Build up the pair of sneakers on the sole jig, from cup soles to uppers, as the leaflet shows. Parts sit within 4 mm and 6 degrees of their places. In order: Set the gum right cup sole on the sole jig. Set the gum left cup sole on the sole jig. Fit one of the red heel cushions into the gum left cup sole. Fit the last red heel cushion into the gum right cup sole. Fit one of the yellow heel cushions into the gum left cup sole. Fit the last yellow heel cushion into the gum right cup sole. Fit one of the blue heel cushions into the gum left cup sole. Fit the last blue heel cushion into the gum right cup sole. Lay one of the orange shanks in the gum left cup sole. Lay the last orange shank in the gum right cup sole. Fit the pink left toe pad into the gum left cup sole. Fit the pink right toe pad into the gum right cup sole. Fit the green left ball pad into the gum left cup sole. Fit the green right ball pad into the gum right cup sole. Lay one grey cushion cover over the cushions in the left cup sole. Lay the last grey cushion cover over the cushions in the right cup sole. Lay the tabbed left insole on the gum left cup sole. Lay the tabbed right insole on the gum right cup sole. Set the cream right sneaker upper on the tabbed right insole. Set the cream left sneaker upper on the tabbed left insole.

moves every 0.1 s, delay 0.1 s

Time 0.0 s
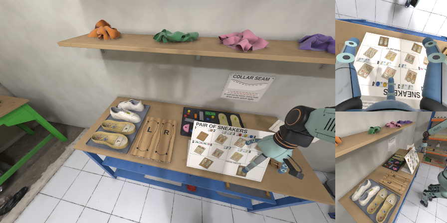C544 R597619301501600501414500551142t500418647i571541647m429541647e562514233 E531544

hold
B500501500
B499503500
B498507500
B497510500
B496514500
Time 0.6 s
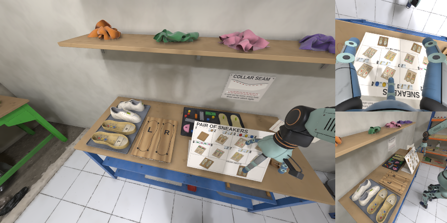C544 R596619301500600501414500551142t500418647i571541647m429541647e561514234 E531544

B495517500
B494520500
B493522500
B492525500
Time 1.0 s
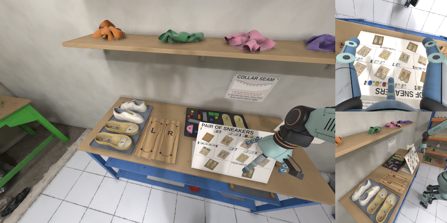C544 R596619301501600501414500551142t500418647i571541647m429541647e562514233 E531544

B491528500
B491530500
B490531500
B490533500
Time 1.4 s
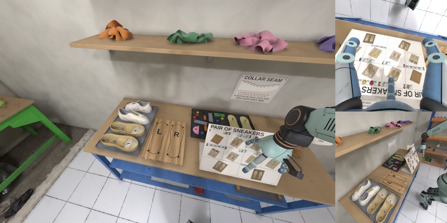C544 R597619301501600501414500551142t500418647i571541647m429541647e562514233 E531544

B489535500
B489537500
B489538499
B488539499
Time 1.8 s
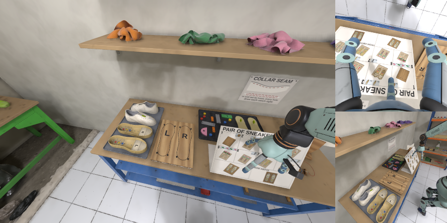C544 R597619301501600501414500551142t500418647i571541647m429541647e562514233 E531544

B488539500
B488538500
B488538500
B489538500
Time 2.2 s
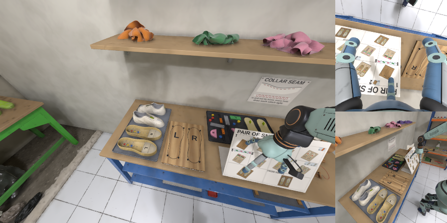C544 R597619301501600501414500551142t500418647i571541647m429541647e562513233 E531544

B489537500
B489537500
B489536500
B489534500
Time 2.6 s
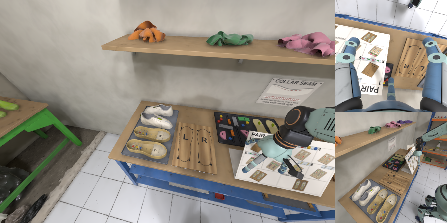C544 R597619301501600501414500551142t500418647i571541647m429541647e562514233 E531544

B490531500
B491529500
B492527500
B493524500
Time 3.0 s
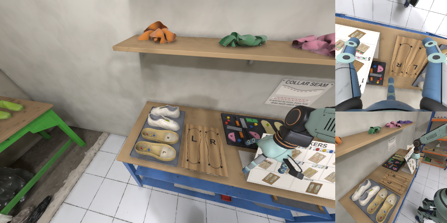C544 R597619301501600501414500551142t500418647i571541647m429541647e562514233 E531544

B493522500
B494519500
B495516500
B496512500
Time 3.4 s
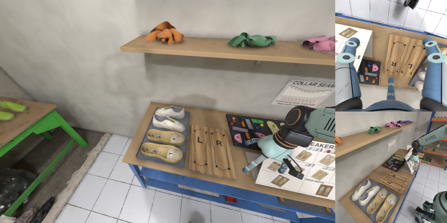C544 R597619301501600501414500551142t500418647i571541647m429541647e562514233 E531544

B497509500
B499506500
B500503500
hold
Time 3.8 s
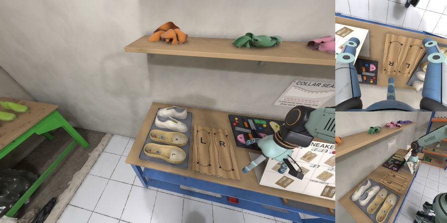C544 R597619301501600501414500551142t500418647i571541647m429541647e562513233 E531544

hold
hold
hold
hold
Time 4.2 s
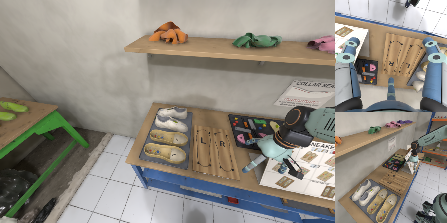C544 R597619301501600501414500551142t500418647i571541647m429541647e562514233 E531544

E494502
E473510
E442522
E410533
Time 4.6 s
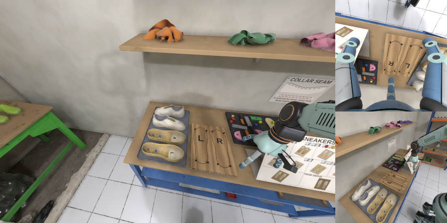C545 R592618307501600501411500546142t500418647i571541647m429541647e562513237 E528545

E392540
E393539
E416531
hold
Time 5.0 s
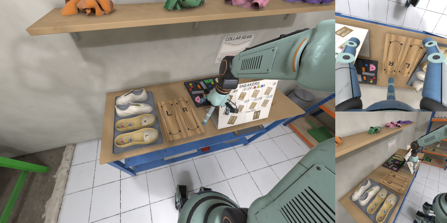C554 R551615341500600501400500503142t500418647i571541647m429541647e553510265 E502555

hold
hold
hold
hold
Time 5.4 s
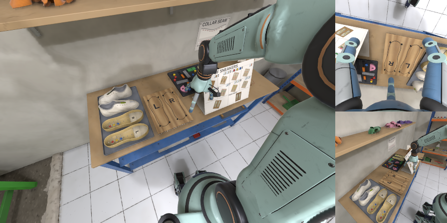C557 R538614347500600501400500491142t500418647i571541647m429541647e549509272 E496557

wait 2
R493502500500502500500t500505500i496498500m504498500
R483504500500505500500
R468508501500509500500t500503501i496498502m504498502
R455512501500513500500t500514503i481489504m519489504
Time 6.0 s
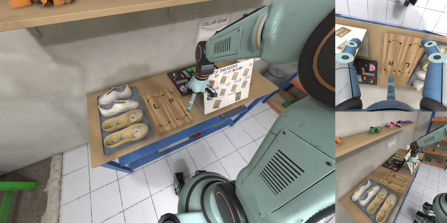C557 R534615347500600501400500495140t500422647i567539647m433539647e548510272 E496557

R447514502500515500500t500505501i492495502m508495502
R443514502500516500500t500514502i481489502m519489502
R442514501500516501500t500492497i510506496m490506496
R441515501500517501500
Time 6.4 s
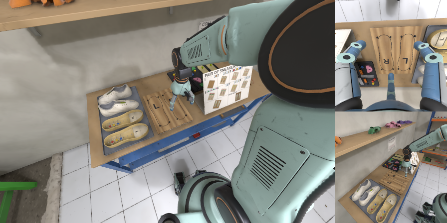C557 R512621347501600501401501517113t500432649i554531650m446531650e541513279 E496557

R443515501500517501500
R442515502500517501500t500497499
R442515502500516501500
R442515501500516501500
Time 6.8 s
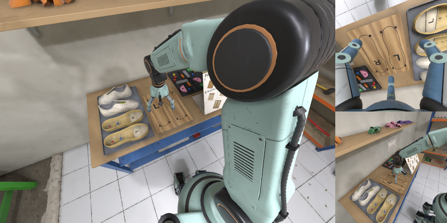C557 R486627348501600500409501541135t500423646i565538647m435538647e528520287 E496557

R443515501501517501500
R443515502501517501500i501500500m499500500
R442515502500516501500
R442515502500516501500
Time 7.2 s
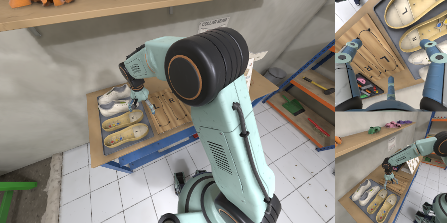C557 R461634348501600500422500563137t500423646i566538646m434538646e513531292 E496557

R441515502500517501500
R443516502501516501500
R450521501501514501500
R459528501500512501500
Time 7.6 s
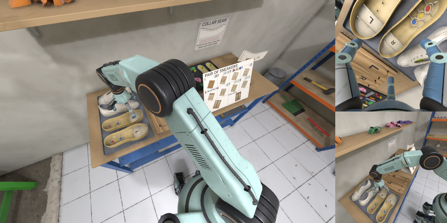C557 R436640348501600500440501580138t500423646i567538646m433538646e497548296 E496557

R476534502500507501500
R490538502
R498531501501501501500
R500521501
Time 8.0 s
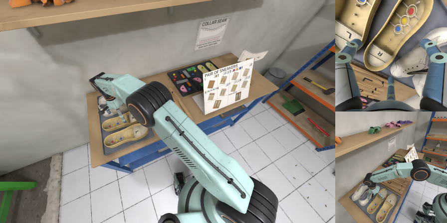C557 R424654349501600499450501587138t500423646i567538646m433538646e488564298 E496557

R501511500
hold
hold
hold
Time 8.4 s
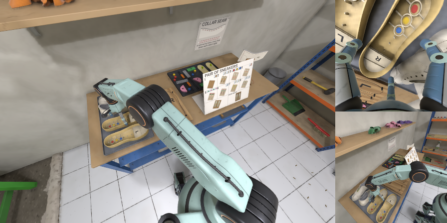C557 R424660349500600500451500587138t500423646i567538646m433538646e487567299 E496557

hold
R501505502
R503510504
R503515503500500501500
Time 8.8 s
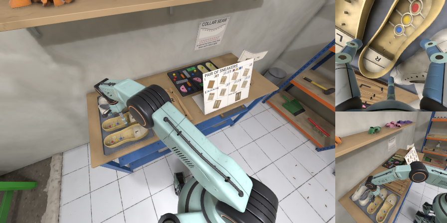C557 R424662349500600500451500587138t500423646i567538646m433538646e487567299 E496557

R501517501
R500516500
R500512500
R500506500
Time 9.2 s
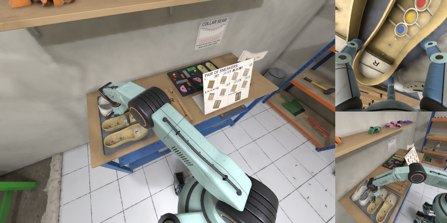C557 R424668350499600500450499587138t500423646i567538646m433538646e487570300 E496557

hold
hold
Rt500507500i494497500m506497500
Rt500513500i489494500m511494500
Ri489494500m511494500
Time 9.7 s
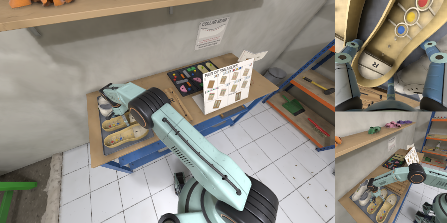C557 R424669350499600500450499587130t500427646i563536647m437536647e487571300 E496557

Rt500496500i489494500m511494500
Ri489493500m499500500
Ri489493500
Ri489493500
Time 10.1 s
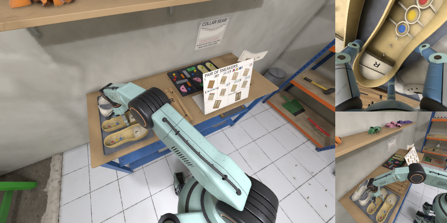C557 R424669350499600500451499587116t500427646i551530646m444533646e487571300 E496557

Rt500509501i495496500m510494501
Rt500516502i489493500m519489501
Rt500520501i484490498m524486499
Rm518487499
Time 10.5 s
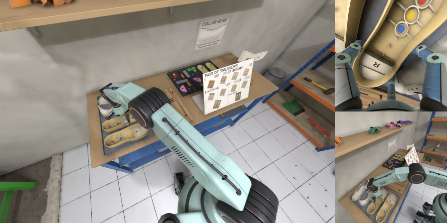C557 R424669350499600500451499587106t500429647i543527647m448532647e487571300 E496557

Rt500520501i487489498m518484499
Rt500518501i492491499m515483499
Rm514483499
hold
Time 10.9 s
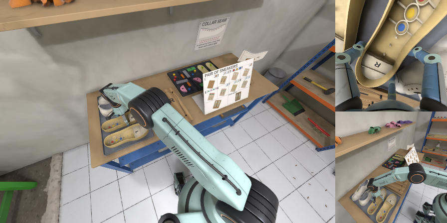C557 R424669350499600500451499587095t500433646i537523646m453531647e487571300 E496557

R500499500
R500492500
R500481500
R500465500
R500451500
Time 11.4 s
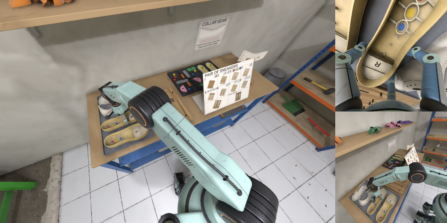C557 R425666350499600500450499587090t500436647i535521646m454528647e487569300 E496557

R503444501500498500500
R509444504500495499500i494494498m511487498
R527461511499485499500
R546481518499474500500
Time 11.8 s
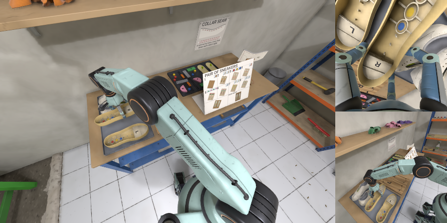C557 R426643351499600501447499585087t500437647i534520646m455527647e491557297 E496557

R556494522499469500500
R556497523500469500500t500512501i496496499m509487499
R556499523500469499500
R557499523500468499500
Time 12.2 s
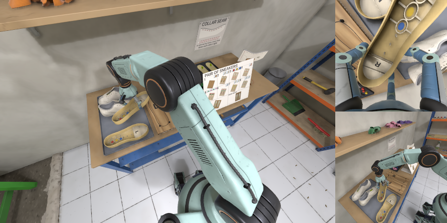C557 R448638360499600500417499555085t500438647i533519646m456526647e504545300 E496557

R557499523500468500500
R556499522500468500500
R557500522500467499500
R556499522500468499500
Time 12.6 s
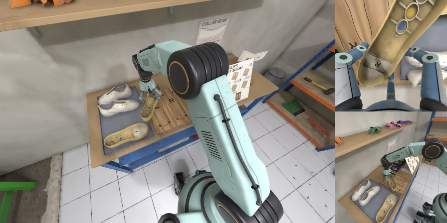C557 R473638370499600500400499509085t500439647i533519646m455525647e517539304 E496557

R556500523500469499500
R555502522500469499500
R541514516500476500500
R527527511500484500500
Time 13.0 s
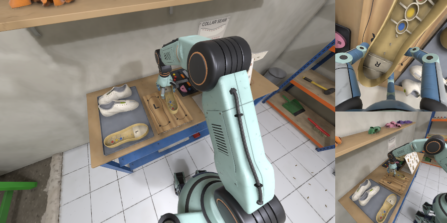C557 R498639380500600500407500462084t500439647i533519646m455525647e528538308 E496557

R513537505500492499500
R504539501
R500532499
R500522500t500511500i498495499m510489498
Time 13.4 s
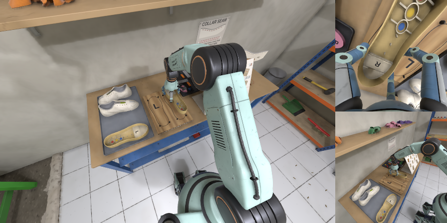C557 R506653383500600499414500449084t500439647i533519646m455525647e530545313 E496557

R500510500
R500502500
hold
hold
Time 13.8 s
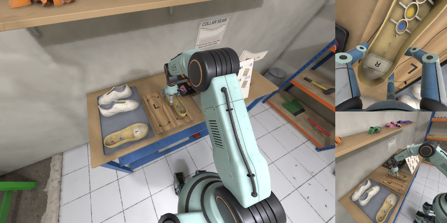C557 R506659383500600500414500449084t500439647i534518646m456525647e529548315 E496557

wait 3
R500502500500504499500
R500505501499507499500
R500509501499506499500i497497499m510490498
R501512501500504500500
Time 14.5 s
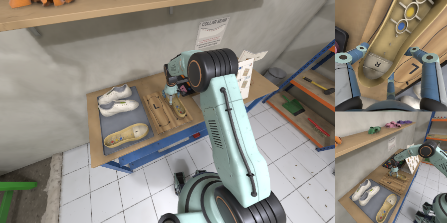C557 R505660383501600499411500454084t500439647i534518646m456524647e529549316 E496557

R501511500
R500509500
R500506500
Rt500508501i497498500m507492499
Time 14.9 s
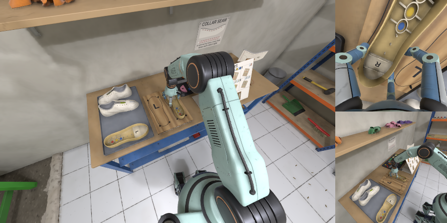C557 R506665383500600499410500457084t500439647i534519646m456525647e529552318 E496557

Rt500502500i499499500m502497500
R500500500t500499500i501500500m499500500
Rt500497500i503501500m497501500
Rt500495500i505502500m496502500
Rt500486499i527515500m485508499
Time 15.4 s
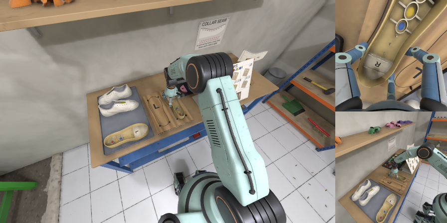C557 R506666383501600499410500457089t500436647i535520646m454527647e529553318 E496557

Rt500481499i537521498m476513499
Rt500489500i527516499m479511498
Rt500499500i509506499m492504499
Rt500505500m501499500
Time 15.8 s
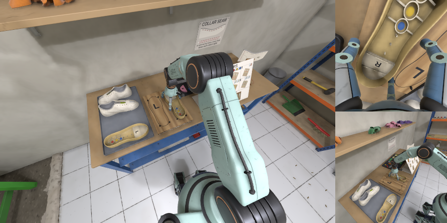C557 R506666383501600499410500457141t500419646i567538646m433538647e529552318 E496557

Rt500505500i497499501m504498501
hold
Ri499499500
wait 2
R500492500
R500480500
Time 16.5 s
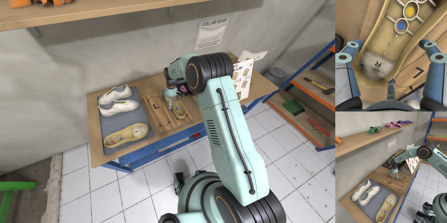C557 R506666383501600499410500457134t500425647i565537646m435537647e529552318 E496557

R500463500
R498452498500501500500t500499500i500501500m499500500
R486453488500508500500
R473463477500517499500
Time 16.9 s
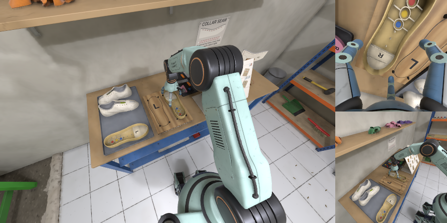C557 R505651383500600500410500457134t500425647i565537646m435537647e530545313 E496557

R461479468500524499500
R455493461499528500500
R453500459499530500500m501500500
R452500459500530500500
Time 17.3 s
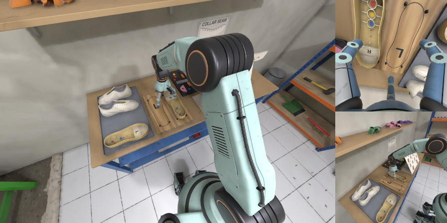C557 R490641370501600500401501489135t500424647i565538646m434537647e525535304 E496557

R452500458500530500500
R453500459500530500500
R453500459500531500500
R452500459500531500500
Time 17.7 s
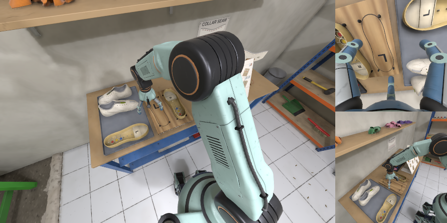C557 R469641351501600500406501534135t500424647i565538646m435537647e516532295 E496557

R452500459500530500500
R453501459500530501500
R457506462500528501500
R461514466500525501500
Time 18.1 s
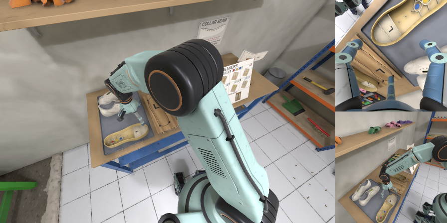C557 R448641333501600500431500573134t500424647i565538646m435537647e506532288 E496557

R475527478500516500500
R489536490500507500500
R497533498499503501500
R500523500
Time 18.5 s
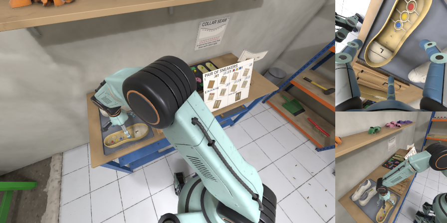C557 R437652323501600500452500588134t500424647i565538646m435537647e497539286 E496557

R501512500
hold
R500500500
hold
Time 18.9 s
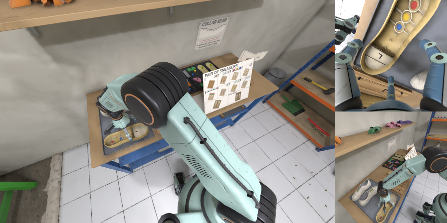C557 R437658323500600500453500588134t500424647i565538646m435537647e495542288 E496557

hold
R499506500501499501500
R499513500
R499519499
R499521500
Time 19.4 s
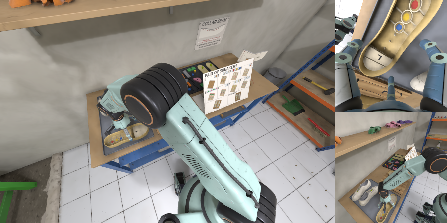C557 R436661323499600500452499588134t500424647i565538646m435537647e494543288 E496557

R500519500
R500514500
R501507500
hold
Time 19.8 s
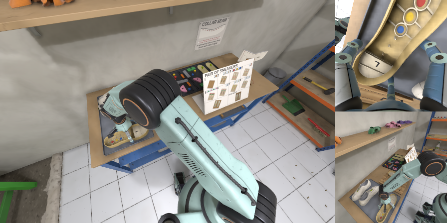C557 R436669323499600500452499588134t500424647i565538646m435537647e491548290 E496557

R500500500
Rt500506500i495496500m505497500
Rt500512500i489493500m510494500
Rt500511500i489493500m510494500
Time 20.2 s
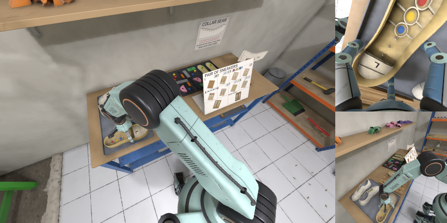C557 R436669323499600500452499588132t500426647i564537646m436537647e491548290 E496557

Rt500504500i489494500m510495500
Rt500494500i489493500m499501500
Ri489493500
Ri489493500m497501500
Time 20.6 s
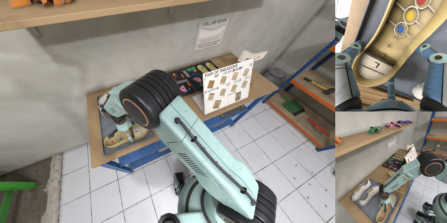C557 R436669323499600501452499588114t500429647i550530646m444533647e491548290 E496557

Rt500507501i498497501m505496501
Rt500514501i493495500m513492501
Rt500518501i486491499m520488500
Rt500517501i483489498m518489499
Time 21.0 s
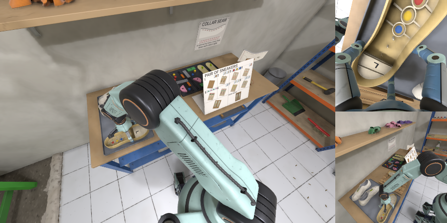C557 R436669323499600501452499588107t500431647i545528647m447532647e491548290 E496557

Rt500519500i482487497m519487498
Ri487488498m516486499
Ri491489498
Rm514486499
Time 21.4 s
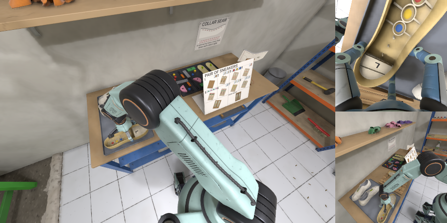C557 R436669323499600501452499588095t500435646i537525646m453531647e491548290 E496557

R500498500
R500492500
R500483500t500515501i490491498m511487499
R500467500
R500452500
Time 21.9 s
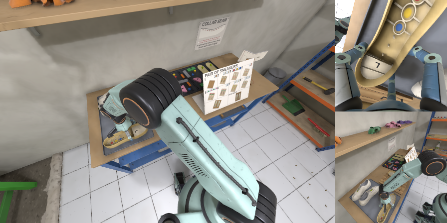C557 R436666323499600501452499588091t500437646i537523646m455528647e493546289 E496557

R501445501500499500500
R504445504500495500500
R514460517500483499500
R526478530500470499500
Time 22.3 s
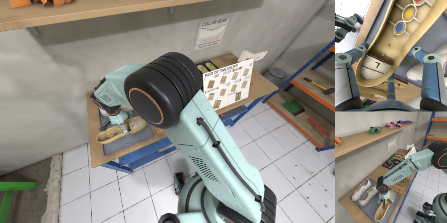C557 R437644323499600501449498586088t500438647i536522646m455527647e500534284 E496557

R532491537500464499500
R533497539500462499500
R533499538500462499500
R533500538500461499500
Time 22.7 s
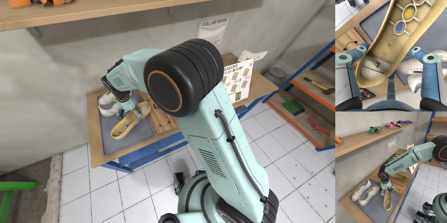C557 R448638336499600501418499557086t500439647i535522646m456526647e508532289 E496557

R533500538500461499500
R534500538500462499500
R533500537500462500500
R531503537500463500500i494494498m510492498
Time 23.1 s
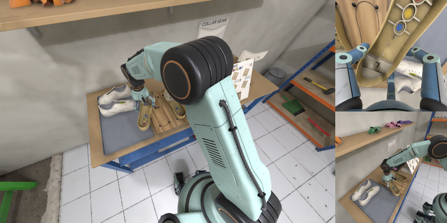C557 R464638355500600501400500495085t500440647i534521646m456525647e514534296 E496557

R524515528501472499500
R515529517501482499500
R507537508501491499500
R502539502m507492499
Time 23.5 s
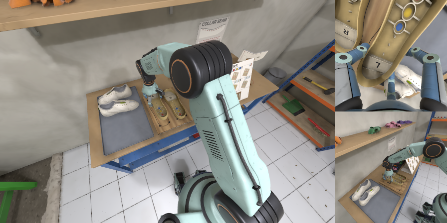C557 R475645368500600501412500453084t500440647i534521646m458526647e517540304 E496557

R500531499
R500520499
R500509500
R500503500500500500500
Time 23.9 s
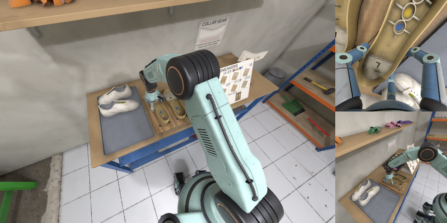C557 R476658368501600501413501451083t500440647i534520646m458526647e515546308 E496557

hold
hold
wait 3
R500501501499504500500
R500505503499508500500
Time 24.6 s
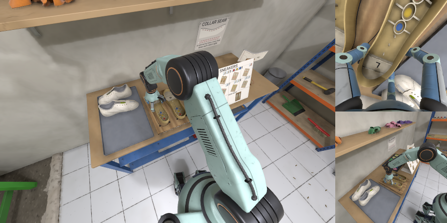C557 R476659368500600501413501451083t500440647i534520646m458526647e515547308 E496557

R500509503499507500500t501511500i495494499m507491499
R500512502499504500500
R500512501
R500510500
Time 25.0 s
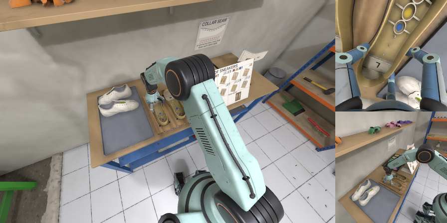C557 R475663369500600499409500459083t500440647i534520646m458525647e514551310 E496557

R501506499
Rt501508500i496495499m505493499
R500500500t500502500i499498500m502498500
Rt500499500i501501500m499501500
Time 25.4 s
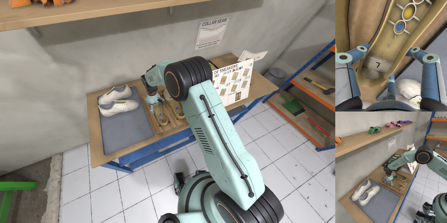C557 R475666369500600499409500460084t500440647i534521646m457526647e513552311 E496557

Rt500497500i503502500m497502500
Rt500495500i505502500m495502500
Rt500485500i526514500m483508500
Rt500482499i529515500m476512498
Rt500489500i522512500m482509499
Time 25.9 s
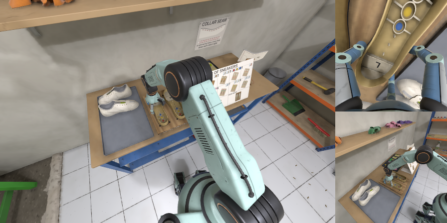C557 R475666369500600499409500460111t500428647i549529647m446532647e513552311 E496557

Rt500501500m494503499
hold
Rt500505500
Rm501499500
Ri499499500
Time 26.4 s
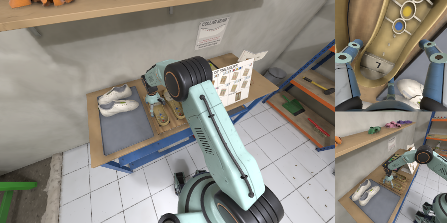C557 R475666369500600499409500460133t500425647i564537647m436537646e513552311 E496557

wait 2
R500494500
R500486500
R500474500
R500464500
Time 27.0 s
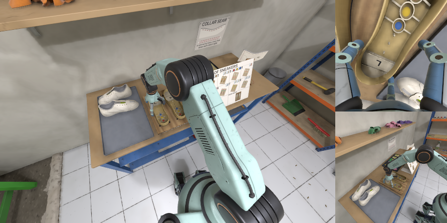C557 R475663369500600500409500460130t500427647i563536647m436536646e514550310 E496557

R500457500
R500459500501500500500
R500469500
R500481500
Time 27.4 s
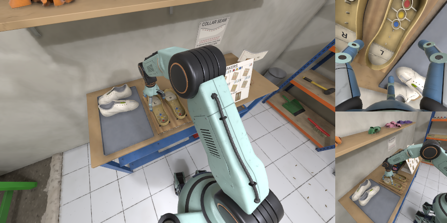C557 R475646369500600500409500460130t500427647i563536647m436536646e517542305 E496557

R500492500
R499498500
hold
R500500500
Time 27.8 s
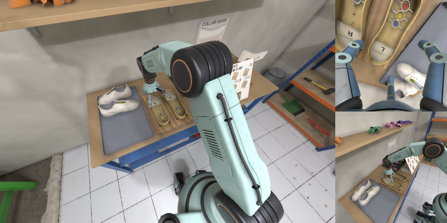C557 R475641369500600501409500460130t500427647i563536647m436536646e518539304 E496557

hold
B501498501
B504495503
B506491505
B509487508
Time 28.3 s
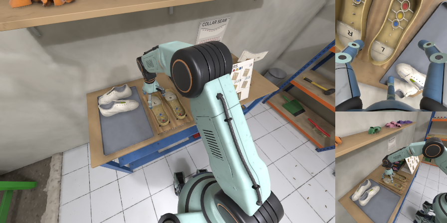C557 R476641369500600501409501460130t500427647i563536647m436536646e518539304 E496557

B511483510
B514480512
B516477513
B518475515
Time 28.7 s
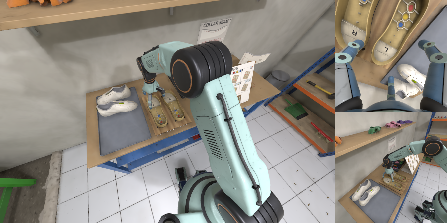C557 R476641369500600501409501460130t500427647i563536647m436536646e518539304 E496557

B519472517
B521469518
B522468519
B524466520
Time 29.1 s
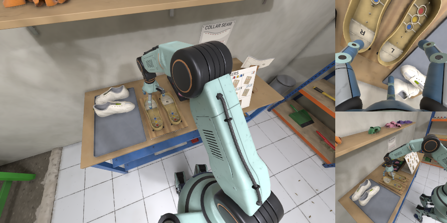C557 R476641369500600501409501460130t500427647i563536647m436536646e518539304 E496557

B525465522
B526464522
B527463522
B526462522
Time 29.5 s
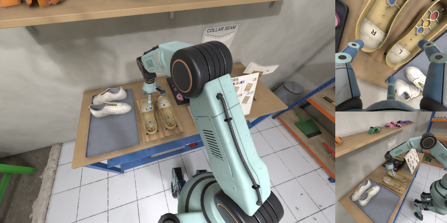C557 R476641369500600501409501460130t500427647i563536647m436536646e518539304 E496557

B526462523
B526463523
B526463522
B525464521
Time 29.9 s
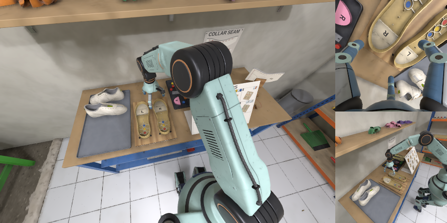C557 R475641369500600501409500460130t500427647i563536647m436536646e517540304 E496557

B524466520
B522469519
B521470518
B520472517
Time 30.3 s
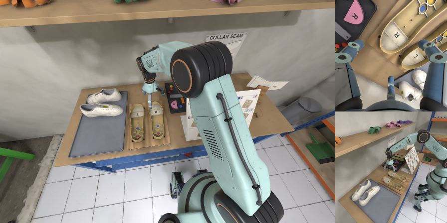C557 R475641369500600501409500460130t500427647i563536647m436536646e517540304 E496557

B518475515
B515478513
B512481511
B510484509
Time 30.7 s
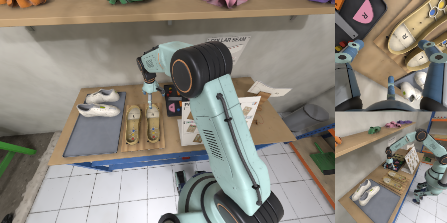C557 R475641369500600500409500460130t500427647i563536647m436536646e517540304 E496557

B508488507
B506492505
B503496503
B505499501
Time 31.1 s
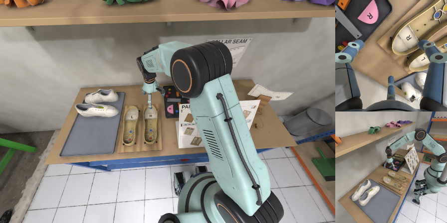C557 R475641369500600500409500460130t500427647i563536647m436536646e517540304 E495557

B515500500
B529500500
B538500500
B535500500
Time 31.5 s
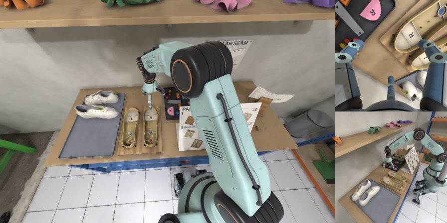C557 R475640370500600501409501460130t500427647i563536647m436536646e518539305 E496557

B521500500
hold
hold
hold
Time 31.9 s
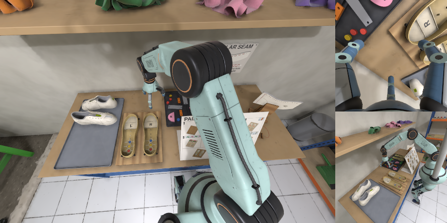C557 R476641369500600500409500460130t500427647i563536647m436536646e518540303 E496557

hold
hold
hold
hold
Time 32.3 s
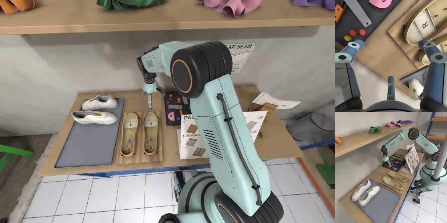C557 R476641369500600500409500460130t500427647i563536647m436536646e518539304 E496557

hold
hold
R506503504500502500500t500506500i494497500m507496500
R514507510500506500500t500511500i490494500m511494500
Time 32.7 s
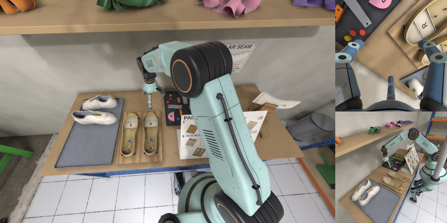C557 R476641369500600501409500460130t500427647i563536647m436536646e518539304 E496557

R526514519500511500500t500510500i490494500m511494500
R536519526500515500500t500507500i490494500m511494500
R541524530500517500500t500505500i490494500m511494500
R540527529500516500500t500505500i490494500m511494500
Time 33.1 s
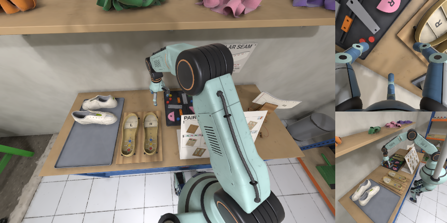C557 R486646377500600500403500474105t500438647i552530647m448530646e522543309 E496557

R529533521500512500500t500506500i490494500m511494500
R516536512501507500500t500508500i490494500m511494500
R507532505t500509500i490494500m510494500
R502522501t500509500i489494500m510494500
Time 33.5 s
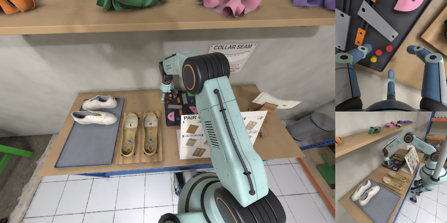C557 R499660386500600500400500492081t500445647i540523647m462522646e526553317 E496557

R500511499t500511500i489494500m510494500
R500503500500500500500t500512500i489494500m510494500
Rt500512500i489494500m510494500
Rt500512500i495497500m504498500
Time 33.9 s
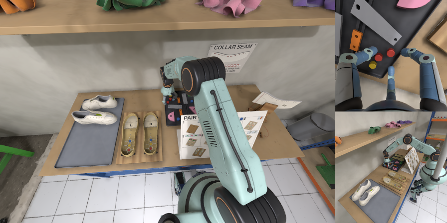C557 R499666387500600500400500493053t500459647i528516647m473515647e526557319 E496557

Rt500513500i495497500m504498500
Rt500504499i498499499
Rt500503498i492495497m508495497
Rt500505500i499499500m501499500
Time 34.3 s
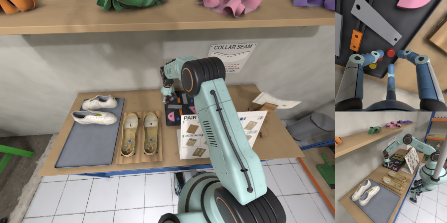C557 R499666387500600500400500493034t500473647i521512647m479512647e526557319 E496557

Rt500505499i496497498m504498498
Rt500509497i492495496m508496496
R500503500t500501501i502502501m498501501
R501509500t500500501i500500501m500500501
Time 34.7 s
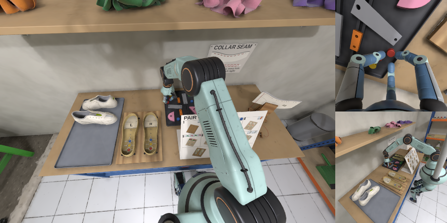C557 R499666387500600500400500493022t500478645i515508644m485509644e526557319 E496557

R501512500t500502500i498499500m502498500
R501512500t500499501i504502502m496502502
R500509500
R500505500i505503502m495503502
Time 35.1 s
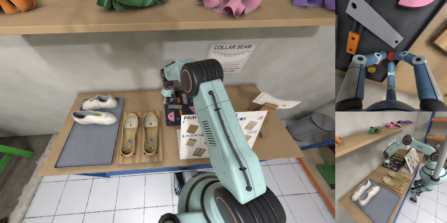C557 R500671387500600500400500493020t500480645i514508645m485508645e525559320 E496557

Rt500499500
hold
Rt500505500i495497500m505497500
hold
Rt500505500i495497500m505497500
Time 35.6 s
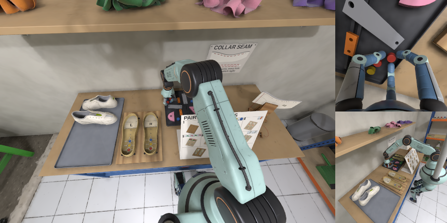C557 R500672387500600500400500493027t500478647i519511647m481511647e525560320 E496557

Rt500505500i495497500m505497500
Rt500502499i497498498m503498498
Rt500505497i493496496m507496496
Rt500506497i492496495m508496495
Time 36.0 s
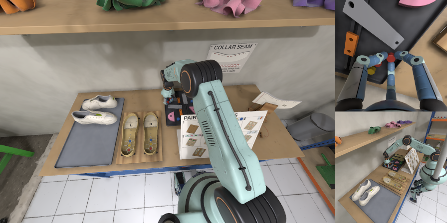C557 R500672387500600500400500493019t500482647i515508648m485508648e525560320 E496557

hold
Rt500505498m507496497
hold
hold
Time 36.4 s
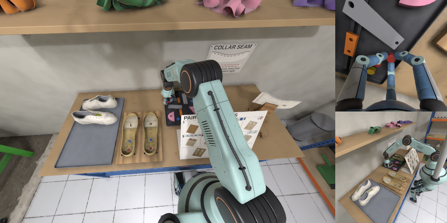C557 R500672387500600500400500493017t500483646i514508646m486508646e525560320 E496557

R500492500
R500483500
R500468500
R498457497
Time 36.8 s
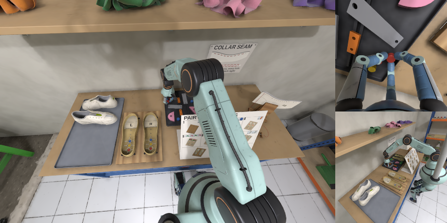C557 R500668387500600500400500493018t500483646i514508646m485508647e526558319 E496557

R489462483499500499500
R479473467498500499500
R472486457497500499500
R470495453496500499500
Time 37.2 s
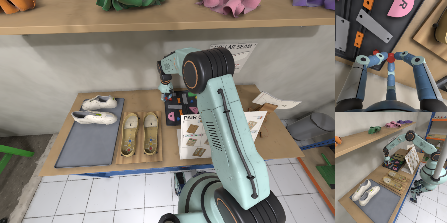C557 R496654381500600500400500493018t500483646i514508646m485508647e525546312 E496557

R469500451496500498500i494496497
R468500450497500498500
R468500450497500499500
R469500451496499499500
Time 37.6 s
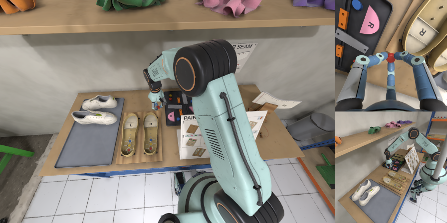C557 R482652358503600495400503493017t500483646i514508646m485508647e518538303 E496557

R469500451496499499500
R469500451496500499500
R469500451496500499500
R468500451496500499500
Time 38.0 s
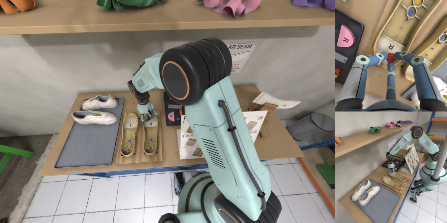C557 R468652336505599491400504492017t500483646i514508646m486508647e512534295 E496557

R468500451497500499500
R469501451497500499500
R470501451496500499500
R470502452496500500500
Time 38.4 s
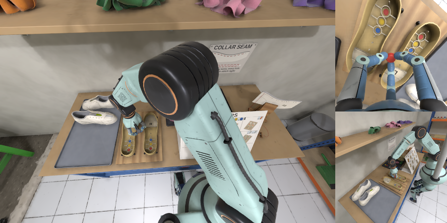C557 R454652314507599487401506492017t500483646i514508646m486508647e504533286 E496557

R473509459497500500500
R479517468
R488520481498500500500
R496517494
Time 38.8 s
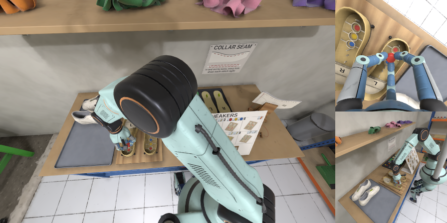C557 R443656296508598483401507491017t500483646i514508646m486508647e496535280 E496557

R500510499
hold
R500500500
hold
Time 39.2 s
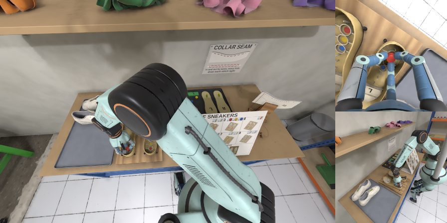C557 R442661294508598482401506491017t500483646i514508646m486508647e493538281 E496557

hold
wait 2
R498502501
R497505502i495495497m508497496
R497508502
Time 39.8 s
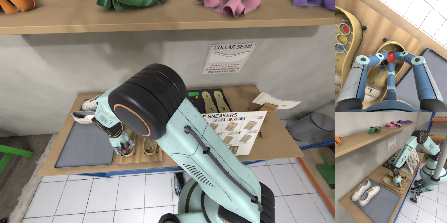C557 R441661294508598482401506491017t500483646i514508646m486508647e493538281 E496557

R499509501
R500509500
R500508500i493497497m506496497
hold
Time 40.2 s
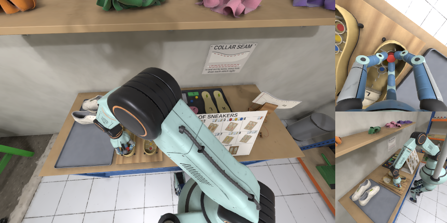C557 R441665294508598482401506491018t500483646i515507647m487509646e491541282 E496557

R500501500t500504498i494498498m504497498
Rt500502499i498499499m501499499
Rt500499500i501500500m499501500
Rt500497500i503501500m498502500
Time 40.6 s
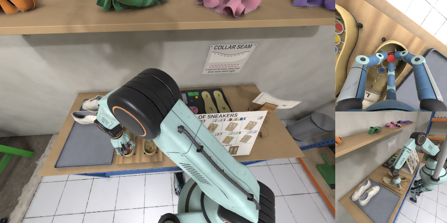C557 R441666294508598482401506491019t500482646i515508647m486509646e491542282 E496557

Rt500497500
hold
hold
Ri503502501
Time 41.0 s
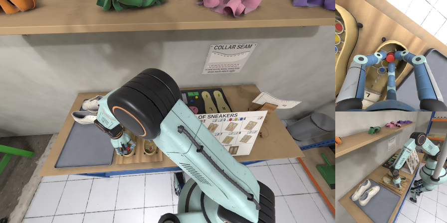C557 R441666294508598482401506491023t500479647i516508646m484510646e491542282 E496557

hold
Rt500501500i504502501
hold
hold
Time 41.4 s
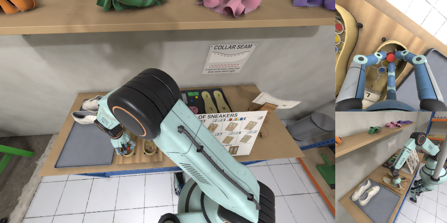C557 R441666294508598482401506491023t500479647i518508646m484510646e491542282 E496557

R500496499501500500500i503502501
R500491499502500501500t500503500i498501500m502498500
R501491498505500502500t500503499i495499498m502498499
R501495497508500503500t500505498i491496496m506495497
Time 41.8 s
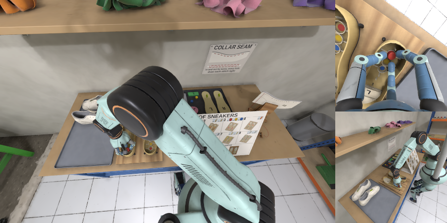C557 R441663294506598484400505491023t500481647i519510647m485510646e492540281 E496557

R501497497506500502500t500501500i499500500m500499500
R500499499t500502499i497499499m503498499
Rt500503499i497499499m504498499
Rt500499501i501501501m499501501
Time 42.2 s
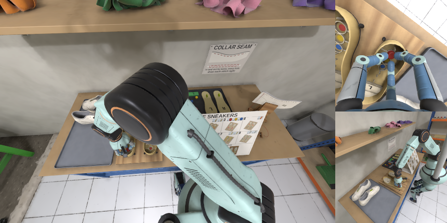C557 R441662294504599491400503492015t500484645i514508645m488507645e493536278 E496557

Rt500501500i498499500m501499500
Rt500502502i499500502m500500502
Rt500503501i498499501
Rt500499500i501500500m500500501
Rt500504498i495497497m506497497
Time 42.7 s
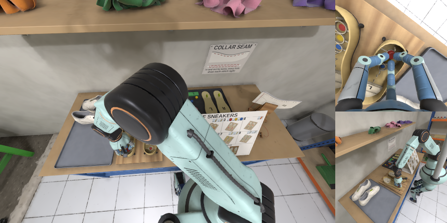C557 R441662294504599491400503492011t500486647i512507646m489506646e493536278 E496557

Rt500504500i498498500m503499500
R501501500502500501500t500503501
R501502500505500502500t500502501i499500502
R500504500507500503500t500501499i498499499m502499499
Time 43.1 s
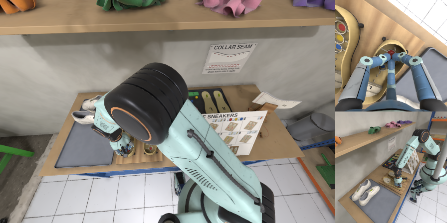C557 R441662294504600492400503492005t500490646i510505646m492505646e493536278 E496557

R500505499507500503500t500501500i499500500m500499500
R500506499i499499500
R500506500502500501500m499500501
R500504500
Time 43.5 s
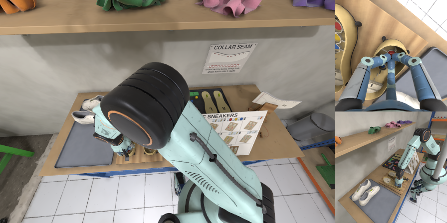C557 R441665294500600500400500492003t500491646i509505646m492504646e493535276 E496557

hold
R500503500
Ri500500501
Rm499501501
R500496500
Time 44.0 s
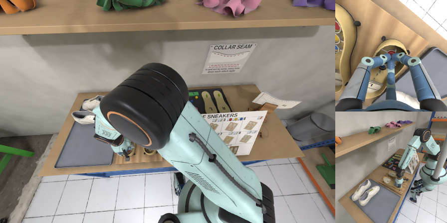C557 R441665294499600501400499492003t500490647i508505646m492504646e493535276 E496557

R501488501i500500501
R506476509
R513467520t500497500i502501500m498502500
R522475534t500486500i511507499m489507499
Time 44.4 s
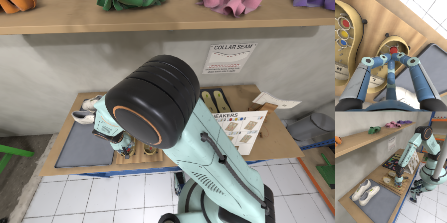C557 R442659295499600501400499492003t500491647i508505647m491505647e497532276 E496557

R529490546t500487500
R531499551m491505500
R532500551
R533500551500501499500
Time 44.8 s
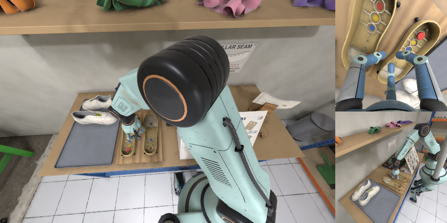C557 R455653316499600501400499492028t500478647i518511646m481511646e506528282 E496557

R533500552
R533501551
R533500552
R532500552
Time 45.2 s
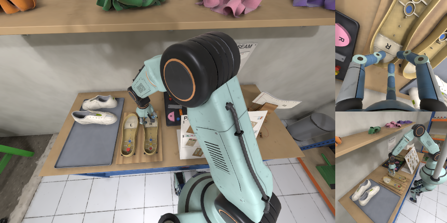C557 R470653339500600500400500493029t500477647i519512646m480512647e513531292 E496557

R532501551500500500500
R533500551
R533500551
R532500551
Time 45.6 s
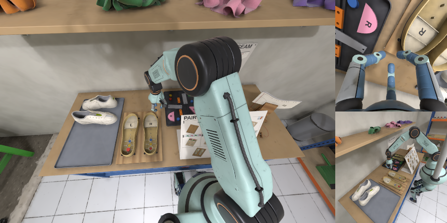C557 R485653362500600499400500493029t500477647i519512646m480512647e520537303 E496557

R533501552
R533502552
R532504550
R525515539
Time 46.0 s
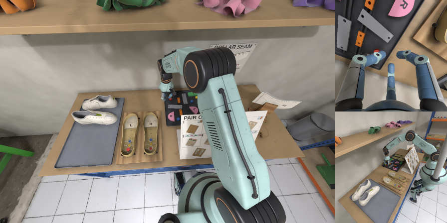C557 R499653385500600499400500493029t500477647i519512646m480512647e526547313 E496557

R515529524
R507530511
R502524503
R499513500
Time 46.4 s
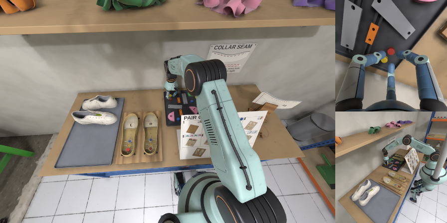C557 R505664394500600500400500493029t500477647i519512646m480512647e529560321 E496557

hold
hold
R500500500
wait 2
R500506500
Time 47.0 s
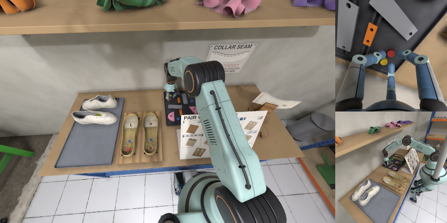C557 R505666394500600500400500493029t500477647i519512646m480512647e528562322 E496557

R500512501
R500515501
R500513500
R500507499
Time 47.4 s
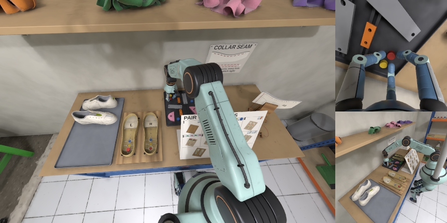C557 R505670395500600500400500493029t500477647i519512646m480512647e528564323 E496557

hold
R500500500
Rt500505500i496497500m504497500
hold
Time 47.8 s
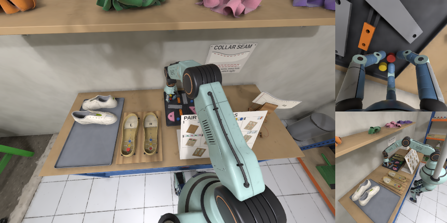C557 R505672395500600500400500493029t500477647i519512646m480512647e528565324 E496557

Rt500505500m504497500
Rt500505500i496498500m505497500
Rt500505500i496498500
Rt500502499i498499499m502499499
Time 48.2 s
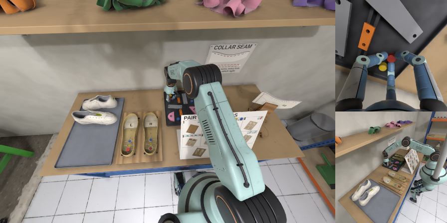C557 R505672395500600500400500493019t500483647i516509647m485509647e528565324 E496557

Rt500504497i494496496m506497496
Rt500505497i493495496m508496496
Rm507496496
Ri494497497
hold
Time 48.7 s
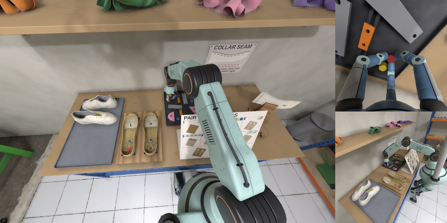C557 R505672395500600500400500493018t500483646i515508646m486508646e528565324 E496557

hold
R500492500
R500481500
R499464499
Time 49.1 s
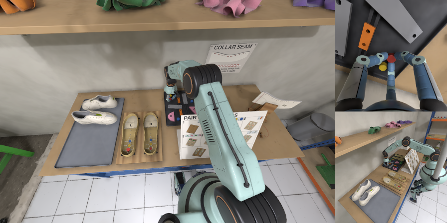C557 R505671395500600500400500493018t500483646i515509646m486508646e528564323 E496557

R497452494
R491461476498500499500
R485477456497500499500
R482490444496500499500
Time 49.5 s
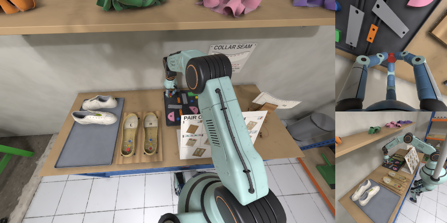C557 R503654390500600500400500493018t500483646i515509646m486508646e528552317 E496557

R481496440496499498500
R481499440496499498500
R480500439495500499500
R480500439495500499500
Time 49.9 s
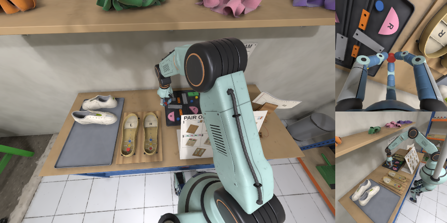C557 R495652365503600495400502492018t500483646i515509646m486508646e525538306 E496557

R481500441496500498500
R480500440496500498500
R480500440495500499500
R480501441495500499500
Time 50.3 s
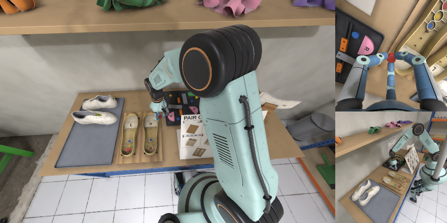C557 R487652338505599490400504492018t500483646i515509646m486508646e521529295 E496557

R480501441496500499500
R480500440496500499500
R481503442496500499500
R485514453496500499500
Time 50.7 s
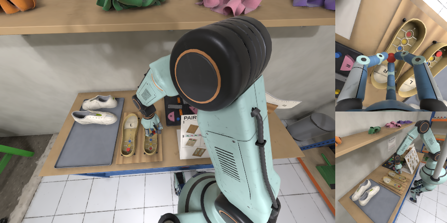C557 R478652312506599485401505491018t500483646i515509646m486508646e517524285 E496557

R490526468
R495527484
R498521496i494496497m505496497
R500512500
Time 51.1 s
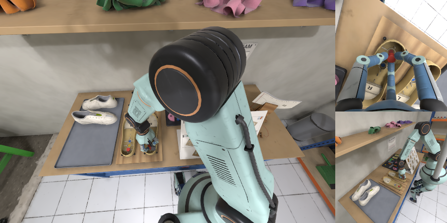C557 R474660297508598482401506491018t500483646i515509646m486508646e510527283 E496557

hold
hold
hold
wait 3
R501502500
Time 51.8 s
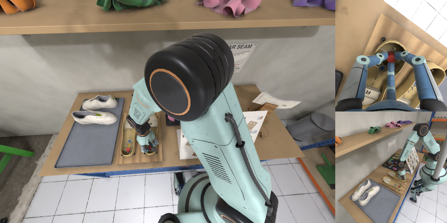C557 R474663297507598482401506491018t500483647i515508646m485508646e508529285 E496557

R501505499
R501506499
R500506500
hold
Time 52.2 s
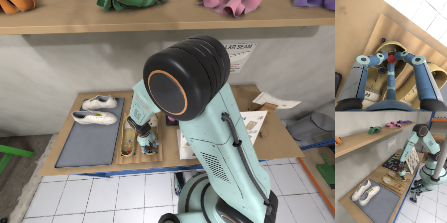C557 R474665297507598482401506491018t500483647i515508646m485508646e508530285 E496557

Ri496497498m504498498
R500501500500500499500t500502499i499499499m501499499
Rt500499500i501501500m499501500
Rt500497500i503502500m497501500
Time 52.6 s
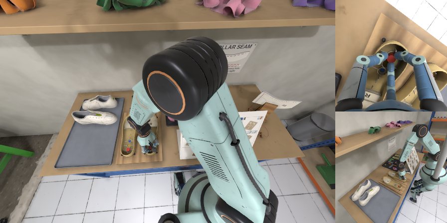C557 R474666297508598481401506491019t500483647i515508646m485508646e507530286 E496557

Rm498501500
hold
hold
hold
R500495499501500501500
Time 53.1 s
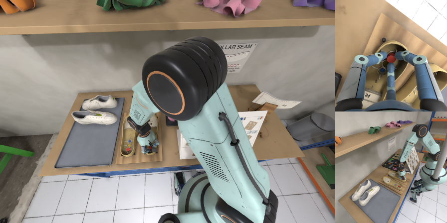C557 R474666297508598481401506491023t500480647i516509645m482509646e507530286 E496557

R500490498503500501500t500504500i499500502m504499501
R500491498506500502500i498499501
R501495497507500503500t500503500i497498500m503499500
R500498498505500502500t500503499i496498498m504498498
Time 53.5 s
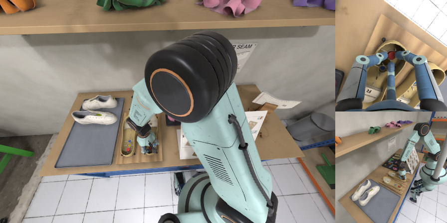C557 R474663296506599486400505492020t500483647i517509647m485509647e509527283 E496557

R500500499502500501500t500499500i498499500m501500500
R500500500t500499500
Rt500503501i497499501m502499501
Rt500503499i497499498m503498498
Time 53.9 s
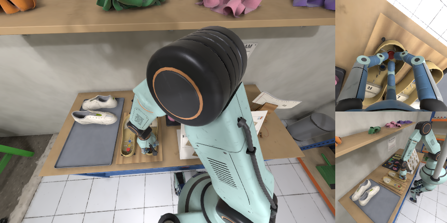C557 R474663296504599490400503492016t500484646i514508646m487508647e510525281 E496557

Rt500503500i498499500m502498500
Rt500503498i496497498m505497498
Rt500500501i500499501m500500501
Rt500502499i498498499m503498499
Rt500502501i498499501m501499501
R500501500503500501500t500502499i497499499m503498499
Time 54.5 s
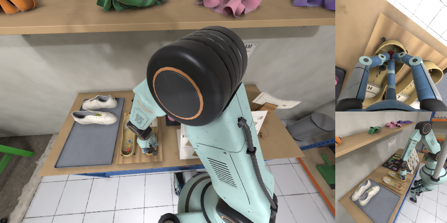C557 R474663296504599490400503492007t500488646i510506646m490506646e510525281 E496557

R501503500506500502500t500502501i499500501m501500501
R501504500507500502500t500502499i497498498m503498498
R500505499506500502500t500499501i501501501m499500501
R499506499t500500501i500500501
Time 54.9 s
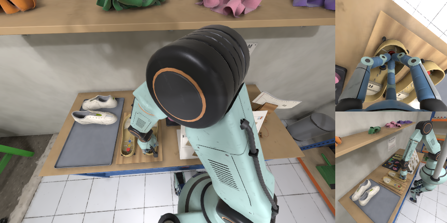C557 R474664296502600497400501492002t500491646i508505646m493504646e510525280 E496557

R500506499501500501500t500500501m499501501
hold
hold
hold
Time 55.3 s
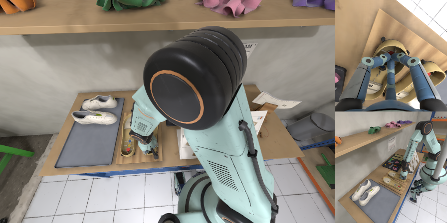C557 R474665296500600500400500492002t500490647i508504646m492504646e509525280 E496557

R500496501t500501499
R500486503i501501501m499502501
R502474511500499500500m500501500
R506467522t500494500i505503500m495503500
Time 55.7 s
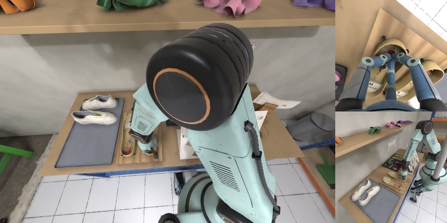C557 R474662296500600500400500492003t500491646i508505647m492505647e511523279 E496557

R510477538500498500500t500486501i511506500m489506500
R512492551t500487500m489506500
R513500557500498499500t500492500
R515500557500497499500
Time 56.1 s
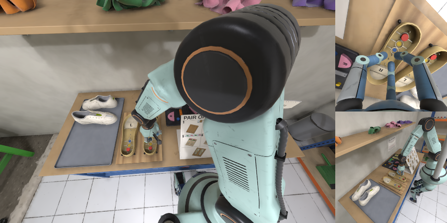C557 R478653312499600500401499490022t500480647i516509647m484510646e519521281 E496557

R519500556500496500500
R523500556501496500500
R527501552501495500500
R531501549501494500500
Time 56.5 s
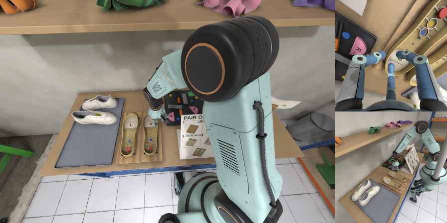C557 R486653337500600500401500484029t500477647i519511647m480512647e522526292 E496557

R537500546501494500500
R540500542501493500500
R544500539501492500500
R546501537501492499500
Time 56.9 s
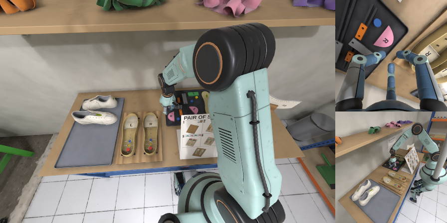C557 R502653357499600500403499475029t500477647i519511647m480512647e529531301 E496557

R547500535501492499500
R548500535500492500500
R548500535500492500500
R548501535501492499500
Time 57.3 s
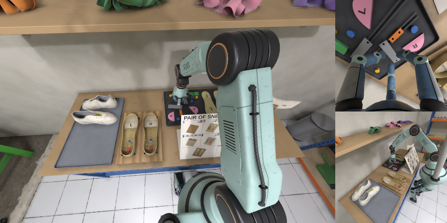C557 R522653373499600500407499463029t500477647i519511647m480512647e539536308 E496557

R547500534501492499500
R547500535501492500500
R547503535500492500500
R545507533500492500500
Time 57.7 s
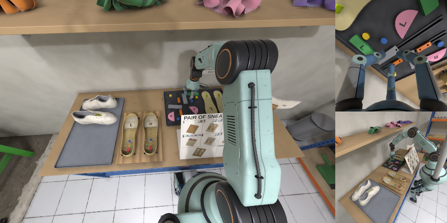C557 R543653389500600500413500452029t500477647i519511647m480512647e548544316 E496557

R533519524501494499500
R518529513501497499500
R507529505
R502521501
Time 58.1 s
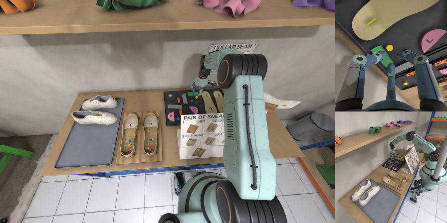C557 R558660399500600499417500444029t500477647i519511647m480512647e555557323 E496557

R500510500501500500500
R500503500
hold
hold
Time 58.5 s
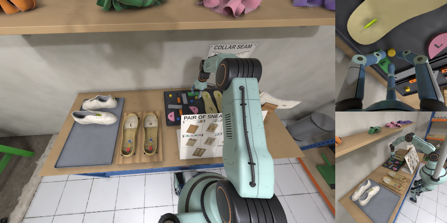C557 R558666400500600500417500444029t500477647i519511647m480512647e555560325 E496557

hold
R500506499500499500500
R500512498
R500515498500499500500
R500513499
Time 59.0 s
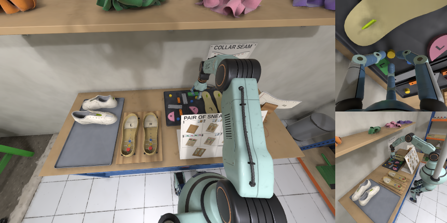C557 R558669399500600500418500443029t500477647i519511647m480512647e555561325 E496557

R500508499
R500502500
hold
Rt500505500i495497500m504497500
hold
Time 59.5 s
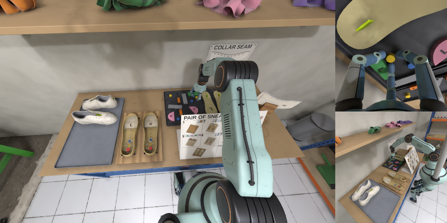C557 R558672399500600500418500442029t500477647i519511647m480512647e555563326 E496557

Rt500505500i495497500m504497500
Rt500505500i494497499m505498500
Rt500501500i498499499m505498500
Rt500503499i495497498m504498498
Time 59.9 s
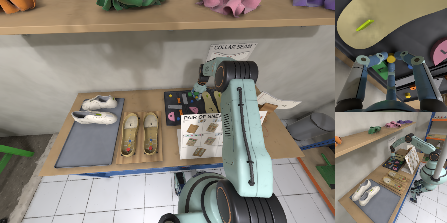C557 R558672399500600500418500442019t500483647i514508648m484509647e555563326 E496557

Rt500506497i492495496m507496496
Rt500505497i493496496m505497496
Rt500504498i494497497m504497498
Rm504497498
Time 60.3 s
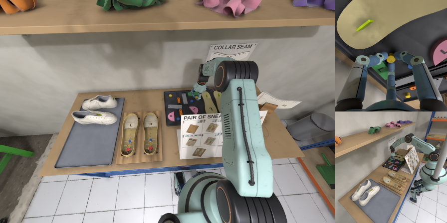C557 R558672399500600500418500442018t500483646i514508647m485509646e555563326 E496557

hold
Rm505498497
hold
R500499500m506497497
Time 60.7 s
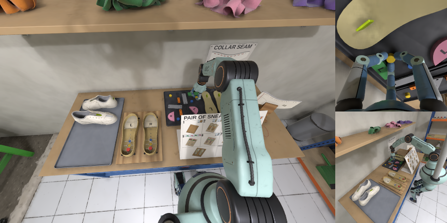C557 R558672399500600500418500442018t500483646i514508647m484508646e555563326 E496557

R500492500
R500482500i494496497
R499466500
R496455497500501500500t500505498
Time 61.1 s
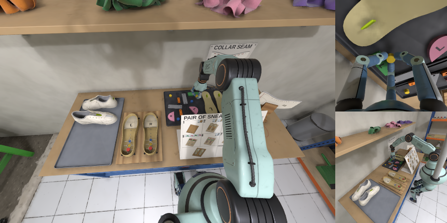C557 R558666399500600500418500442018t500483646i514508647m485508646e555560325 E496557

R480460487500504500500
R463476475499507500500i493496497m507497498
R452489468499509500500
R450497466499510500500
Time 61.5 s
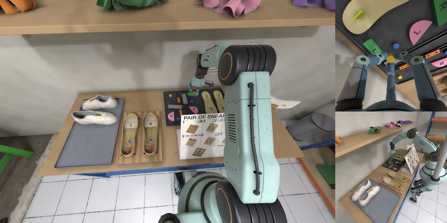C557 R550653393500600501415500447018t500483646i514508647m485508646e551547318 E496557

R448499465500511500500
R448500464500511500500
R450500465499510500500
R450500465499510500500
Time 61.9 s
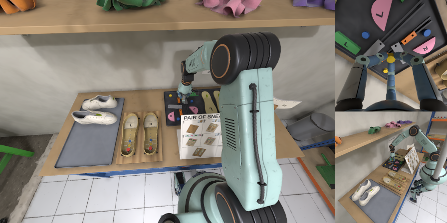C557 R525652376501600501407501463018t500483646i514508647m485509647e541537310 E496557

R451500464499510500500
R451500462500510501500
R452500462500510501500
R452500462499510500500
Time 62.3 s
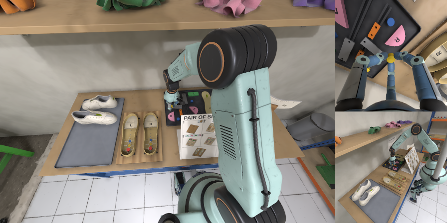C557 R503652360500600501402501478018t500483646i514508647m485509647e531531302 E496557

R453500461499510500500
R453500460500510501500
R455500459500510501500m506496497
R456500458500510500500
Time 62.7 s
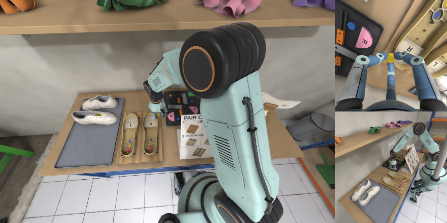C557 R482652342500600501400500493018t500483646i514508647m485509647e522528295 E496557

R456500458499510500500
R456500457499510501500
R456500456500510501500
R457500456500510501500
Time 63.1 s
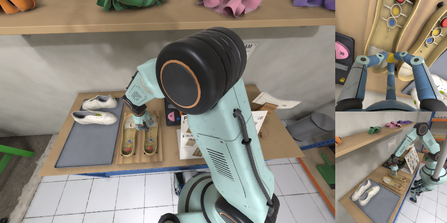C557 R465652325501600501400500507018t500483646i514508647m485508647e512528287 E496557

R457500457499510500500
R459503459499510500500
R467515467500508501500
R477525477500505501500
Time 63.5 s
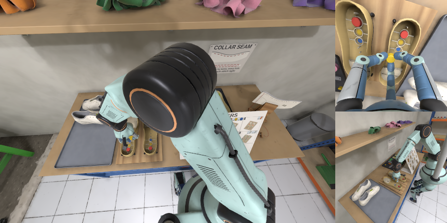C557 R445653304501600501403500523018t500483646i514508647m485508647e502529279 E496557

R489525489499503501500
R497521497
R501511501i494495497
R501504501
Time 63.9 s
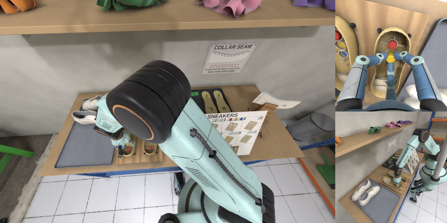C557 R440663300500600501404500527018t500483646i514508647m485508647e494536278 E496557

hold
R500500500
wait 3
R500503499
R500506499
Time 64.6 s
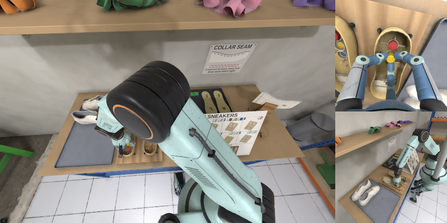C557 R441663300500600500404500527018t500483646i514507647m485508647e494536279 E496557

R499507499
R499506500
R500504500
Rt500504498i495497497m505497497
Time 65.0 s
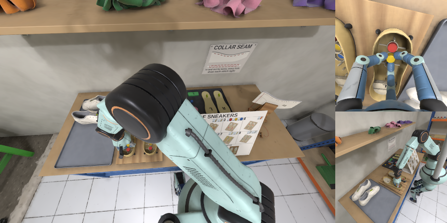C557 R440666300500600500404500527018t500483646i514507647m485508647e493538279 E496557

Rt500501499i498499499m502499499
Rt500499500i501501500m499501500
Rt500497500i503502500m497502500
Rt500497500
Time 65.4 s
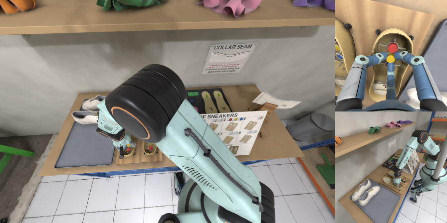C557 R440667300500600500404500527019t500482646i514508647m484508646e493538279 E496557

Rm498501500
hold
Ri504503501
Rt500497500
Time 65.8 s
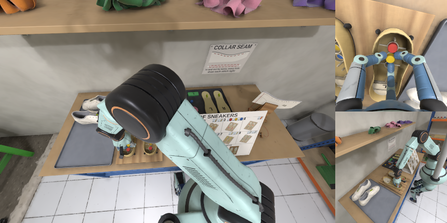C557 R440667300500600500404500527022t500481646i515507646m482510646e493538279 E496557

Rt500497501i505504501
Rt500496501i505504502
Ri506504502
R500496500t500496501i506505502
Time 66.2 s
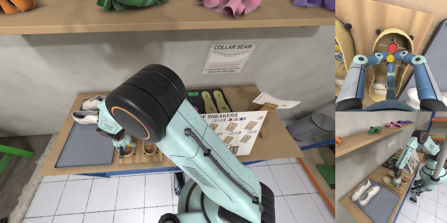C557 R440667300500600500404500527022t500480646i515507646m482510646e493538279 E496557

R500492500t500500501i502503501m503499500
R500490500t500503500i498501500m504498500
R500491501t500505500i496498500
R500494501t500502499i497498499m502499499
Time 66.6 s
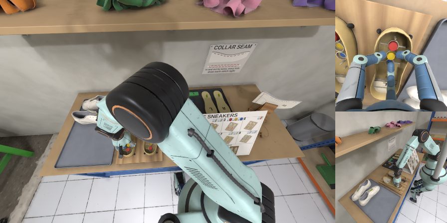C557 R440664300500600500404500527024t500480647i517510647m484509647e494536279 E496557

Rt500504498i493496497m506497497
Rt500501500i498499499m501500500
Rt500503499i495497498m504498498
Rt500502502i499499502m501499502
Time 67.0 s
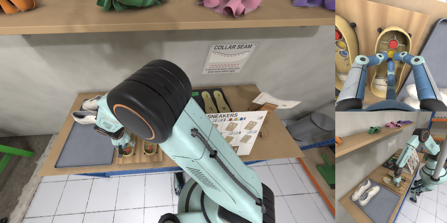C557 R440662300500600500404500527013t500484646i512507645m488507645e495535279 E496557

Rt500503501
Rt500500501i502501501m498501501
Rt500504499i495497498m504498498
Rt500501500i499500500m501500500
R500501500
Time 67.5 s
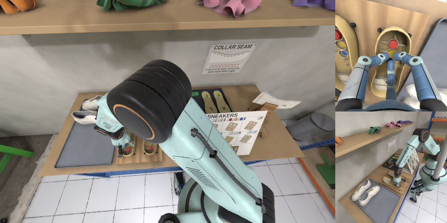C557 R440662300500600500404500527010t500486646i511506646m489506646e495535279 E496557

R500504500t500503498i497498498m504498498
R500507500t500501500i500499500m499500500
R500508500t500503499i496498498m504498498
R500506500t500503499i495497498m504497498
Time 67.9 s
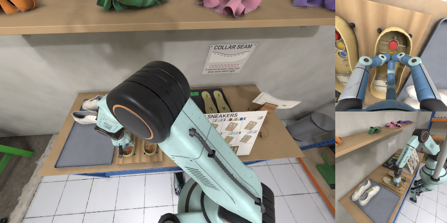C557 R440664300500600500404500527004t500489645i508504645m492505645e494536279 E496557

Rt500504498
hold
hold
R500493500
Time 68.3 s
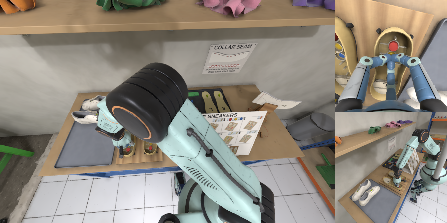C557 R440665300500600500404500527000t500491645i506503645m493503644e493537279 E496557

R501483502500499500500
R507472512500498500500m504499498
R516468525500498500500
R524479538500497500500t500499500i501501500m500501500
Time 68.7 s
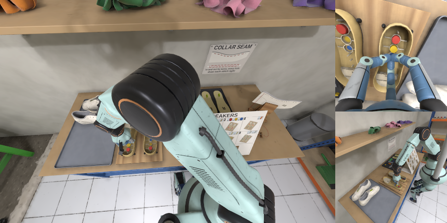C557 R443656304500600501403499525000t500491645i506503645m493504644e497533279 E496557

R530493548500495500500t500492501i508505501m493505501
R533500553500494499500t500487502i513508502m488507502
R533500553500495499500m489507502
R534500553500495500500
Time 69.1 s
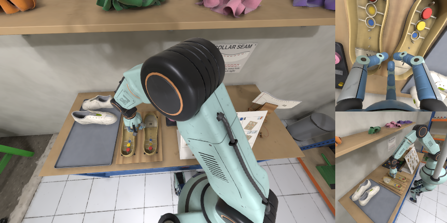C557 R456653325500600500402500518019t500481646i515508646m486508646e506531286 E496557

R534500553500495500500
R534500553500495500500t500499500
R534500554501494499500m499500500
R533501553501495499500
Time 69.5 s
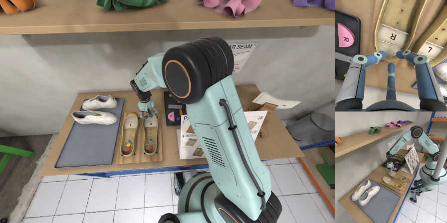C557 R469652345499600499401499511029t500478647i519511647m481512647e514534296 E496557

R533501553501495500500
R533501553501495500500
R534500553501495500500
R534500553500495500500
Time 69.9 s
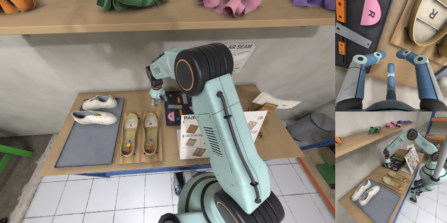C557 R486653372500600500400500502029t500477647i519511647m480511647e520542307 E496557

R533501552500494500500
R533502553501494500500
R531506550501495500500
R523519537501497500500
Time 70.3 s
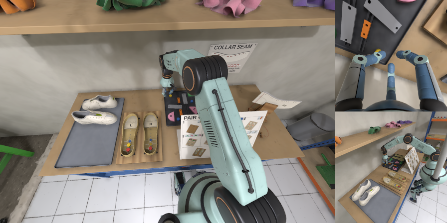C557 R498653392500600499400500495029t500477647i519511647m480511647e526555318 E496557

R513531522501498499500
R505531509
R501523502501500500500
R500511500
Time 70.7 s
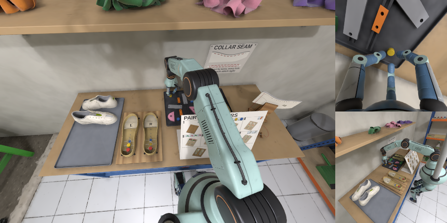C557 R506664403500600499400500491029t500477647i519511647m480511647e529571326 E496557

R500504500
hold
hold
hold
R499506500500501500500
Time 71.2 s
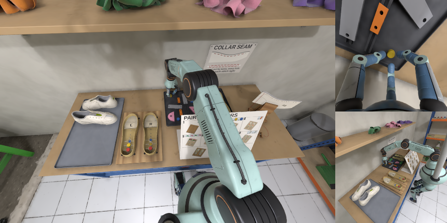C557 R506666403500600500400500491029t500477647i519511647m480511647e529572326 E496557

R498512500500502500500
R498514500
R499512500
R500507500
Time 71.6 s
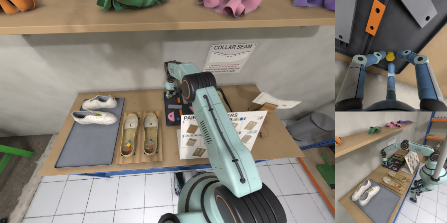C557 R505671403500600500400500493029t500477647i519511647m480511647e528575327 E496557

hold
hold
Rt500506500i495497500m504498500
hold
Rt500506500i495497500m504497500
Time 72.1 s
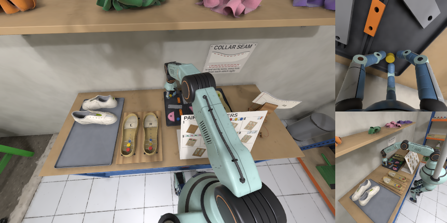C557 R505672403500600500400500493028t500479647i519511647m481511647e528576327 E496557

Rt500506500i495497500m505497500
Rt500501500i495497500m501500500
Rt500504498i495497498m504498498
Rt500507496i492496495m508495495
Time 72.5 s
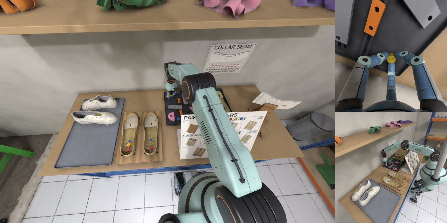C557 R505672403500600500400500493019t500484648i515508648m484510648e528576327 E496557

Rt500506497i494497496m507496496
Rt500504498i495497497m505497498
Rm505497498
hold
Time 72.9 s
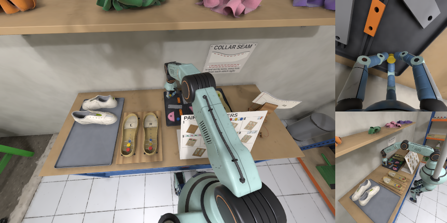C557 R505672403500600500400500493018t500484647i514508647m484509646e528576327 E496557

hold
R500492500m506496497
R500482500
R500468500t500505498i494497497
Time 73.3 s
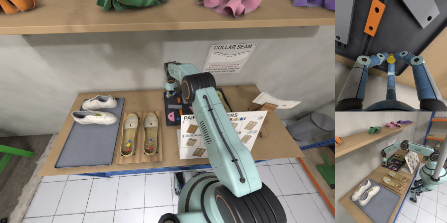C557 R505671403500600500400500493018t500484647i514508647m484509647e528575327 E496557

R498458496
R493460481500502500500
R488471463500504500500
R485484451500505500500i494496497m507496497
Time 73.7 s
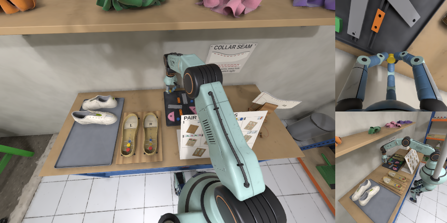C557 R504655400500600500400500494018t500484647i514508647m484509646e528562322 E496557

R483494446499505500500t500506497i493496496
R482499444499505500500
R482500443499506500500
R482500443499506500500
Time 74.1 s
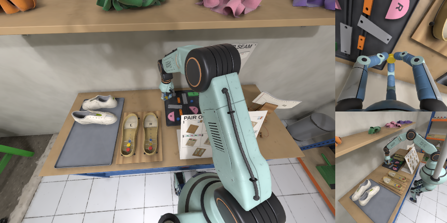C557 R497651377500600501400500501017t500484647i514508646m484509647e526542310 E496557

R482500444499505499500
R482500445499505500500
R482500444499506500500
R483500445499506500500
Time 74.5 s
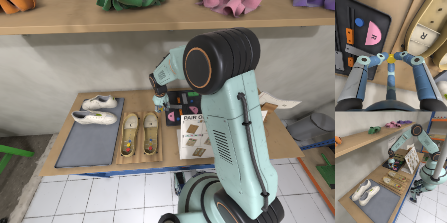C557 R490652355500600501400500509017t500484646i513508646m484509646e523531298 E496557

R483500445499505500500
R482500444499505500500
R482500444499505500500
R482500445499505500500
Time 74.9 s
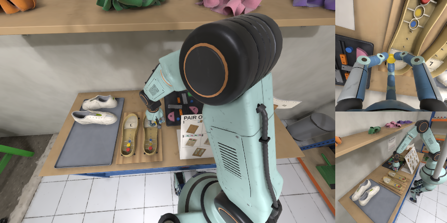C557 R482652331500600501402500517017t500484646i513508646m484509647e521523287 E496557

R483503447500505500500
R488515460500504500500
R492525474499503500500
R496526488
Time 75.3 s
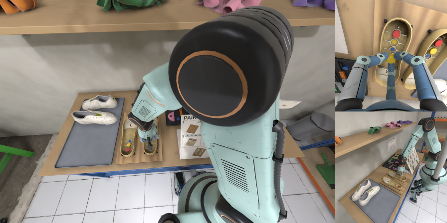C557 R475653307500600502403500525017t500484646i513508646m484509647e516521279 E496557

R498519497
R500510500
hold
R500500500500500501500
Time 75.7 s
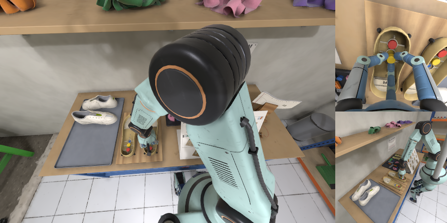C557 R473663302500600500404500527017t500484646i513508646m484509647e511525282 E496557

R500500500
hold
hold
hold
R501504499
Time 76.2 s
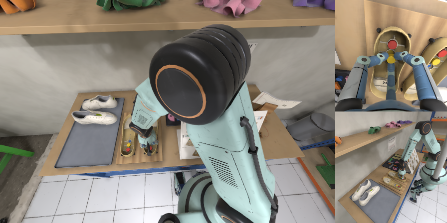C557 R473663302499600500404499527017t500484646i513508646m484509647e511525282 E496557

R502507498
R501509498
R500509499
hold
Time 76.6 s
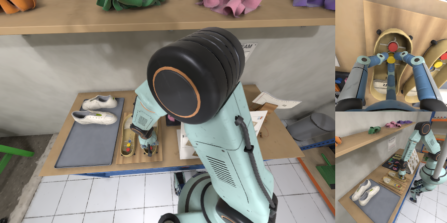C557 R473666302499600500404499527017t500484646i513508646m484509647e509526283 E496557

Rt500504499i496497498m506497498
Rt500501499i498499499m502499499
R500501500t500499500i501501500m499501500
Rt500497500i502502500m497502500
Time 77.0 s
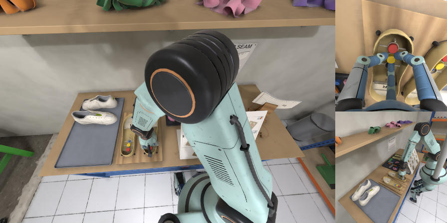C557 R473667302499600501404499527018t500484647i514508646m484509646e509527283 E496557

Rt500497500i502502500m496502501
Rm497502501
Ri502502500
Rm497502501
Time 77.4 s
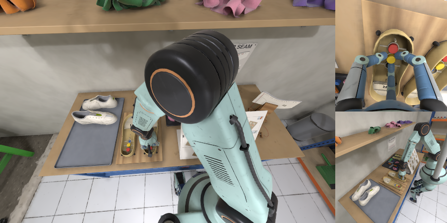C557 R473667302499600500404499527022t500481646i515509646m483510646e509527283 E496557

Rt500498500i503502501
Ri503502501m496502501
hold
Ri503503501
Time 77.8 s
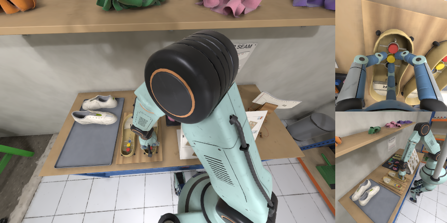C557 R473667302499600500404499527023t500481646i516509646m482511646e509527283 E496557

Ri504503501m497501501
R500500500m497501501
R500496500i504503501
R500492500t500502501i499500501m503498500
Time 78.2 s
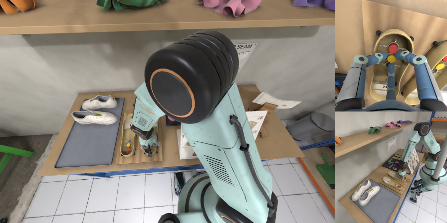C557 R474667302499600500404499527026t500481646i516509646m479512647e509527283 E496557

R500490501t500503501i497499501m505497500
R499491502t500504500i496497500m506497499
R499494502t500501499i498499499m502499499
Rt500505498i494496497m506497497
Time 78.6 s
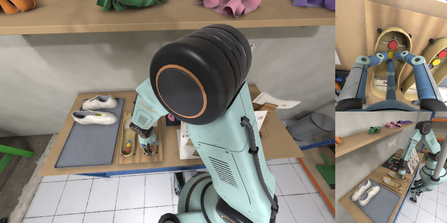C557 R473663302499600501404499527020t500483647i515509647m483510647e511525282 E496557

Rt500501500i499499500m502499500
Rt500503501i497498501m503498501
Rm502499501
Rt500501500i499500500m501500500
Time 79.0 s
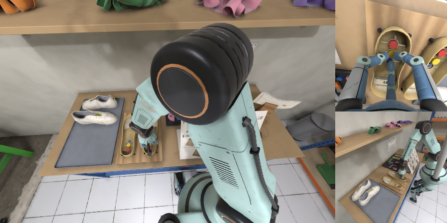C557 R473663303499600500404499527014t500485646i513507646m486508646e511525281 E496557

Rt500505498i494497497m506497497
Rt500504500i497498500m504498500
R500503500
R500506500t500499501i501500501m498501501
R500508500t500504498i495497497m504498498
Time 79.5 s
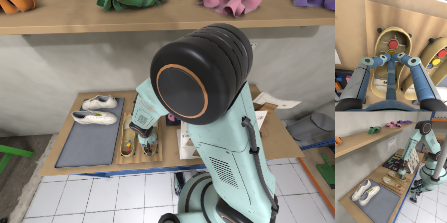C557 R473663303499600500404499527004t500490647i508505647m491506646e511525282 E496557

R500507500t500501500i499500500m501499500
R500504500t500500501
Rt500499500i501501501m499500501
Rt500504498i496498498m504498498
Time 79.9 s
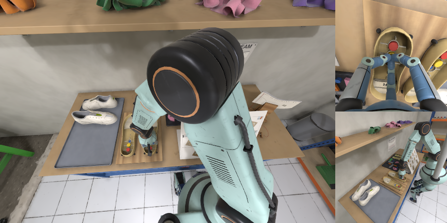C557 R473665303499600501404499527001t500491647i507504646m492505646e510526283 E496557

hold
R500501500t500499500i502501501m499500501
R500494500i502501502
R500485502i502501501
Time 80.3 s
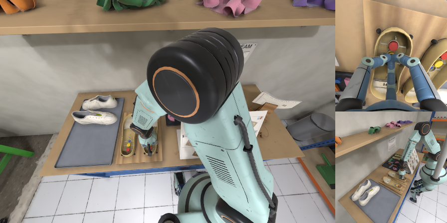C557 R473665303499600500404499527000t500491646i506504645m493504645e510526283 E496557

R504473512500499500500
R509467525t500494500i505503500m495503500
R514478541500499500500t500487500i511507500m489507500
R518493553500498499500
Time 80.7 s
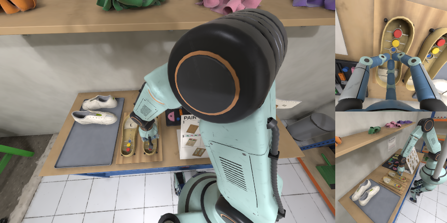C557 R476653310499600501403499526009t500487646i510506647m490506646e517521280 E496557

R520500559500497499500
R521500560500497500500
R524500558500498500500
R528500556501498500500i501500500
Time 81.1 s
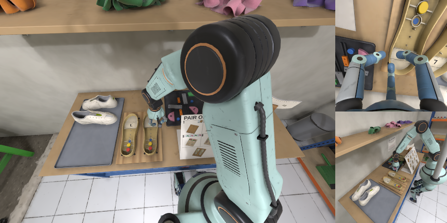C557 R484653332500600500402500522028t500477646i519511647m481511646e522525290 E496557

R532501553501497500500
R535501550501497499500
R540500547501498499500
R545500544501498500500
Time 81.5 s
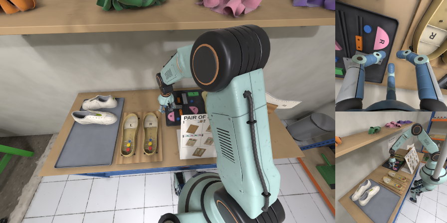C557 R499653359500600500402500518029t500477646i520511647m481511646e527531300 E496557

R548501538501498500500
R551501534501497500500
R553500531
R554500529500498499500
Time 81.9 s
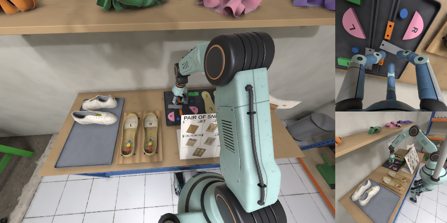C557 R521653375499600500401499514029t500477646i520511647m481511646e537536308 E496557

R554502529500497499500
R551506527
R537519519501499500500
R522530511
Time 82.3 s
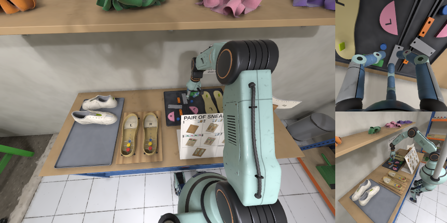C557 R544655387499600500401500511029t500477646i520511647m481511646e547543315 E496557

R509529505
R502522501
R500512499
hold
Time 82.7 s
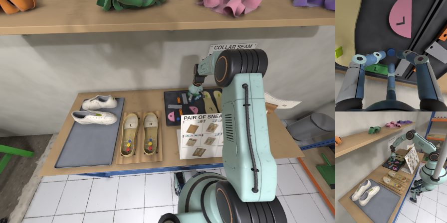C557 R548666389500600500401500511029t500477646i520511647m481511646e550550320 E496557

hold
hold
hold
R500506501500499499500
R500512501
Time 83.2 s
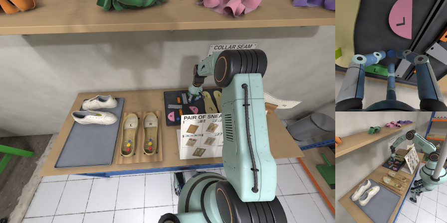C557 R548666389500600500401500511029t500477646i520511647m481511646e550551320 E496557

R500514500500499500500
R500512500
R500507500
hold
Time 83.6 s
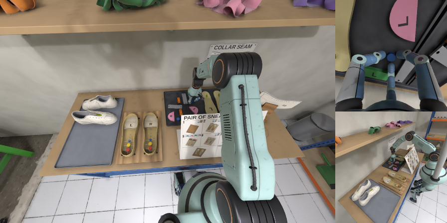C557 R548671389500600500400500509029t500477646i520511647m481511646e550554322 E496557

hold
Rt500504500i496498500m504498500
hold
Rt500504500i496498500m504497500
Rt500504500i495497500m504497500
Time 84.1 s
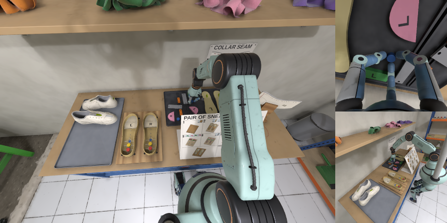C557 R548672389500600500400500509024t500480646i517510647m483510647e550554322 E496557

Rt500504500m504497500
Rt500500501i499499500m501500500
Rt500503498i495497497m505498497
Rt500505497i492496496m507496496
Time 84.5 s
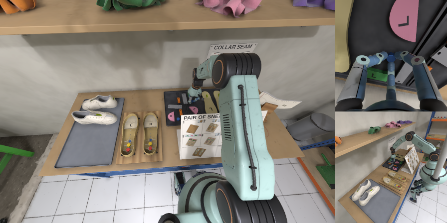C557 R548672390500600500400500509020t500482647i515509648m485509647e550554322 E496557

hold
Ri493496496
hold
hold
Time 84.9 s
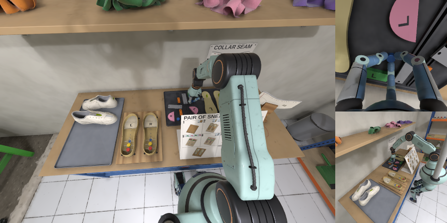C557 R548672389500600500400500509018t500483646i514508646m486508646e550554322 E496557

R500492500i494496497
R500482500
R499467499
R496457497499500500500
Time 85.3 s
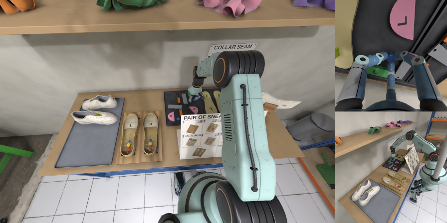C557 R548667389500600500400500509018t500482646i514508646m486508646e550552321 E496557

R482461487498498499500
R467474476498497499500
R457487469498496499500
R453495465497495499500
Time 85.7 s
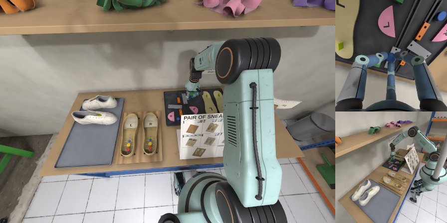C557 R538652382501600499400501506018t500482646i514508646m486508646e546541314 E496557

R452500464496496500500
R452501464496496500500
R452500464497495499500
R452500464497495499500
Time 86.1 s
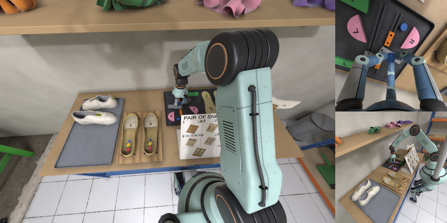C557 R517652366503600495400503499018t500482646i514508646m486508646e536534307 E496557

R452500465497496500500
R453501465497496500500
R453500464497496500500
R452500464496496500500
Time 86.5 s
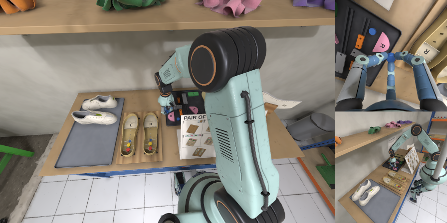C557 R496652350505600492400504492018t500482646i514508646m486508646e526532301 E496557

R453500465496496500500
R453501465497495501500
R452501464497495501500
R452500464497496500500
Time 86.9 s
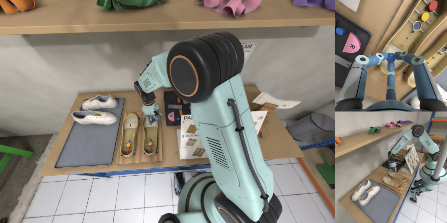C557 R475652334506599488401504485018t500482646i514508646m486508646e516532295 E496557

R452500465497496500500
R452501465497496500500
R453501465497496501500
R454503466497496501500
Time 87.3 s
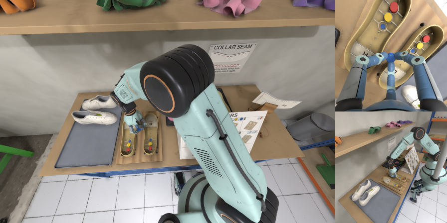C557 R454652318507598484402504479018t500482646i514508646m486508646e505535290 E496557

R465515474497497500500
R477526482498498500500
R489526492499499501500
R498519498
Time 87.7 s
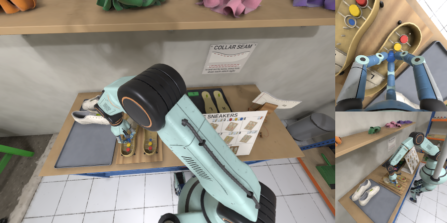C557 R440660307509598481403504475018t500482646i514508646m486508646e494542286 E496557

R501510500
hold
R500501500
Rt500505498i495496498
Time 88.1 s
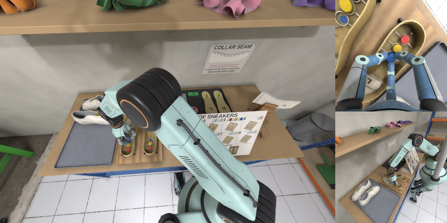C557 R440663307508598481403503475018t500482646i514508646m486508646e492545287 E496557

hold
hold
hold
R500502501
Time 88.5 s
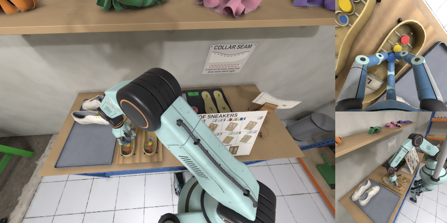C557 R440664307508598481403503475018t500482646i515508647m486508646e492545287 E496557

R500503502500501500500
R500505502
R500505500
R499503500
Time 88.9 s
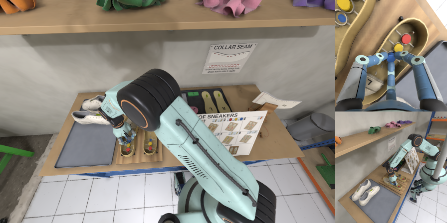C557 R440665308508598481403503476018t500482646i515508647m486508646e491546288 E496557

Rt500504499i495497498m504497498
R500500500t500501499i498499499m501499499
Rt500499500i501501500m499501500
Rt500497500i503502500m498502500
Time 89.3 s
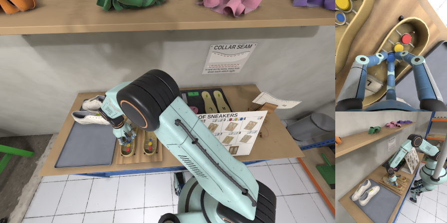C557 R440666308507598481403503476019t500482646i515508647m485508646e491547288 E496557

hold
hold
Ri501500500m499500500
hold
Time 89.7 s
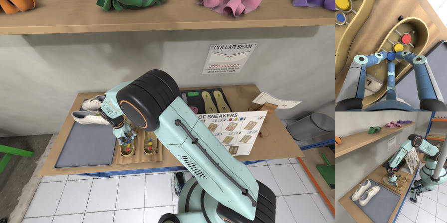C557 R440666308507598481403503475023t500480646i517510647m484510646e491546288 E496557

hold
R500495500502500501500t500498500
R501491499503500501500t500504500i497498500m503499500
R502492497505500502500t500503499i495498498m504498498
R501495497507500503500t500505498i493496497m507496497
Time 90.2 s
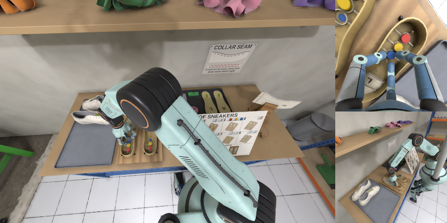C557 R440664307507598483403502476023t500480646i517509647m484509646e492544287 E496557

R500498498506499502500t500501500i499500500m501499500
R500499499t500503499i497498499m503498499
R500500499500500500500t500498501i502501501m498501501
R500500500t500502500i496498499m503498499
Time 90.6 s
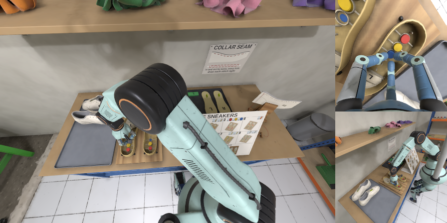C557 R440662307504600491403501475014t500484645i513507645m488507645e494540284 E496557

Rt500502502i499500502m501500502
Rt500503501
Rt500499500i501501501m499501501
Rt500504498i494497497m505497497
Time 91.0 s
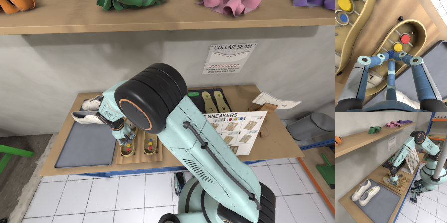C557 R440662307504599490403501475011t500486647i511507647m489507646e494540284 E496557

R501501500503500501500t500505500i497498500m503498500
R501503500506500502500t500502500i497498499m503498499
R500504499507500502500t500503499i495497498m505497498
R500505499506500502500t500501500i499499500m500499500
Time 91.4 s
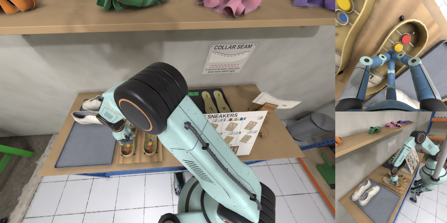C557 R440663307502600495403501475004t500489646i508505646m492505646e494539283 E496557

R500505499504500502500t500504499i496498498m503498498
R500505500t500499501i500500501m499501501
R500504500t500503499i496498498m504498498
Rt500503498i495497497m505498497
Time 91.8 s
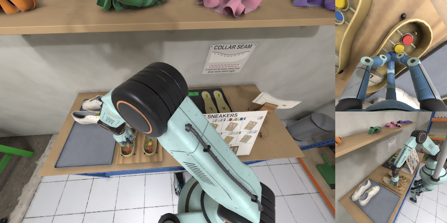C557 R440665307500600501403500475001t500491646i507504645m493504645e494539282 E496557

Rm505498498
Rm505498498
R500501500
R500494500
R502485501
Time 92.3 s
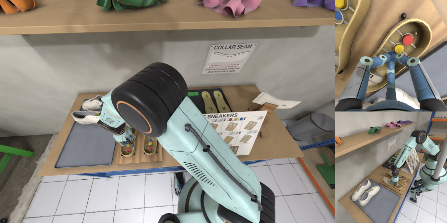C557 R440665307500600501403500475000t500491645i506503645m493503645e493539282 E496557

R511474507500496500500i495498498
R522469516500492500500t500500502i502502502m498502502
R535478525499488500500t500496502i505503502m495503502
R545492532499485499500t500491501i509506501m491506501
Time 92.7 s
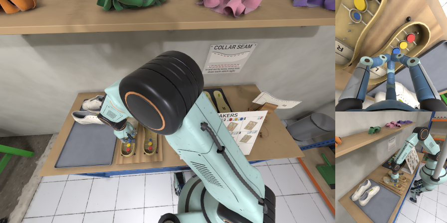C557 R445655310499600501405500470000t500491646i507503645m493503645e500532282 E496557

R549499534500484499500t500488500i511507500m489507500
R549500534500483500500t500490500i509506500m491506500
R550500535500483500500
R550499534500483499500t500498500
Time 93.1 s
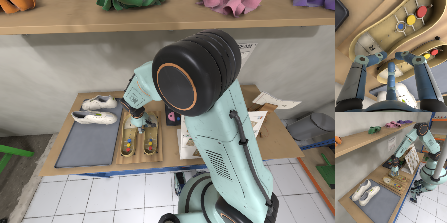C557 R466653325499600500415499448024t500479647i517510646m483510646e512528287 E496557

R551500531500483499500
R553500529500483499500i501500500
R555499525501483499500
R557500521501482500500
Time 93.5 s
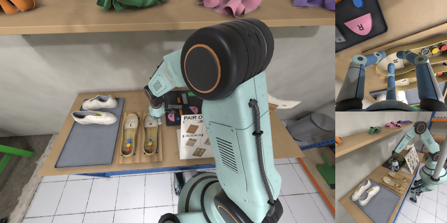C557 R488653339500600500431499428029t500477647i519512646m480511646e523526293 E496557

R557502517500483500500
R554505515500485499500
R540517510500488499500
R524529506500493499500
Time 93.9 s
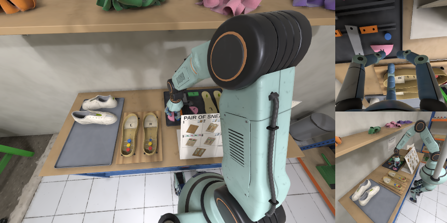C557 R513654347500600500451500413030t500477647i520511646m480512647e535525296 E496557

R511529503500497499500
R503521501
R500510499
hold
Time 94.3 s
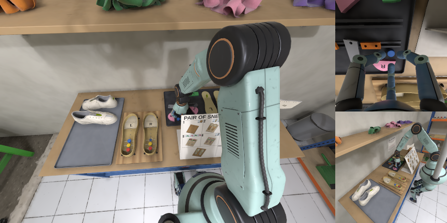C557 R520665349500600499457499410030t500477647i520511646m480512646e536531303 E496557

R500500500
hold
hold
hold
R498506500501500500500t500503499i498499499m502498499
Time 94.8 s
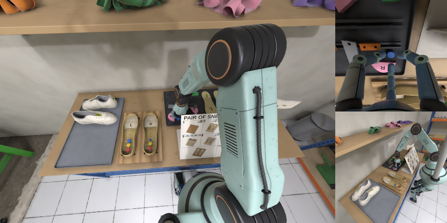C557 R520666349500600500457500410030t500477647i520511646m480512646e535532304 E496557

R497512500t500506498i493496498m507496498
R497514500t500502499i498499499m502499499
R499512500t500504499i495497498m505497498
R500507500t500498501i502501501m498501501
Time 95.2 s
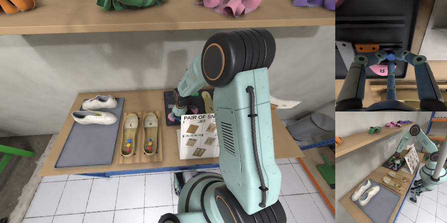C557 R519670349501600500457500410021t500481645i516509645m484509645e534534306 E496557

hold
R500501500i503502502m497502502
Rt500504501i498499501m498501501
hold
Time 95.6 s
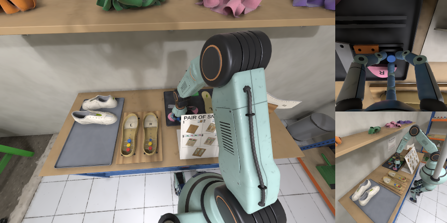C557 R519672349500600500457501410024t500480646i518510646m483510646e534535307 E496557

Rt500505500i496498500
Rt500504500i495497500
Rt500503498i496497498m503498499
Rt500506497i493495496m507496497
hold
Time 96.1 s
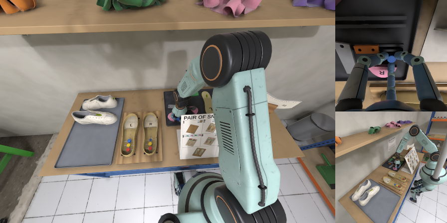C557 R519672349500600500457501410019t500484647i514509647m483510646e534535307 E496557

Rt500504498i495497497m505497498
Ri496498498m503498499
hold
Ri496497498
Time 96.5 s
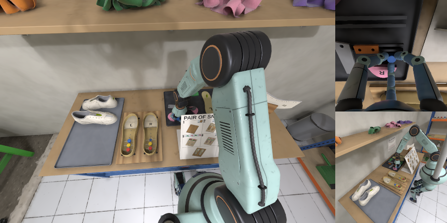C557 R519672349500600500457501410018t500485646i514509647m484509646e534535307 E496557

R500496500t500503499
R500489500
R500477500
R500462500
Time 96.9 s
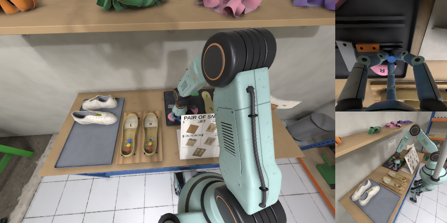C557 R519669349500600500457501410018t500484647i514509647m484509646e534534305 E496557

R490459497499504500500
R472466494497510499500
R457478491496516498500t500504498i495497497m505498498
R448491488496520498500t500505498i494496497m506497497
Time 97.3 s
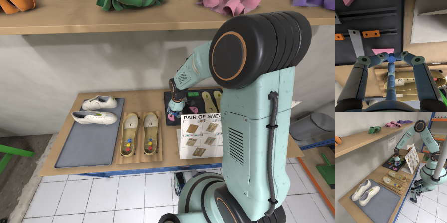C557 R511653347501600498448499415018t500484647i514509647m484509646e534526297 E496557

R447499483496522497500
R450501476495523497500
R455501467495524496500
R462500458496524496500
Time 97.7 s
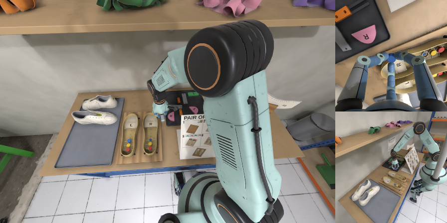C557 R489652337504600491422498437018t500485647i514508646m484509646e524528294 E496557

R469501453496523496500
R474502450496522496500
R480509456497518496500
R487522469497513497500
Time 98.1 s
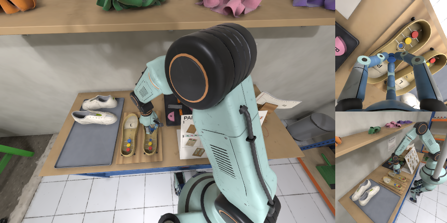C557 R475652317507599484406501466018t500485647i514508646m484509646e516527289 E496557

R493528484498507499500
R498523494
R500514499
R501506500t500503499i496498498m503498499
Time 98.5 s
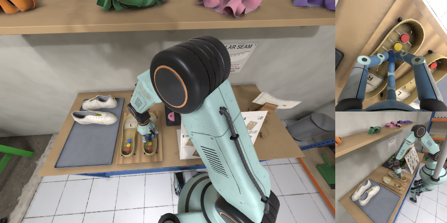C557 R473662310508598482403503475018t500485647i514508646m484509646e509531289 E496557

hold
hold
hold
hold
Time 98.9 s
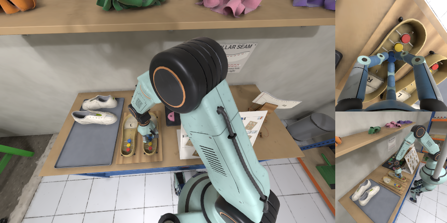C557 R473663310507598482403502475018t500484647i514509646m484509646e509532290 E496557

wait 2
R500502499500501499500
R500505499
R500506499
R500505500
R500503500
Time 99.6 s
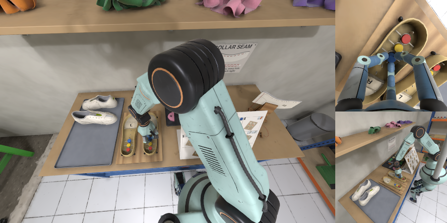C557 R473665310508598482403503475018t500484647i514509646m484509646e508533291 E496557

Rt500503499i497498499m503499499
Rt500501500i499499500m501500500
Rt500499500i501501500m499501500
Rt500497500i503502500m497502500
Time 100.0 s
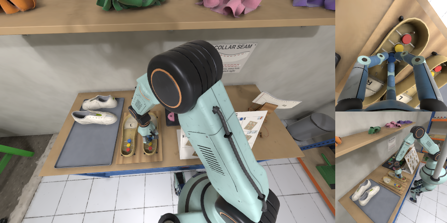C557 R473666310508598482403503475019t500484647i515509647m484509646e508534291 E496557

Rt500497500
hold
hold
Rm497502501
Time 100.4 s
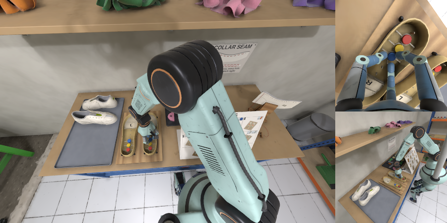C557 R473666310508598482403503475024t500481647i518511647m482510646e508534291 E496557

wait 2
R500495500501500501500m497503501
R500491499503500501500t500503499i496497500m503499501
R500492497505500502500
R500495496507500503500m505497500
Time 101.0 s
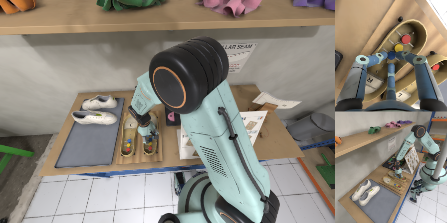C557 R473663310506599485403503476023t500482647i516510647m481511647e509532290 E496557

R500498498505500502500t500502499i498499499m503498498
R500500500502500501500t500506498i494497497m506496497
R500501500t500500501i500500501m502499500
Rt500502501i498499501m502499501
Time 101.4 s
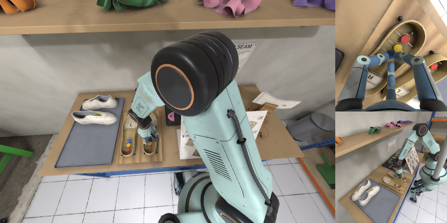C557 R473663309504599491403501476012t500487645i511507645m487507645e510529287 E496557

Rm502499501
Rt500503499i496498498m503498499
Rt500501500i499499500m501500500
R500500500501500500500t500503500i498498500m503498500
R500501500503500501500t500502499i497498499m503498499
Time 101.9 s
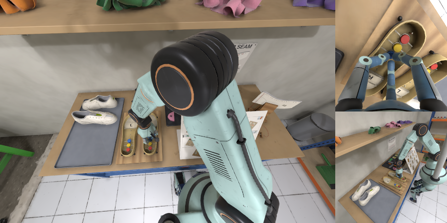C557 R473663309504599491403501476008t500488646i510506646m489506646e510529287 E496557

R501502500505500502500t500502500i498499500m503498500
R501504500506500502500t500502499i497498499m503499499
R500505499506500502500t500501501i500500501m500500501
R500506499t500502499i497498498m503499498
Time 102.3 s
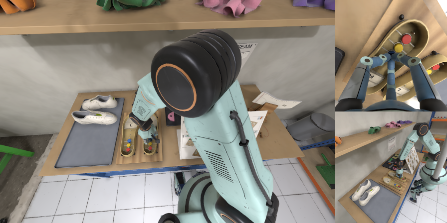C557 R473664309502600497403501476003t500490646i508504646m492505646e510528286 E496557

R500505499t500499501i501501501m499501501
R500503500501500500500t500500501m500500501
Rt500499501i501501501m499501501
Rt500504498i496498498m504498498
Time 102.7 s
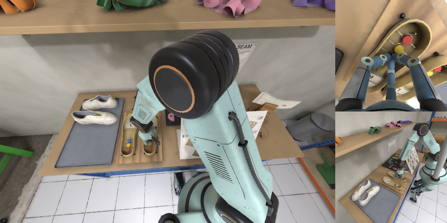C557 R473665309500600501403500476002t500490647i507504646m493504646e510528285 E496557

Rt500505498i495497498m504497498
R500501500t500504499i497498499m503498499
R500494500t500503499
R500485502i498499499m502499499
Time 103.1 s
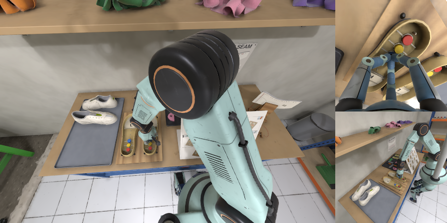C557 R473665309500600501403500476000t500491647i506503646m493504646e510528285 E496557

R503473513500501500500t500499500i502501501m499501501
R506468527t500494500i506504501m494504501
R509478543499502500500t500485500i514508501m486508501
R511493555499503500500i512507500
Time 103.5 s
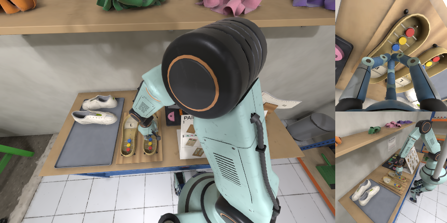C557 R474655315500600501403500476004t500490647i509505647m492505646e516523283 E496557

R515500559500503500500m491505500
R520500559501503500500
R530500552501503500500
R540501545501504500500
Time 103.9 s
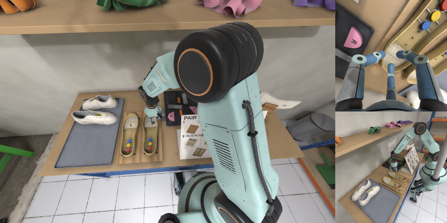C557 R481653340500600500402500481031t500476647i520511647m480512647e520528293 E496557

R548500535501504500500
R554500527500503500500
R558500521500503500500
R557502516501503499500
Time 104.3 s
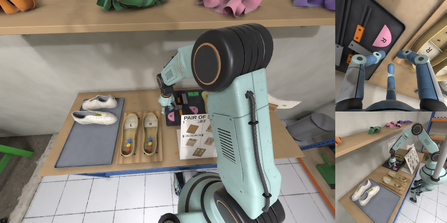C557 R501653356499600500401499486032t500476647i520512647m479512647e529530300 E496557

R546513512501502499500
R532525508500502499500
R517527505
R505520502
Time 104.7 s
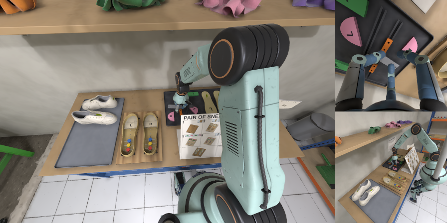C557 R521659362500600500401500490032t500476647i520512647m479512647e537533305 E496557

R500511499
hold
hold
hold
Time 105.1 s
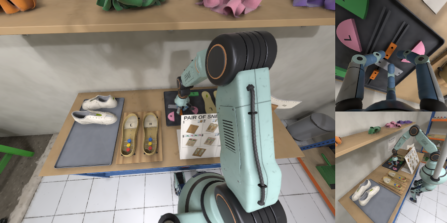C557 R523664362500600500401500490032t500476647i520512647m479512647e537536308 E496557

hold
R501506500
R501512499500501500500
R501514499
R500512500
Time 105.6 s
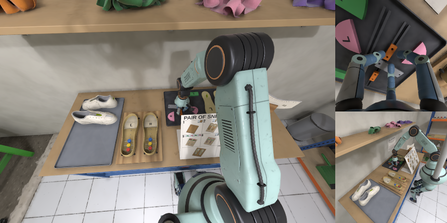C557 R523667362500600500400500490032t500476647i520512647m479512647e537537309 E496557

R500507500
hold
hold
Rt500506500i495497500m505497500
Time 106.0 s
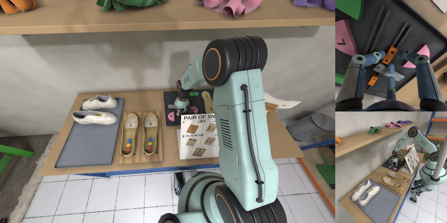C557 R523670362500600500400500491032t500476647i520512647m479512647e537539311 E496557

Rt500512500i490494500m511494500
Rt500512500i490494500m511494500
Rt500503498i497498498m504498498
Rt500504496i495496495m505496495
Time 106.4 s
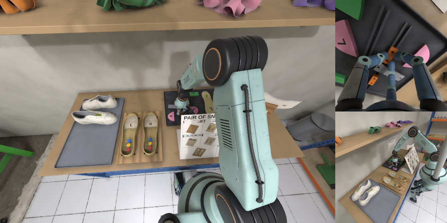C557 R523670362500600500400500491017t500484648i514509648m486509648e537539311 E496557

Rt500505497i492494495m507494495
R500501500t500509497i490493496m509493496
Rt500510497i491493496m509493496
Rt500511496i492493496m508493496
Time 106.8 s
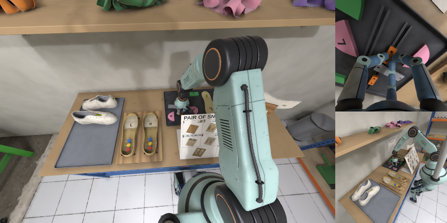C557 R523670362500600500400500491008t500485646i507507644m492507644e537539311 E496557

R500500500t500512495i492492495m508492495
R500494500t500513494i492492494m508492494
R500485500t500514493i491491493m509491493
R498468500t500515493i490491493m510491493
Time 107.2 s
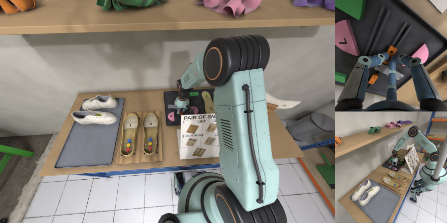C557 R523668362500600500400500491006t500486647i506507644m494507644e537538310 E496557

R494458498t500516492i489490492m511491492
R476464493i488490491m512490491
R458479488t500517491i487489491
R447491485
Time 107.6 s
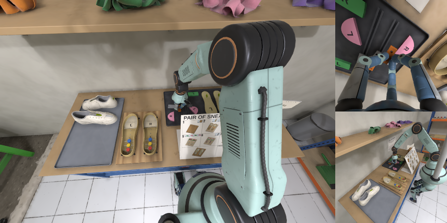C557 R515653360500600501400500491005t500485647i506507644m494507644e536530302 E496557

R444497483
R444500482
R445500481
R445500478
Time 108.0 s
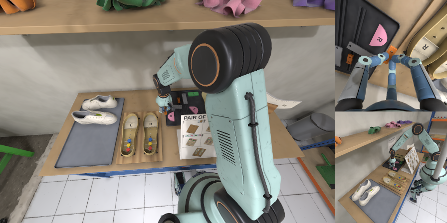C557 R491651352501600501400501491005t500485647i505507644m494507644e526530298 E496557

R447501476500501501500
R447500474
R448500471
R450501470
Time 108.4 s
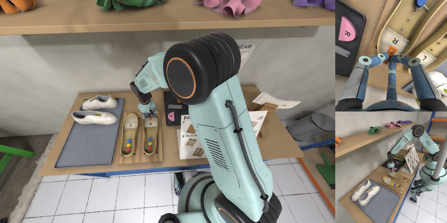C557 R468651341500600501400500492005t500485647i505507644m494507644e515532294 E496557

R451501468500500500500
R452500467
R454502468
R464514475500500501500
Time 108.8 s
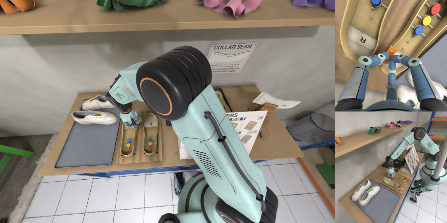C557 R446651327501600501400501492005t500485647i505507644m494507644e503535288 E496557

R476525484
R489526492
R497520497
R500510500
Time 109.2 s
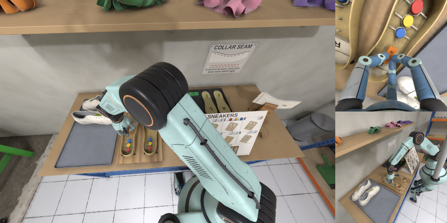C557 R437661320500600501400500492005t500485647i505507644m494507644e495541287 E496557

hold
hold
hold
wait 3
R501504501
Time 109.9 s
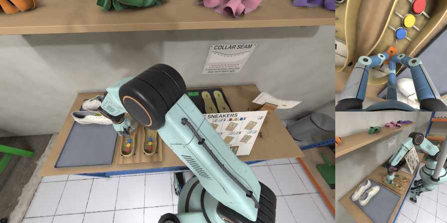C557 R437662320500600501400500492005t500485647i505507644m494507644e494543287 E496557

R501508501499501500500
R500510501
R500508500
R500505500
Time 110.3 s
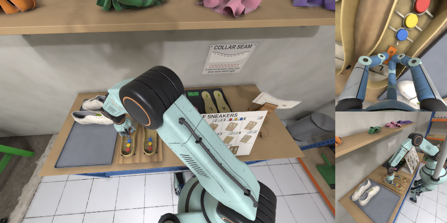C557 R437665321500600500400500493005t500485647i505507644m494507644e493545288 E496557

Ri488490491
Rt500512493i493493494m507493494
Rt500502497i504499499m497499499
Rt500495499i511503502m490503502
Rt500495500i511503503m489503503
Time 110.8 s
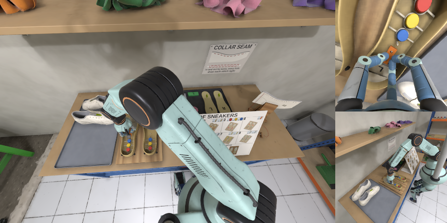C557 R437666321500600500400500493006t500485647i506507644m494507644e493545289 E496557

Rt500494501i509503503m491503503
Rt500498500
hold
hold
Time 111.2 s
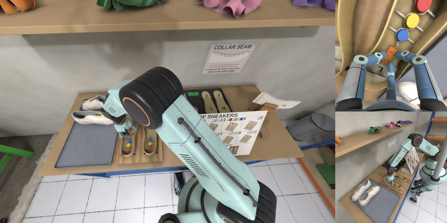C557 R437666321500600500400500493024t500480646i517510647m483510647e493545289 E496557

hold
R500491500
R501482501
R509470507
R519466516t500496501i503502500m497502500
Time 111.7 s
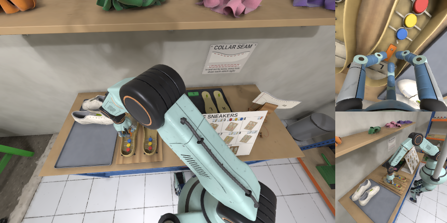C557 R438662321500600500400500493024t500480646i517510647m483510647e494543288 E496557

R532476527500499500500
R542491536i503502500m497502500
R547499540
R547500539
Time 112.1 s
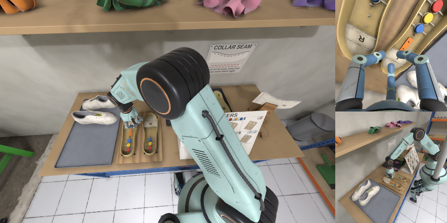C557 R451653332499600500400499492030t500477647i520511647m480512647e504536291 E496557

R547500539500499499500
R548500540
R547500540
R547500540500500500500
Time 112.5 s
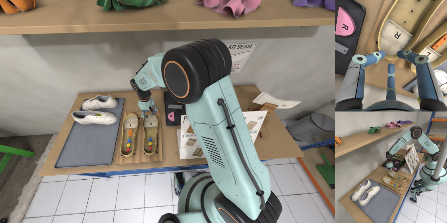C557 R472653350500600500400500491032t500476647i521512647m479512647e515535298 E496557

R547500539500499500500
R547500539
R547500539
R547500540
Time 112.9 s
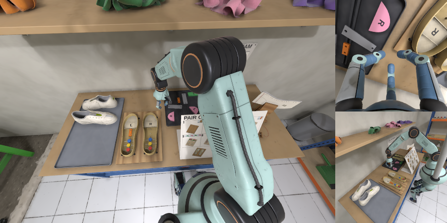C557 R492652367499600499400499490032t500476647i521512647m479512647e524538306 E496557

R547501540501499500500
R546503539
R537514531
R526524521
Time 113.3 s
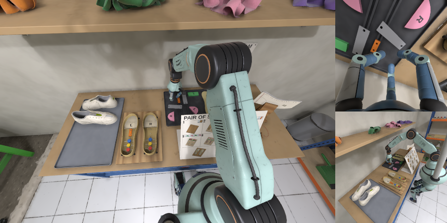C557 R513653385499600500401499489032t500476647i521512647m479512647e534545314 E496557

R513526511
R504521504
R500512500
hold
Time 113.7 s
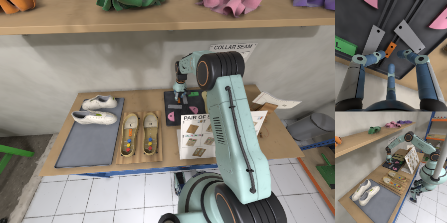C557 R520663391499600500401499489032t500476647i521512647m479512647e537553320 E496557

hold
hold
hold
R500506500500501499500
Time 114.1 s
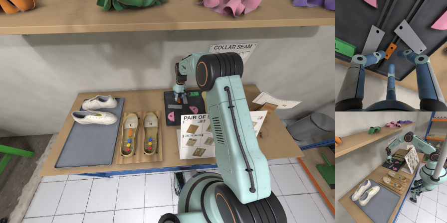C557 R520664391500600500401500489032t500476647i521512647m479512647e536553320 E496557

R500512500
R500514500500501500500
R500513500
hold
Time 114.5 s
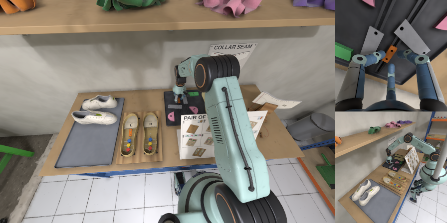C557 R520669391500600500400500491032t500476647i521512647m479512647e536556321 E496557

R500502500
Rt500507500i494497500m505497500
Rt500513500i489494500m511494500
Ri489494500m511494500
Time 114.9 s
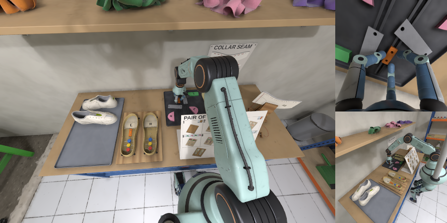C557 R520670391500600500400500491026t500480647i519511647m481511647e536557322 E496557

Rt500504498i495497498m505497498
Rt500504496i495496495m504496495
Rt500504496i496495495m504496495
Rt500509497i491493496m509494496
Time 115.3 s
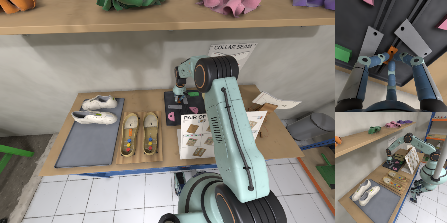C557 R520669391500600500400500491012t500486646i511508645m489508645e536557322 E496557

Rt500510497i491493496m509493497
Rt500511496i490492495m509493496
R500500500t500511495m507492495
R500494500t500512494i492491494m508492494
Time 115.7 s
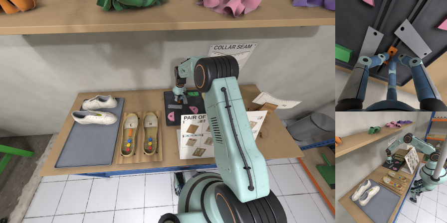C557 R520669391500600500400500491007t500486647i507508645m493508645e536557322 E496557

R500484500
R499467499t500514493i490491493m509491493
R496457495t500515493i489490492m510490493
R484465479t500516492i488489491m511490492
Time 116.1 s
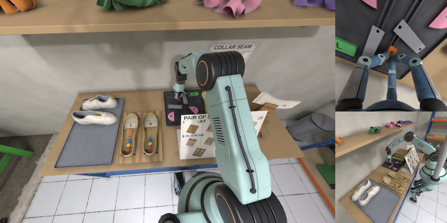C557 R520662391500600500400500491006t500486647i506507644m494507644e536552319 E496557

R472479464t500517491i488489491m512489491
R466491456
R464497453
R464499452499501500500
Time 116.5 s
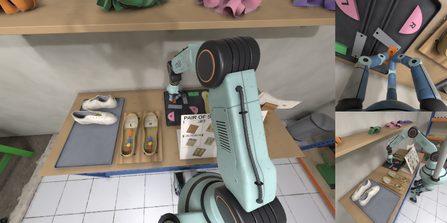C557 R508651375500600501400500491005t500486647i505507644m494507644e533539310 E496557

R465500452
R465500453
R464500453500500500500
R463500452
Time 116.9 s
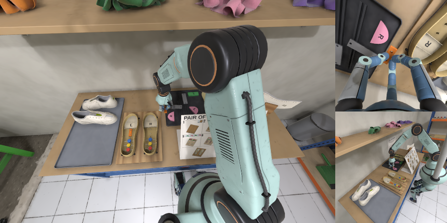C557 R492651353500600501400500492005t500486647i505507644m494507644e526531300 E496557

R464500452
R465500453499501500500
R466503455
R473514465
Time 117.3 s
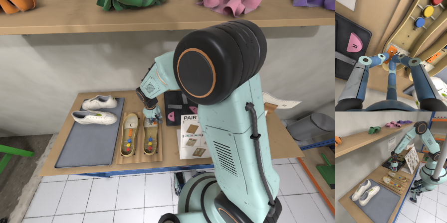C557 R476652332501600501400501493005t500486647i505507644m494507644e519526290 E496557

R482525476
R491526488
R498519497
R500510500
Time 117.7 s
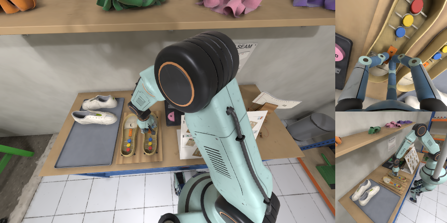C557 R470660323501600501400501493005t500486647i505507644m494507644e511530289 E496557

R501503500
hold
hold
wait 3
R500504500
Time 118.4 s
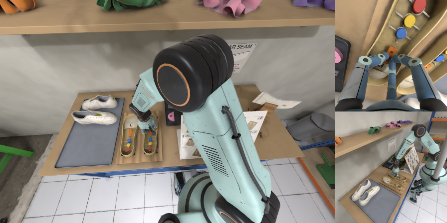C557 R470662323500600500400500493005t500486647i505507644m494507644e510531290 E496557

R500508500501500500500
R500509500
R500508500
hold
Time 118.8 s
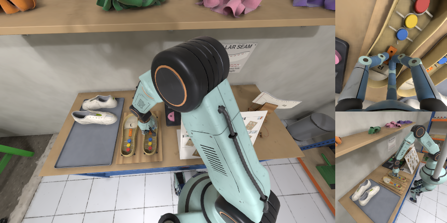C557 R470665323500600501400501493005t500486647i505507644m494507644e509532291 E496557

R500502500t500517491
Rt500512494i493493495m506493495
Rt500502498i504498500m497499500
R500500500t500495499i511503502m489503502
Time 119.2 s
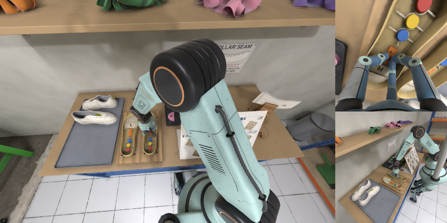C557 R470666323500600501400500493005t500486647i505507644m494507644e509533291 E496557

Rt500494500i511503503m489503503
Rt500494500i510504502
Rt500498500i505502501
hold
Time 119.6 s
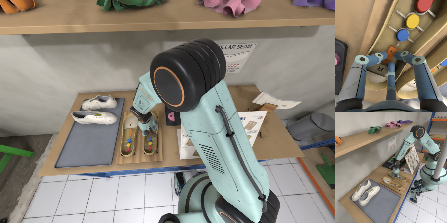C557 R470666323500600501400500493021t500480647i515509646m484509646e509533291 E496557

Ri502502501
hold
Ri502502501
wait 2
Ri501502501
R500496500
R500488500
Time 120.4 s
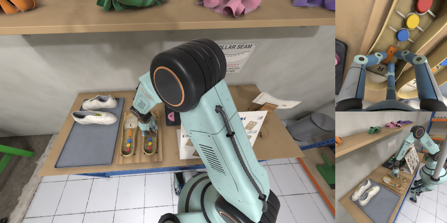C557 R470666323500600501400500493024t500480646i518510647m483510647e509533291 E496557

R503478505500499500500
R509468515500497500500i500500499
R518470527500495500500t500489500i509505499m491506500
R528484540499493500500t500478500i519510499m480511500
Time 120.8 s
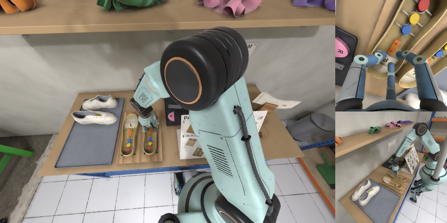C557 R473655328500600502401500489025t500480646i518511647m483510647e514528289 E496557

R536496547499491500500t500480500
R542500547500490500500
R547500542500490500500t500496500
R551499535500491500500
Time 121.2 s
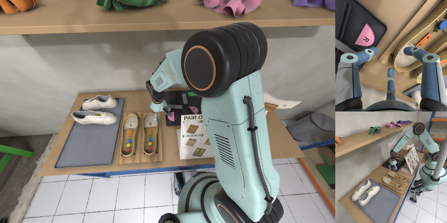C557 R489653347500600500403500476067t500458647i536520646m464520647e523529295 E496557

R555500528501490499500
R558500521501490499500
R559500517500491499500
R560499517500491499500
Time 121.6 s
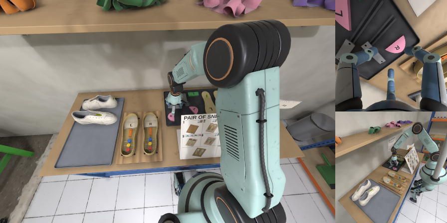C557 R514653359500600500408500462069t500458647i537521646m463521647e533529301 E496557

R560500517500490500500
R560501516500490500500
R553508514500491499500
R538521511500494499500
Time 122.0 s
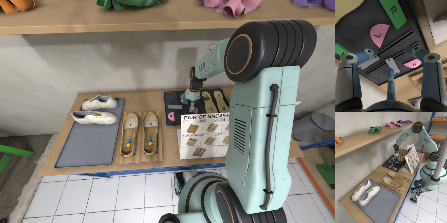C557 R540653366499600500414499449069t500458647i537521646m463521647e545530304 E496557

R522529506500496499500
R510527502
R502517501
R500507500
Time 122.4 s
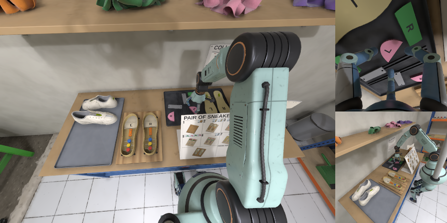C557 R549664369500600499417500444069t500458647i537521646m463521647e550537310 E496557

hold
hold
hold
hold
R500507500501500500500
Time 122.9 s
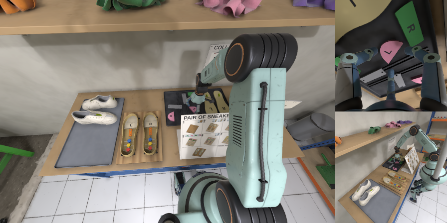C557 R549665369500600500417500444069t500458647i537521646m463521647e550538311 E496557

R500514499
R501516500
R500513500
R500508500
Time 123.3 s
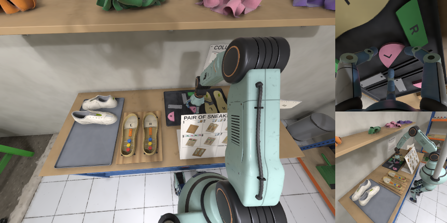C557 R549670369500600500417501444069t500458647i537521646m463521647e550540313 E496557

hold
Rm500501500
Rt500506500i495498500m506498500
Rt500512500i490494500m511494500
Rt500512500i490494500m511494500
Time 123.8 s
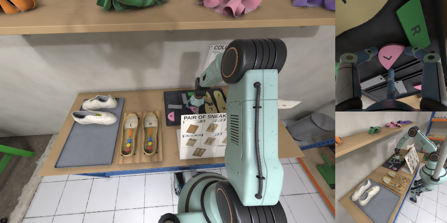C557 R549672369500600501417501444067t500459647i536521646m464521647e550541314 E496557

Rt500499500i490494500m510493500
Rt500504498i498498499m503497498
Rt500508498i495496498m506495497
Rt500513497i492495497m509494496
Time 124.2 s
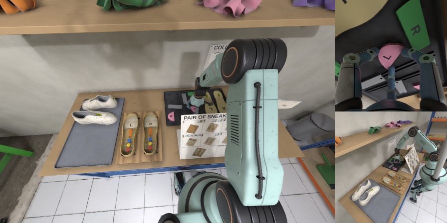C557 R549671369500600501417501444054t500461647i529518647m472517647e550541314 E496557

Ri491494497m509493496
Rt500508498i495496498m505495498
Rt500507498i499497499m501496499
hold
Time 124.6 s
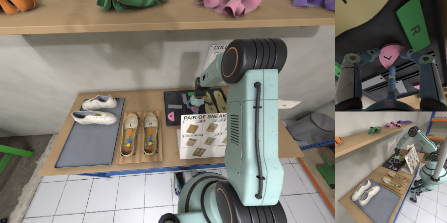C557 R549671369500600501417501444048t500464647i525517645m476517645e550541314 E496557

hold
Rt500508498i499496499m502496499
R500500500t500509498i498496499m503495499
Ri496495499m504494499
Rt500512497i494494498m507493498
hold
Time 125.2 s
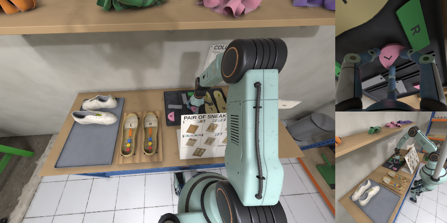C557 R549671369500600501417501444048t500464647i525517645m476517645e550541314 E496557

hold
hold
R500493500
R500482500
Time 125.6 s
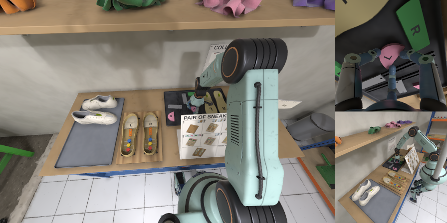C557 R549671369500600501417501444045t500465647i524517645m478517645e550541314 E496557

R500466500
R496456499500499500500i497493498m504492497
R480460495500495500500
R462472490500490500500
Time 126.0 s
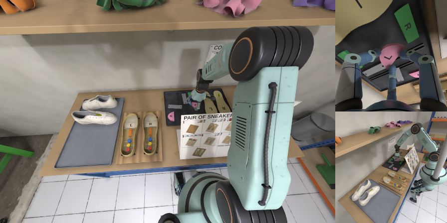C557 R547656368500600501418501443044t500466647i523517645m478517645e550533308 E496557

R449485488500486500500
R444496486499484500500t500507498i500497499m500496499
R441500486499484500500
R441500486500484501500
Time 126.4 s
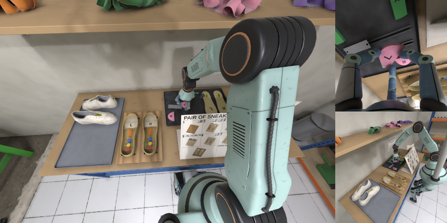C557 R525650362501600501432501427044t500466647i523517645m478517645e541528301 E496557

R442500486500484501500
R442500485500484500500t500508498i499495499m502495499
R442500485500484500500t500509498i498494499m503494499
R442501486500485501500i497494499m504494499
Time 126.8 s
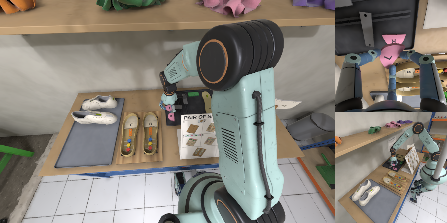C557 R502650357501600501449502414045t500465647i523517645m478517645e530529299 E496557

R441501486500484501500
R442500486500484501500
R442500485500484501500
R442501485500484500500
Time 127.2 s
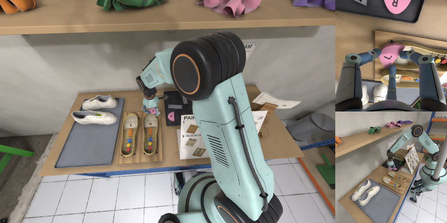C557 R474650349501600502474502404044t500466647i523517645m478517646e518532297 E496557

R441500486500484500500
R442501486500485501500
R448505487501486501500
R454510489501487501500
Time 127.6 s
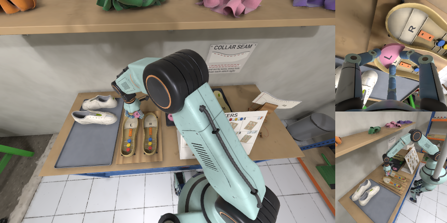C557 R448651343501600502497502400044t500466647i523517645m478517646e504539295 E496557

R472515493500492500500
R489516497
R499510500
hold
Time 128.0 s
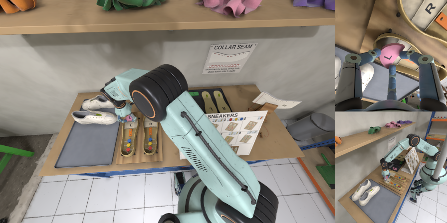C557 R438657340501600502507502400044t500466647i523517645m478517646e496548294 E496557

R500500500500500501500
Rm504493497
hold
hold
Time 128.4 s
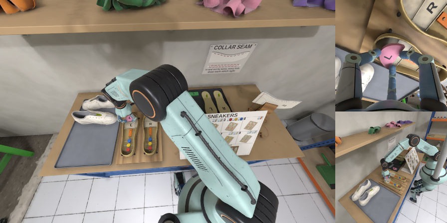C557 R438657340500600502507502400044t500466647i523517645m478517645e496548294 E496557

hold
R501500502495500501500
R501501504491499501500
R501507505492499501500t500508498i499496499m501495499
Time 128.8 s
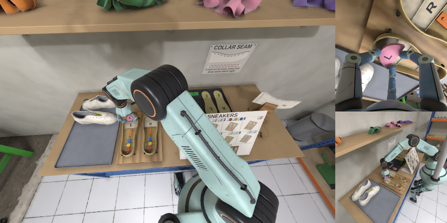C557 R438657341499600498507498400044t500465647i523517645m478517645e496548296 E496557

R501512503494500501500t500507498i500497499m500496499
R501513502
R501511501
R500506501
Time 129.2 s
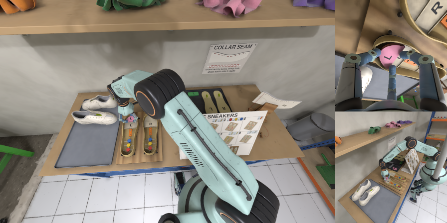C557 R438662342499600490508490401045t500465647i523517645m478517645e495554299 E496557

Rt500505499i500497500m500497500
Rt500501500i500499500m500499500
Rt500499500i501500500m499500500
hold
hold
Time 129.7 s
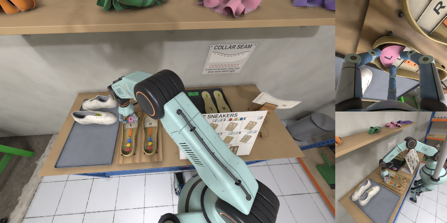C557 R438662342498600491508491401046t500465647i523518645m478518645e495555300 E496557

Ri500499500m500499500
hold
hold
R500500500503500499500i500498500m500498500
R500500499506500500500
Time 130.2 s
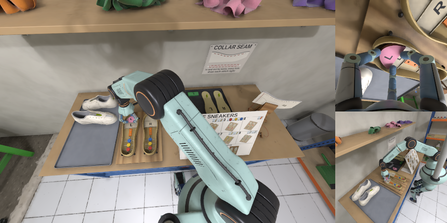C557 R438662342499600491508491401047t500465646i524519645m478518645e495555300 E496557

R500500498509500500500
R500500498511500500500t500501500
R500500498511500500500
R500500498512500500500
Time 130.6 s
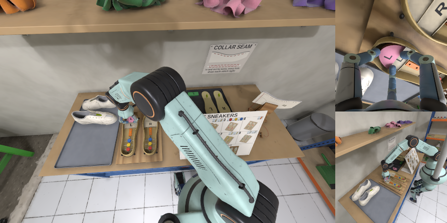C557 R438663341499600505508505400047t500464647i524518645m478518645e495550296 E496557

R501500498511501500500t500502500i500498499m500498499
R500500498509500501500t500501500i501496501m496497501
R499500500505500500500i500496502
R500501501502500500500m496499502
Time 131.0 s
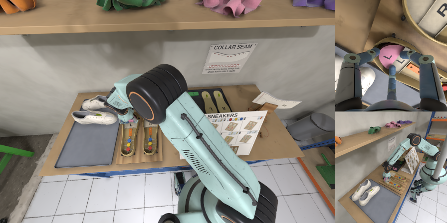C557 R438662341498598520507520402048t500462647i524517645m477517645e495546292 E496557

R500502502i498497501
R500501502t500505499i497498499m504497499
Rt500509498i493496497m510494497
Rt500503500i500499500m502499500
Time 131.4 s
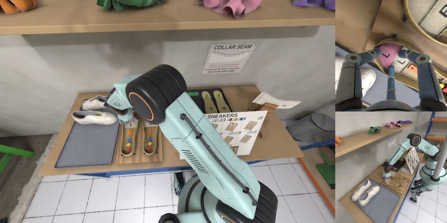C557 R438663342498598520507521402042t500467646i522513646m476514646e495546292 E496557

Rt500504501m500500501
Rt500503501
Rt500501500i500501500
Rt500502499i501501500
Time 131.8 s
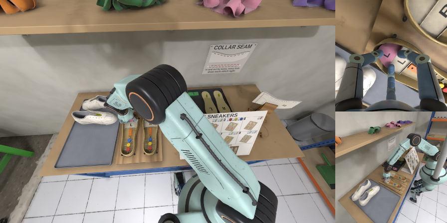C557 R438663342498598520507521402036t500472647i522512646m478513646e495546292 E496557

Rt500502500
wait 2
R500496499
R500489497500501500500m499501501
R503479497500505501500
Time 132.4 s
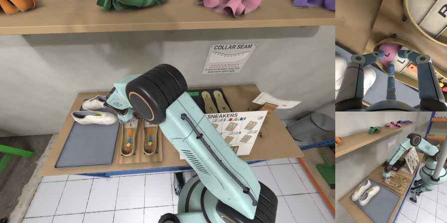C557 R438662341498598520507521402036t500474647i523513646m478513647e495546292 E496557

R506473500500511502500t500496500i503502500m497502500
R511480502499521504500t500484500i513508500m487507499
R517492503498532506500t500484500i514508500m486508499
R520499504497538507500m489506500
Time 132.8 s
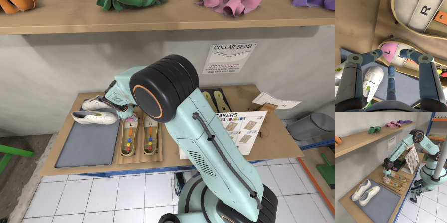C557 R442653342498598520482520404053t500465647i529517647m471517647e499539290 E496557

R521500505497539507500
R521500504497539507500
R520500504498539506500
R520500504498539506500
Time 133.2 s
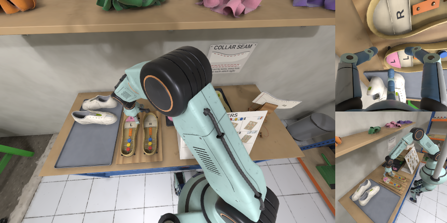C557 R451653343498599517429510430069t500458647i537521646m463521647e504536291 E496557

R521500504497539506500
R520500504497538506500
R520499504498539505500
R520499503498539505500
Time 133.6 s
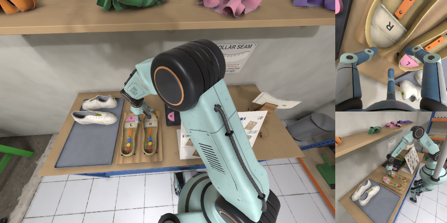C557 R460653345497599515402500481069t500458647i537521646m463521647e509534292 E496557

R521500503497539505500
R521500504497539505500
R521500504497539504500
R520500504498539504500
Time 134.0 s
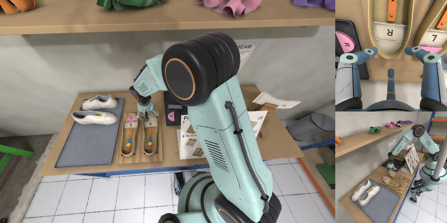C557 R469653347497599512409493540069t500458647i537521646m463521647e514532293 E496557

R520500504498540504500
R520500504497539504500
R521500504497539503500
R521500504497540503500
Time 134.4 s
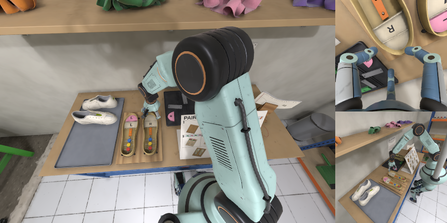C557 R478653348497600509448491585069t500458647i537521646m463521647e518530294 E496557

R520500504498539503500
R520500504498539502500
R520500503497539502500
R520500504497539502500
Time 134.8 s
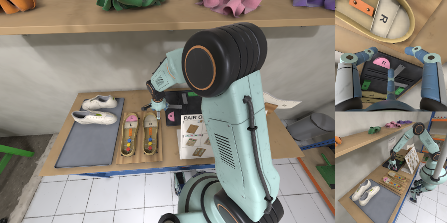C557 R486653350498600507498493600069t500458647i537521646m463521647e523529296 E496557

R520499504498539502500
R520499504498539502500
R521500504497539501500
R521501504497539501500
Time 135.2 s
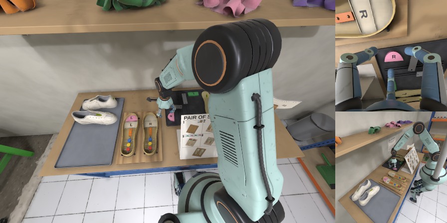C557 R496652352497600504561498580069t500458647i537521646m463521647e527528297 E496557

R520500504498540501500
R520500503498539500500
R520502503497538500500
R516514503498531500500
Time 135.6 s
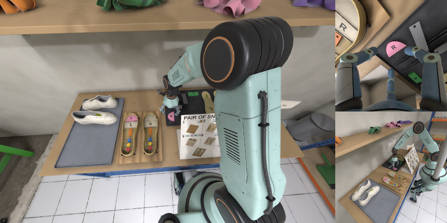C557 R505653353497600502595502531069t500458647i537521646m463521647e531527298 E496557

R511529503499522500500
R506530501499511500500
R502523500
R500513500
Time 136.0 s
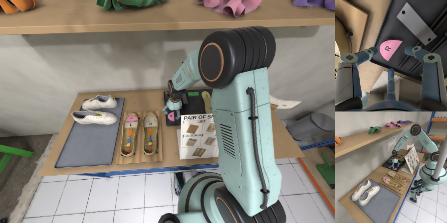C557 R509663354497600500600503503069t500458647i537521646m463521647e532532303 E496557

R500505500
hold
hold
hold
R499506500500502499500
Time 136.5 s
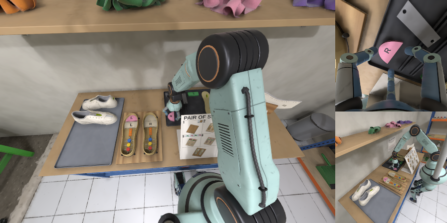C557 R509665354497600500600503504069t500458647i537521646m463521647e531534305 E496557

R499513501
R499515501
R500512500500501500500
R500507500
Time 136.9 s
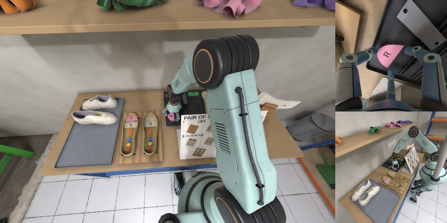C557 R509670354498600500600502502069t500458647i537521646m463521647e530537307 E496557

R500502500
hold
Rt500506500i495497500m505497500
Rt500512500i490494500m511494500
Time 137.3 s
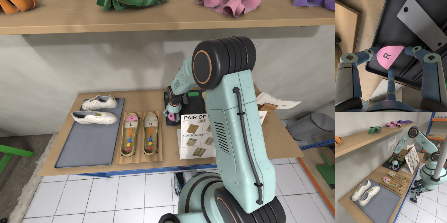C557 R509672354498600500600502501069t500458647i537521646m463521647e530538308 E496557

Rt500512500i490494500m511494500
Rt500499500i490494500m511494500
R500501500t500504498i498498499m503497498
Rt500508498i495496498m506495497
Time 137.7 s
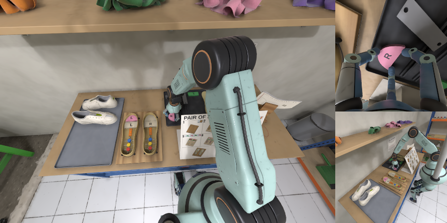C557 R509671355498600500600502501055t500461648i529518647m472518648e530538308 E496557

Rt500509498
Rt500509498i495496498m505495498
hold
hold
hold
R500500500
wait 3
R500499500
hold
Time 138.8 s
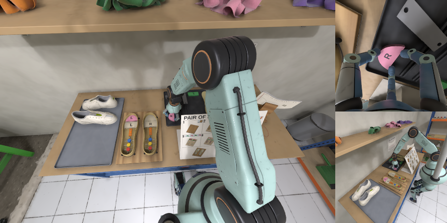C557 R509671354498600500600502501049t500464647i526517645m474517646e530538308 E496557

hold
Rt500505499i496496499m505496499
Rt500506499i495496499
Rt500507498i494495498m507495497
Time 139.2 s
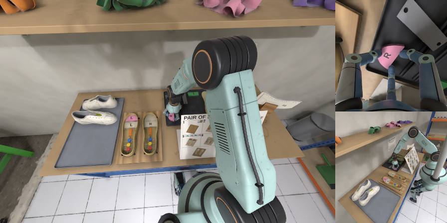C557 R509671354498600500600502501044t500468646i525516645m476516645e530538308 E496557

Rt500508498i494495498m506494497
hold
R500500500
R500493500
R500483500
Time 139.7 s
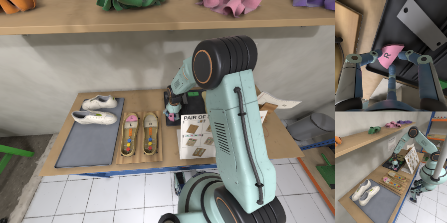C557 R509671354498600500600502501039t500469646i521515645m480515644e530538308 E496557

R500466500
R499455500500497500500
R495460499500485500500
R491471498500472500500
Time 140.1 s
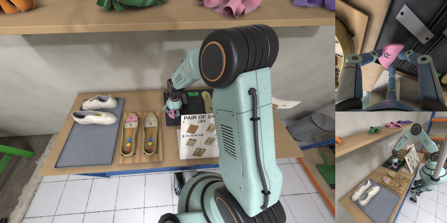C557 R509660354498600501600502502038t500469646i521515645m480515644e532530301 E496557

R490486497500464500500
R489496497501461500500
R489500497501461500500
R489501497501461500500
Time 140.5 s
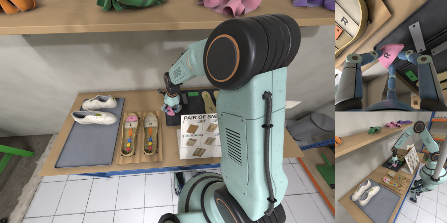C557 R505650353498600501586501551038t500469646i521515645m480515644e532526297 E496557

R489501497501461500500
R489500496501461500500
R488500496500461500500
R489500497500461499500
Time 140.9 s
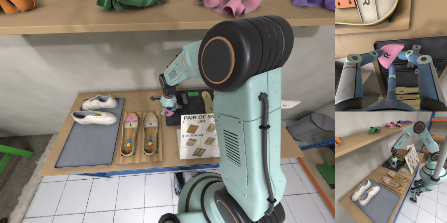C557 R500650352498600501549500587038t500469646i521515645m480515644e530527296 E496557

R489500497501461500500
R488500497501461500500
R489500497501461500500
R489500497501460500500
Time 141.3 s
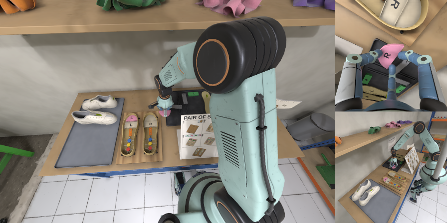C557 R495650350499600501484498599038t500469646i521515645m480515644e527527296 E496557

R489500496501461500500
R489500496500461499500
R488500496500461499500
R488500497501460500500
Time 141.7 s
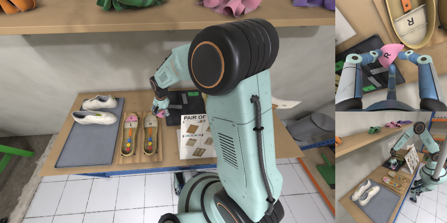C557 R490650348499600502431498572038t500469646i521515645m480515644e525528295 E496557

R489500497501461500500
R489500496501461499500
R489500496501461499500
R489500497500461499500
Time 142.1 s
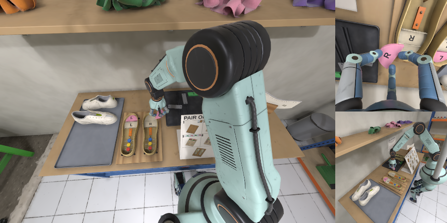C557 R485650347499600503402498520038t500469646i521515645m480515644e522528294 E496557

R489500497500461499500
R489501497500461499500
R489500496501460499500
R488500496501460500500
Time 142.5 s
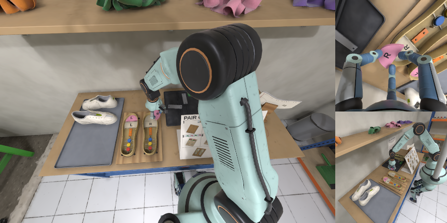C557 R480650345499600502408500462038t500469646i521515645m480515644e520529294 E496557

R488500497500461500500
R489500497500461499500
R489500496501460499500
R489501496501461499500
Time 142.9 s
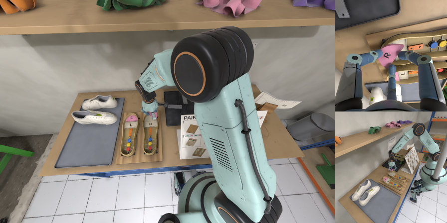C557 R475650344499600503446502416038t500469646i521515645m480515644e517530293 E496557

R489504497501462499500
R490508498500466499500
R494513498500479499500
R498516499500492500500
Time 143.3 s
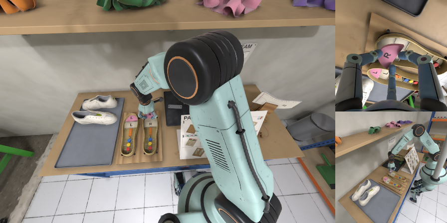C557 R470652343499600504500504400038t500469646i521515645m480515644e514531294 E496557

R500511500
hold
hold
hold
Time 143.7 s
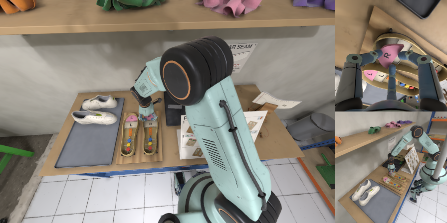C557 R469656342499600503507503400038t500469646i521515645m480515644e513534295 E496557

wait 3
R502503500499500501500
R504507501497500501500
R503510501
R500511501
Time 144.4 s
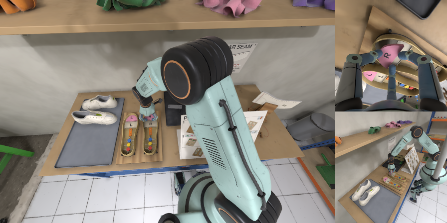C557 R470657342498600502507502400038t500469646i521515645m480515644e513535296 E496557

R500510501
R500508501
R500504501
Rm503495499
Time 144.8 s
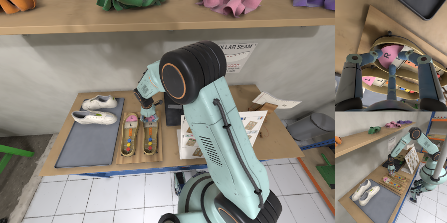C557 R470662343498600501507501400038t500469646i521515645m480515644e512537298 E496557

R500500500t500505499i500497500m500497500
Rt500501500i505500501m495500501
Rt500498501i508502502m491502502
Rt500497500i509502502m491502502
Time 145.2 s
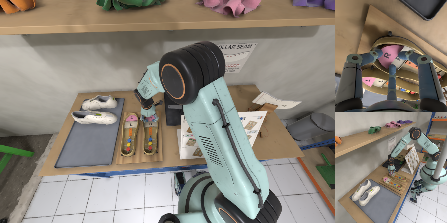C557 R470662343498600501507501400039t500469646i521515645m480515645e512537298 E496557

Rt500497500m494502501
Ri502501500
Rm499500500
hold
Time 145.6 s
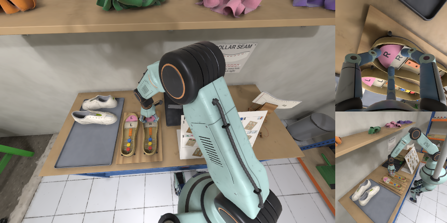C557 R470662343498600501507501400052t500466646i529517646m471517646e512537298 E496557

hold
R500500499503500500500
R500500499507500500500
R500500498509499500500
R500501498510499500500
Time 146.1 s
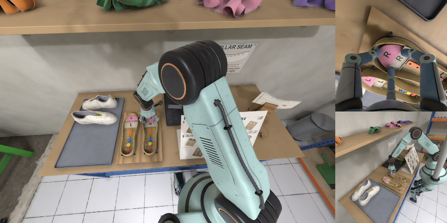C557 R470662343498600508507508401052t500466646i529517646m471517646e512536297 E496557

R500501499510500500500
R500500499508499500500t500504500i496498500m504498500
R500500501
R500501503t500504500i496498500m504498500
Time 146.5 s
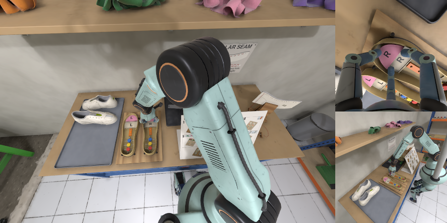C557 R470663343498598520508520402048t500468646i527516646m472516646e511534294 E496557

R500502504t500504500i496497500m504498500
R500502503t500500501i500499500m501500500
R500501502t500503499i496497499m505497499
Rt500507498i491495497m509495497
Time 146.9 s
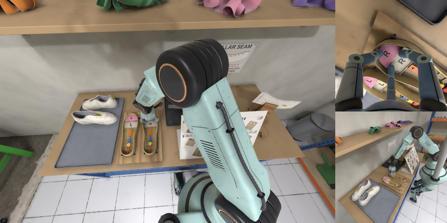C557 R470663344498598520508520402041t500471647i524514646m476514646e511534294 E496557

Rt500509497i489494496m511493496
Rt500500501i501501501m499501501
hold
hold
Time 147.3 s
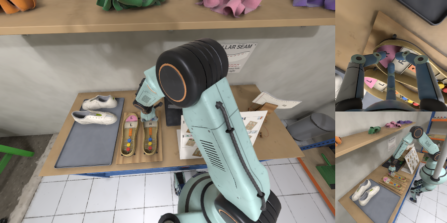C557 R470663344498598520508520402027t500477645i518511645m482510645e511534295 E496557

R500493498500501500500m497502501
R501486497500502500500i503501501m497501501
R507478503500505500500i501500500m499500500
R516474512499509500500t500494500i506503500m494503500
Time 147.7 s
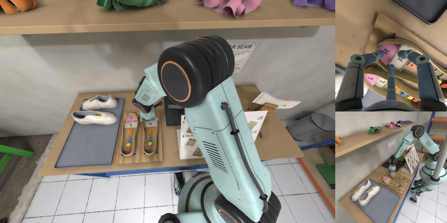C557 R471659344498598520506520402036t500474647i522513646m478513646e512532293 E496557

R530482524498516500500t500492500i506504500m493504500
R542493534497523500500m494503500
R548500539497526500500t500497500
R550501540498527499500
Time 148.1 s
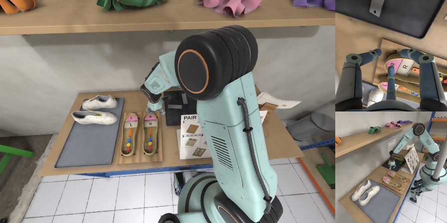C557 R485653355503599517479517404050t500467647i528517647m471516646e520530295 E496557

R549500539499527499500i501500500
R548499538500526498500
R549500539500526498500
R548500539500526498500
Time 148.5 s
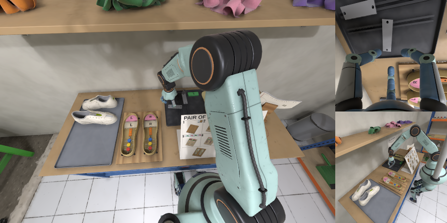C557 R507652372510599512443516420051t500466647i529517647m471517646e528534304 E496557

R549500539501526497500
R549500539502526497500
R548501538502526497500
R548501538502526496500
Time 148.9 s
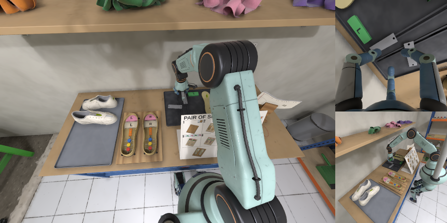C557 R529652390517598507416518449051t500466647i529517647m471517646e535543313 E496557

R549501539503526496500
R546505537503525496500
R535518528503519497500
R522530518502512498500
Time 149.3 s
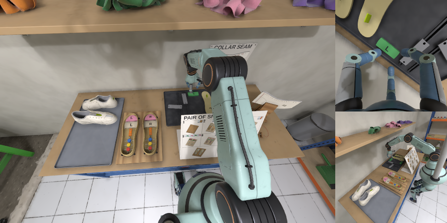C557 R550654406523597502404523484051t500466647i529517647m471516646e543558323 E496557

R510529508501505498500
R503522502501501499500
R499511500
R499503500
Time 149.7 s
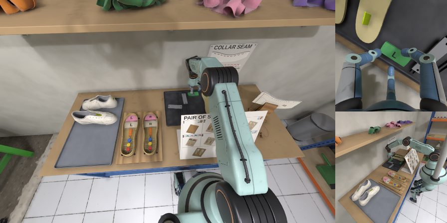C557 R554665409525597502403525492051t500466647i529517647m471516646e545570328 E496557

hold
hold
hold
R499506500
R499513500500499500500
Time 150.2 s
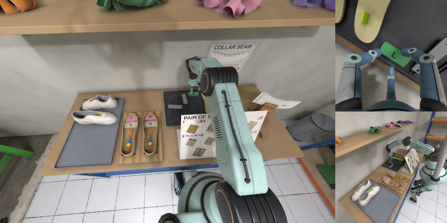C557 R554665409525597502404525492051t500466647i529517647m471516646e545570328 E496557

R500515500
R500512500
R500507500
hold
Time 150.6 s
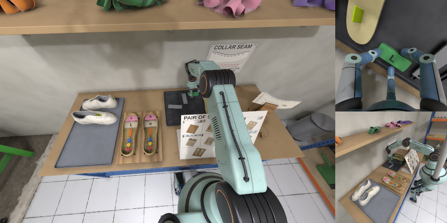C557 R553671409525597502404525491051t500466647i529517647m471516646e545573329 E496557

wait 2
Rt500505500i496498500m504498500
hold
Rt500505500i496497500m504498500
Rt500505500i496497500m504498500
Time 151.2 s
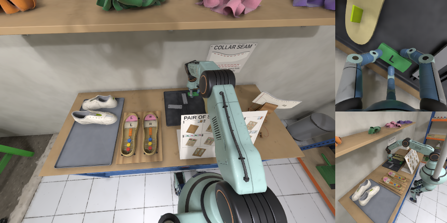C557 R553671409525597502404525491047t500469647i528516647m473516646e545574329 E496557

Rt500505500i496497500m504498500
Rt500501500i498500500m501500500
Rt500502499i494498498m505498498
Rt500503498i493497497m506497497
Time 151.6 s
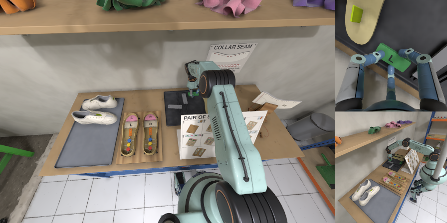C557 R553671409525597502404525491038t500475647i525513647m475514647e545574329 E496557

Rt500505498i491496497m508496497
Rt500504499
hold
hold
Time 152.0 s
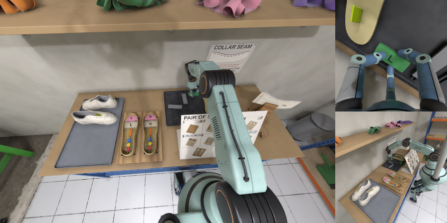C557 R553671409525597502404525491033t500479645i523511646m476511646e545574329 E496557

hold
hold
R500492500
R500482500
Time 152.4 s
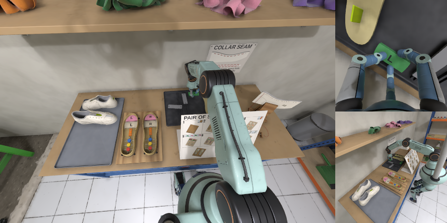C557 R553671409525597502404525491032t500480645i523511646m476511646e545574329 E496557

R499467500
R495456498501503501500
R480461491504514503500
R463476483506526505500
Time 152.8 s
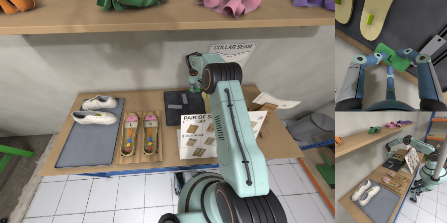C557 R551656408524597503403524496032t500480645i523511646m476511646e545565327 E496557

R452488478507533506500
R448496477507536506500
R447499476507537507500
R447500474506538508500
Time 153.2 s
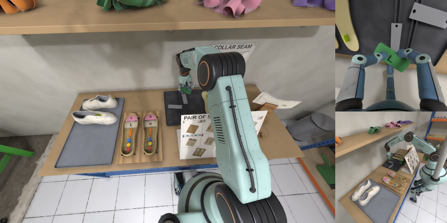C557 R530652398517599504412513546032t500480645i523511646m476511646e538553320 E496557

R449500473505539508500
R450500472504538508500
R450500470503538509500
R452500468502538509500
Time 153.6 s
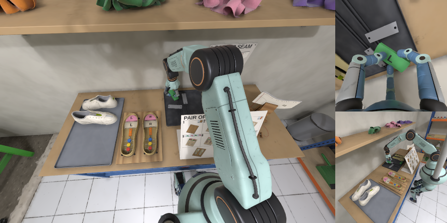C557 R507652386507600506451499587032t500480645i523511646m476511646e530546314 E496557

R453500467502538508500
R453500466501538509500
R454500465500538509500
R454500465499539509500
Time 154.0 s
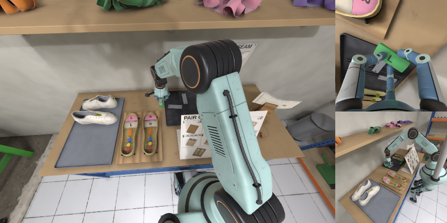C557 R486652371497600507507493600032t500480645i523511646m476511646e523540307 E496557

R455500465498538509500
R454500464497538510500
R455500464496538510500
R455500465495538509500
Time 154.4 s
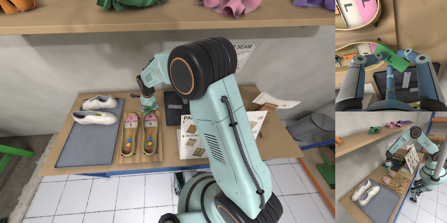C557 R466652355488599508561501579032t500480645i523511646m476511646e516535299 E496557

R455500465494538509500
R455501465494537510500
R457505466493535510500
R463509471493530508500
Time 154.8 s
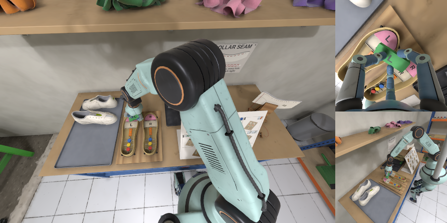C557 R446652340478597509592517534032t500480645i523511646m476511646e509534293 E496557

R477513482496519505500
R491515493499508503500
R499510499
hold
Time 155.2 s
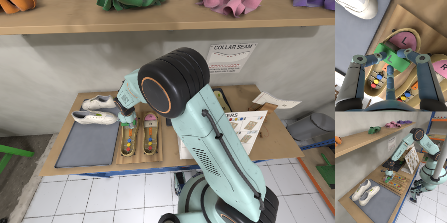C557 R437658333474596510596525510032t500480645i523511646m476511646e503537290 E496557

hold
hold
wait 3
R502503502499500499500
R504506503499501499500
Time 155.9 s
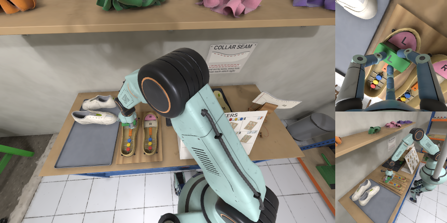C557 R437658333474596510596525510032t500480645i523511646m476511646e503537291 E496557

R504509502
R502512501
R500511500i496499499m505499499
R500510500t500501500i498499499m503499500
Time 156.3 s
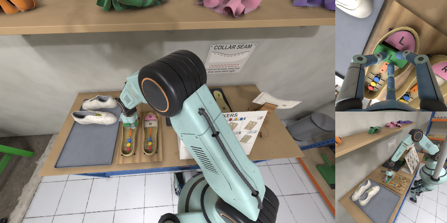C557 R438661334475596509596525509026t500480645i518510645m481510644e502539292 E496557

R500506500t500496502i505503502m496502503
Rt500489502i510506503m489507504
Ri510506502m485509504
Ri508505501m483510504
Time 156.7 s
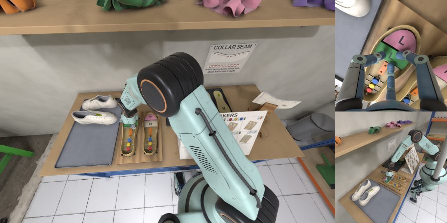C557 R438663335475596509597524509027t500476646i519511645m484509643e502540293 E496557

Ri505503501m483511504
Rm483511504
Ri501500500m483511504
Rm484511505
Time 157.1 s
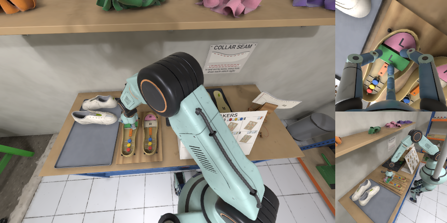C557 R438663335475596510596525509042t500469647i527516647m478512644e502540293 E496557

Rm484511505
Rm484511505
Rm484512505
hold
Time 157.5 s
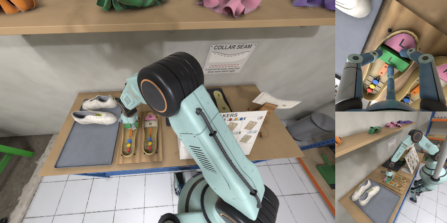C557 R438663335475596509597524509045t500469647i527515647m474513645e502540293 E496557

Rm491509503
Rm508496499
Ri500501501m512492497
hold
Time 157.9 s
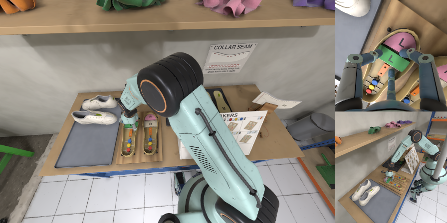C557 R439664334475596509597524509054t500469647i527515646m462523650e502540293 E496557

R499500500m506496498
R499494500m504497499
R500486500t500497500i503503501m503498499
R513477503m501499499
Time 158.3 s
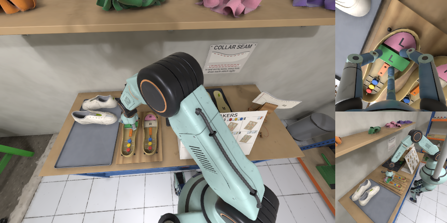C557 R439663334475596510597524509047t500469647i527515647m471517647e502540293 E496557

R529473508499500500500i502501500m499501500
R543480512
R553492515498499500500
R558498516
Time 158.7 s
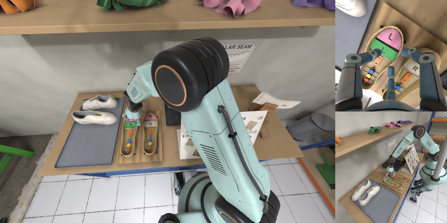C557 R450653337475596509596525509051t500466647i529517647m472516647e511531291 E496557

R559500516498500499500
R560500514498500499500
R560500513498500499500
R559500511498499499500
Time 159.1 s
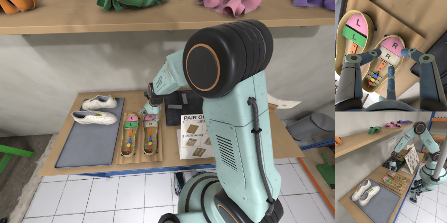C557 R476653344475597506596525509051t500466647i529517647m471517647e525527294 E496557

R559500510498499499500
R561500509498500500500
R561500507498500500500
R561500505498500499500
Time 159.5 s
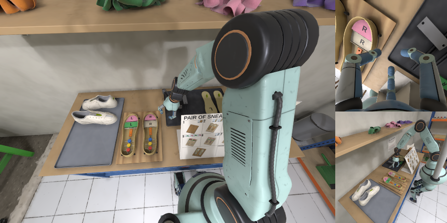C557 R502653349474597503596525509051t500466647i529517647m471517647e537525296 E496557

R560500503
R560500502498499499500
R561500501498499499500
R561502501498500499500
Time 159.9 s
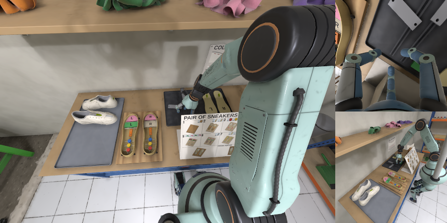C557 R526653351475597501596525509051t500466647i529517647m471517647e549524297 E496557

R560504501498500499500
R546515501
R529528501
R513530500
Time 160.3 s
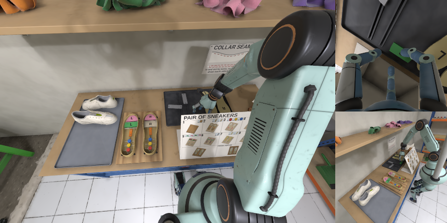C557 R554655351475597498596525509051t500466647i529517647m471517647e560526300 E496557

R504523500
R500513500
hold
hold
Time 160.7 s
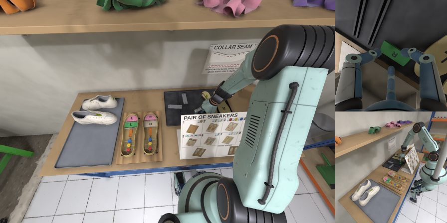C557 R558665351475597498596525509051t500466647i529517647m471517647e563532306 E496557

hold
hold
R499507501499499500500
R499513502
R500515502
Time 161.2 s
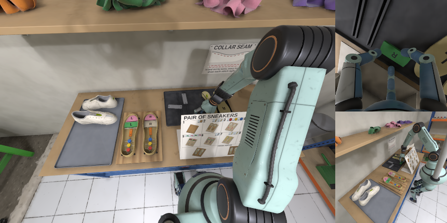C557 R557667351476597498596525510051t500466647i529517647m471517647e562533307 E496557

R500513501
R500508500
hold
hold
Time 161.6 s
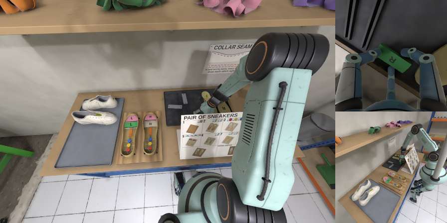C557 R557672352476597497596525510051t500466647i529517647m471517647e563537310 E496557

hold
Rt500505500i496498500m505497500
hold
Rt500505500i496498500
Rt500505500i496498500m505497500
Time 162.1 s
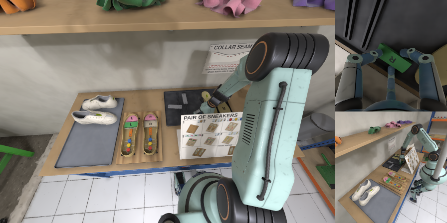C557 R557672352476597497596525510044t500470647i527515647m474515647e563537310 E496557

Rt500501500i499500500m501499500
Rt500503499i495497498m505497498
Rt500504498i493496497m507496497
Rt500505498i491496497m509496497
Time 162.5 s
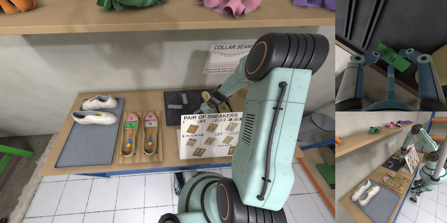C557 R557672352476597497596525510039t500473646i525514647m476513647e563537310 E496557

Ri492497498
hold
hold
hold
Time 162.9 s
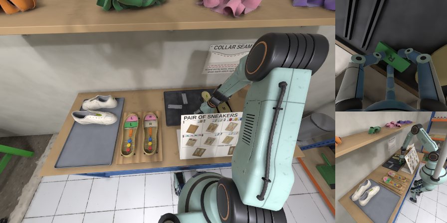C557 R557672352476597497596525510034t500478645i524512646m477511646e563537310 E496557

R500491500
R500480500
R499464500500499500500
R495453500501495499500
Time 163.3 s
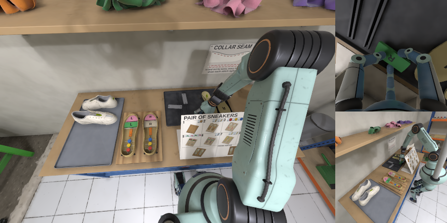C557 R557668352476597497596525510033t500478645i525511646m477510646e562534308 E496557

R481462500505482497500
R467479500508469496500
R460492500509462495500
R460497500509460494500
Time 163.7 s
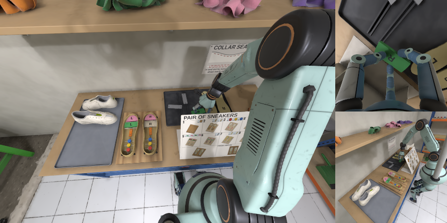C557 R549653352480598499591519536033t500478645i525511646m477510646e556524298 E496557

R460499499508460494500
R460500499507460494500
R460500498506460494500
R460500497505460494500
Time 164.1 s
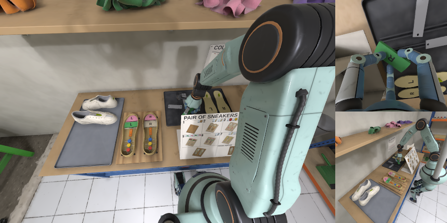C557 R532652352490599502555504584033t500478645i524511646m477510646e546523296 E496557

R461500496504461494500
R460500494503460493500
R461500493502460492500
R461500492501460492500
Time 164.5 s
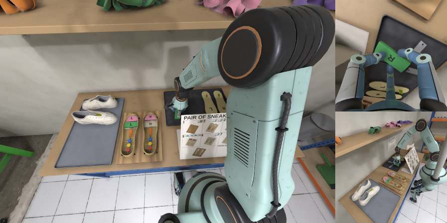C557 R515652350499600505497495600033t500478645i525511646m477510646e536523294 E496557

R462500490500461492500
R461501489499460492500
R461501488498460491500
R462500487497460491500
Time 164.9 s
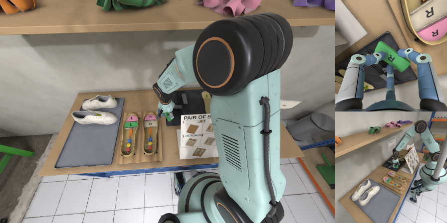C557 R498652345508599508439499579033t500478645i525511646m477510646e525526293 E496557

R462500486496460491500
R462501486496461490500
R464503487495463490500
R467507488494466491500
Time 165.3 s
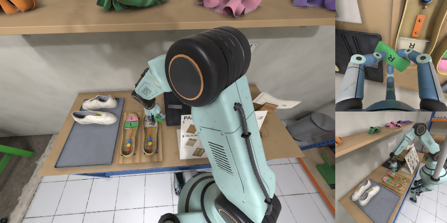C557 R481652339518598511406514530033t500478645i525511646m477510646e514529291 E496557

R479513492496478494500
R491516497499491498500
R498511499500497500500
hold
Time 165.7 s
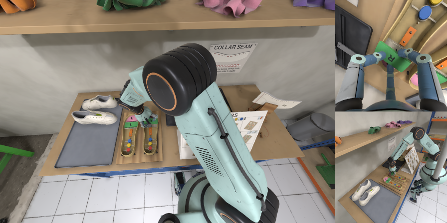C557 R472657336524596513403524496033t500478645i525511646m477510646e505535291 E496557

hold
hold
hold
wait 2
R497502501501500498500
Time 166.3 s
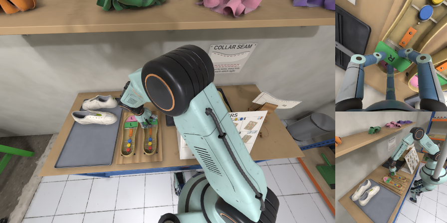C557 R471658336523596513403524495033t500478645i525511646m477510646e505536291 E496557

R495505502501499497500
R495509502501499498500
R498511501
R500511500
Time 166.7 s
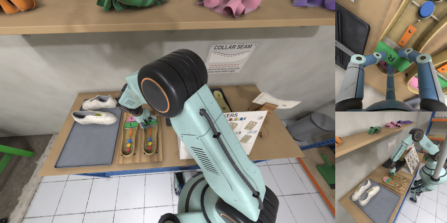C557 R470660336526595514404527494033t500478645i525511646m477510646e502538292 E496557

R501509500
hold
hold
R500500499t500498501i495500499m505500499
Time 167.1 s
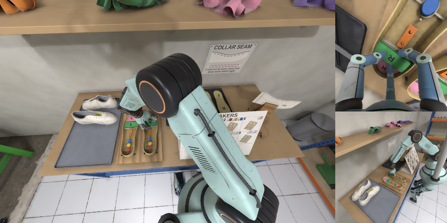C557 R470664336526595515404527494033t500478645i525511646m477510646e501540293 E496557

Rt500494502i499502500m500503500
Rt500491502i502504500m497505500
Rm497505500
Ri503504500m497504500
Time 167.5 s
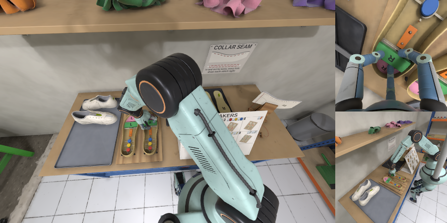C557 R470664336526595515404527494039t500473646i525512646m476512646e501540293 E496557

Ri503504501m497504500
hold
Ri502504501m497503501
hold
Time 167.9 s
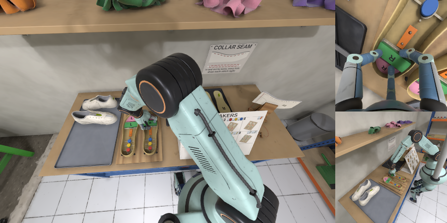C557 R470664336526595515404527494045t500469647i526514646m474515646e501540293 E496557

hold
R500494501i502503501
R501485503499498500500
R510476509497491500500i500499500m500499500
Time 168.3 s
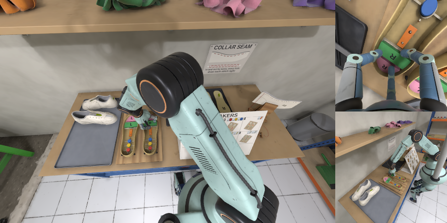C557 R470662336526595515404527494048t500469647i528518647m472517647e502540292 E496557

R520472517494483500500t500497500i502500500m498500500
R530481525490474500500m499500500
R537494531489468501500i502500500
R540500535489465501500
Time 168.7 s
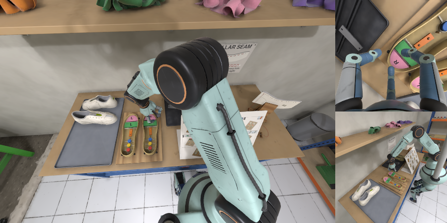C557 R480653345522597511411525462051t500467647i529518647m471517647e510533293 E496557

R541500535489463501500
R541500534490463502500
R541500535491463503500
R540501534492464503500
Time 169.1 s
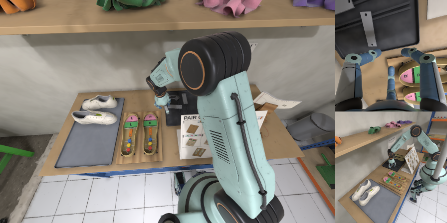C557 R498653360515599506444513418052t500466647i530517647m471517647e521534300 E496557

R538505532493465504500
R530517525495472503500
R518527515497482502500
R508527507499491501500
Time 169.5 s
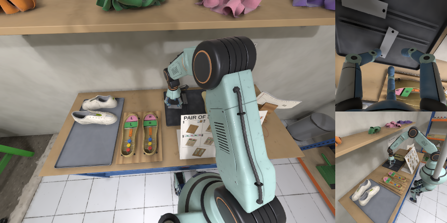C557 R511656372509600501482503402052t500466647i530517647m471517647e530539309 E496557

R502519502
R500509500
hold
hold
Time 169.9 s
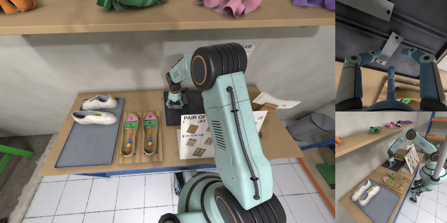C557 R513665374508600501490502401052t500466647i530517647m471517647e530544313 E496557

R500500500
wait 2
R500507500501500499500
R499515501502501498500
R499517501
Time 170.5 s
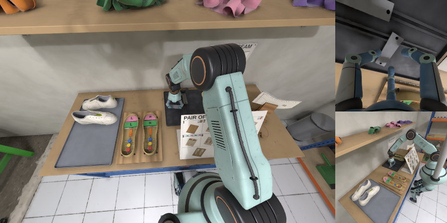C557 R513667374509600502490503401052t500466647i530517647m471517647e530545313 E496557

R499513500
R500508500
hold
hold
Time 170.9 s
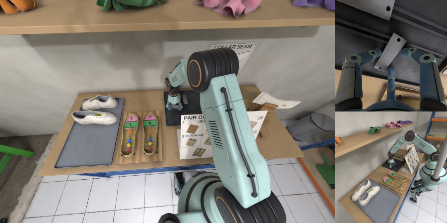C557 R513672374510600503489504401052t500466647i530517647m471517647e529548315 E496557

Rt500506500i495497500m506497500
Rt500512500i489494500m511494500
Rt500512500i489494500m511494500
Rt500504500i489494500m510494500
Rt500504498i497497498m503497498
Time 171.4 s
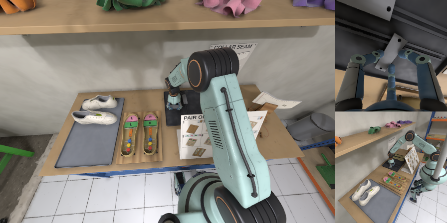C557 R513671374510600503489504401036t500473648i521514648m479514648e529548315 E496557

Rt500506497i496496496m505495496
hold
Rt500510497i493494497m507494496
Rt500508498i493494498m507494497
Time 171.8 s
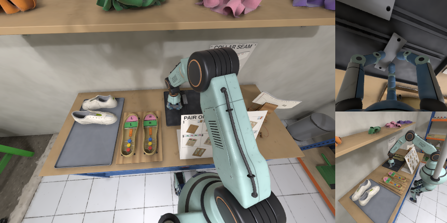C557 R513671374510599503489504401028t500477646i518512645m483512645e529548315 E496557

Rt500509498i493493498m508493497
Rt500509497i493493496m507492496
R500501500t500510496i493492496m507492496
R500494500
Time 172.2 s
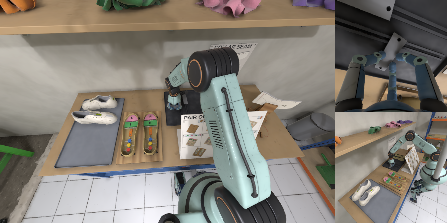C557 R513671374510599503489504401023t500477646i513512645m487512644e529548315 E496557

R500484500
R499467499
R495456496500502500500
R482462482501510501500
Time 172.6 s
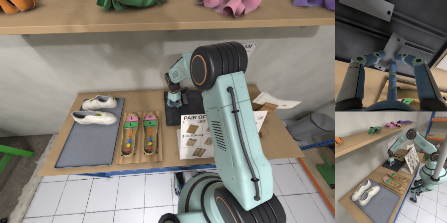C557 R513661374509599503489504401020t500476647i511511644m490511644e530543312 E496557

R468478468501518501500
R459490461501522501500
R457498459501523502500
R456500457501523502500
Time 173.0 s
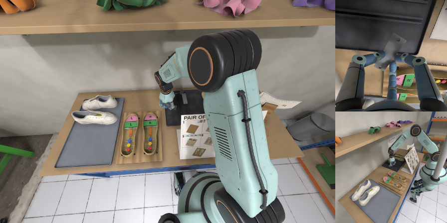C557 R499652360508600503463506407020t500476647i511511644m490511643e526533302 E496557

R456500456500523502500
R456500457500523503500
R457501458500524503500
R457501458500524502500
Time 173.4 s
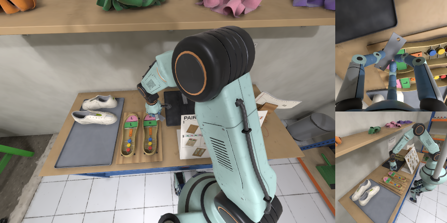C557 R479652341505600502433505426020t500476647i511511644m490511643e518530294 E496557

R456500457500523502500
R456500457500523502500
R457501458500524502500
R457501459500524502500
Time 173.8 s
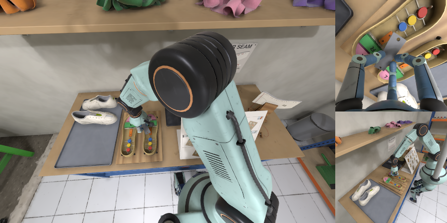C557 R460652321503600502411504455020t500476647i511511644m490511643e509529286 E496557

R457501459500523503500
R461506462499521503500
R467512467499518502500
R479516480499511501500
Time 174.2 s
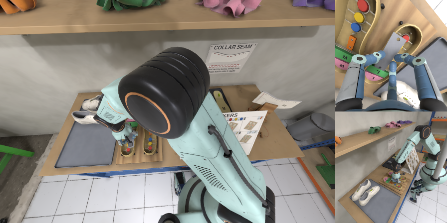C557 R442654304501600501401501486020t500476647i511511644m490511643e500531279 E496557

R491517492500504501500
R499510499500501501500
R500503500
hold
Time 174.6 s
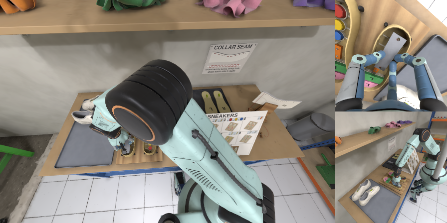C557 R438659300500600501400500493020t500476647i511511644m490511643e495535278 E496557

hold
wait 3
R501503499
R501507498
R501509498
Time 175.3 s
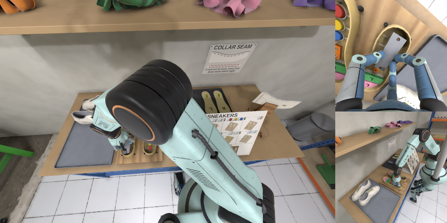C557 R438660300500600501400500493020t500476647i511511644m490511643e495535278 E496557

R501509499
R500506500
R500502500
hold
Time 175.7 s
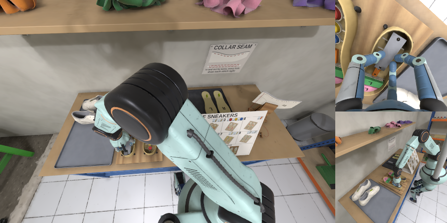C557 R439663300500600500400500493020t500476647i511511644m490511643e493537279 E496557

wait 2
Rt500510496i498495498m502495498
Rt500504498i504499500m496499500
Rt500498499i511503502m489503502
Rt500495500i513504503m486504503
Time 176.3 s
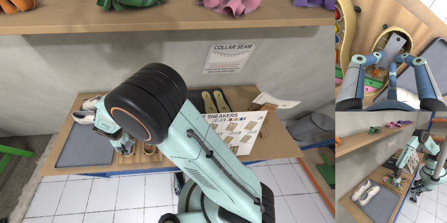C557 R439663300500600500400500493021t500476646i512512644m489512643e493537279 E496557

Rt500494500i513503503m486503503
Rt500496501i507501502m493501502
Rt500499500i503500500
hold
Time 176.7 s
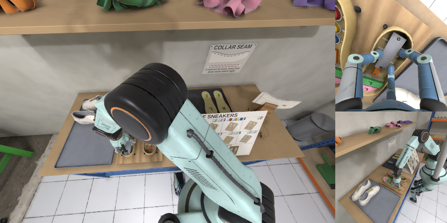C557 R439663300500600500400500493042t500471646i525514646m475514647e493537279 E496557

Rm501500500
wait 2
R501500500
hold
R501500500
R501500500
hold
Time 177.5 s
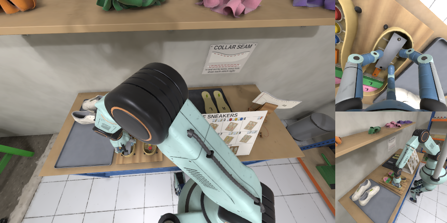C557 R439663300500600500400500493042t500471646i525514646m475514647e493536279 E496557

R501500500
hold
hold
hold
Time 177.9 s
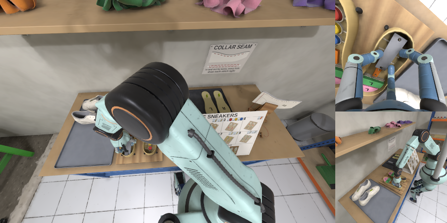C557 R439663299500600500400500493042t500471646i525514646m475514647e494536279 E496557

R500492501
R502483503t500495500i504503500m495503499
R511476512m495503499
R522475523m496502500
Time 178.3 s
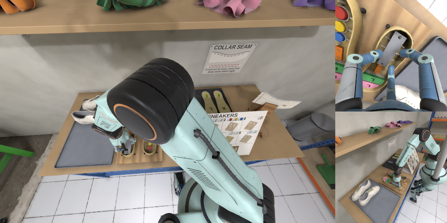C557 R440658301500600501400500493046t500469646i527515646m473515646e495534278 E496557

R533484533
R539494540500499499500
R541499543
R541500543
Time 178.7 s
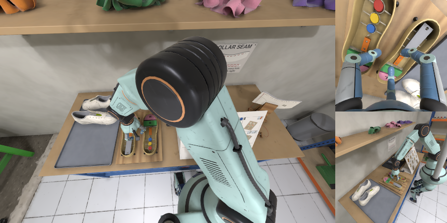C557 R455653316500600500400500492052t500466646i529517646m471517647e506529282 E496557

R541500543500500500500
R542500543
R542500543
R541500543
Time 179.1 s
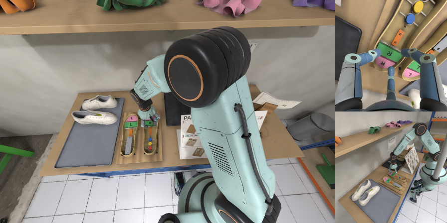C557 R474653335500600500400500492052t500466646i529517646m471517647e515529290 E496557

R541500543500499499500
R541500543
R541501543
R542500543
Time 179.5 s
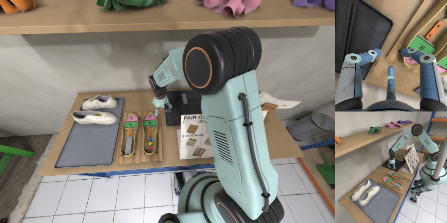C557 R492653354500600499400500491052t500466646i529517646m471517647e523531299 E496557

R541500543501500500500
R541500543
R541500543
R541500543
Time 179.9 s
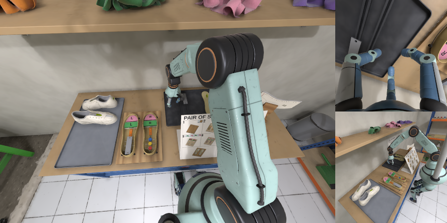C557 R510652374500600500400500491052t500466646i529517646m471517647e532537307 E496557

R541501543
R539504541501499500500
R531515532
R520526521
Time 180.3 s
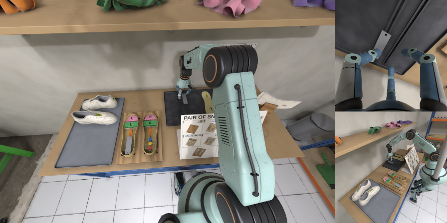C557 R526653390500600500400500490052t500466646i529517646m471517647e540547317 E496557

R510527511
R502520503
R500510499
hold
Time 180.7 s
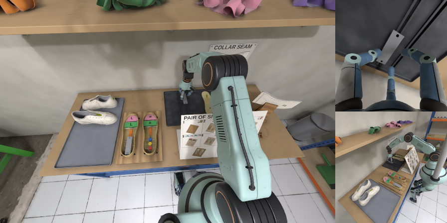C557 R532663396500600500400500490052t500466646i529517646m471517647e542556322 E496557

R500500500
hold
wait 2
R500507499
R500514499500501500500
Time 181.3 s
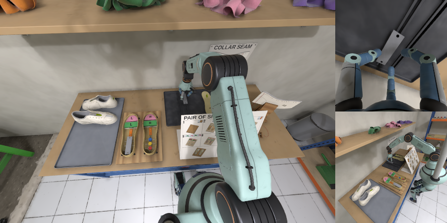C557 R531664396500600500400500490052t500466646i529517646m471517647e542556323 E496557

R501516500
R501514500
R500508499
hold
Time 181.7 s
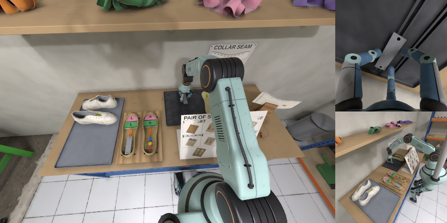C557 R532670396500600500400500491052t500466646i529517646m471517647e542560324 E496557

R500500500
Rt500505500i495497500m505497500
Rt500511500i490494500m510494500
Rt500511500i490494500m510494500
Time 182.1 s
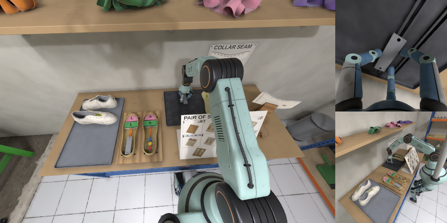C557 R532671396500600500400500491047t500469646i527516646m473516647e542560324 E496557

Rt500509500i490494500m511494500
Rt500502498i498498498m503498498
Rt500504497i496496496m505496496
Rt500504497i496496496m504496496
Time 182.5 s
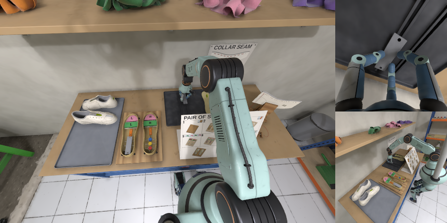C557 R532670396500600501400500491031t500475646i519513646m481512647e542559324 E496557

Ri496496497m504496497
Rt500507498i494495498m506495497
Rt500508498i493495498m507494497
Ri493494497m507494497
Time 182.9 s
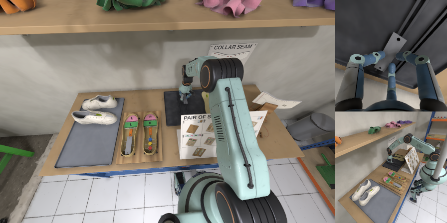C557 R532670396500600501400500491026t500476645i516512644m484512644e542560324 E496557

R500500500
R500494500
R500485500
R499468500
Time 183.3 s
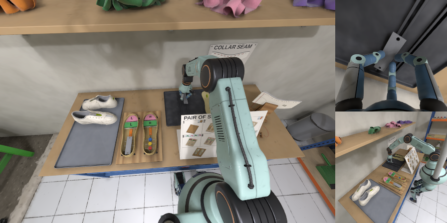C557 R532669396500600500400500491021t500475646i512511643m488510643e542559324 E496557

R496458496
R485464482
R472477468
R465488459499500499500
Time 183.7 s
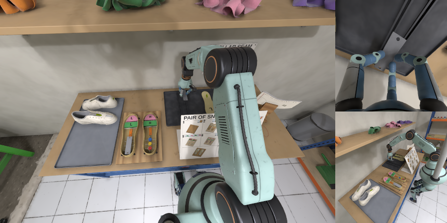C557 R527654390500600501400500491021t500475646i512510643m489510643e541548318 E496557

R463497456
R462500455
R463500455
R463500455
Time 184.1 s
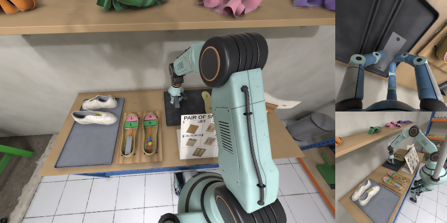C557 R511652371501600501400501491021t500475646i512510643m489510643e534537308 E496557

R463500454
R463499454
R464499454
R466500453
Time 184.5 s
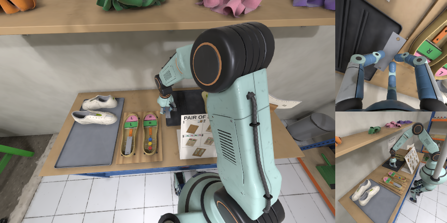C557 R497652353501600501400501491021t500475646i512510643m489510643e527529298 E496557

R468500451
R471500450499501500500
R473500449
R475499448
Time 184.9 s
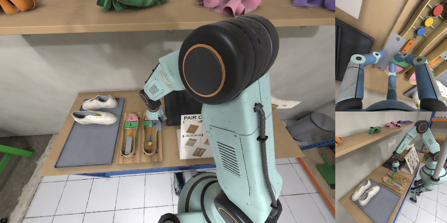C557 R481652329501600500400501492021t500475646i512510643m489510643e521525289 E496557

R477501447
R480506452
R483512460
R490516477
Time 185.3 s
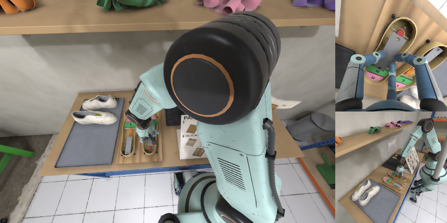C557 R472653309501600500400501492021t500475646i512510643m489510643e516522280 E496557

R496516491
R500510498
hold
hold
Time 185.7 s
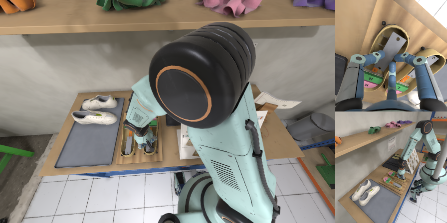C557 R470659302501600500400501492021t500475646i512510643m489510643e511524280 E496557

hold
hold
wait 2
R501505501501500500500
R501510501
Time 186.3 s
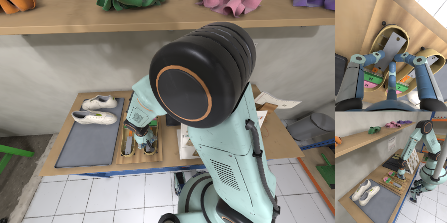C557 R470659302500600499400500492021t500475646i512510643m489510643e511524280 E496557

R501511500
R501510500
R500506500
R500503500
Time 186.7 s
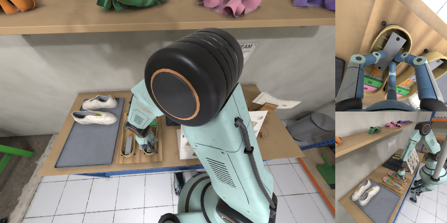C557 R470663303500600500400500492021t500475646i512510643m489510643e509526282 E496557

hold
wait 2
Ri500496500m500496499
Rt500504498i505499501m495499501
Rt500498500i511503503m489503503
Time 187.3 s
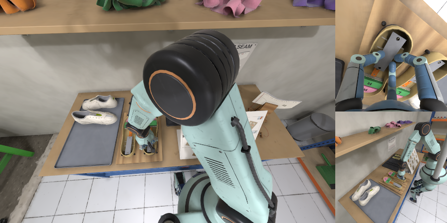C557 R470664303500600500400500492021t500475646i512510643m489510643e508527282 E496557

Rt500496501i513504504m487504504
Rt500496501i511504503m488504503
Ri505502501m490505502
Rt500499500i503502501m492505502
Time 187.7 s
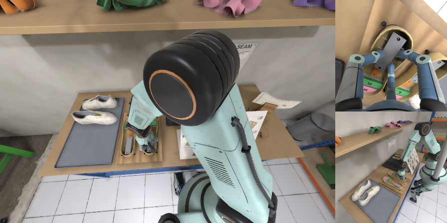C557 R470664303500600500400500492036t500472647i522513646m479512646e508527282 E496557

Ri502502501m493505502
hold
hold
Ri502501500m496505501
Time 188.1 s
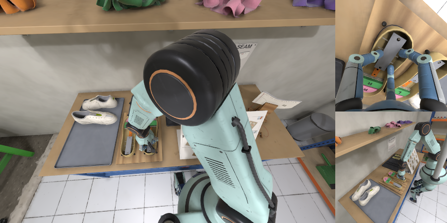C557 R470664303500600500400500492041t500471647i525514647m474513647e508527282 E496557

R500500501
hold
Ri499500500m498504501
R501501500i499499500
Rm499503501
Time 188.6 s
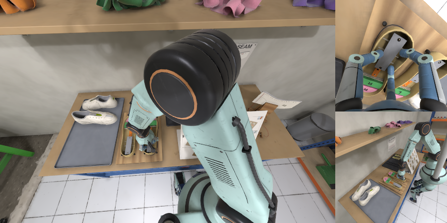C557 R470664303500600500400500492044t500471647i526515647m473515647e509527282 E496557

hold
Rm500502500
Rm500501500
Rm501501500
R500500500
Rm502500500
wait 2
R500496500m502500500
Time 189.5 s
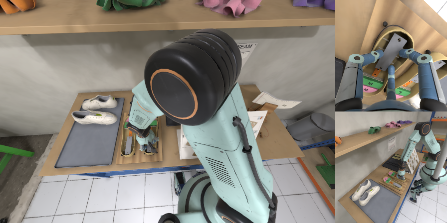C557 R471664303500600500400500492042t500471647i525514647m474515647e509526282 E496557

R500488500
R505479508500505500500m501499500
R512472520500514500500t500502500i499499500m502498500
R520477533500523500500t500506500i495498500m505496500
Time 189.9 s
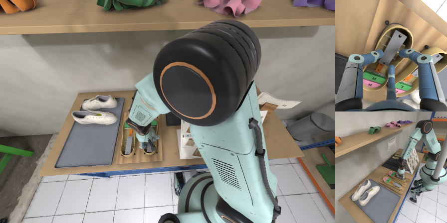C557 R472657306500600500400500498041t500471647i525514647m476515647e512524281 E496557

R527489544500530500500i495498500
R531499550500534499500t500506500i495498500m505496500
R532501551500536499500t500505500i495497500m504497500
R533501548500536499500t500502499i498498499m503498499
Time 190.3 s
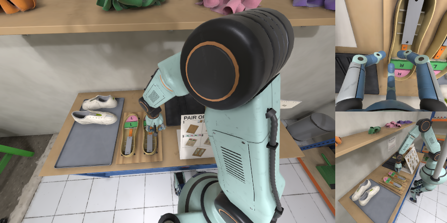C557 R484653325500600500410500543029t500478647i520512647m481511647e521522285 E496557

R535500548501536500500t500505498i493496497m507496497
R538500546501536499500t500501500i498499500m501500500
R540500544501537499500
R542500542501537499500m498501501
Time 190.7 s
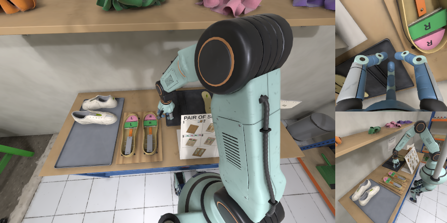C557 R500653345500600499446501584020t500482646i516509646m485509646e528526294 E496557

R545500539501537499500
R547500536501536499500
R548501534501536499500
R549500533501536499500
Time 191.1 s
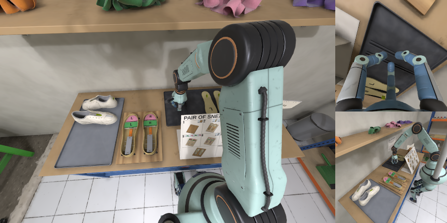C557 R520653362500600499499501600022t500481647i516510647m484509647e536530302 E496557

R550500532501536500500
R549500532501536500500
R550501532500536499500
R550501533500536499500
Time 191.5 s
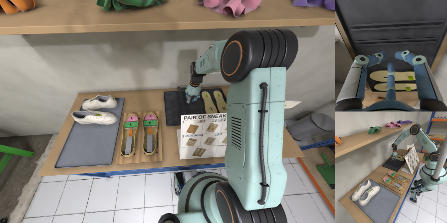C557 R542653377500600500553500585022t500481647i516510647m484509647e546535309 E496557

R549500532501536499500
R550500533501537499500
R549500533500536499500
R545506529500533499500
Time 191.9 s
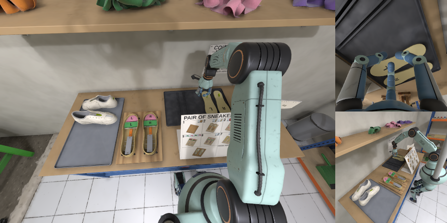C557 R564653391500600499590501544022t500481647i516510647m484509647e557544317 E496557

R539514525501528499500
R527518517501519499500
R511518508501508499500
R502513502
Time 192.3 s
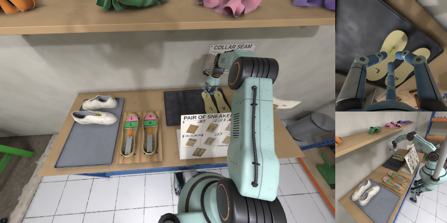C557 R579658400500600499600500510022t500481647i516510647m484509647e565558323 E496557

R500506500501500500500
hold
R500500500500500500500
hold
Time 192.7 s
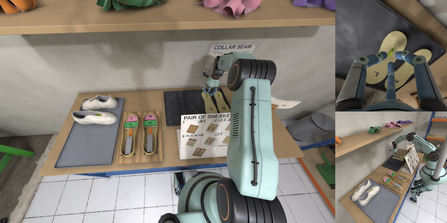C557 R579661401500600500600500509022t500481647i516510647m484509647e565560324 E496557

hold
hold
R500504499
R500508498
R500513498
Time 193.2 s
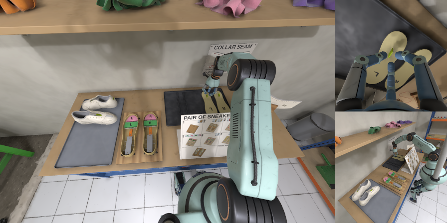C557 R579661401500600500600500509022t500481647i516510647m484509647e565561324 E496557

R501514499501500500500
R501513500
R500510500
hold
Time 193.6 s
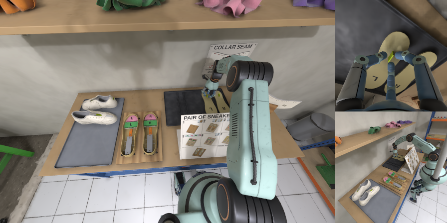C557 R579667400500600500600500509022t500481647i516510647m484509647e566563325 E496557

R500501500
Rt500505500i496497500m504498500
hold
Rt500505500i495497500m505497500
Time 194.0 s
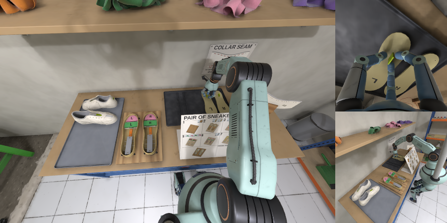C557 R579668400500600501600500509020t500482647i516509647m484509647e566564326 E496557

Rt500505500i495497500m505497500
Rt500505500i495497500m505497500
Rt500505500i495497500m505497500
Rt500500499m505497500
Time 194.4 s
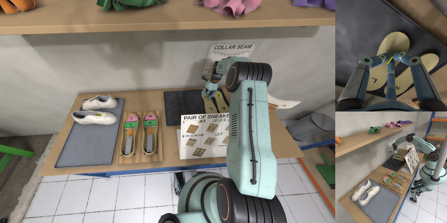C557 R579668400500600501600500509008t500489647i510506647m490506647e566564326 E496557

Rt500500499i499500499m506496499
Rt500514493i484490489m516490489
Rt500526485i471483476m528483475
Rt500533476i464479463m535479461
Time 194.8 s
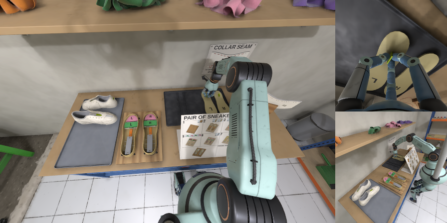C557 R579668400500600501600500509002t500489647i507504646m494504647e566564326 E496557

hold
Rm534479463
hold
hold
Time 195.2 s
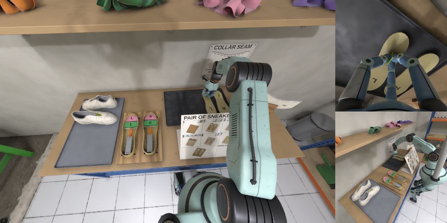C557 R579668400500600501600500509000t500492646i505504645m495504646e566564326 E496557

R500492500t500530478
R498483500500499500500
R487473499500493500500
R473470497499485500500
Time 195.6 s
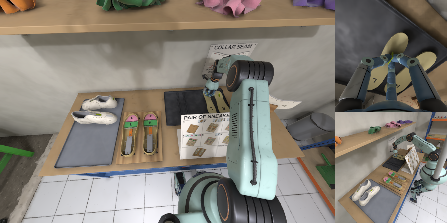C557 R579665400500600501600500510000t500492645i505504645m495504646e565561325 E496557

R457478496499475500500
R444492495500467500500
R439498494500464500500
R439498494499464500500
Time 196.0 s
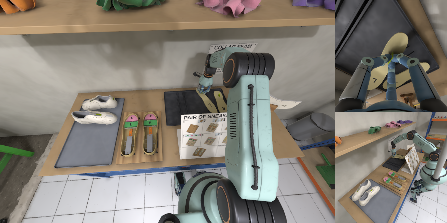C557 R564656399500600500593500537000t500492645i505504645m495504646e556553322 E496557

R438498494499463501500
R438499493500463501500
R440499491500464501500i466480465
R440498488499464500500
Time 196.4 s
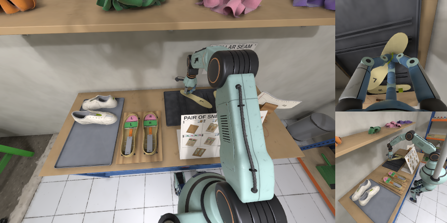C557 R534655395500600500553499585000t500492645i505504645m495504646e543551320 E496557

R442496483499464500500
R443495478499464501500
R446495472499466501500
R449495466499467501500
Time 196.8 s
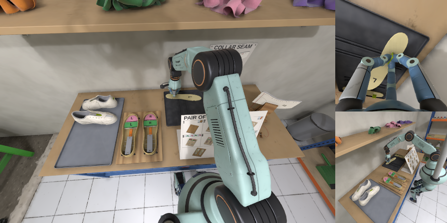C557 R508654388501600500501500600000t500492645i505504645m495504646e531549316 E496557

R454493461498469501500
R457493457498471501500
R460492455498473501500
R463491452497474501500
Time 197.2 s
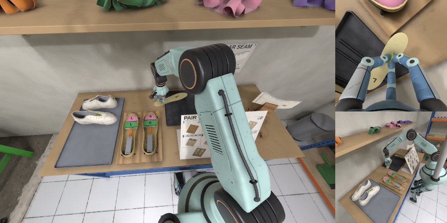C557 R487651371501600499454502589000t500492645i505504645m495504646e522542308 E496557

R464492450497474501500
R466493451497476501500
R466493451497476501500
R466494450497476502500
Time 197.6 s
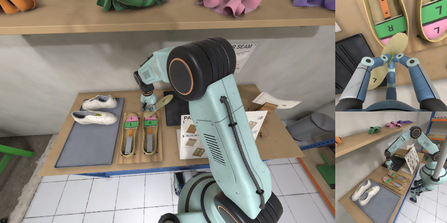C557 R471648349501600496423503564000t500492645i505504645m495504646e515535298 E496557

R466497449496477502500
R467498450495478502500
R467499449495477502500
R467500448495478502500
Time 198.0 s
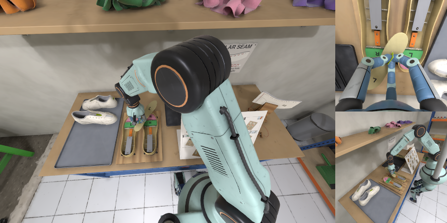C557 R457646327501600491406504533000t500492645i505504645m495504646e509531289 E496557

R469500451495480502500
R472500456495481502500
R479500467496486502500
R487501479498491502500
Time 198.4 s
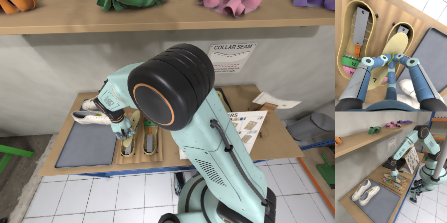C557 R443646305502599485400503501000t500492645i505504645m495504646e501531282 E496557

R494500491
R498500497499499501500
hold
R501500501
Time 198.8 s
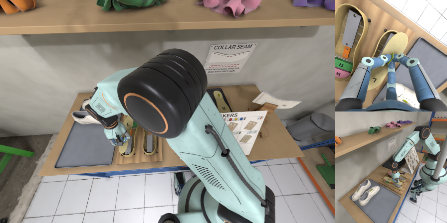C557 R439646299502599484400501493000t500492645i505504645m495504646e499532279 E496557

hold
hold
hold
R503505499501501500500
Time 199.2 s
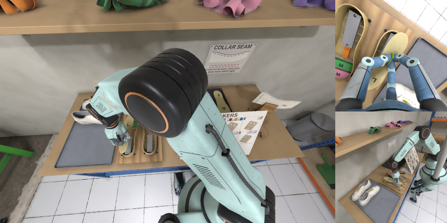C557 R440646299502599483400500493000t500492645i505504645m495504646e500532280 E496557

R505510498501501501500
R503512499501501501500
R501512502502500501500
R500511505503500500500
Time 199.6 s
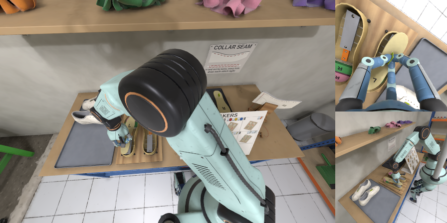C557 R441651299501599485400500494000t500492645i505504645m495504646e499532280 E496557

R499509506504500500500
R500509503505500500500
R500511499507500501500
R500512498507500501500
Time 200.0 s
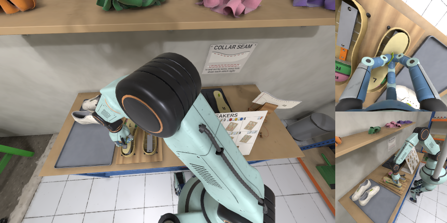C557 R441655301500600491400500494000t500492645i505504645m495504646e498534280 E496557

R501511498506500500500
R500509498505500500500
R500508498505500500500
hold
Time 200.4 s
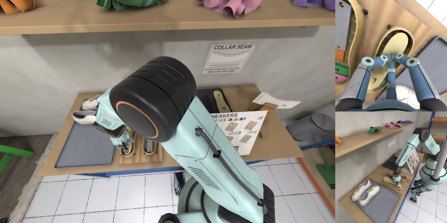C557 R441660300500600500400500494000t500492645i505504645m495504646e496534279 E496557

R500501499t500523484i472483475m527483474
Rt500508495i489494493m511494493
Rt500499500i501500500m499500500
Rt500497500i503502500m498501500
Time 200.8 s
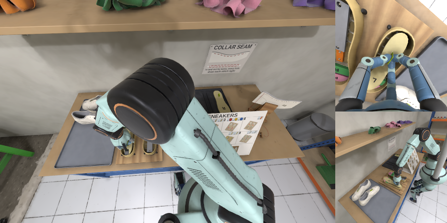C557 R441661300500600501400500494000t500491646i506504645m495504646e495534278 E496557

Rt500496500i504502500m496502500
Rt500494500i505503500m494503500
Rt500494500i505502501m493503500
Rt500498500m495502500
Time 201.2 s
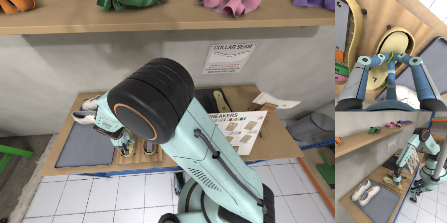C557 R441661300500600501400500494010t500485646i510507646m490507646e495534278 E496557

hold
Ri502501500
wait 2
R500499500
R501492501
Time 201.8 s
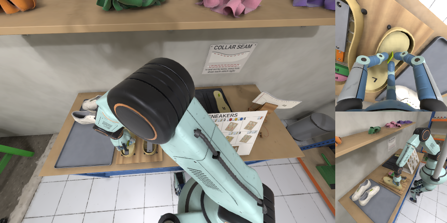C557 R441660300500600501400500494016t500484646i514508646m486508646e495534278 E496557

R504485503500502500500t500497500i503501500m497501500
R517483513500510500500
R531484523500518500500
R541491530500524501500
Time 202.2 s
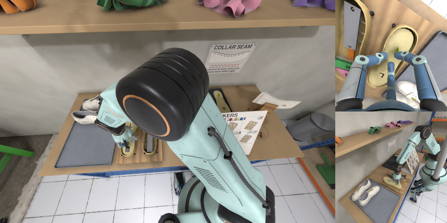C557 R446654304500600501400500504021t500482646i516509646m484509646e500531278 E496557

R547497534500527500500
R549500536500528500500
R548499536500528500500
R548499536500528499500
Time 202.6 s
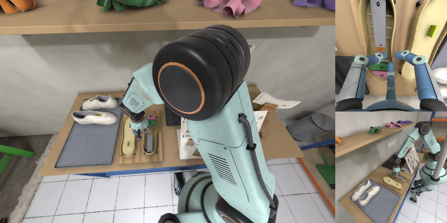C557 R466653319499600501410498544022t500481646i517509646m483509646e512526284 E496557

R548500535500528499500
R549501535500528500500
R548500534500527500500
R549499534500528499500
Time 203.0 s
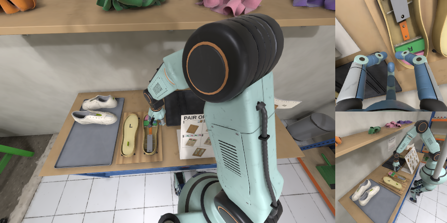C557 R488653335499600501436499577022t500481646i517509646m483509646e522525290 E496557

R549499534500528499500
R550500534500528499500
R550501533501528499500
R550500532501528499500
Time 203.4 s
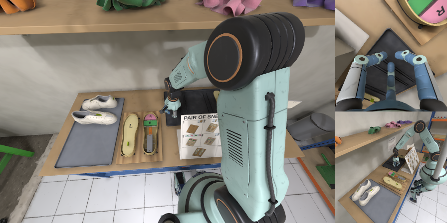C557 R507653348499600500469500595022t500481646i517509646m483509646e532526296 E496557

R551500531500528499500
R551500531500527499500
R551500531500527499500
R552500530500528500500
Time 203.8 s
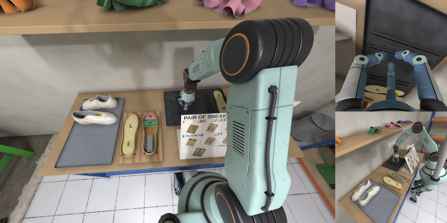C557 R532653364500600500516500599022t500481646i517509646m483509646e542529302 E496557

R552500530501528500500
R552501529501528499500
R553501529500528499500
R552500528500527499500
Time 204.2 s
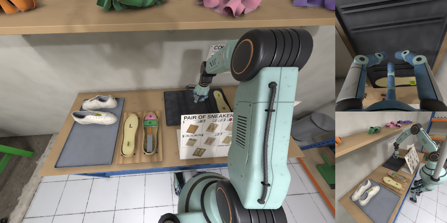C557 R555653377499600500556500583022t500481646i517509646m483509646e552535309 E496557

R553500528500528499500
R553500528500528499500
R553500528501527499500
R553500527501527499500
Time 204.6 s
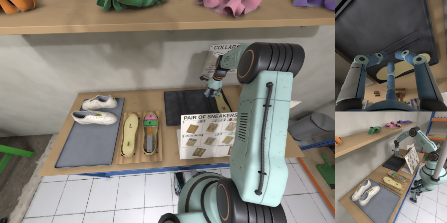C557 R579652390500600499586501552022t500481646i517509646m483509646e563544316 E496557

R552502527500527499500
R546509524500524499500
R538517519501520499500
R522520511501511499500
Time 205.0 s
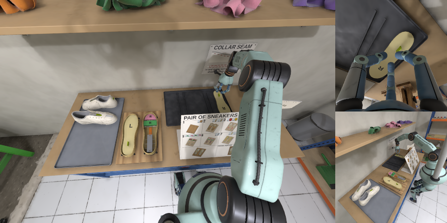C557 R598654400500600499598500519022t500481646i517509646m483509646e575560322 E496557

R508518505501504500500
R500510501
R499503500
hold
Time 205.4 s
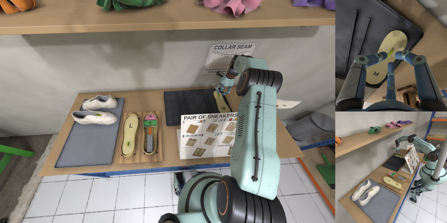C557 R604661402500600500600500509022t500481646i517509646m483509646e579570325 E496557

hold
hold
R500504500
R500509500
R500513500500500499500
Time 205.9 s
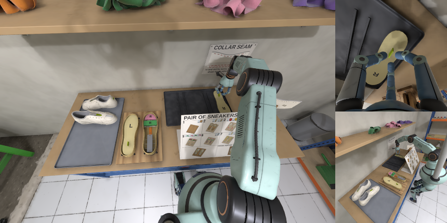C557 R604662403500600500600500509022t500481646i517509646m483509646e578570325 E496557

R500515500
R500513499
R500509500
R500505500
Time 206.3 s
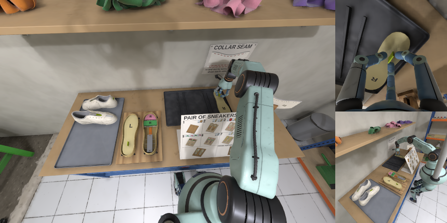C557 R604668402501600500600499509022t500481646i517509646m483509646e578573326 E496557

hold
hold
Rt500504500i496498500m504498500
hold
Rt500504500m504498500
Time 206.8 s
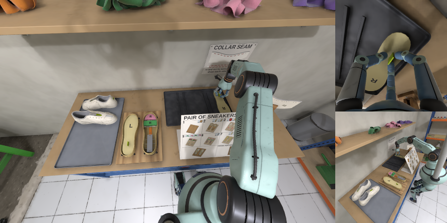C557 R604669403501600500600499509021t500482646i516509646m484509646e579573326 E496557

Rt500504500i496498500m504498500
Rt500504500i496498500m504498500
Rt500504500i496498500m504498500
Rt500504500i496498500m505497500
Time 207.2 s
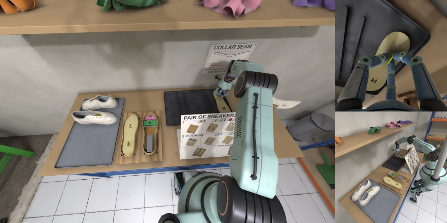C557 R604669402501600500600499509009t500488646i511506646m489506647e579573326 E496557

Rt500499500i496498500m505497500
Ri500499500m505497500
Rt500506497i493496496m508495495
Rt500519490i479487484m522487483
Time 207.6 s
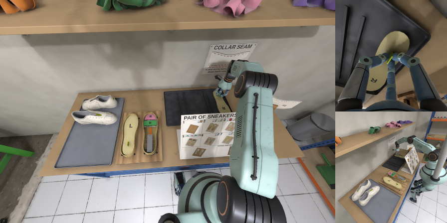C557 R604668402501600500600499509005t500487647i509505647m493505648e578573326 E496557

Rt500529481i468481470m532481468
Rt500531478i465480465m534479463
hold
Ri467480466
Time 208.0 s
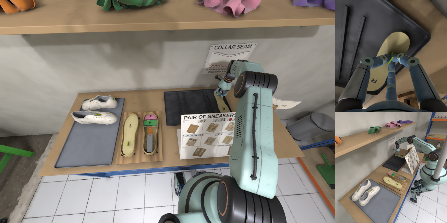C557 R604669402501600500600499509000t500492645i505504645m496504645e579573326 E496557

hold
hold
R500492500
R498483500500499500500
R489473499500495500500t500528479
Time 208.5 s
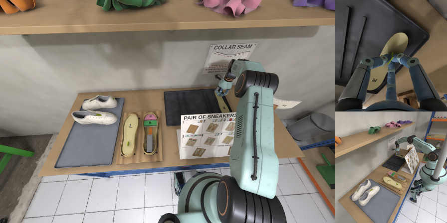C557 R604666402501600500600499509000t500492645i505504645m496504645e578572326 E496557

R477469498500489500500
R460478497500482500500
R447491495499476500500
R440498494499474500500
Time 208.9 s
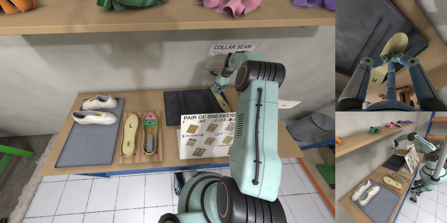C557 R594657402501600501597499525000t500492645i505504645m496504645e573561324 E496557

R440499495499473501500
R440499495499473501500
R441499494500473500500
R440499494500473500500
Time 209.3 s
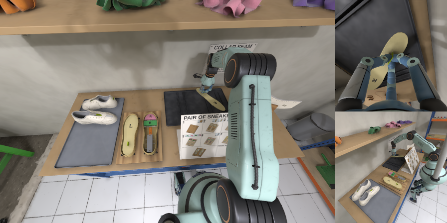C557 R564656399501600500576499565000t500492645i505504645m496504645e559554322 E496557

R440499495499473501500
R441500495499474501500
R441500494500474501500
R441498493500473501500
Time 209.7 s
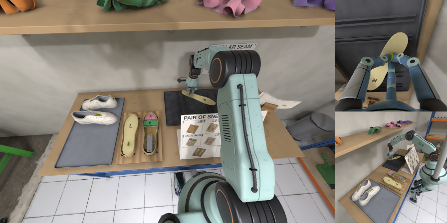C557 R538656396501600500544499590000t500492645i505504645m496504645e547552321 E496557

R441498490499472500500
R443497484499471500500
R445496477499470501500
R451494470499470501500
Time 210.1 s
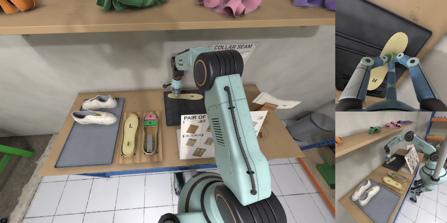C557 R512655390501600500501500600000t500492645i505504645m496504645e534551318 E496557

R455494463498469501500
R460493457498469501500
R465492453498470501500
R471491450497472501500
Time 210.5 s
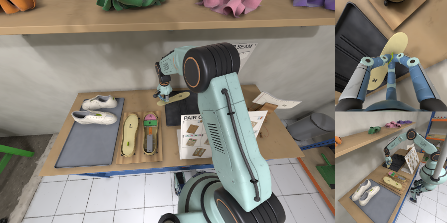C557 R493652373501600498455502589000t500492645i505504645m496504645e525543310 E496557

R474491448497473501500
R476491446497473501500
R477492445497472502500
R480494444496472502500
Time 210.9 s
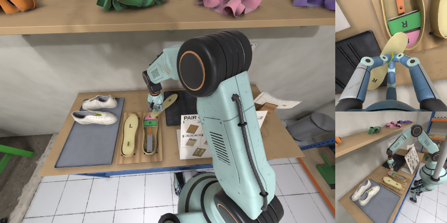C557 R482648349501600496422503563000t500492645i505504645m496504645e521533299 E496557

R483495444495473502500
R486497443494473502500
R489499442494474503500
R492500444494475503500
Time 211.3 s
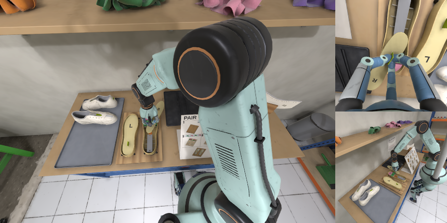C557 R475647328501600491405504530000t500492645i505504645m496504645e519525288 E496557

R493499450495477503500
R494500463495483503500
R497500476496490502500
R499500490
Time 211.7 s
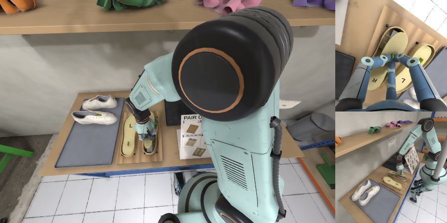C557 R472647306501599484400501497000t500492645i505504645m496504645e518521281 E496557

hold
R500500501500500500500
hold
hold
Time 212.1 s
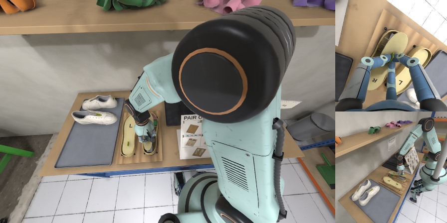C557 R472647303501599483400500493000t500492645i505504645m496504645e518520280 E496557

R500500500
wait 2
R501505497501502500500
R502510495502503501500
R501512497502502501500
R500513501502501501500
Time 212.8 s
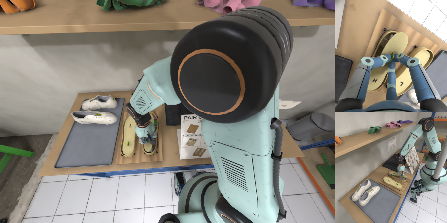C557 R472649302500599485400499496000t500492645i505504645m496504645e518521280 E496557

R500511505503500500500
R500509506504500500500
R500510503505500500500
R501512500507500500500
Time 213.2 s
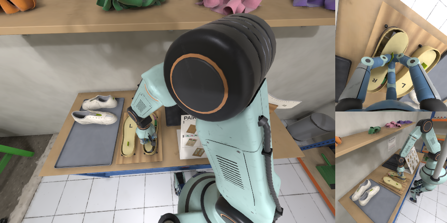C557 R472654304499599488400499496000t500492645i505504645m496504645e516522281 E496557

R501511498507500501500
R500510497506500501500
R500509498506500500500
R500508498505500500500
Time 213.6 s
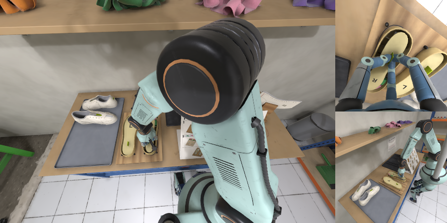C557 R472659304499600499400499496000t500492645i505504645m496504645e513523281 E496557

R500505499
Rt500522485i473484476m527483475
Rt500508496i490494494m510494494
Rt500499500i501500500m499500500
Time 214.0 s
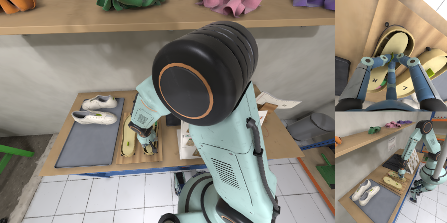C557 R472661303498600502400498496000t500492645i506504645m496504645e512524281 E496557

Rt500497500i502501500m498501500
Rt500496499i504502499m496502499
Rt500497499
Ri502501500
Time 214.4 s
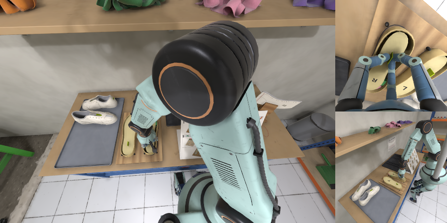C557 R472661303498600502400498496006t500488645i509506645m493506645e512524281 E496557

Ri502501501m496502501
Rt500499501i503501501m496502501
Rt500498501i503501501m496501501
Rt500498501i503501501
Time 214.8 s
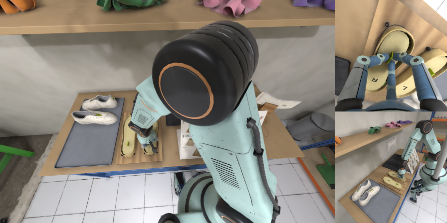C557 R472661303498600502400498496012t500486645i511507645m488508646e512524281 E496557

hold
Rt500499501i501501501
R500499500
R500493500m499500500
R500484500t500494500i505503500m494503500
R499473500t500482500i516509500m484509500
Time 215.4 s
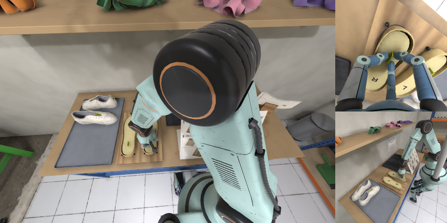C557 R472660303498600502400499496016t500484647i514508647m487508646e513523280 E496557

R499465500499500499500t500471500i525514500m475515500
R500470500498500498500t500465500i532518500m469518500
R500480500498500498500t500468500i530517500m470517500
R500491500
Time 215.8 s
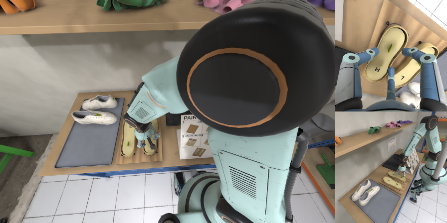C557 R472648303499600502400499496058t500461647i531518647m469518647e519517275 E496557

Rt500490499
hold
hold
hold
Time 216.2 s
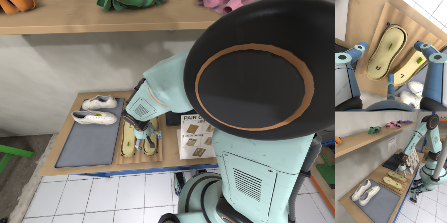C557 R472645303501600500400501496113t500435647i556532647m444532647e521516274 E496557

B500501500
B500504500
R499500500 B499507500
B499511500
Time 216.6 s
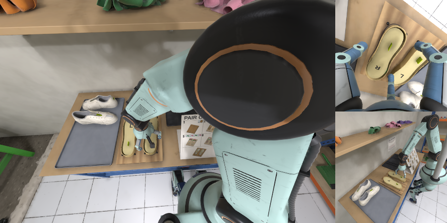C557 R472645303500600500400500496114t500435646i556532647m444532647e520517274 E496557

B500514500
B500517500
R500500501 B499520500
B499522500
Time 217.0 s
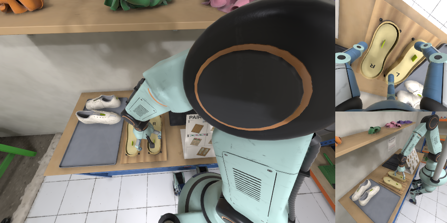C557 R472645303500600500400500496114t500435646i556532647m444532647e521517274 E496557

B499525500
B499527500
B499529501
B499532501
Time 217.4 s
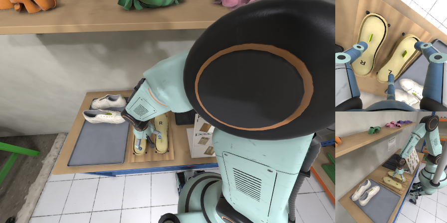C557 R472644303500600500400501496114t500435646i556532647m444532647e522516274 E496557

B499534500
B499535500
B499536500
B499538500
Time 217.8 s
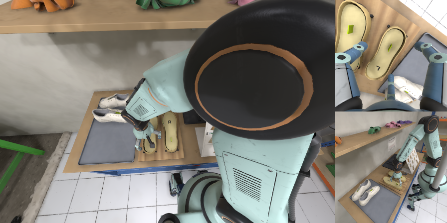C557 R472645303501600500400501496114t500435646i556532647m444532647e521516274 E496557

B499538500
B499538500
B499539500
B499539501
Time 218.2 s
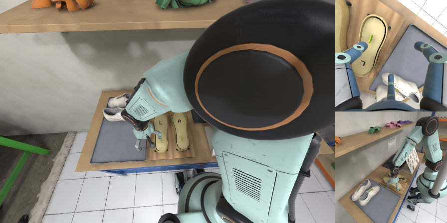C557 R472644303501600500400501496114t500435646i556532647m444532647e523516274 E496557

B499538501
B499538500
B499538500
B499536500
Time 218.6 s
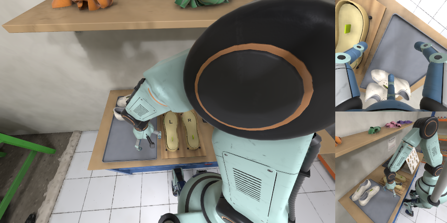C557 R472644303501600500400501496114t500435646i556532647m444532647e520516274 E496557

B499534500
B499533500
B499531500
B499529500
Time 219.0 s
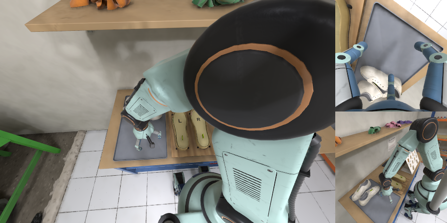C557 R472644303501600500400501496114t500435646i556532647m444532647e522516274 E496557

B499526500
B499524500
B499522500
B499518501
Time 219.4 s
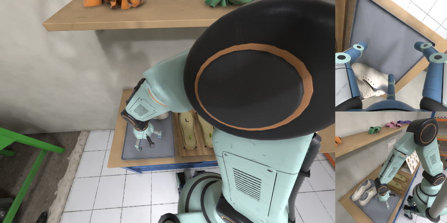C557 R472644303501600500400501496114t500435646i556532647m444532647e522516274 E496557

B500515501
B500513500
B500510500
B500506500
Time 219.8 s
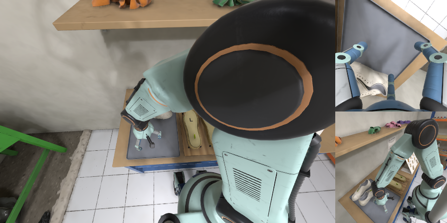C557 R472645303501600500400501496114t500435646i556532647m444532647e521516274 E496557

hold
hold
hold
hold
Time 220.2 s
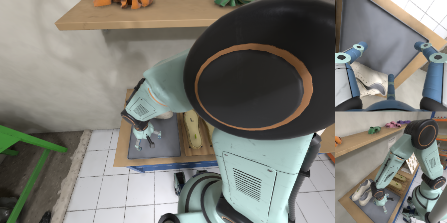C557 R472644303501600500400501496114t500435646i556532647m444532647e520517274 E496557

hold
R500500508500495500500
R500500519500489500500
R500500535500480500500
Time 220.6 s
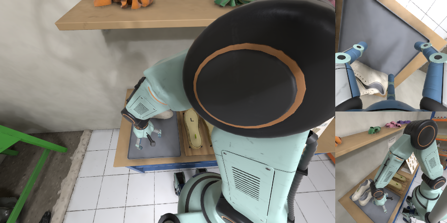C557 R472644306501600500400501491114t500435646i556532647m444532647e520517275 E496557

R499500549500472500500
R499501557500467501500
R500501561500464501500
R500500562500464500500
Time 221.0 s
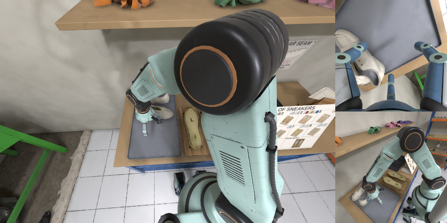C557 R472644328500600500414500449114t500435646i556532647m444532647e519522283 E496557

R499500562501464500500
R499501563501463501500
R499501563501463501500
R499501562501464501500
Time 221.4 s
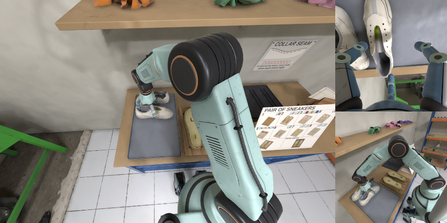C557 R472644355500600499454499411114t500435646i556532647m444532647e517533297 E496557

R500500561501464500500
R500501560501465500500
R499503554501469501500
R499509535501480501500
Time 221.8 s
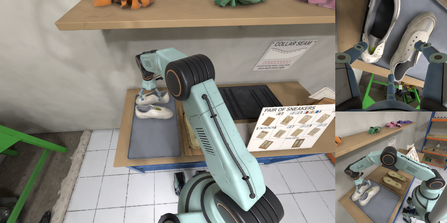C557 R472644381500600499505499400114t500435646i556532647m444532647e514550310 E496557

R499513516501490500500
R499509505
hold
hold
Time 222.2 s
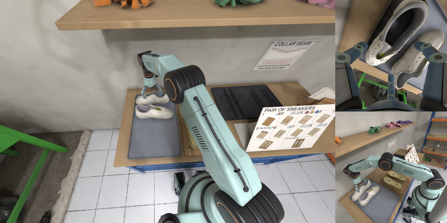C557 R472648388500600500519500402114t500435646i556532647m444532647e513562316 E496557

hold
hold
R501507501501502501500
R502516502501504501500
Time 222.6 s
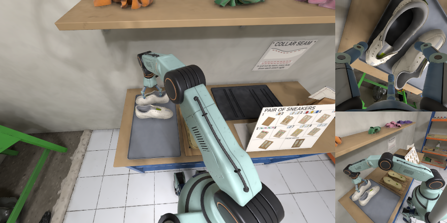C557 R471649388500600500519500402114t500435646i556532647m444532647e513562316 E496557

R501526501
R500532500500502500500
R500532500
R500529500
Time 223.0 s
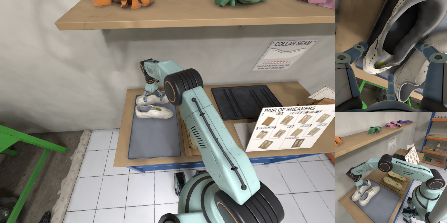C557 R472660389499600501514501401114t500435646i556532647m444532647e512566318 E496557

R500522500
R500514500
R500508500
hold
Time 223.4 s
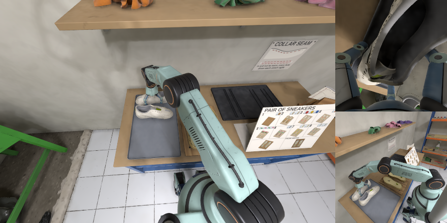C557 R472669389499600501514501401114t500435646i556532647m444532647e511572319 E496557

hold
Rt500509500i496498500m505497500
Rt500515500i490495500m510494500
Ri490495500m510494500
Rt500497500i490494500m510494500
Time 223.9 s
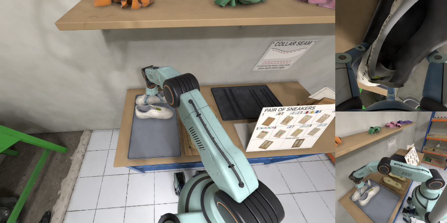C557 R472669389499600501514501401106t500440647i554532647m447530647e511572319 E496557

Ri490492500m510493500
Ri491492500m510493500
Ri490493500m510493500
Ri490494500m510493500
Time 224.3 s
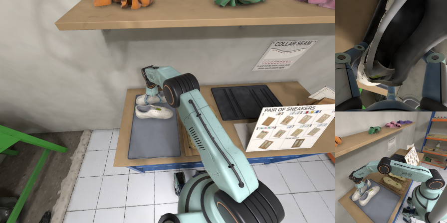C557 R472669389499600501514501401097t500436646i545527647m454528647e511572319 E496557

Ri490494500m510493500
Ri491494500m510493500
Rt500510500i498497499m501498499
Rt500515501i494495498m504496499
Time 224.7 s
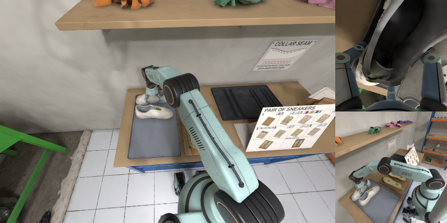C557 R472669389499600501514501401086t500433646i537523647m463523647e511572319 E496557

Rt500518501i490492497m508494498
hold
Rm508492498
hold
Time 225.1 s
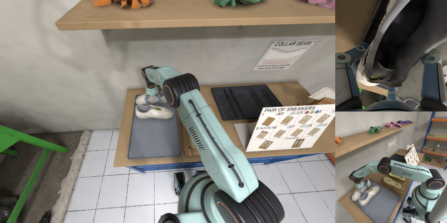C557 R472669389499600501514501401084t500437646i536526647m464524646e511572319 E496557

hold
R500492500
R501483500
R504470500
R512463499500502500500
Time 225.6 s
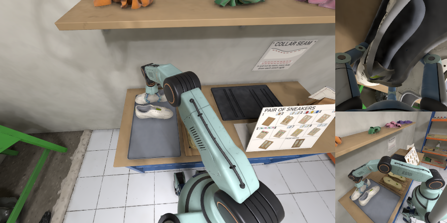C557 R472664389499600501514501401084t500437646i536526647m464524646e512570319 E496557

R530468497500505500500
R547480495499508500500
R556488495499509500500
R558491494499510500500
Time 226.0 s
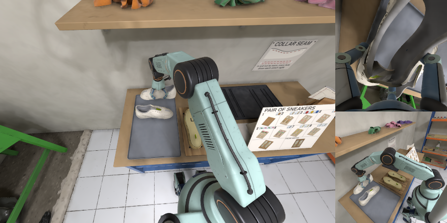C557 R487652387499600501505501400084t500437646i536526647m464524646e520555316 E496557

R558492491499512499500
R557493486499514499500
R555494480499517499500
R552494475498520499500
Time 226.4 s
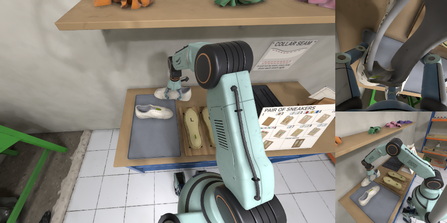C557 R510650384499600500489500401084t500437646i536526647m464524646e533543313 E496557

R548495470497523499500
R545496465497525499500
R543497460496527498500
R540498457496528498500
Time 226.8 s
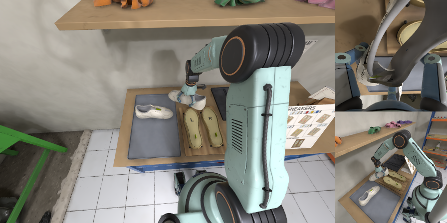C557 R534648368499600497452497412084t500437646i536526647m464524646e543531305 E496557

R539498455496529497500
R538498455496530497500
R538498456496530497500
R538498456496529497500
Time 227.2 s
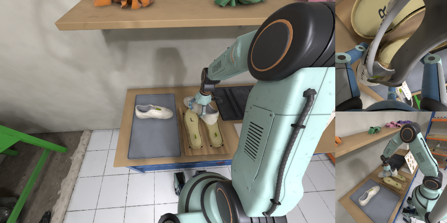C557 R552647349499600493418495442084t500437646i536526647m464524646e551522296 E496557

R536498458496527496500
R532499463496524496500
R523499473497518497500
R514499483498511498500
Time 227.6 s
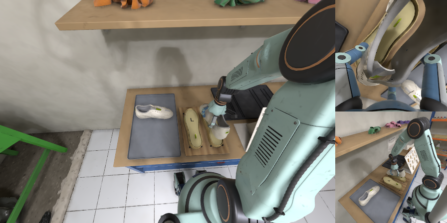C557 R567647331500599488403497478084t500437646i536526647m464524646e557517287 E496557

R507500493499505499500
R502500499499502499500
hold
hold
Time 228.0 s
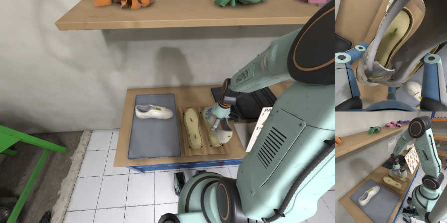C557 R569647328500599487401498485084t500437646i536526647m464524646e558516285 E496557

hold
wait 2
R501506500501501499500
R501513500501502499500
R501516501
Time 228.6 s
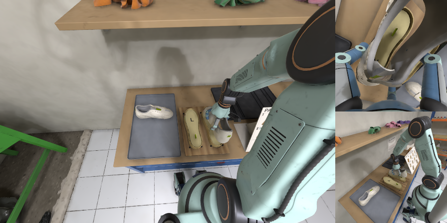C557 R569648329501599487401499486084t500437646i536526647m464524646e558516286 E496557

R500515502501501500500
R500510504
R500505507502500500500
R500505505504500500500
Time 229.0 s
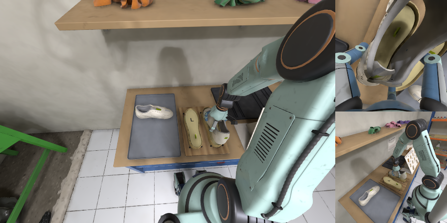C557 R570654329501599488401499488084t500437646i536526647m464524646e559519290 E496557

R500507502506500500500
R500507499506500500500
R500506498506500500500
R500506498505500500500
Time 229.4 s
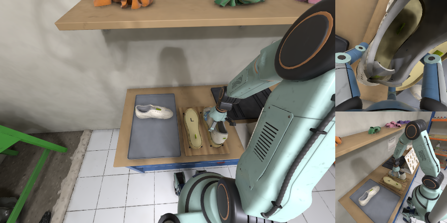C557 R569656331500600494401500487084t500437646i536526647m464524646e559519291 E496557

R500505498504501500500
R502503498503500500500
R503500499
R503500499500499500500
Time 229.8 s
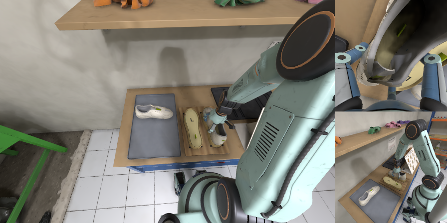C557 R570659330500600502401500488084t500438646i536526647m464525646e560519291 E496557

R503500499
R502500499500499500500
hold
R500500500
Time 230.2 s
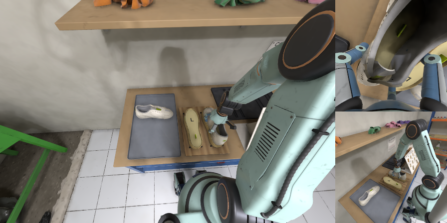C557 R571659330500600502401500487084t500438646i536526647m465525646e560519290 E496557

R499500501
hold
Ri491491498m507492498
Rt500510501i497495500m501496500
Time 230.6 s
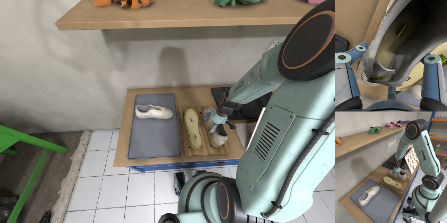C557 R570659330500600502401500486084t500438646i536526647m464525646e560519291 E496557

Rt500502501i510502501m489503501
Rt500497500i519507500m480507500
Rt500497500i520507499m479508499
Rt500497499i518505498m482506498
Rt500498500i507501499m493503499
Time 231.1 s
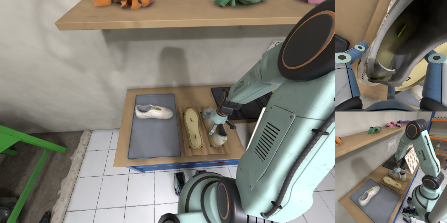C557 R570659330500600502401500486111t500435647i553533647m446532647e560519291 E496557

Rt500499500i501500500m499500500
hold
Rt500501500m502499500
hold
Rm501500500
hold
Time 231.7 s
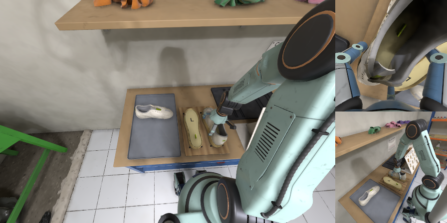C557 R570659330500600502401500486115t500435646i557533646m443533646e560519291 E496557

hold
R500491500
R500480500
R500464500
R498452501500501500500
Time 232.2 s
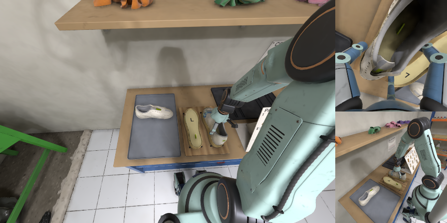C557 R570653330500600502401500486115t500435646i557533647m443533646e559517287 E496557

R486452505499507501500
R471460510499514501500i499499500m501499500
R456481516499520500500t500504501i495496501m506496501
R445498520499525500500t500502500i498498500m502499500
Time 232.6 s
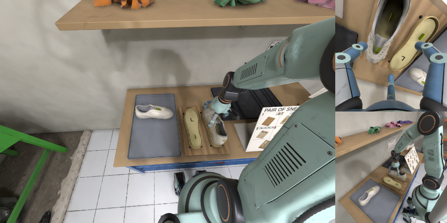C557 R562634333500600502400500501114t500435646i556533647m444532646e555510272 E496557

R440505522500528501500t500503501i495497501m505497501
R439506522500528501500t500498500i500501500m499501500
R440506521500528501500t500499500i501501500
R440507521500528502500
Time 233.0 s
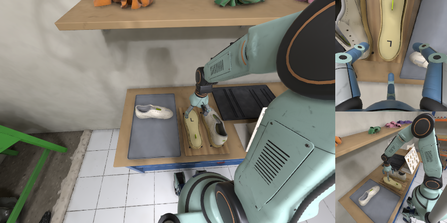C557 R539635341501600501407500536107t500437647i553530647m447530647e548512279 E496557

R439507522500528502500t500501500
R439507522500528501500
R439507522500528501500
R439506521500528501500
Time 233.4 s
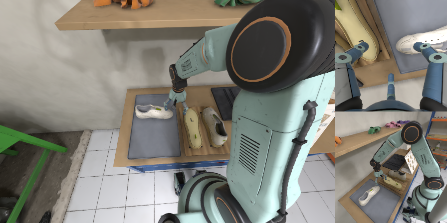C557 R510638351501600501434500575110t500437647i554531647m446531647e538519288 E496557

R440506521501528501500
R440508521501528501500
R444512520500526502500
R453516517500522502500
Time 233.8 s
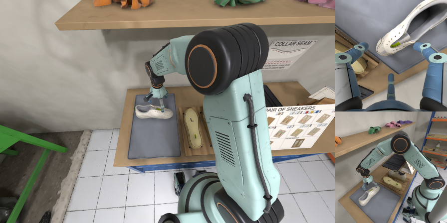C557 R484640360500600501470500595110t500437647i554531647m446531647e524529297 E496557

R472519510501513501500
R488520504501505501500
R497513501
hold
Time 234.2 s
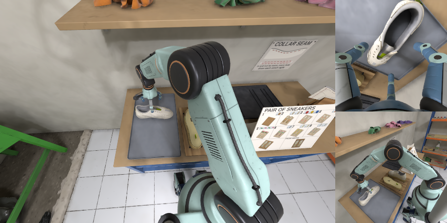C557 R473648364499600501487499599110t500437647i554531647m446531647e516539303 E496557

hold
hold
hold
R500507502500499499500
R500515503
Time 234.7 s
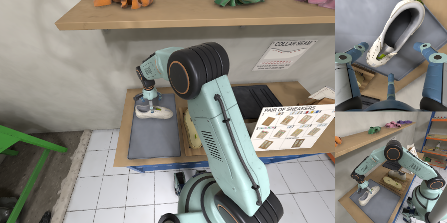C557 R473648364499600501486499599110t500437647i554531647m446531647e516540303 E496557

R499526502
R500533501
R500533500
R500529500
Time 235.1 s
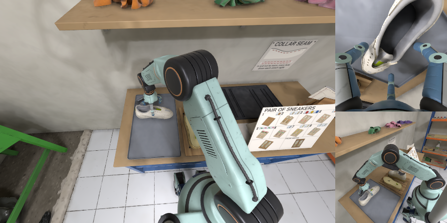C557 R473660365500600501486499599110t500437647i554531647m446531647e514546307 E496557

R501522500
R501515500
R500507499
hold
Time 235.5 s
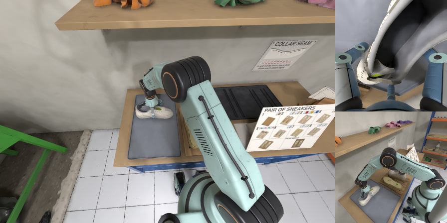C557 R473669365500600501486499599110t500437647i554531647m446531647e512551310 E496557

R500500500
hold
Rt500512500i491494500m510494500
hold
Rt500499500i491494500m510494500
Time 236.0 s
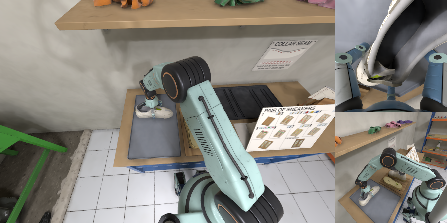C557 R473669365500600501486499599102t500441647i552531647m450529647e512551310 E496557

Ri491494500m510494500
Ri491493500m510493500
Ri491493500m510494500
Ri491493500m499500500
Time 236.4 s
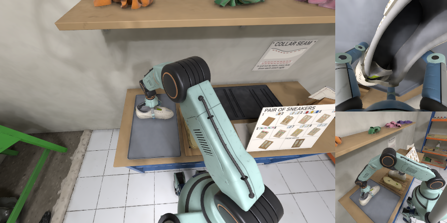C557 R473669365500600501486499599093t500436647i545527647m460524647e512551310 E496557

Rt500502500i490493500
Ri490493500
Ri490493500
Ri490493499
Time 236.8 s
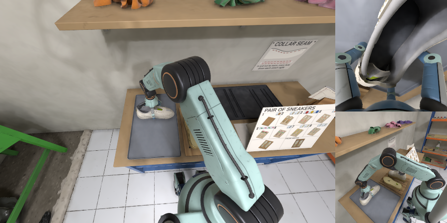C557 R473669365500600501486499599089t500435647i538524647m458524647e512551310 E496557

Rt500510500i497497498m505497499
Rt500514500i494494498m510495499
Rt500516500i491492497m512493498
Rt500514500
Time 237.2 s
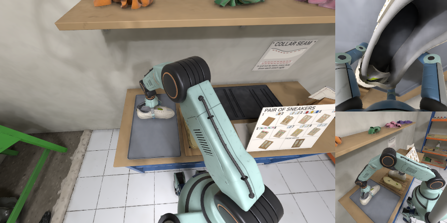C557 R473669365500600501486499599085t500438646i536524647m461524646e512551310 E496557

hold
hold
R500492500
R500482500
R501469499499498500500
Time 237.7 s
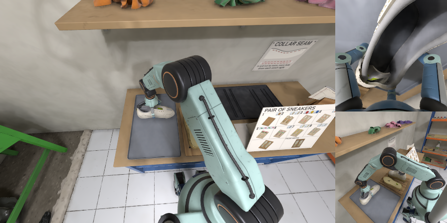C557 R473667365500600501486499599082t500440646i536525647m463524646e512551309 E496557

R505460497499495500500
R518464490500484500500
R533475481500472500500
R542484476499465500500
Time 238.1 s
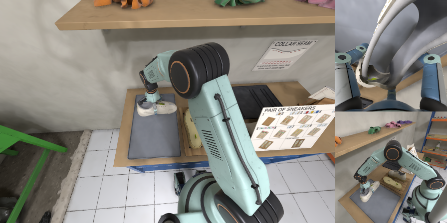C557 R479652361499600501468499595082t500440646i536525647m464524646e517540304 E496557

R544490474499462499500
R546494472498462499500
R549495469497462500500
R550495467496465500500
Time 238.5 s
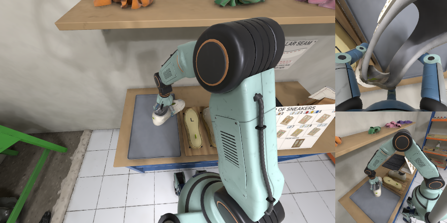C557 R498648350500600500422500563082t500440646i536525647m464524646e528527296 E496557

R549496466496468500500
R549498465495471501500
R547499465494474501500
R545500466494475501500
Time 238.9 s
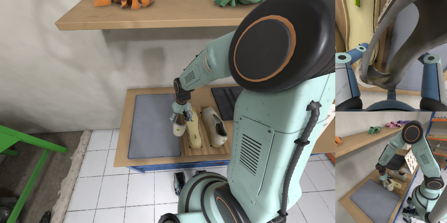C557 R520647335499600494402501521082t500440646i536525647m464524646e538519288 E496557

R540500470495478501500
R530500478496485501500
R519500486497491500500
R509500493498495500500
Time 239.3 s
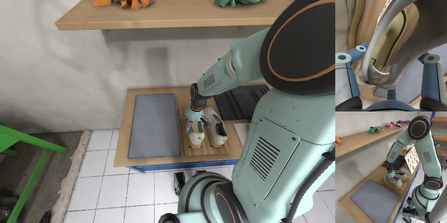C557 R535647323500599488400499493082t500440646i536525647m464524646e545514282 E496557

hold
R500500500500500499500
hold
hold
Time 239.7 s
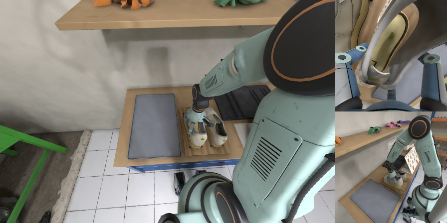C557 R537647322501599487401499490082t500440646i536525647m464524646e546514282 E496557

hold
hold
R501506501
R503511501501501501500
R503513502502501501500
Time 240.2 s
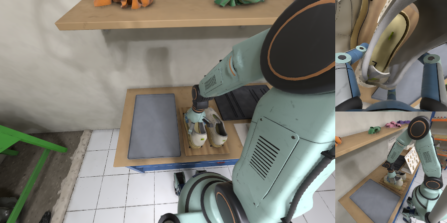C557 R537649323500599487400499490082t500440646i536525647m464524646e546515283 E496557

R501513503
R500509505502500500500
R500505507502500500500
R500505505504500500500
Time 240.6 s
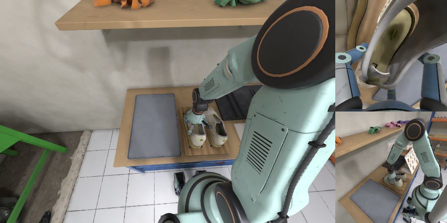C557 R538654324500599490400499491082t500440646i536525647m464524646e546517287 E496557

R500507501506500500500
R500507499506500500500
R500506498506500500500
R500506498505500501500
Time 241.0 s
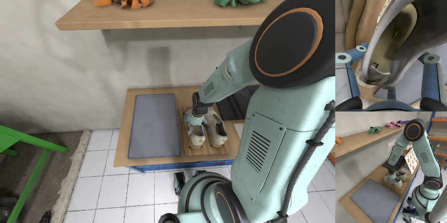C557 R537656325499600497400499490082t500440646i536525647m464524646e546517287 E496557

R500505498504500501500
R499503500
R498501501
R497500502
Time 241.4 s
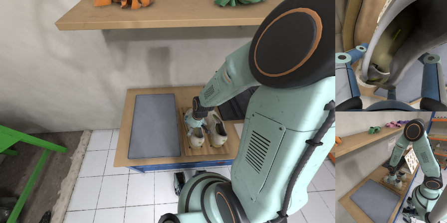C557 R537658325498600502400499490082t500440646i536525647m464524646e545517288 E496557

R497500502500499500500
hold
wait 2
R501500500
hold
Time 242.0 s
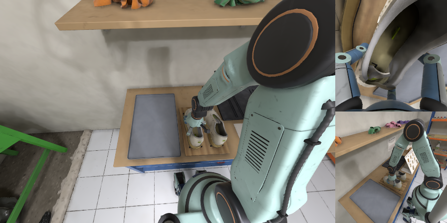C557 R536658325498600502401499490082t500440646i535525647m464524646e545518288 E496557

R501500499
hold
Ri491491498
Rt500509500i498495499m500497500
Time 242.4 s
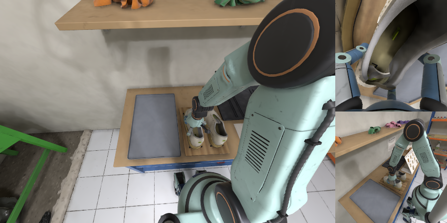C557 R537658325498600502401499489082t500440646i535525647m464524646e545517288 E496557

Rt500502501i510502501m489503501
Rt500498500i518507500m482507500
Rt500497501i519507500m481507500
Rt500497500i516505499m485506499
Rt500499500i506502499m495503499
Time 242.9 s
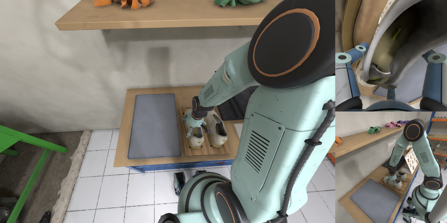C557 R537658325498600502401499489107t500437647i552531647m447530647e545517288 E496557

Ri501500500m500501500
Rm502499500
hold
Ri499500500
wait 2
R500493500
R500485500
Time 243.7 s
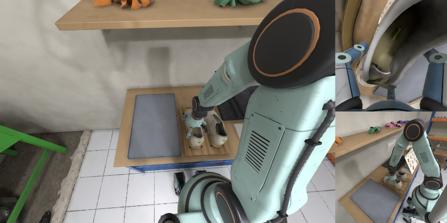C557 R537658325498600502401499489110t500437647i555532647m445531646e545517288 E496557

R500472500
R500462500
R500456501
R500453501
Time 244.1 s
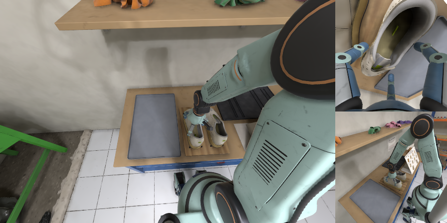C557 R537647325498600502401499489110t500437647i555532647m445531646e547512277 E496557

R500452502
R499454502499499499500t500494500i505503500m495503500
R499456504498499499500t500482500i515509500m484509500
R499458506498500499500t500484501i515509500m484509500
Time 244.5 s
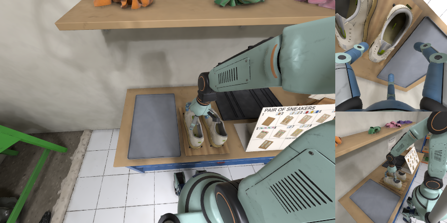C557 R537628325499600503401499489111t500437647i555532647m445531646e550506261 E496557

R499469505t500491500
R500481503t500496500m497502500
R500491502499500500500
hold
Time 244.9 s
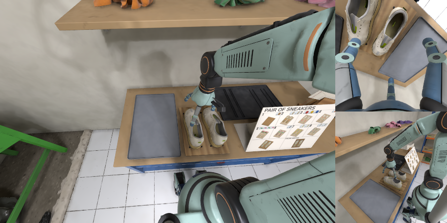C557 R536612327500600501401500489142t500420647i571541647m429541646e551505254 E496557

hold
hold
hold
hold
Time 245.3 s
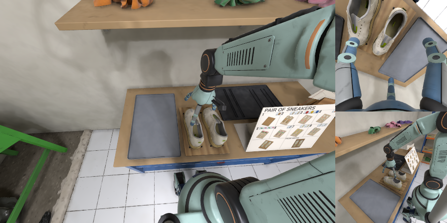C557 R536611327500600500401500489142t500418647i571541647m429541647e551505254 E496557

hold
hold
hold
hold
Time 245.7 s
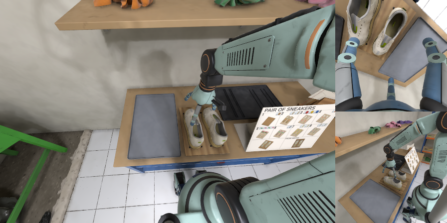C557 R536611327500600500401500489142t500418647i571541647m429541647e551505254 E496557

hold
hold
hold
hold
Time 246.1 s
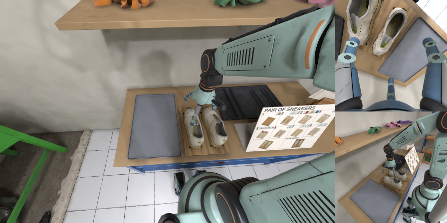C557 R536611327500600500401500489142t500418647i571541647m429541647e551505254 E496557

done
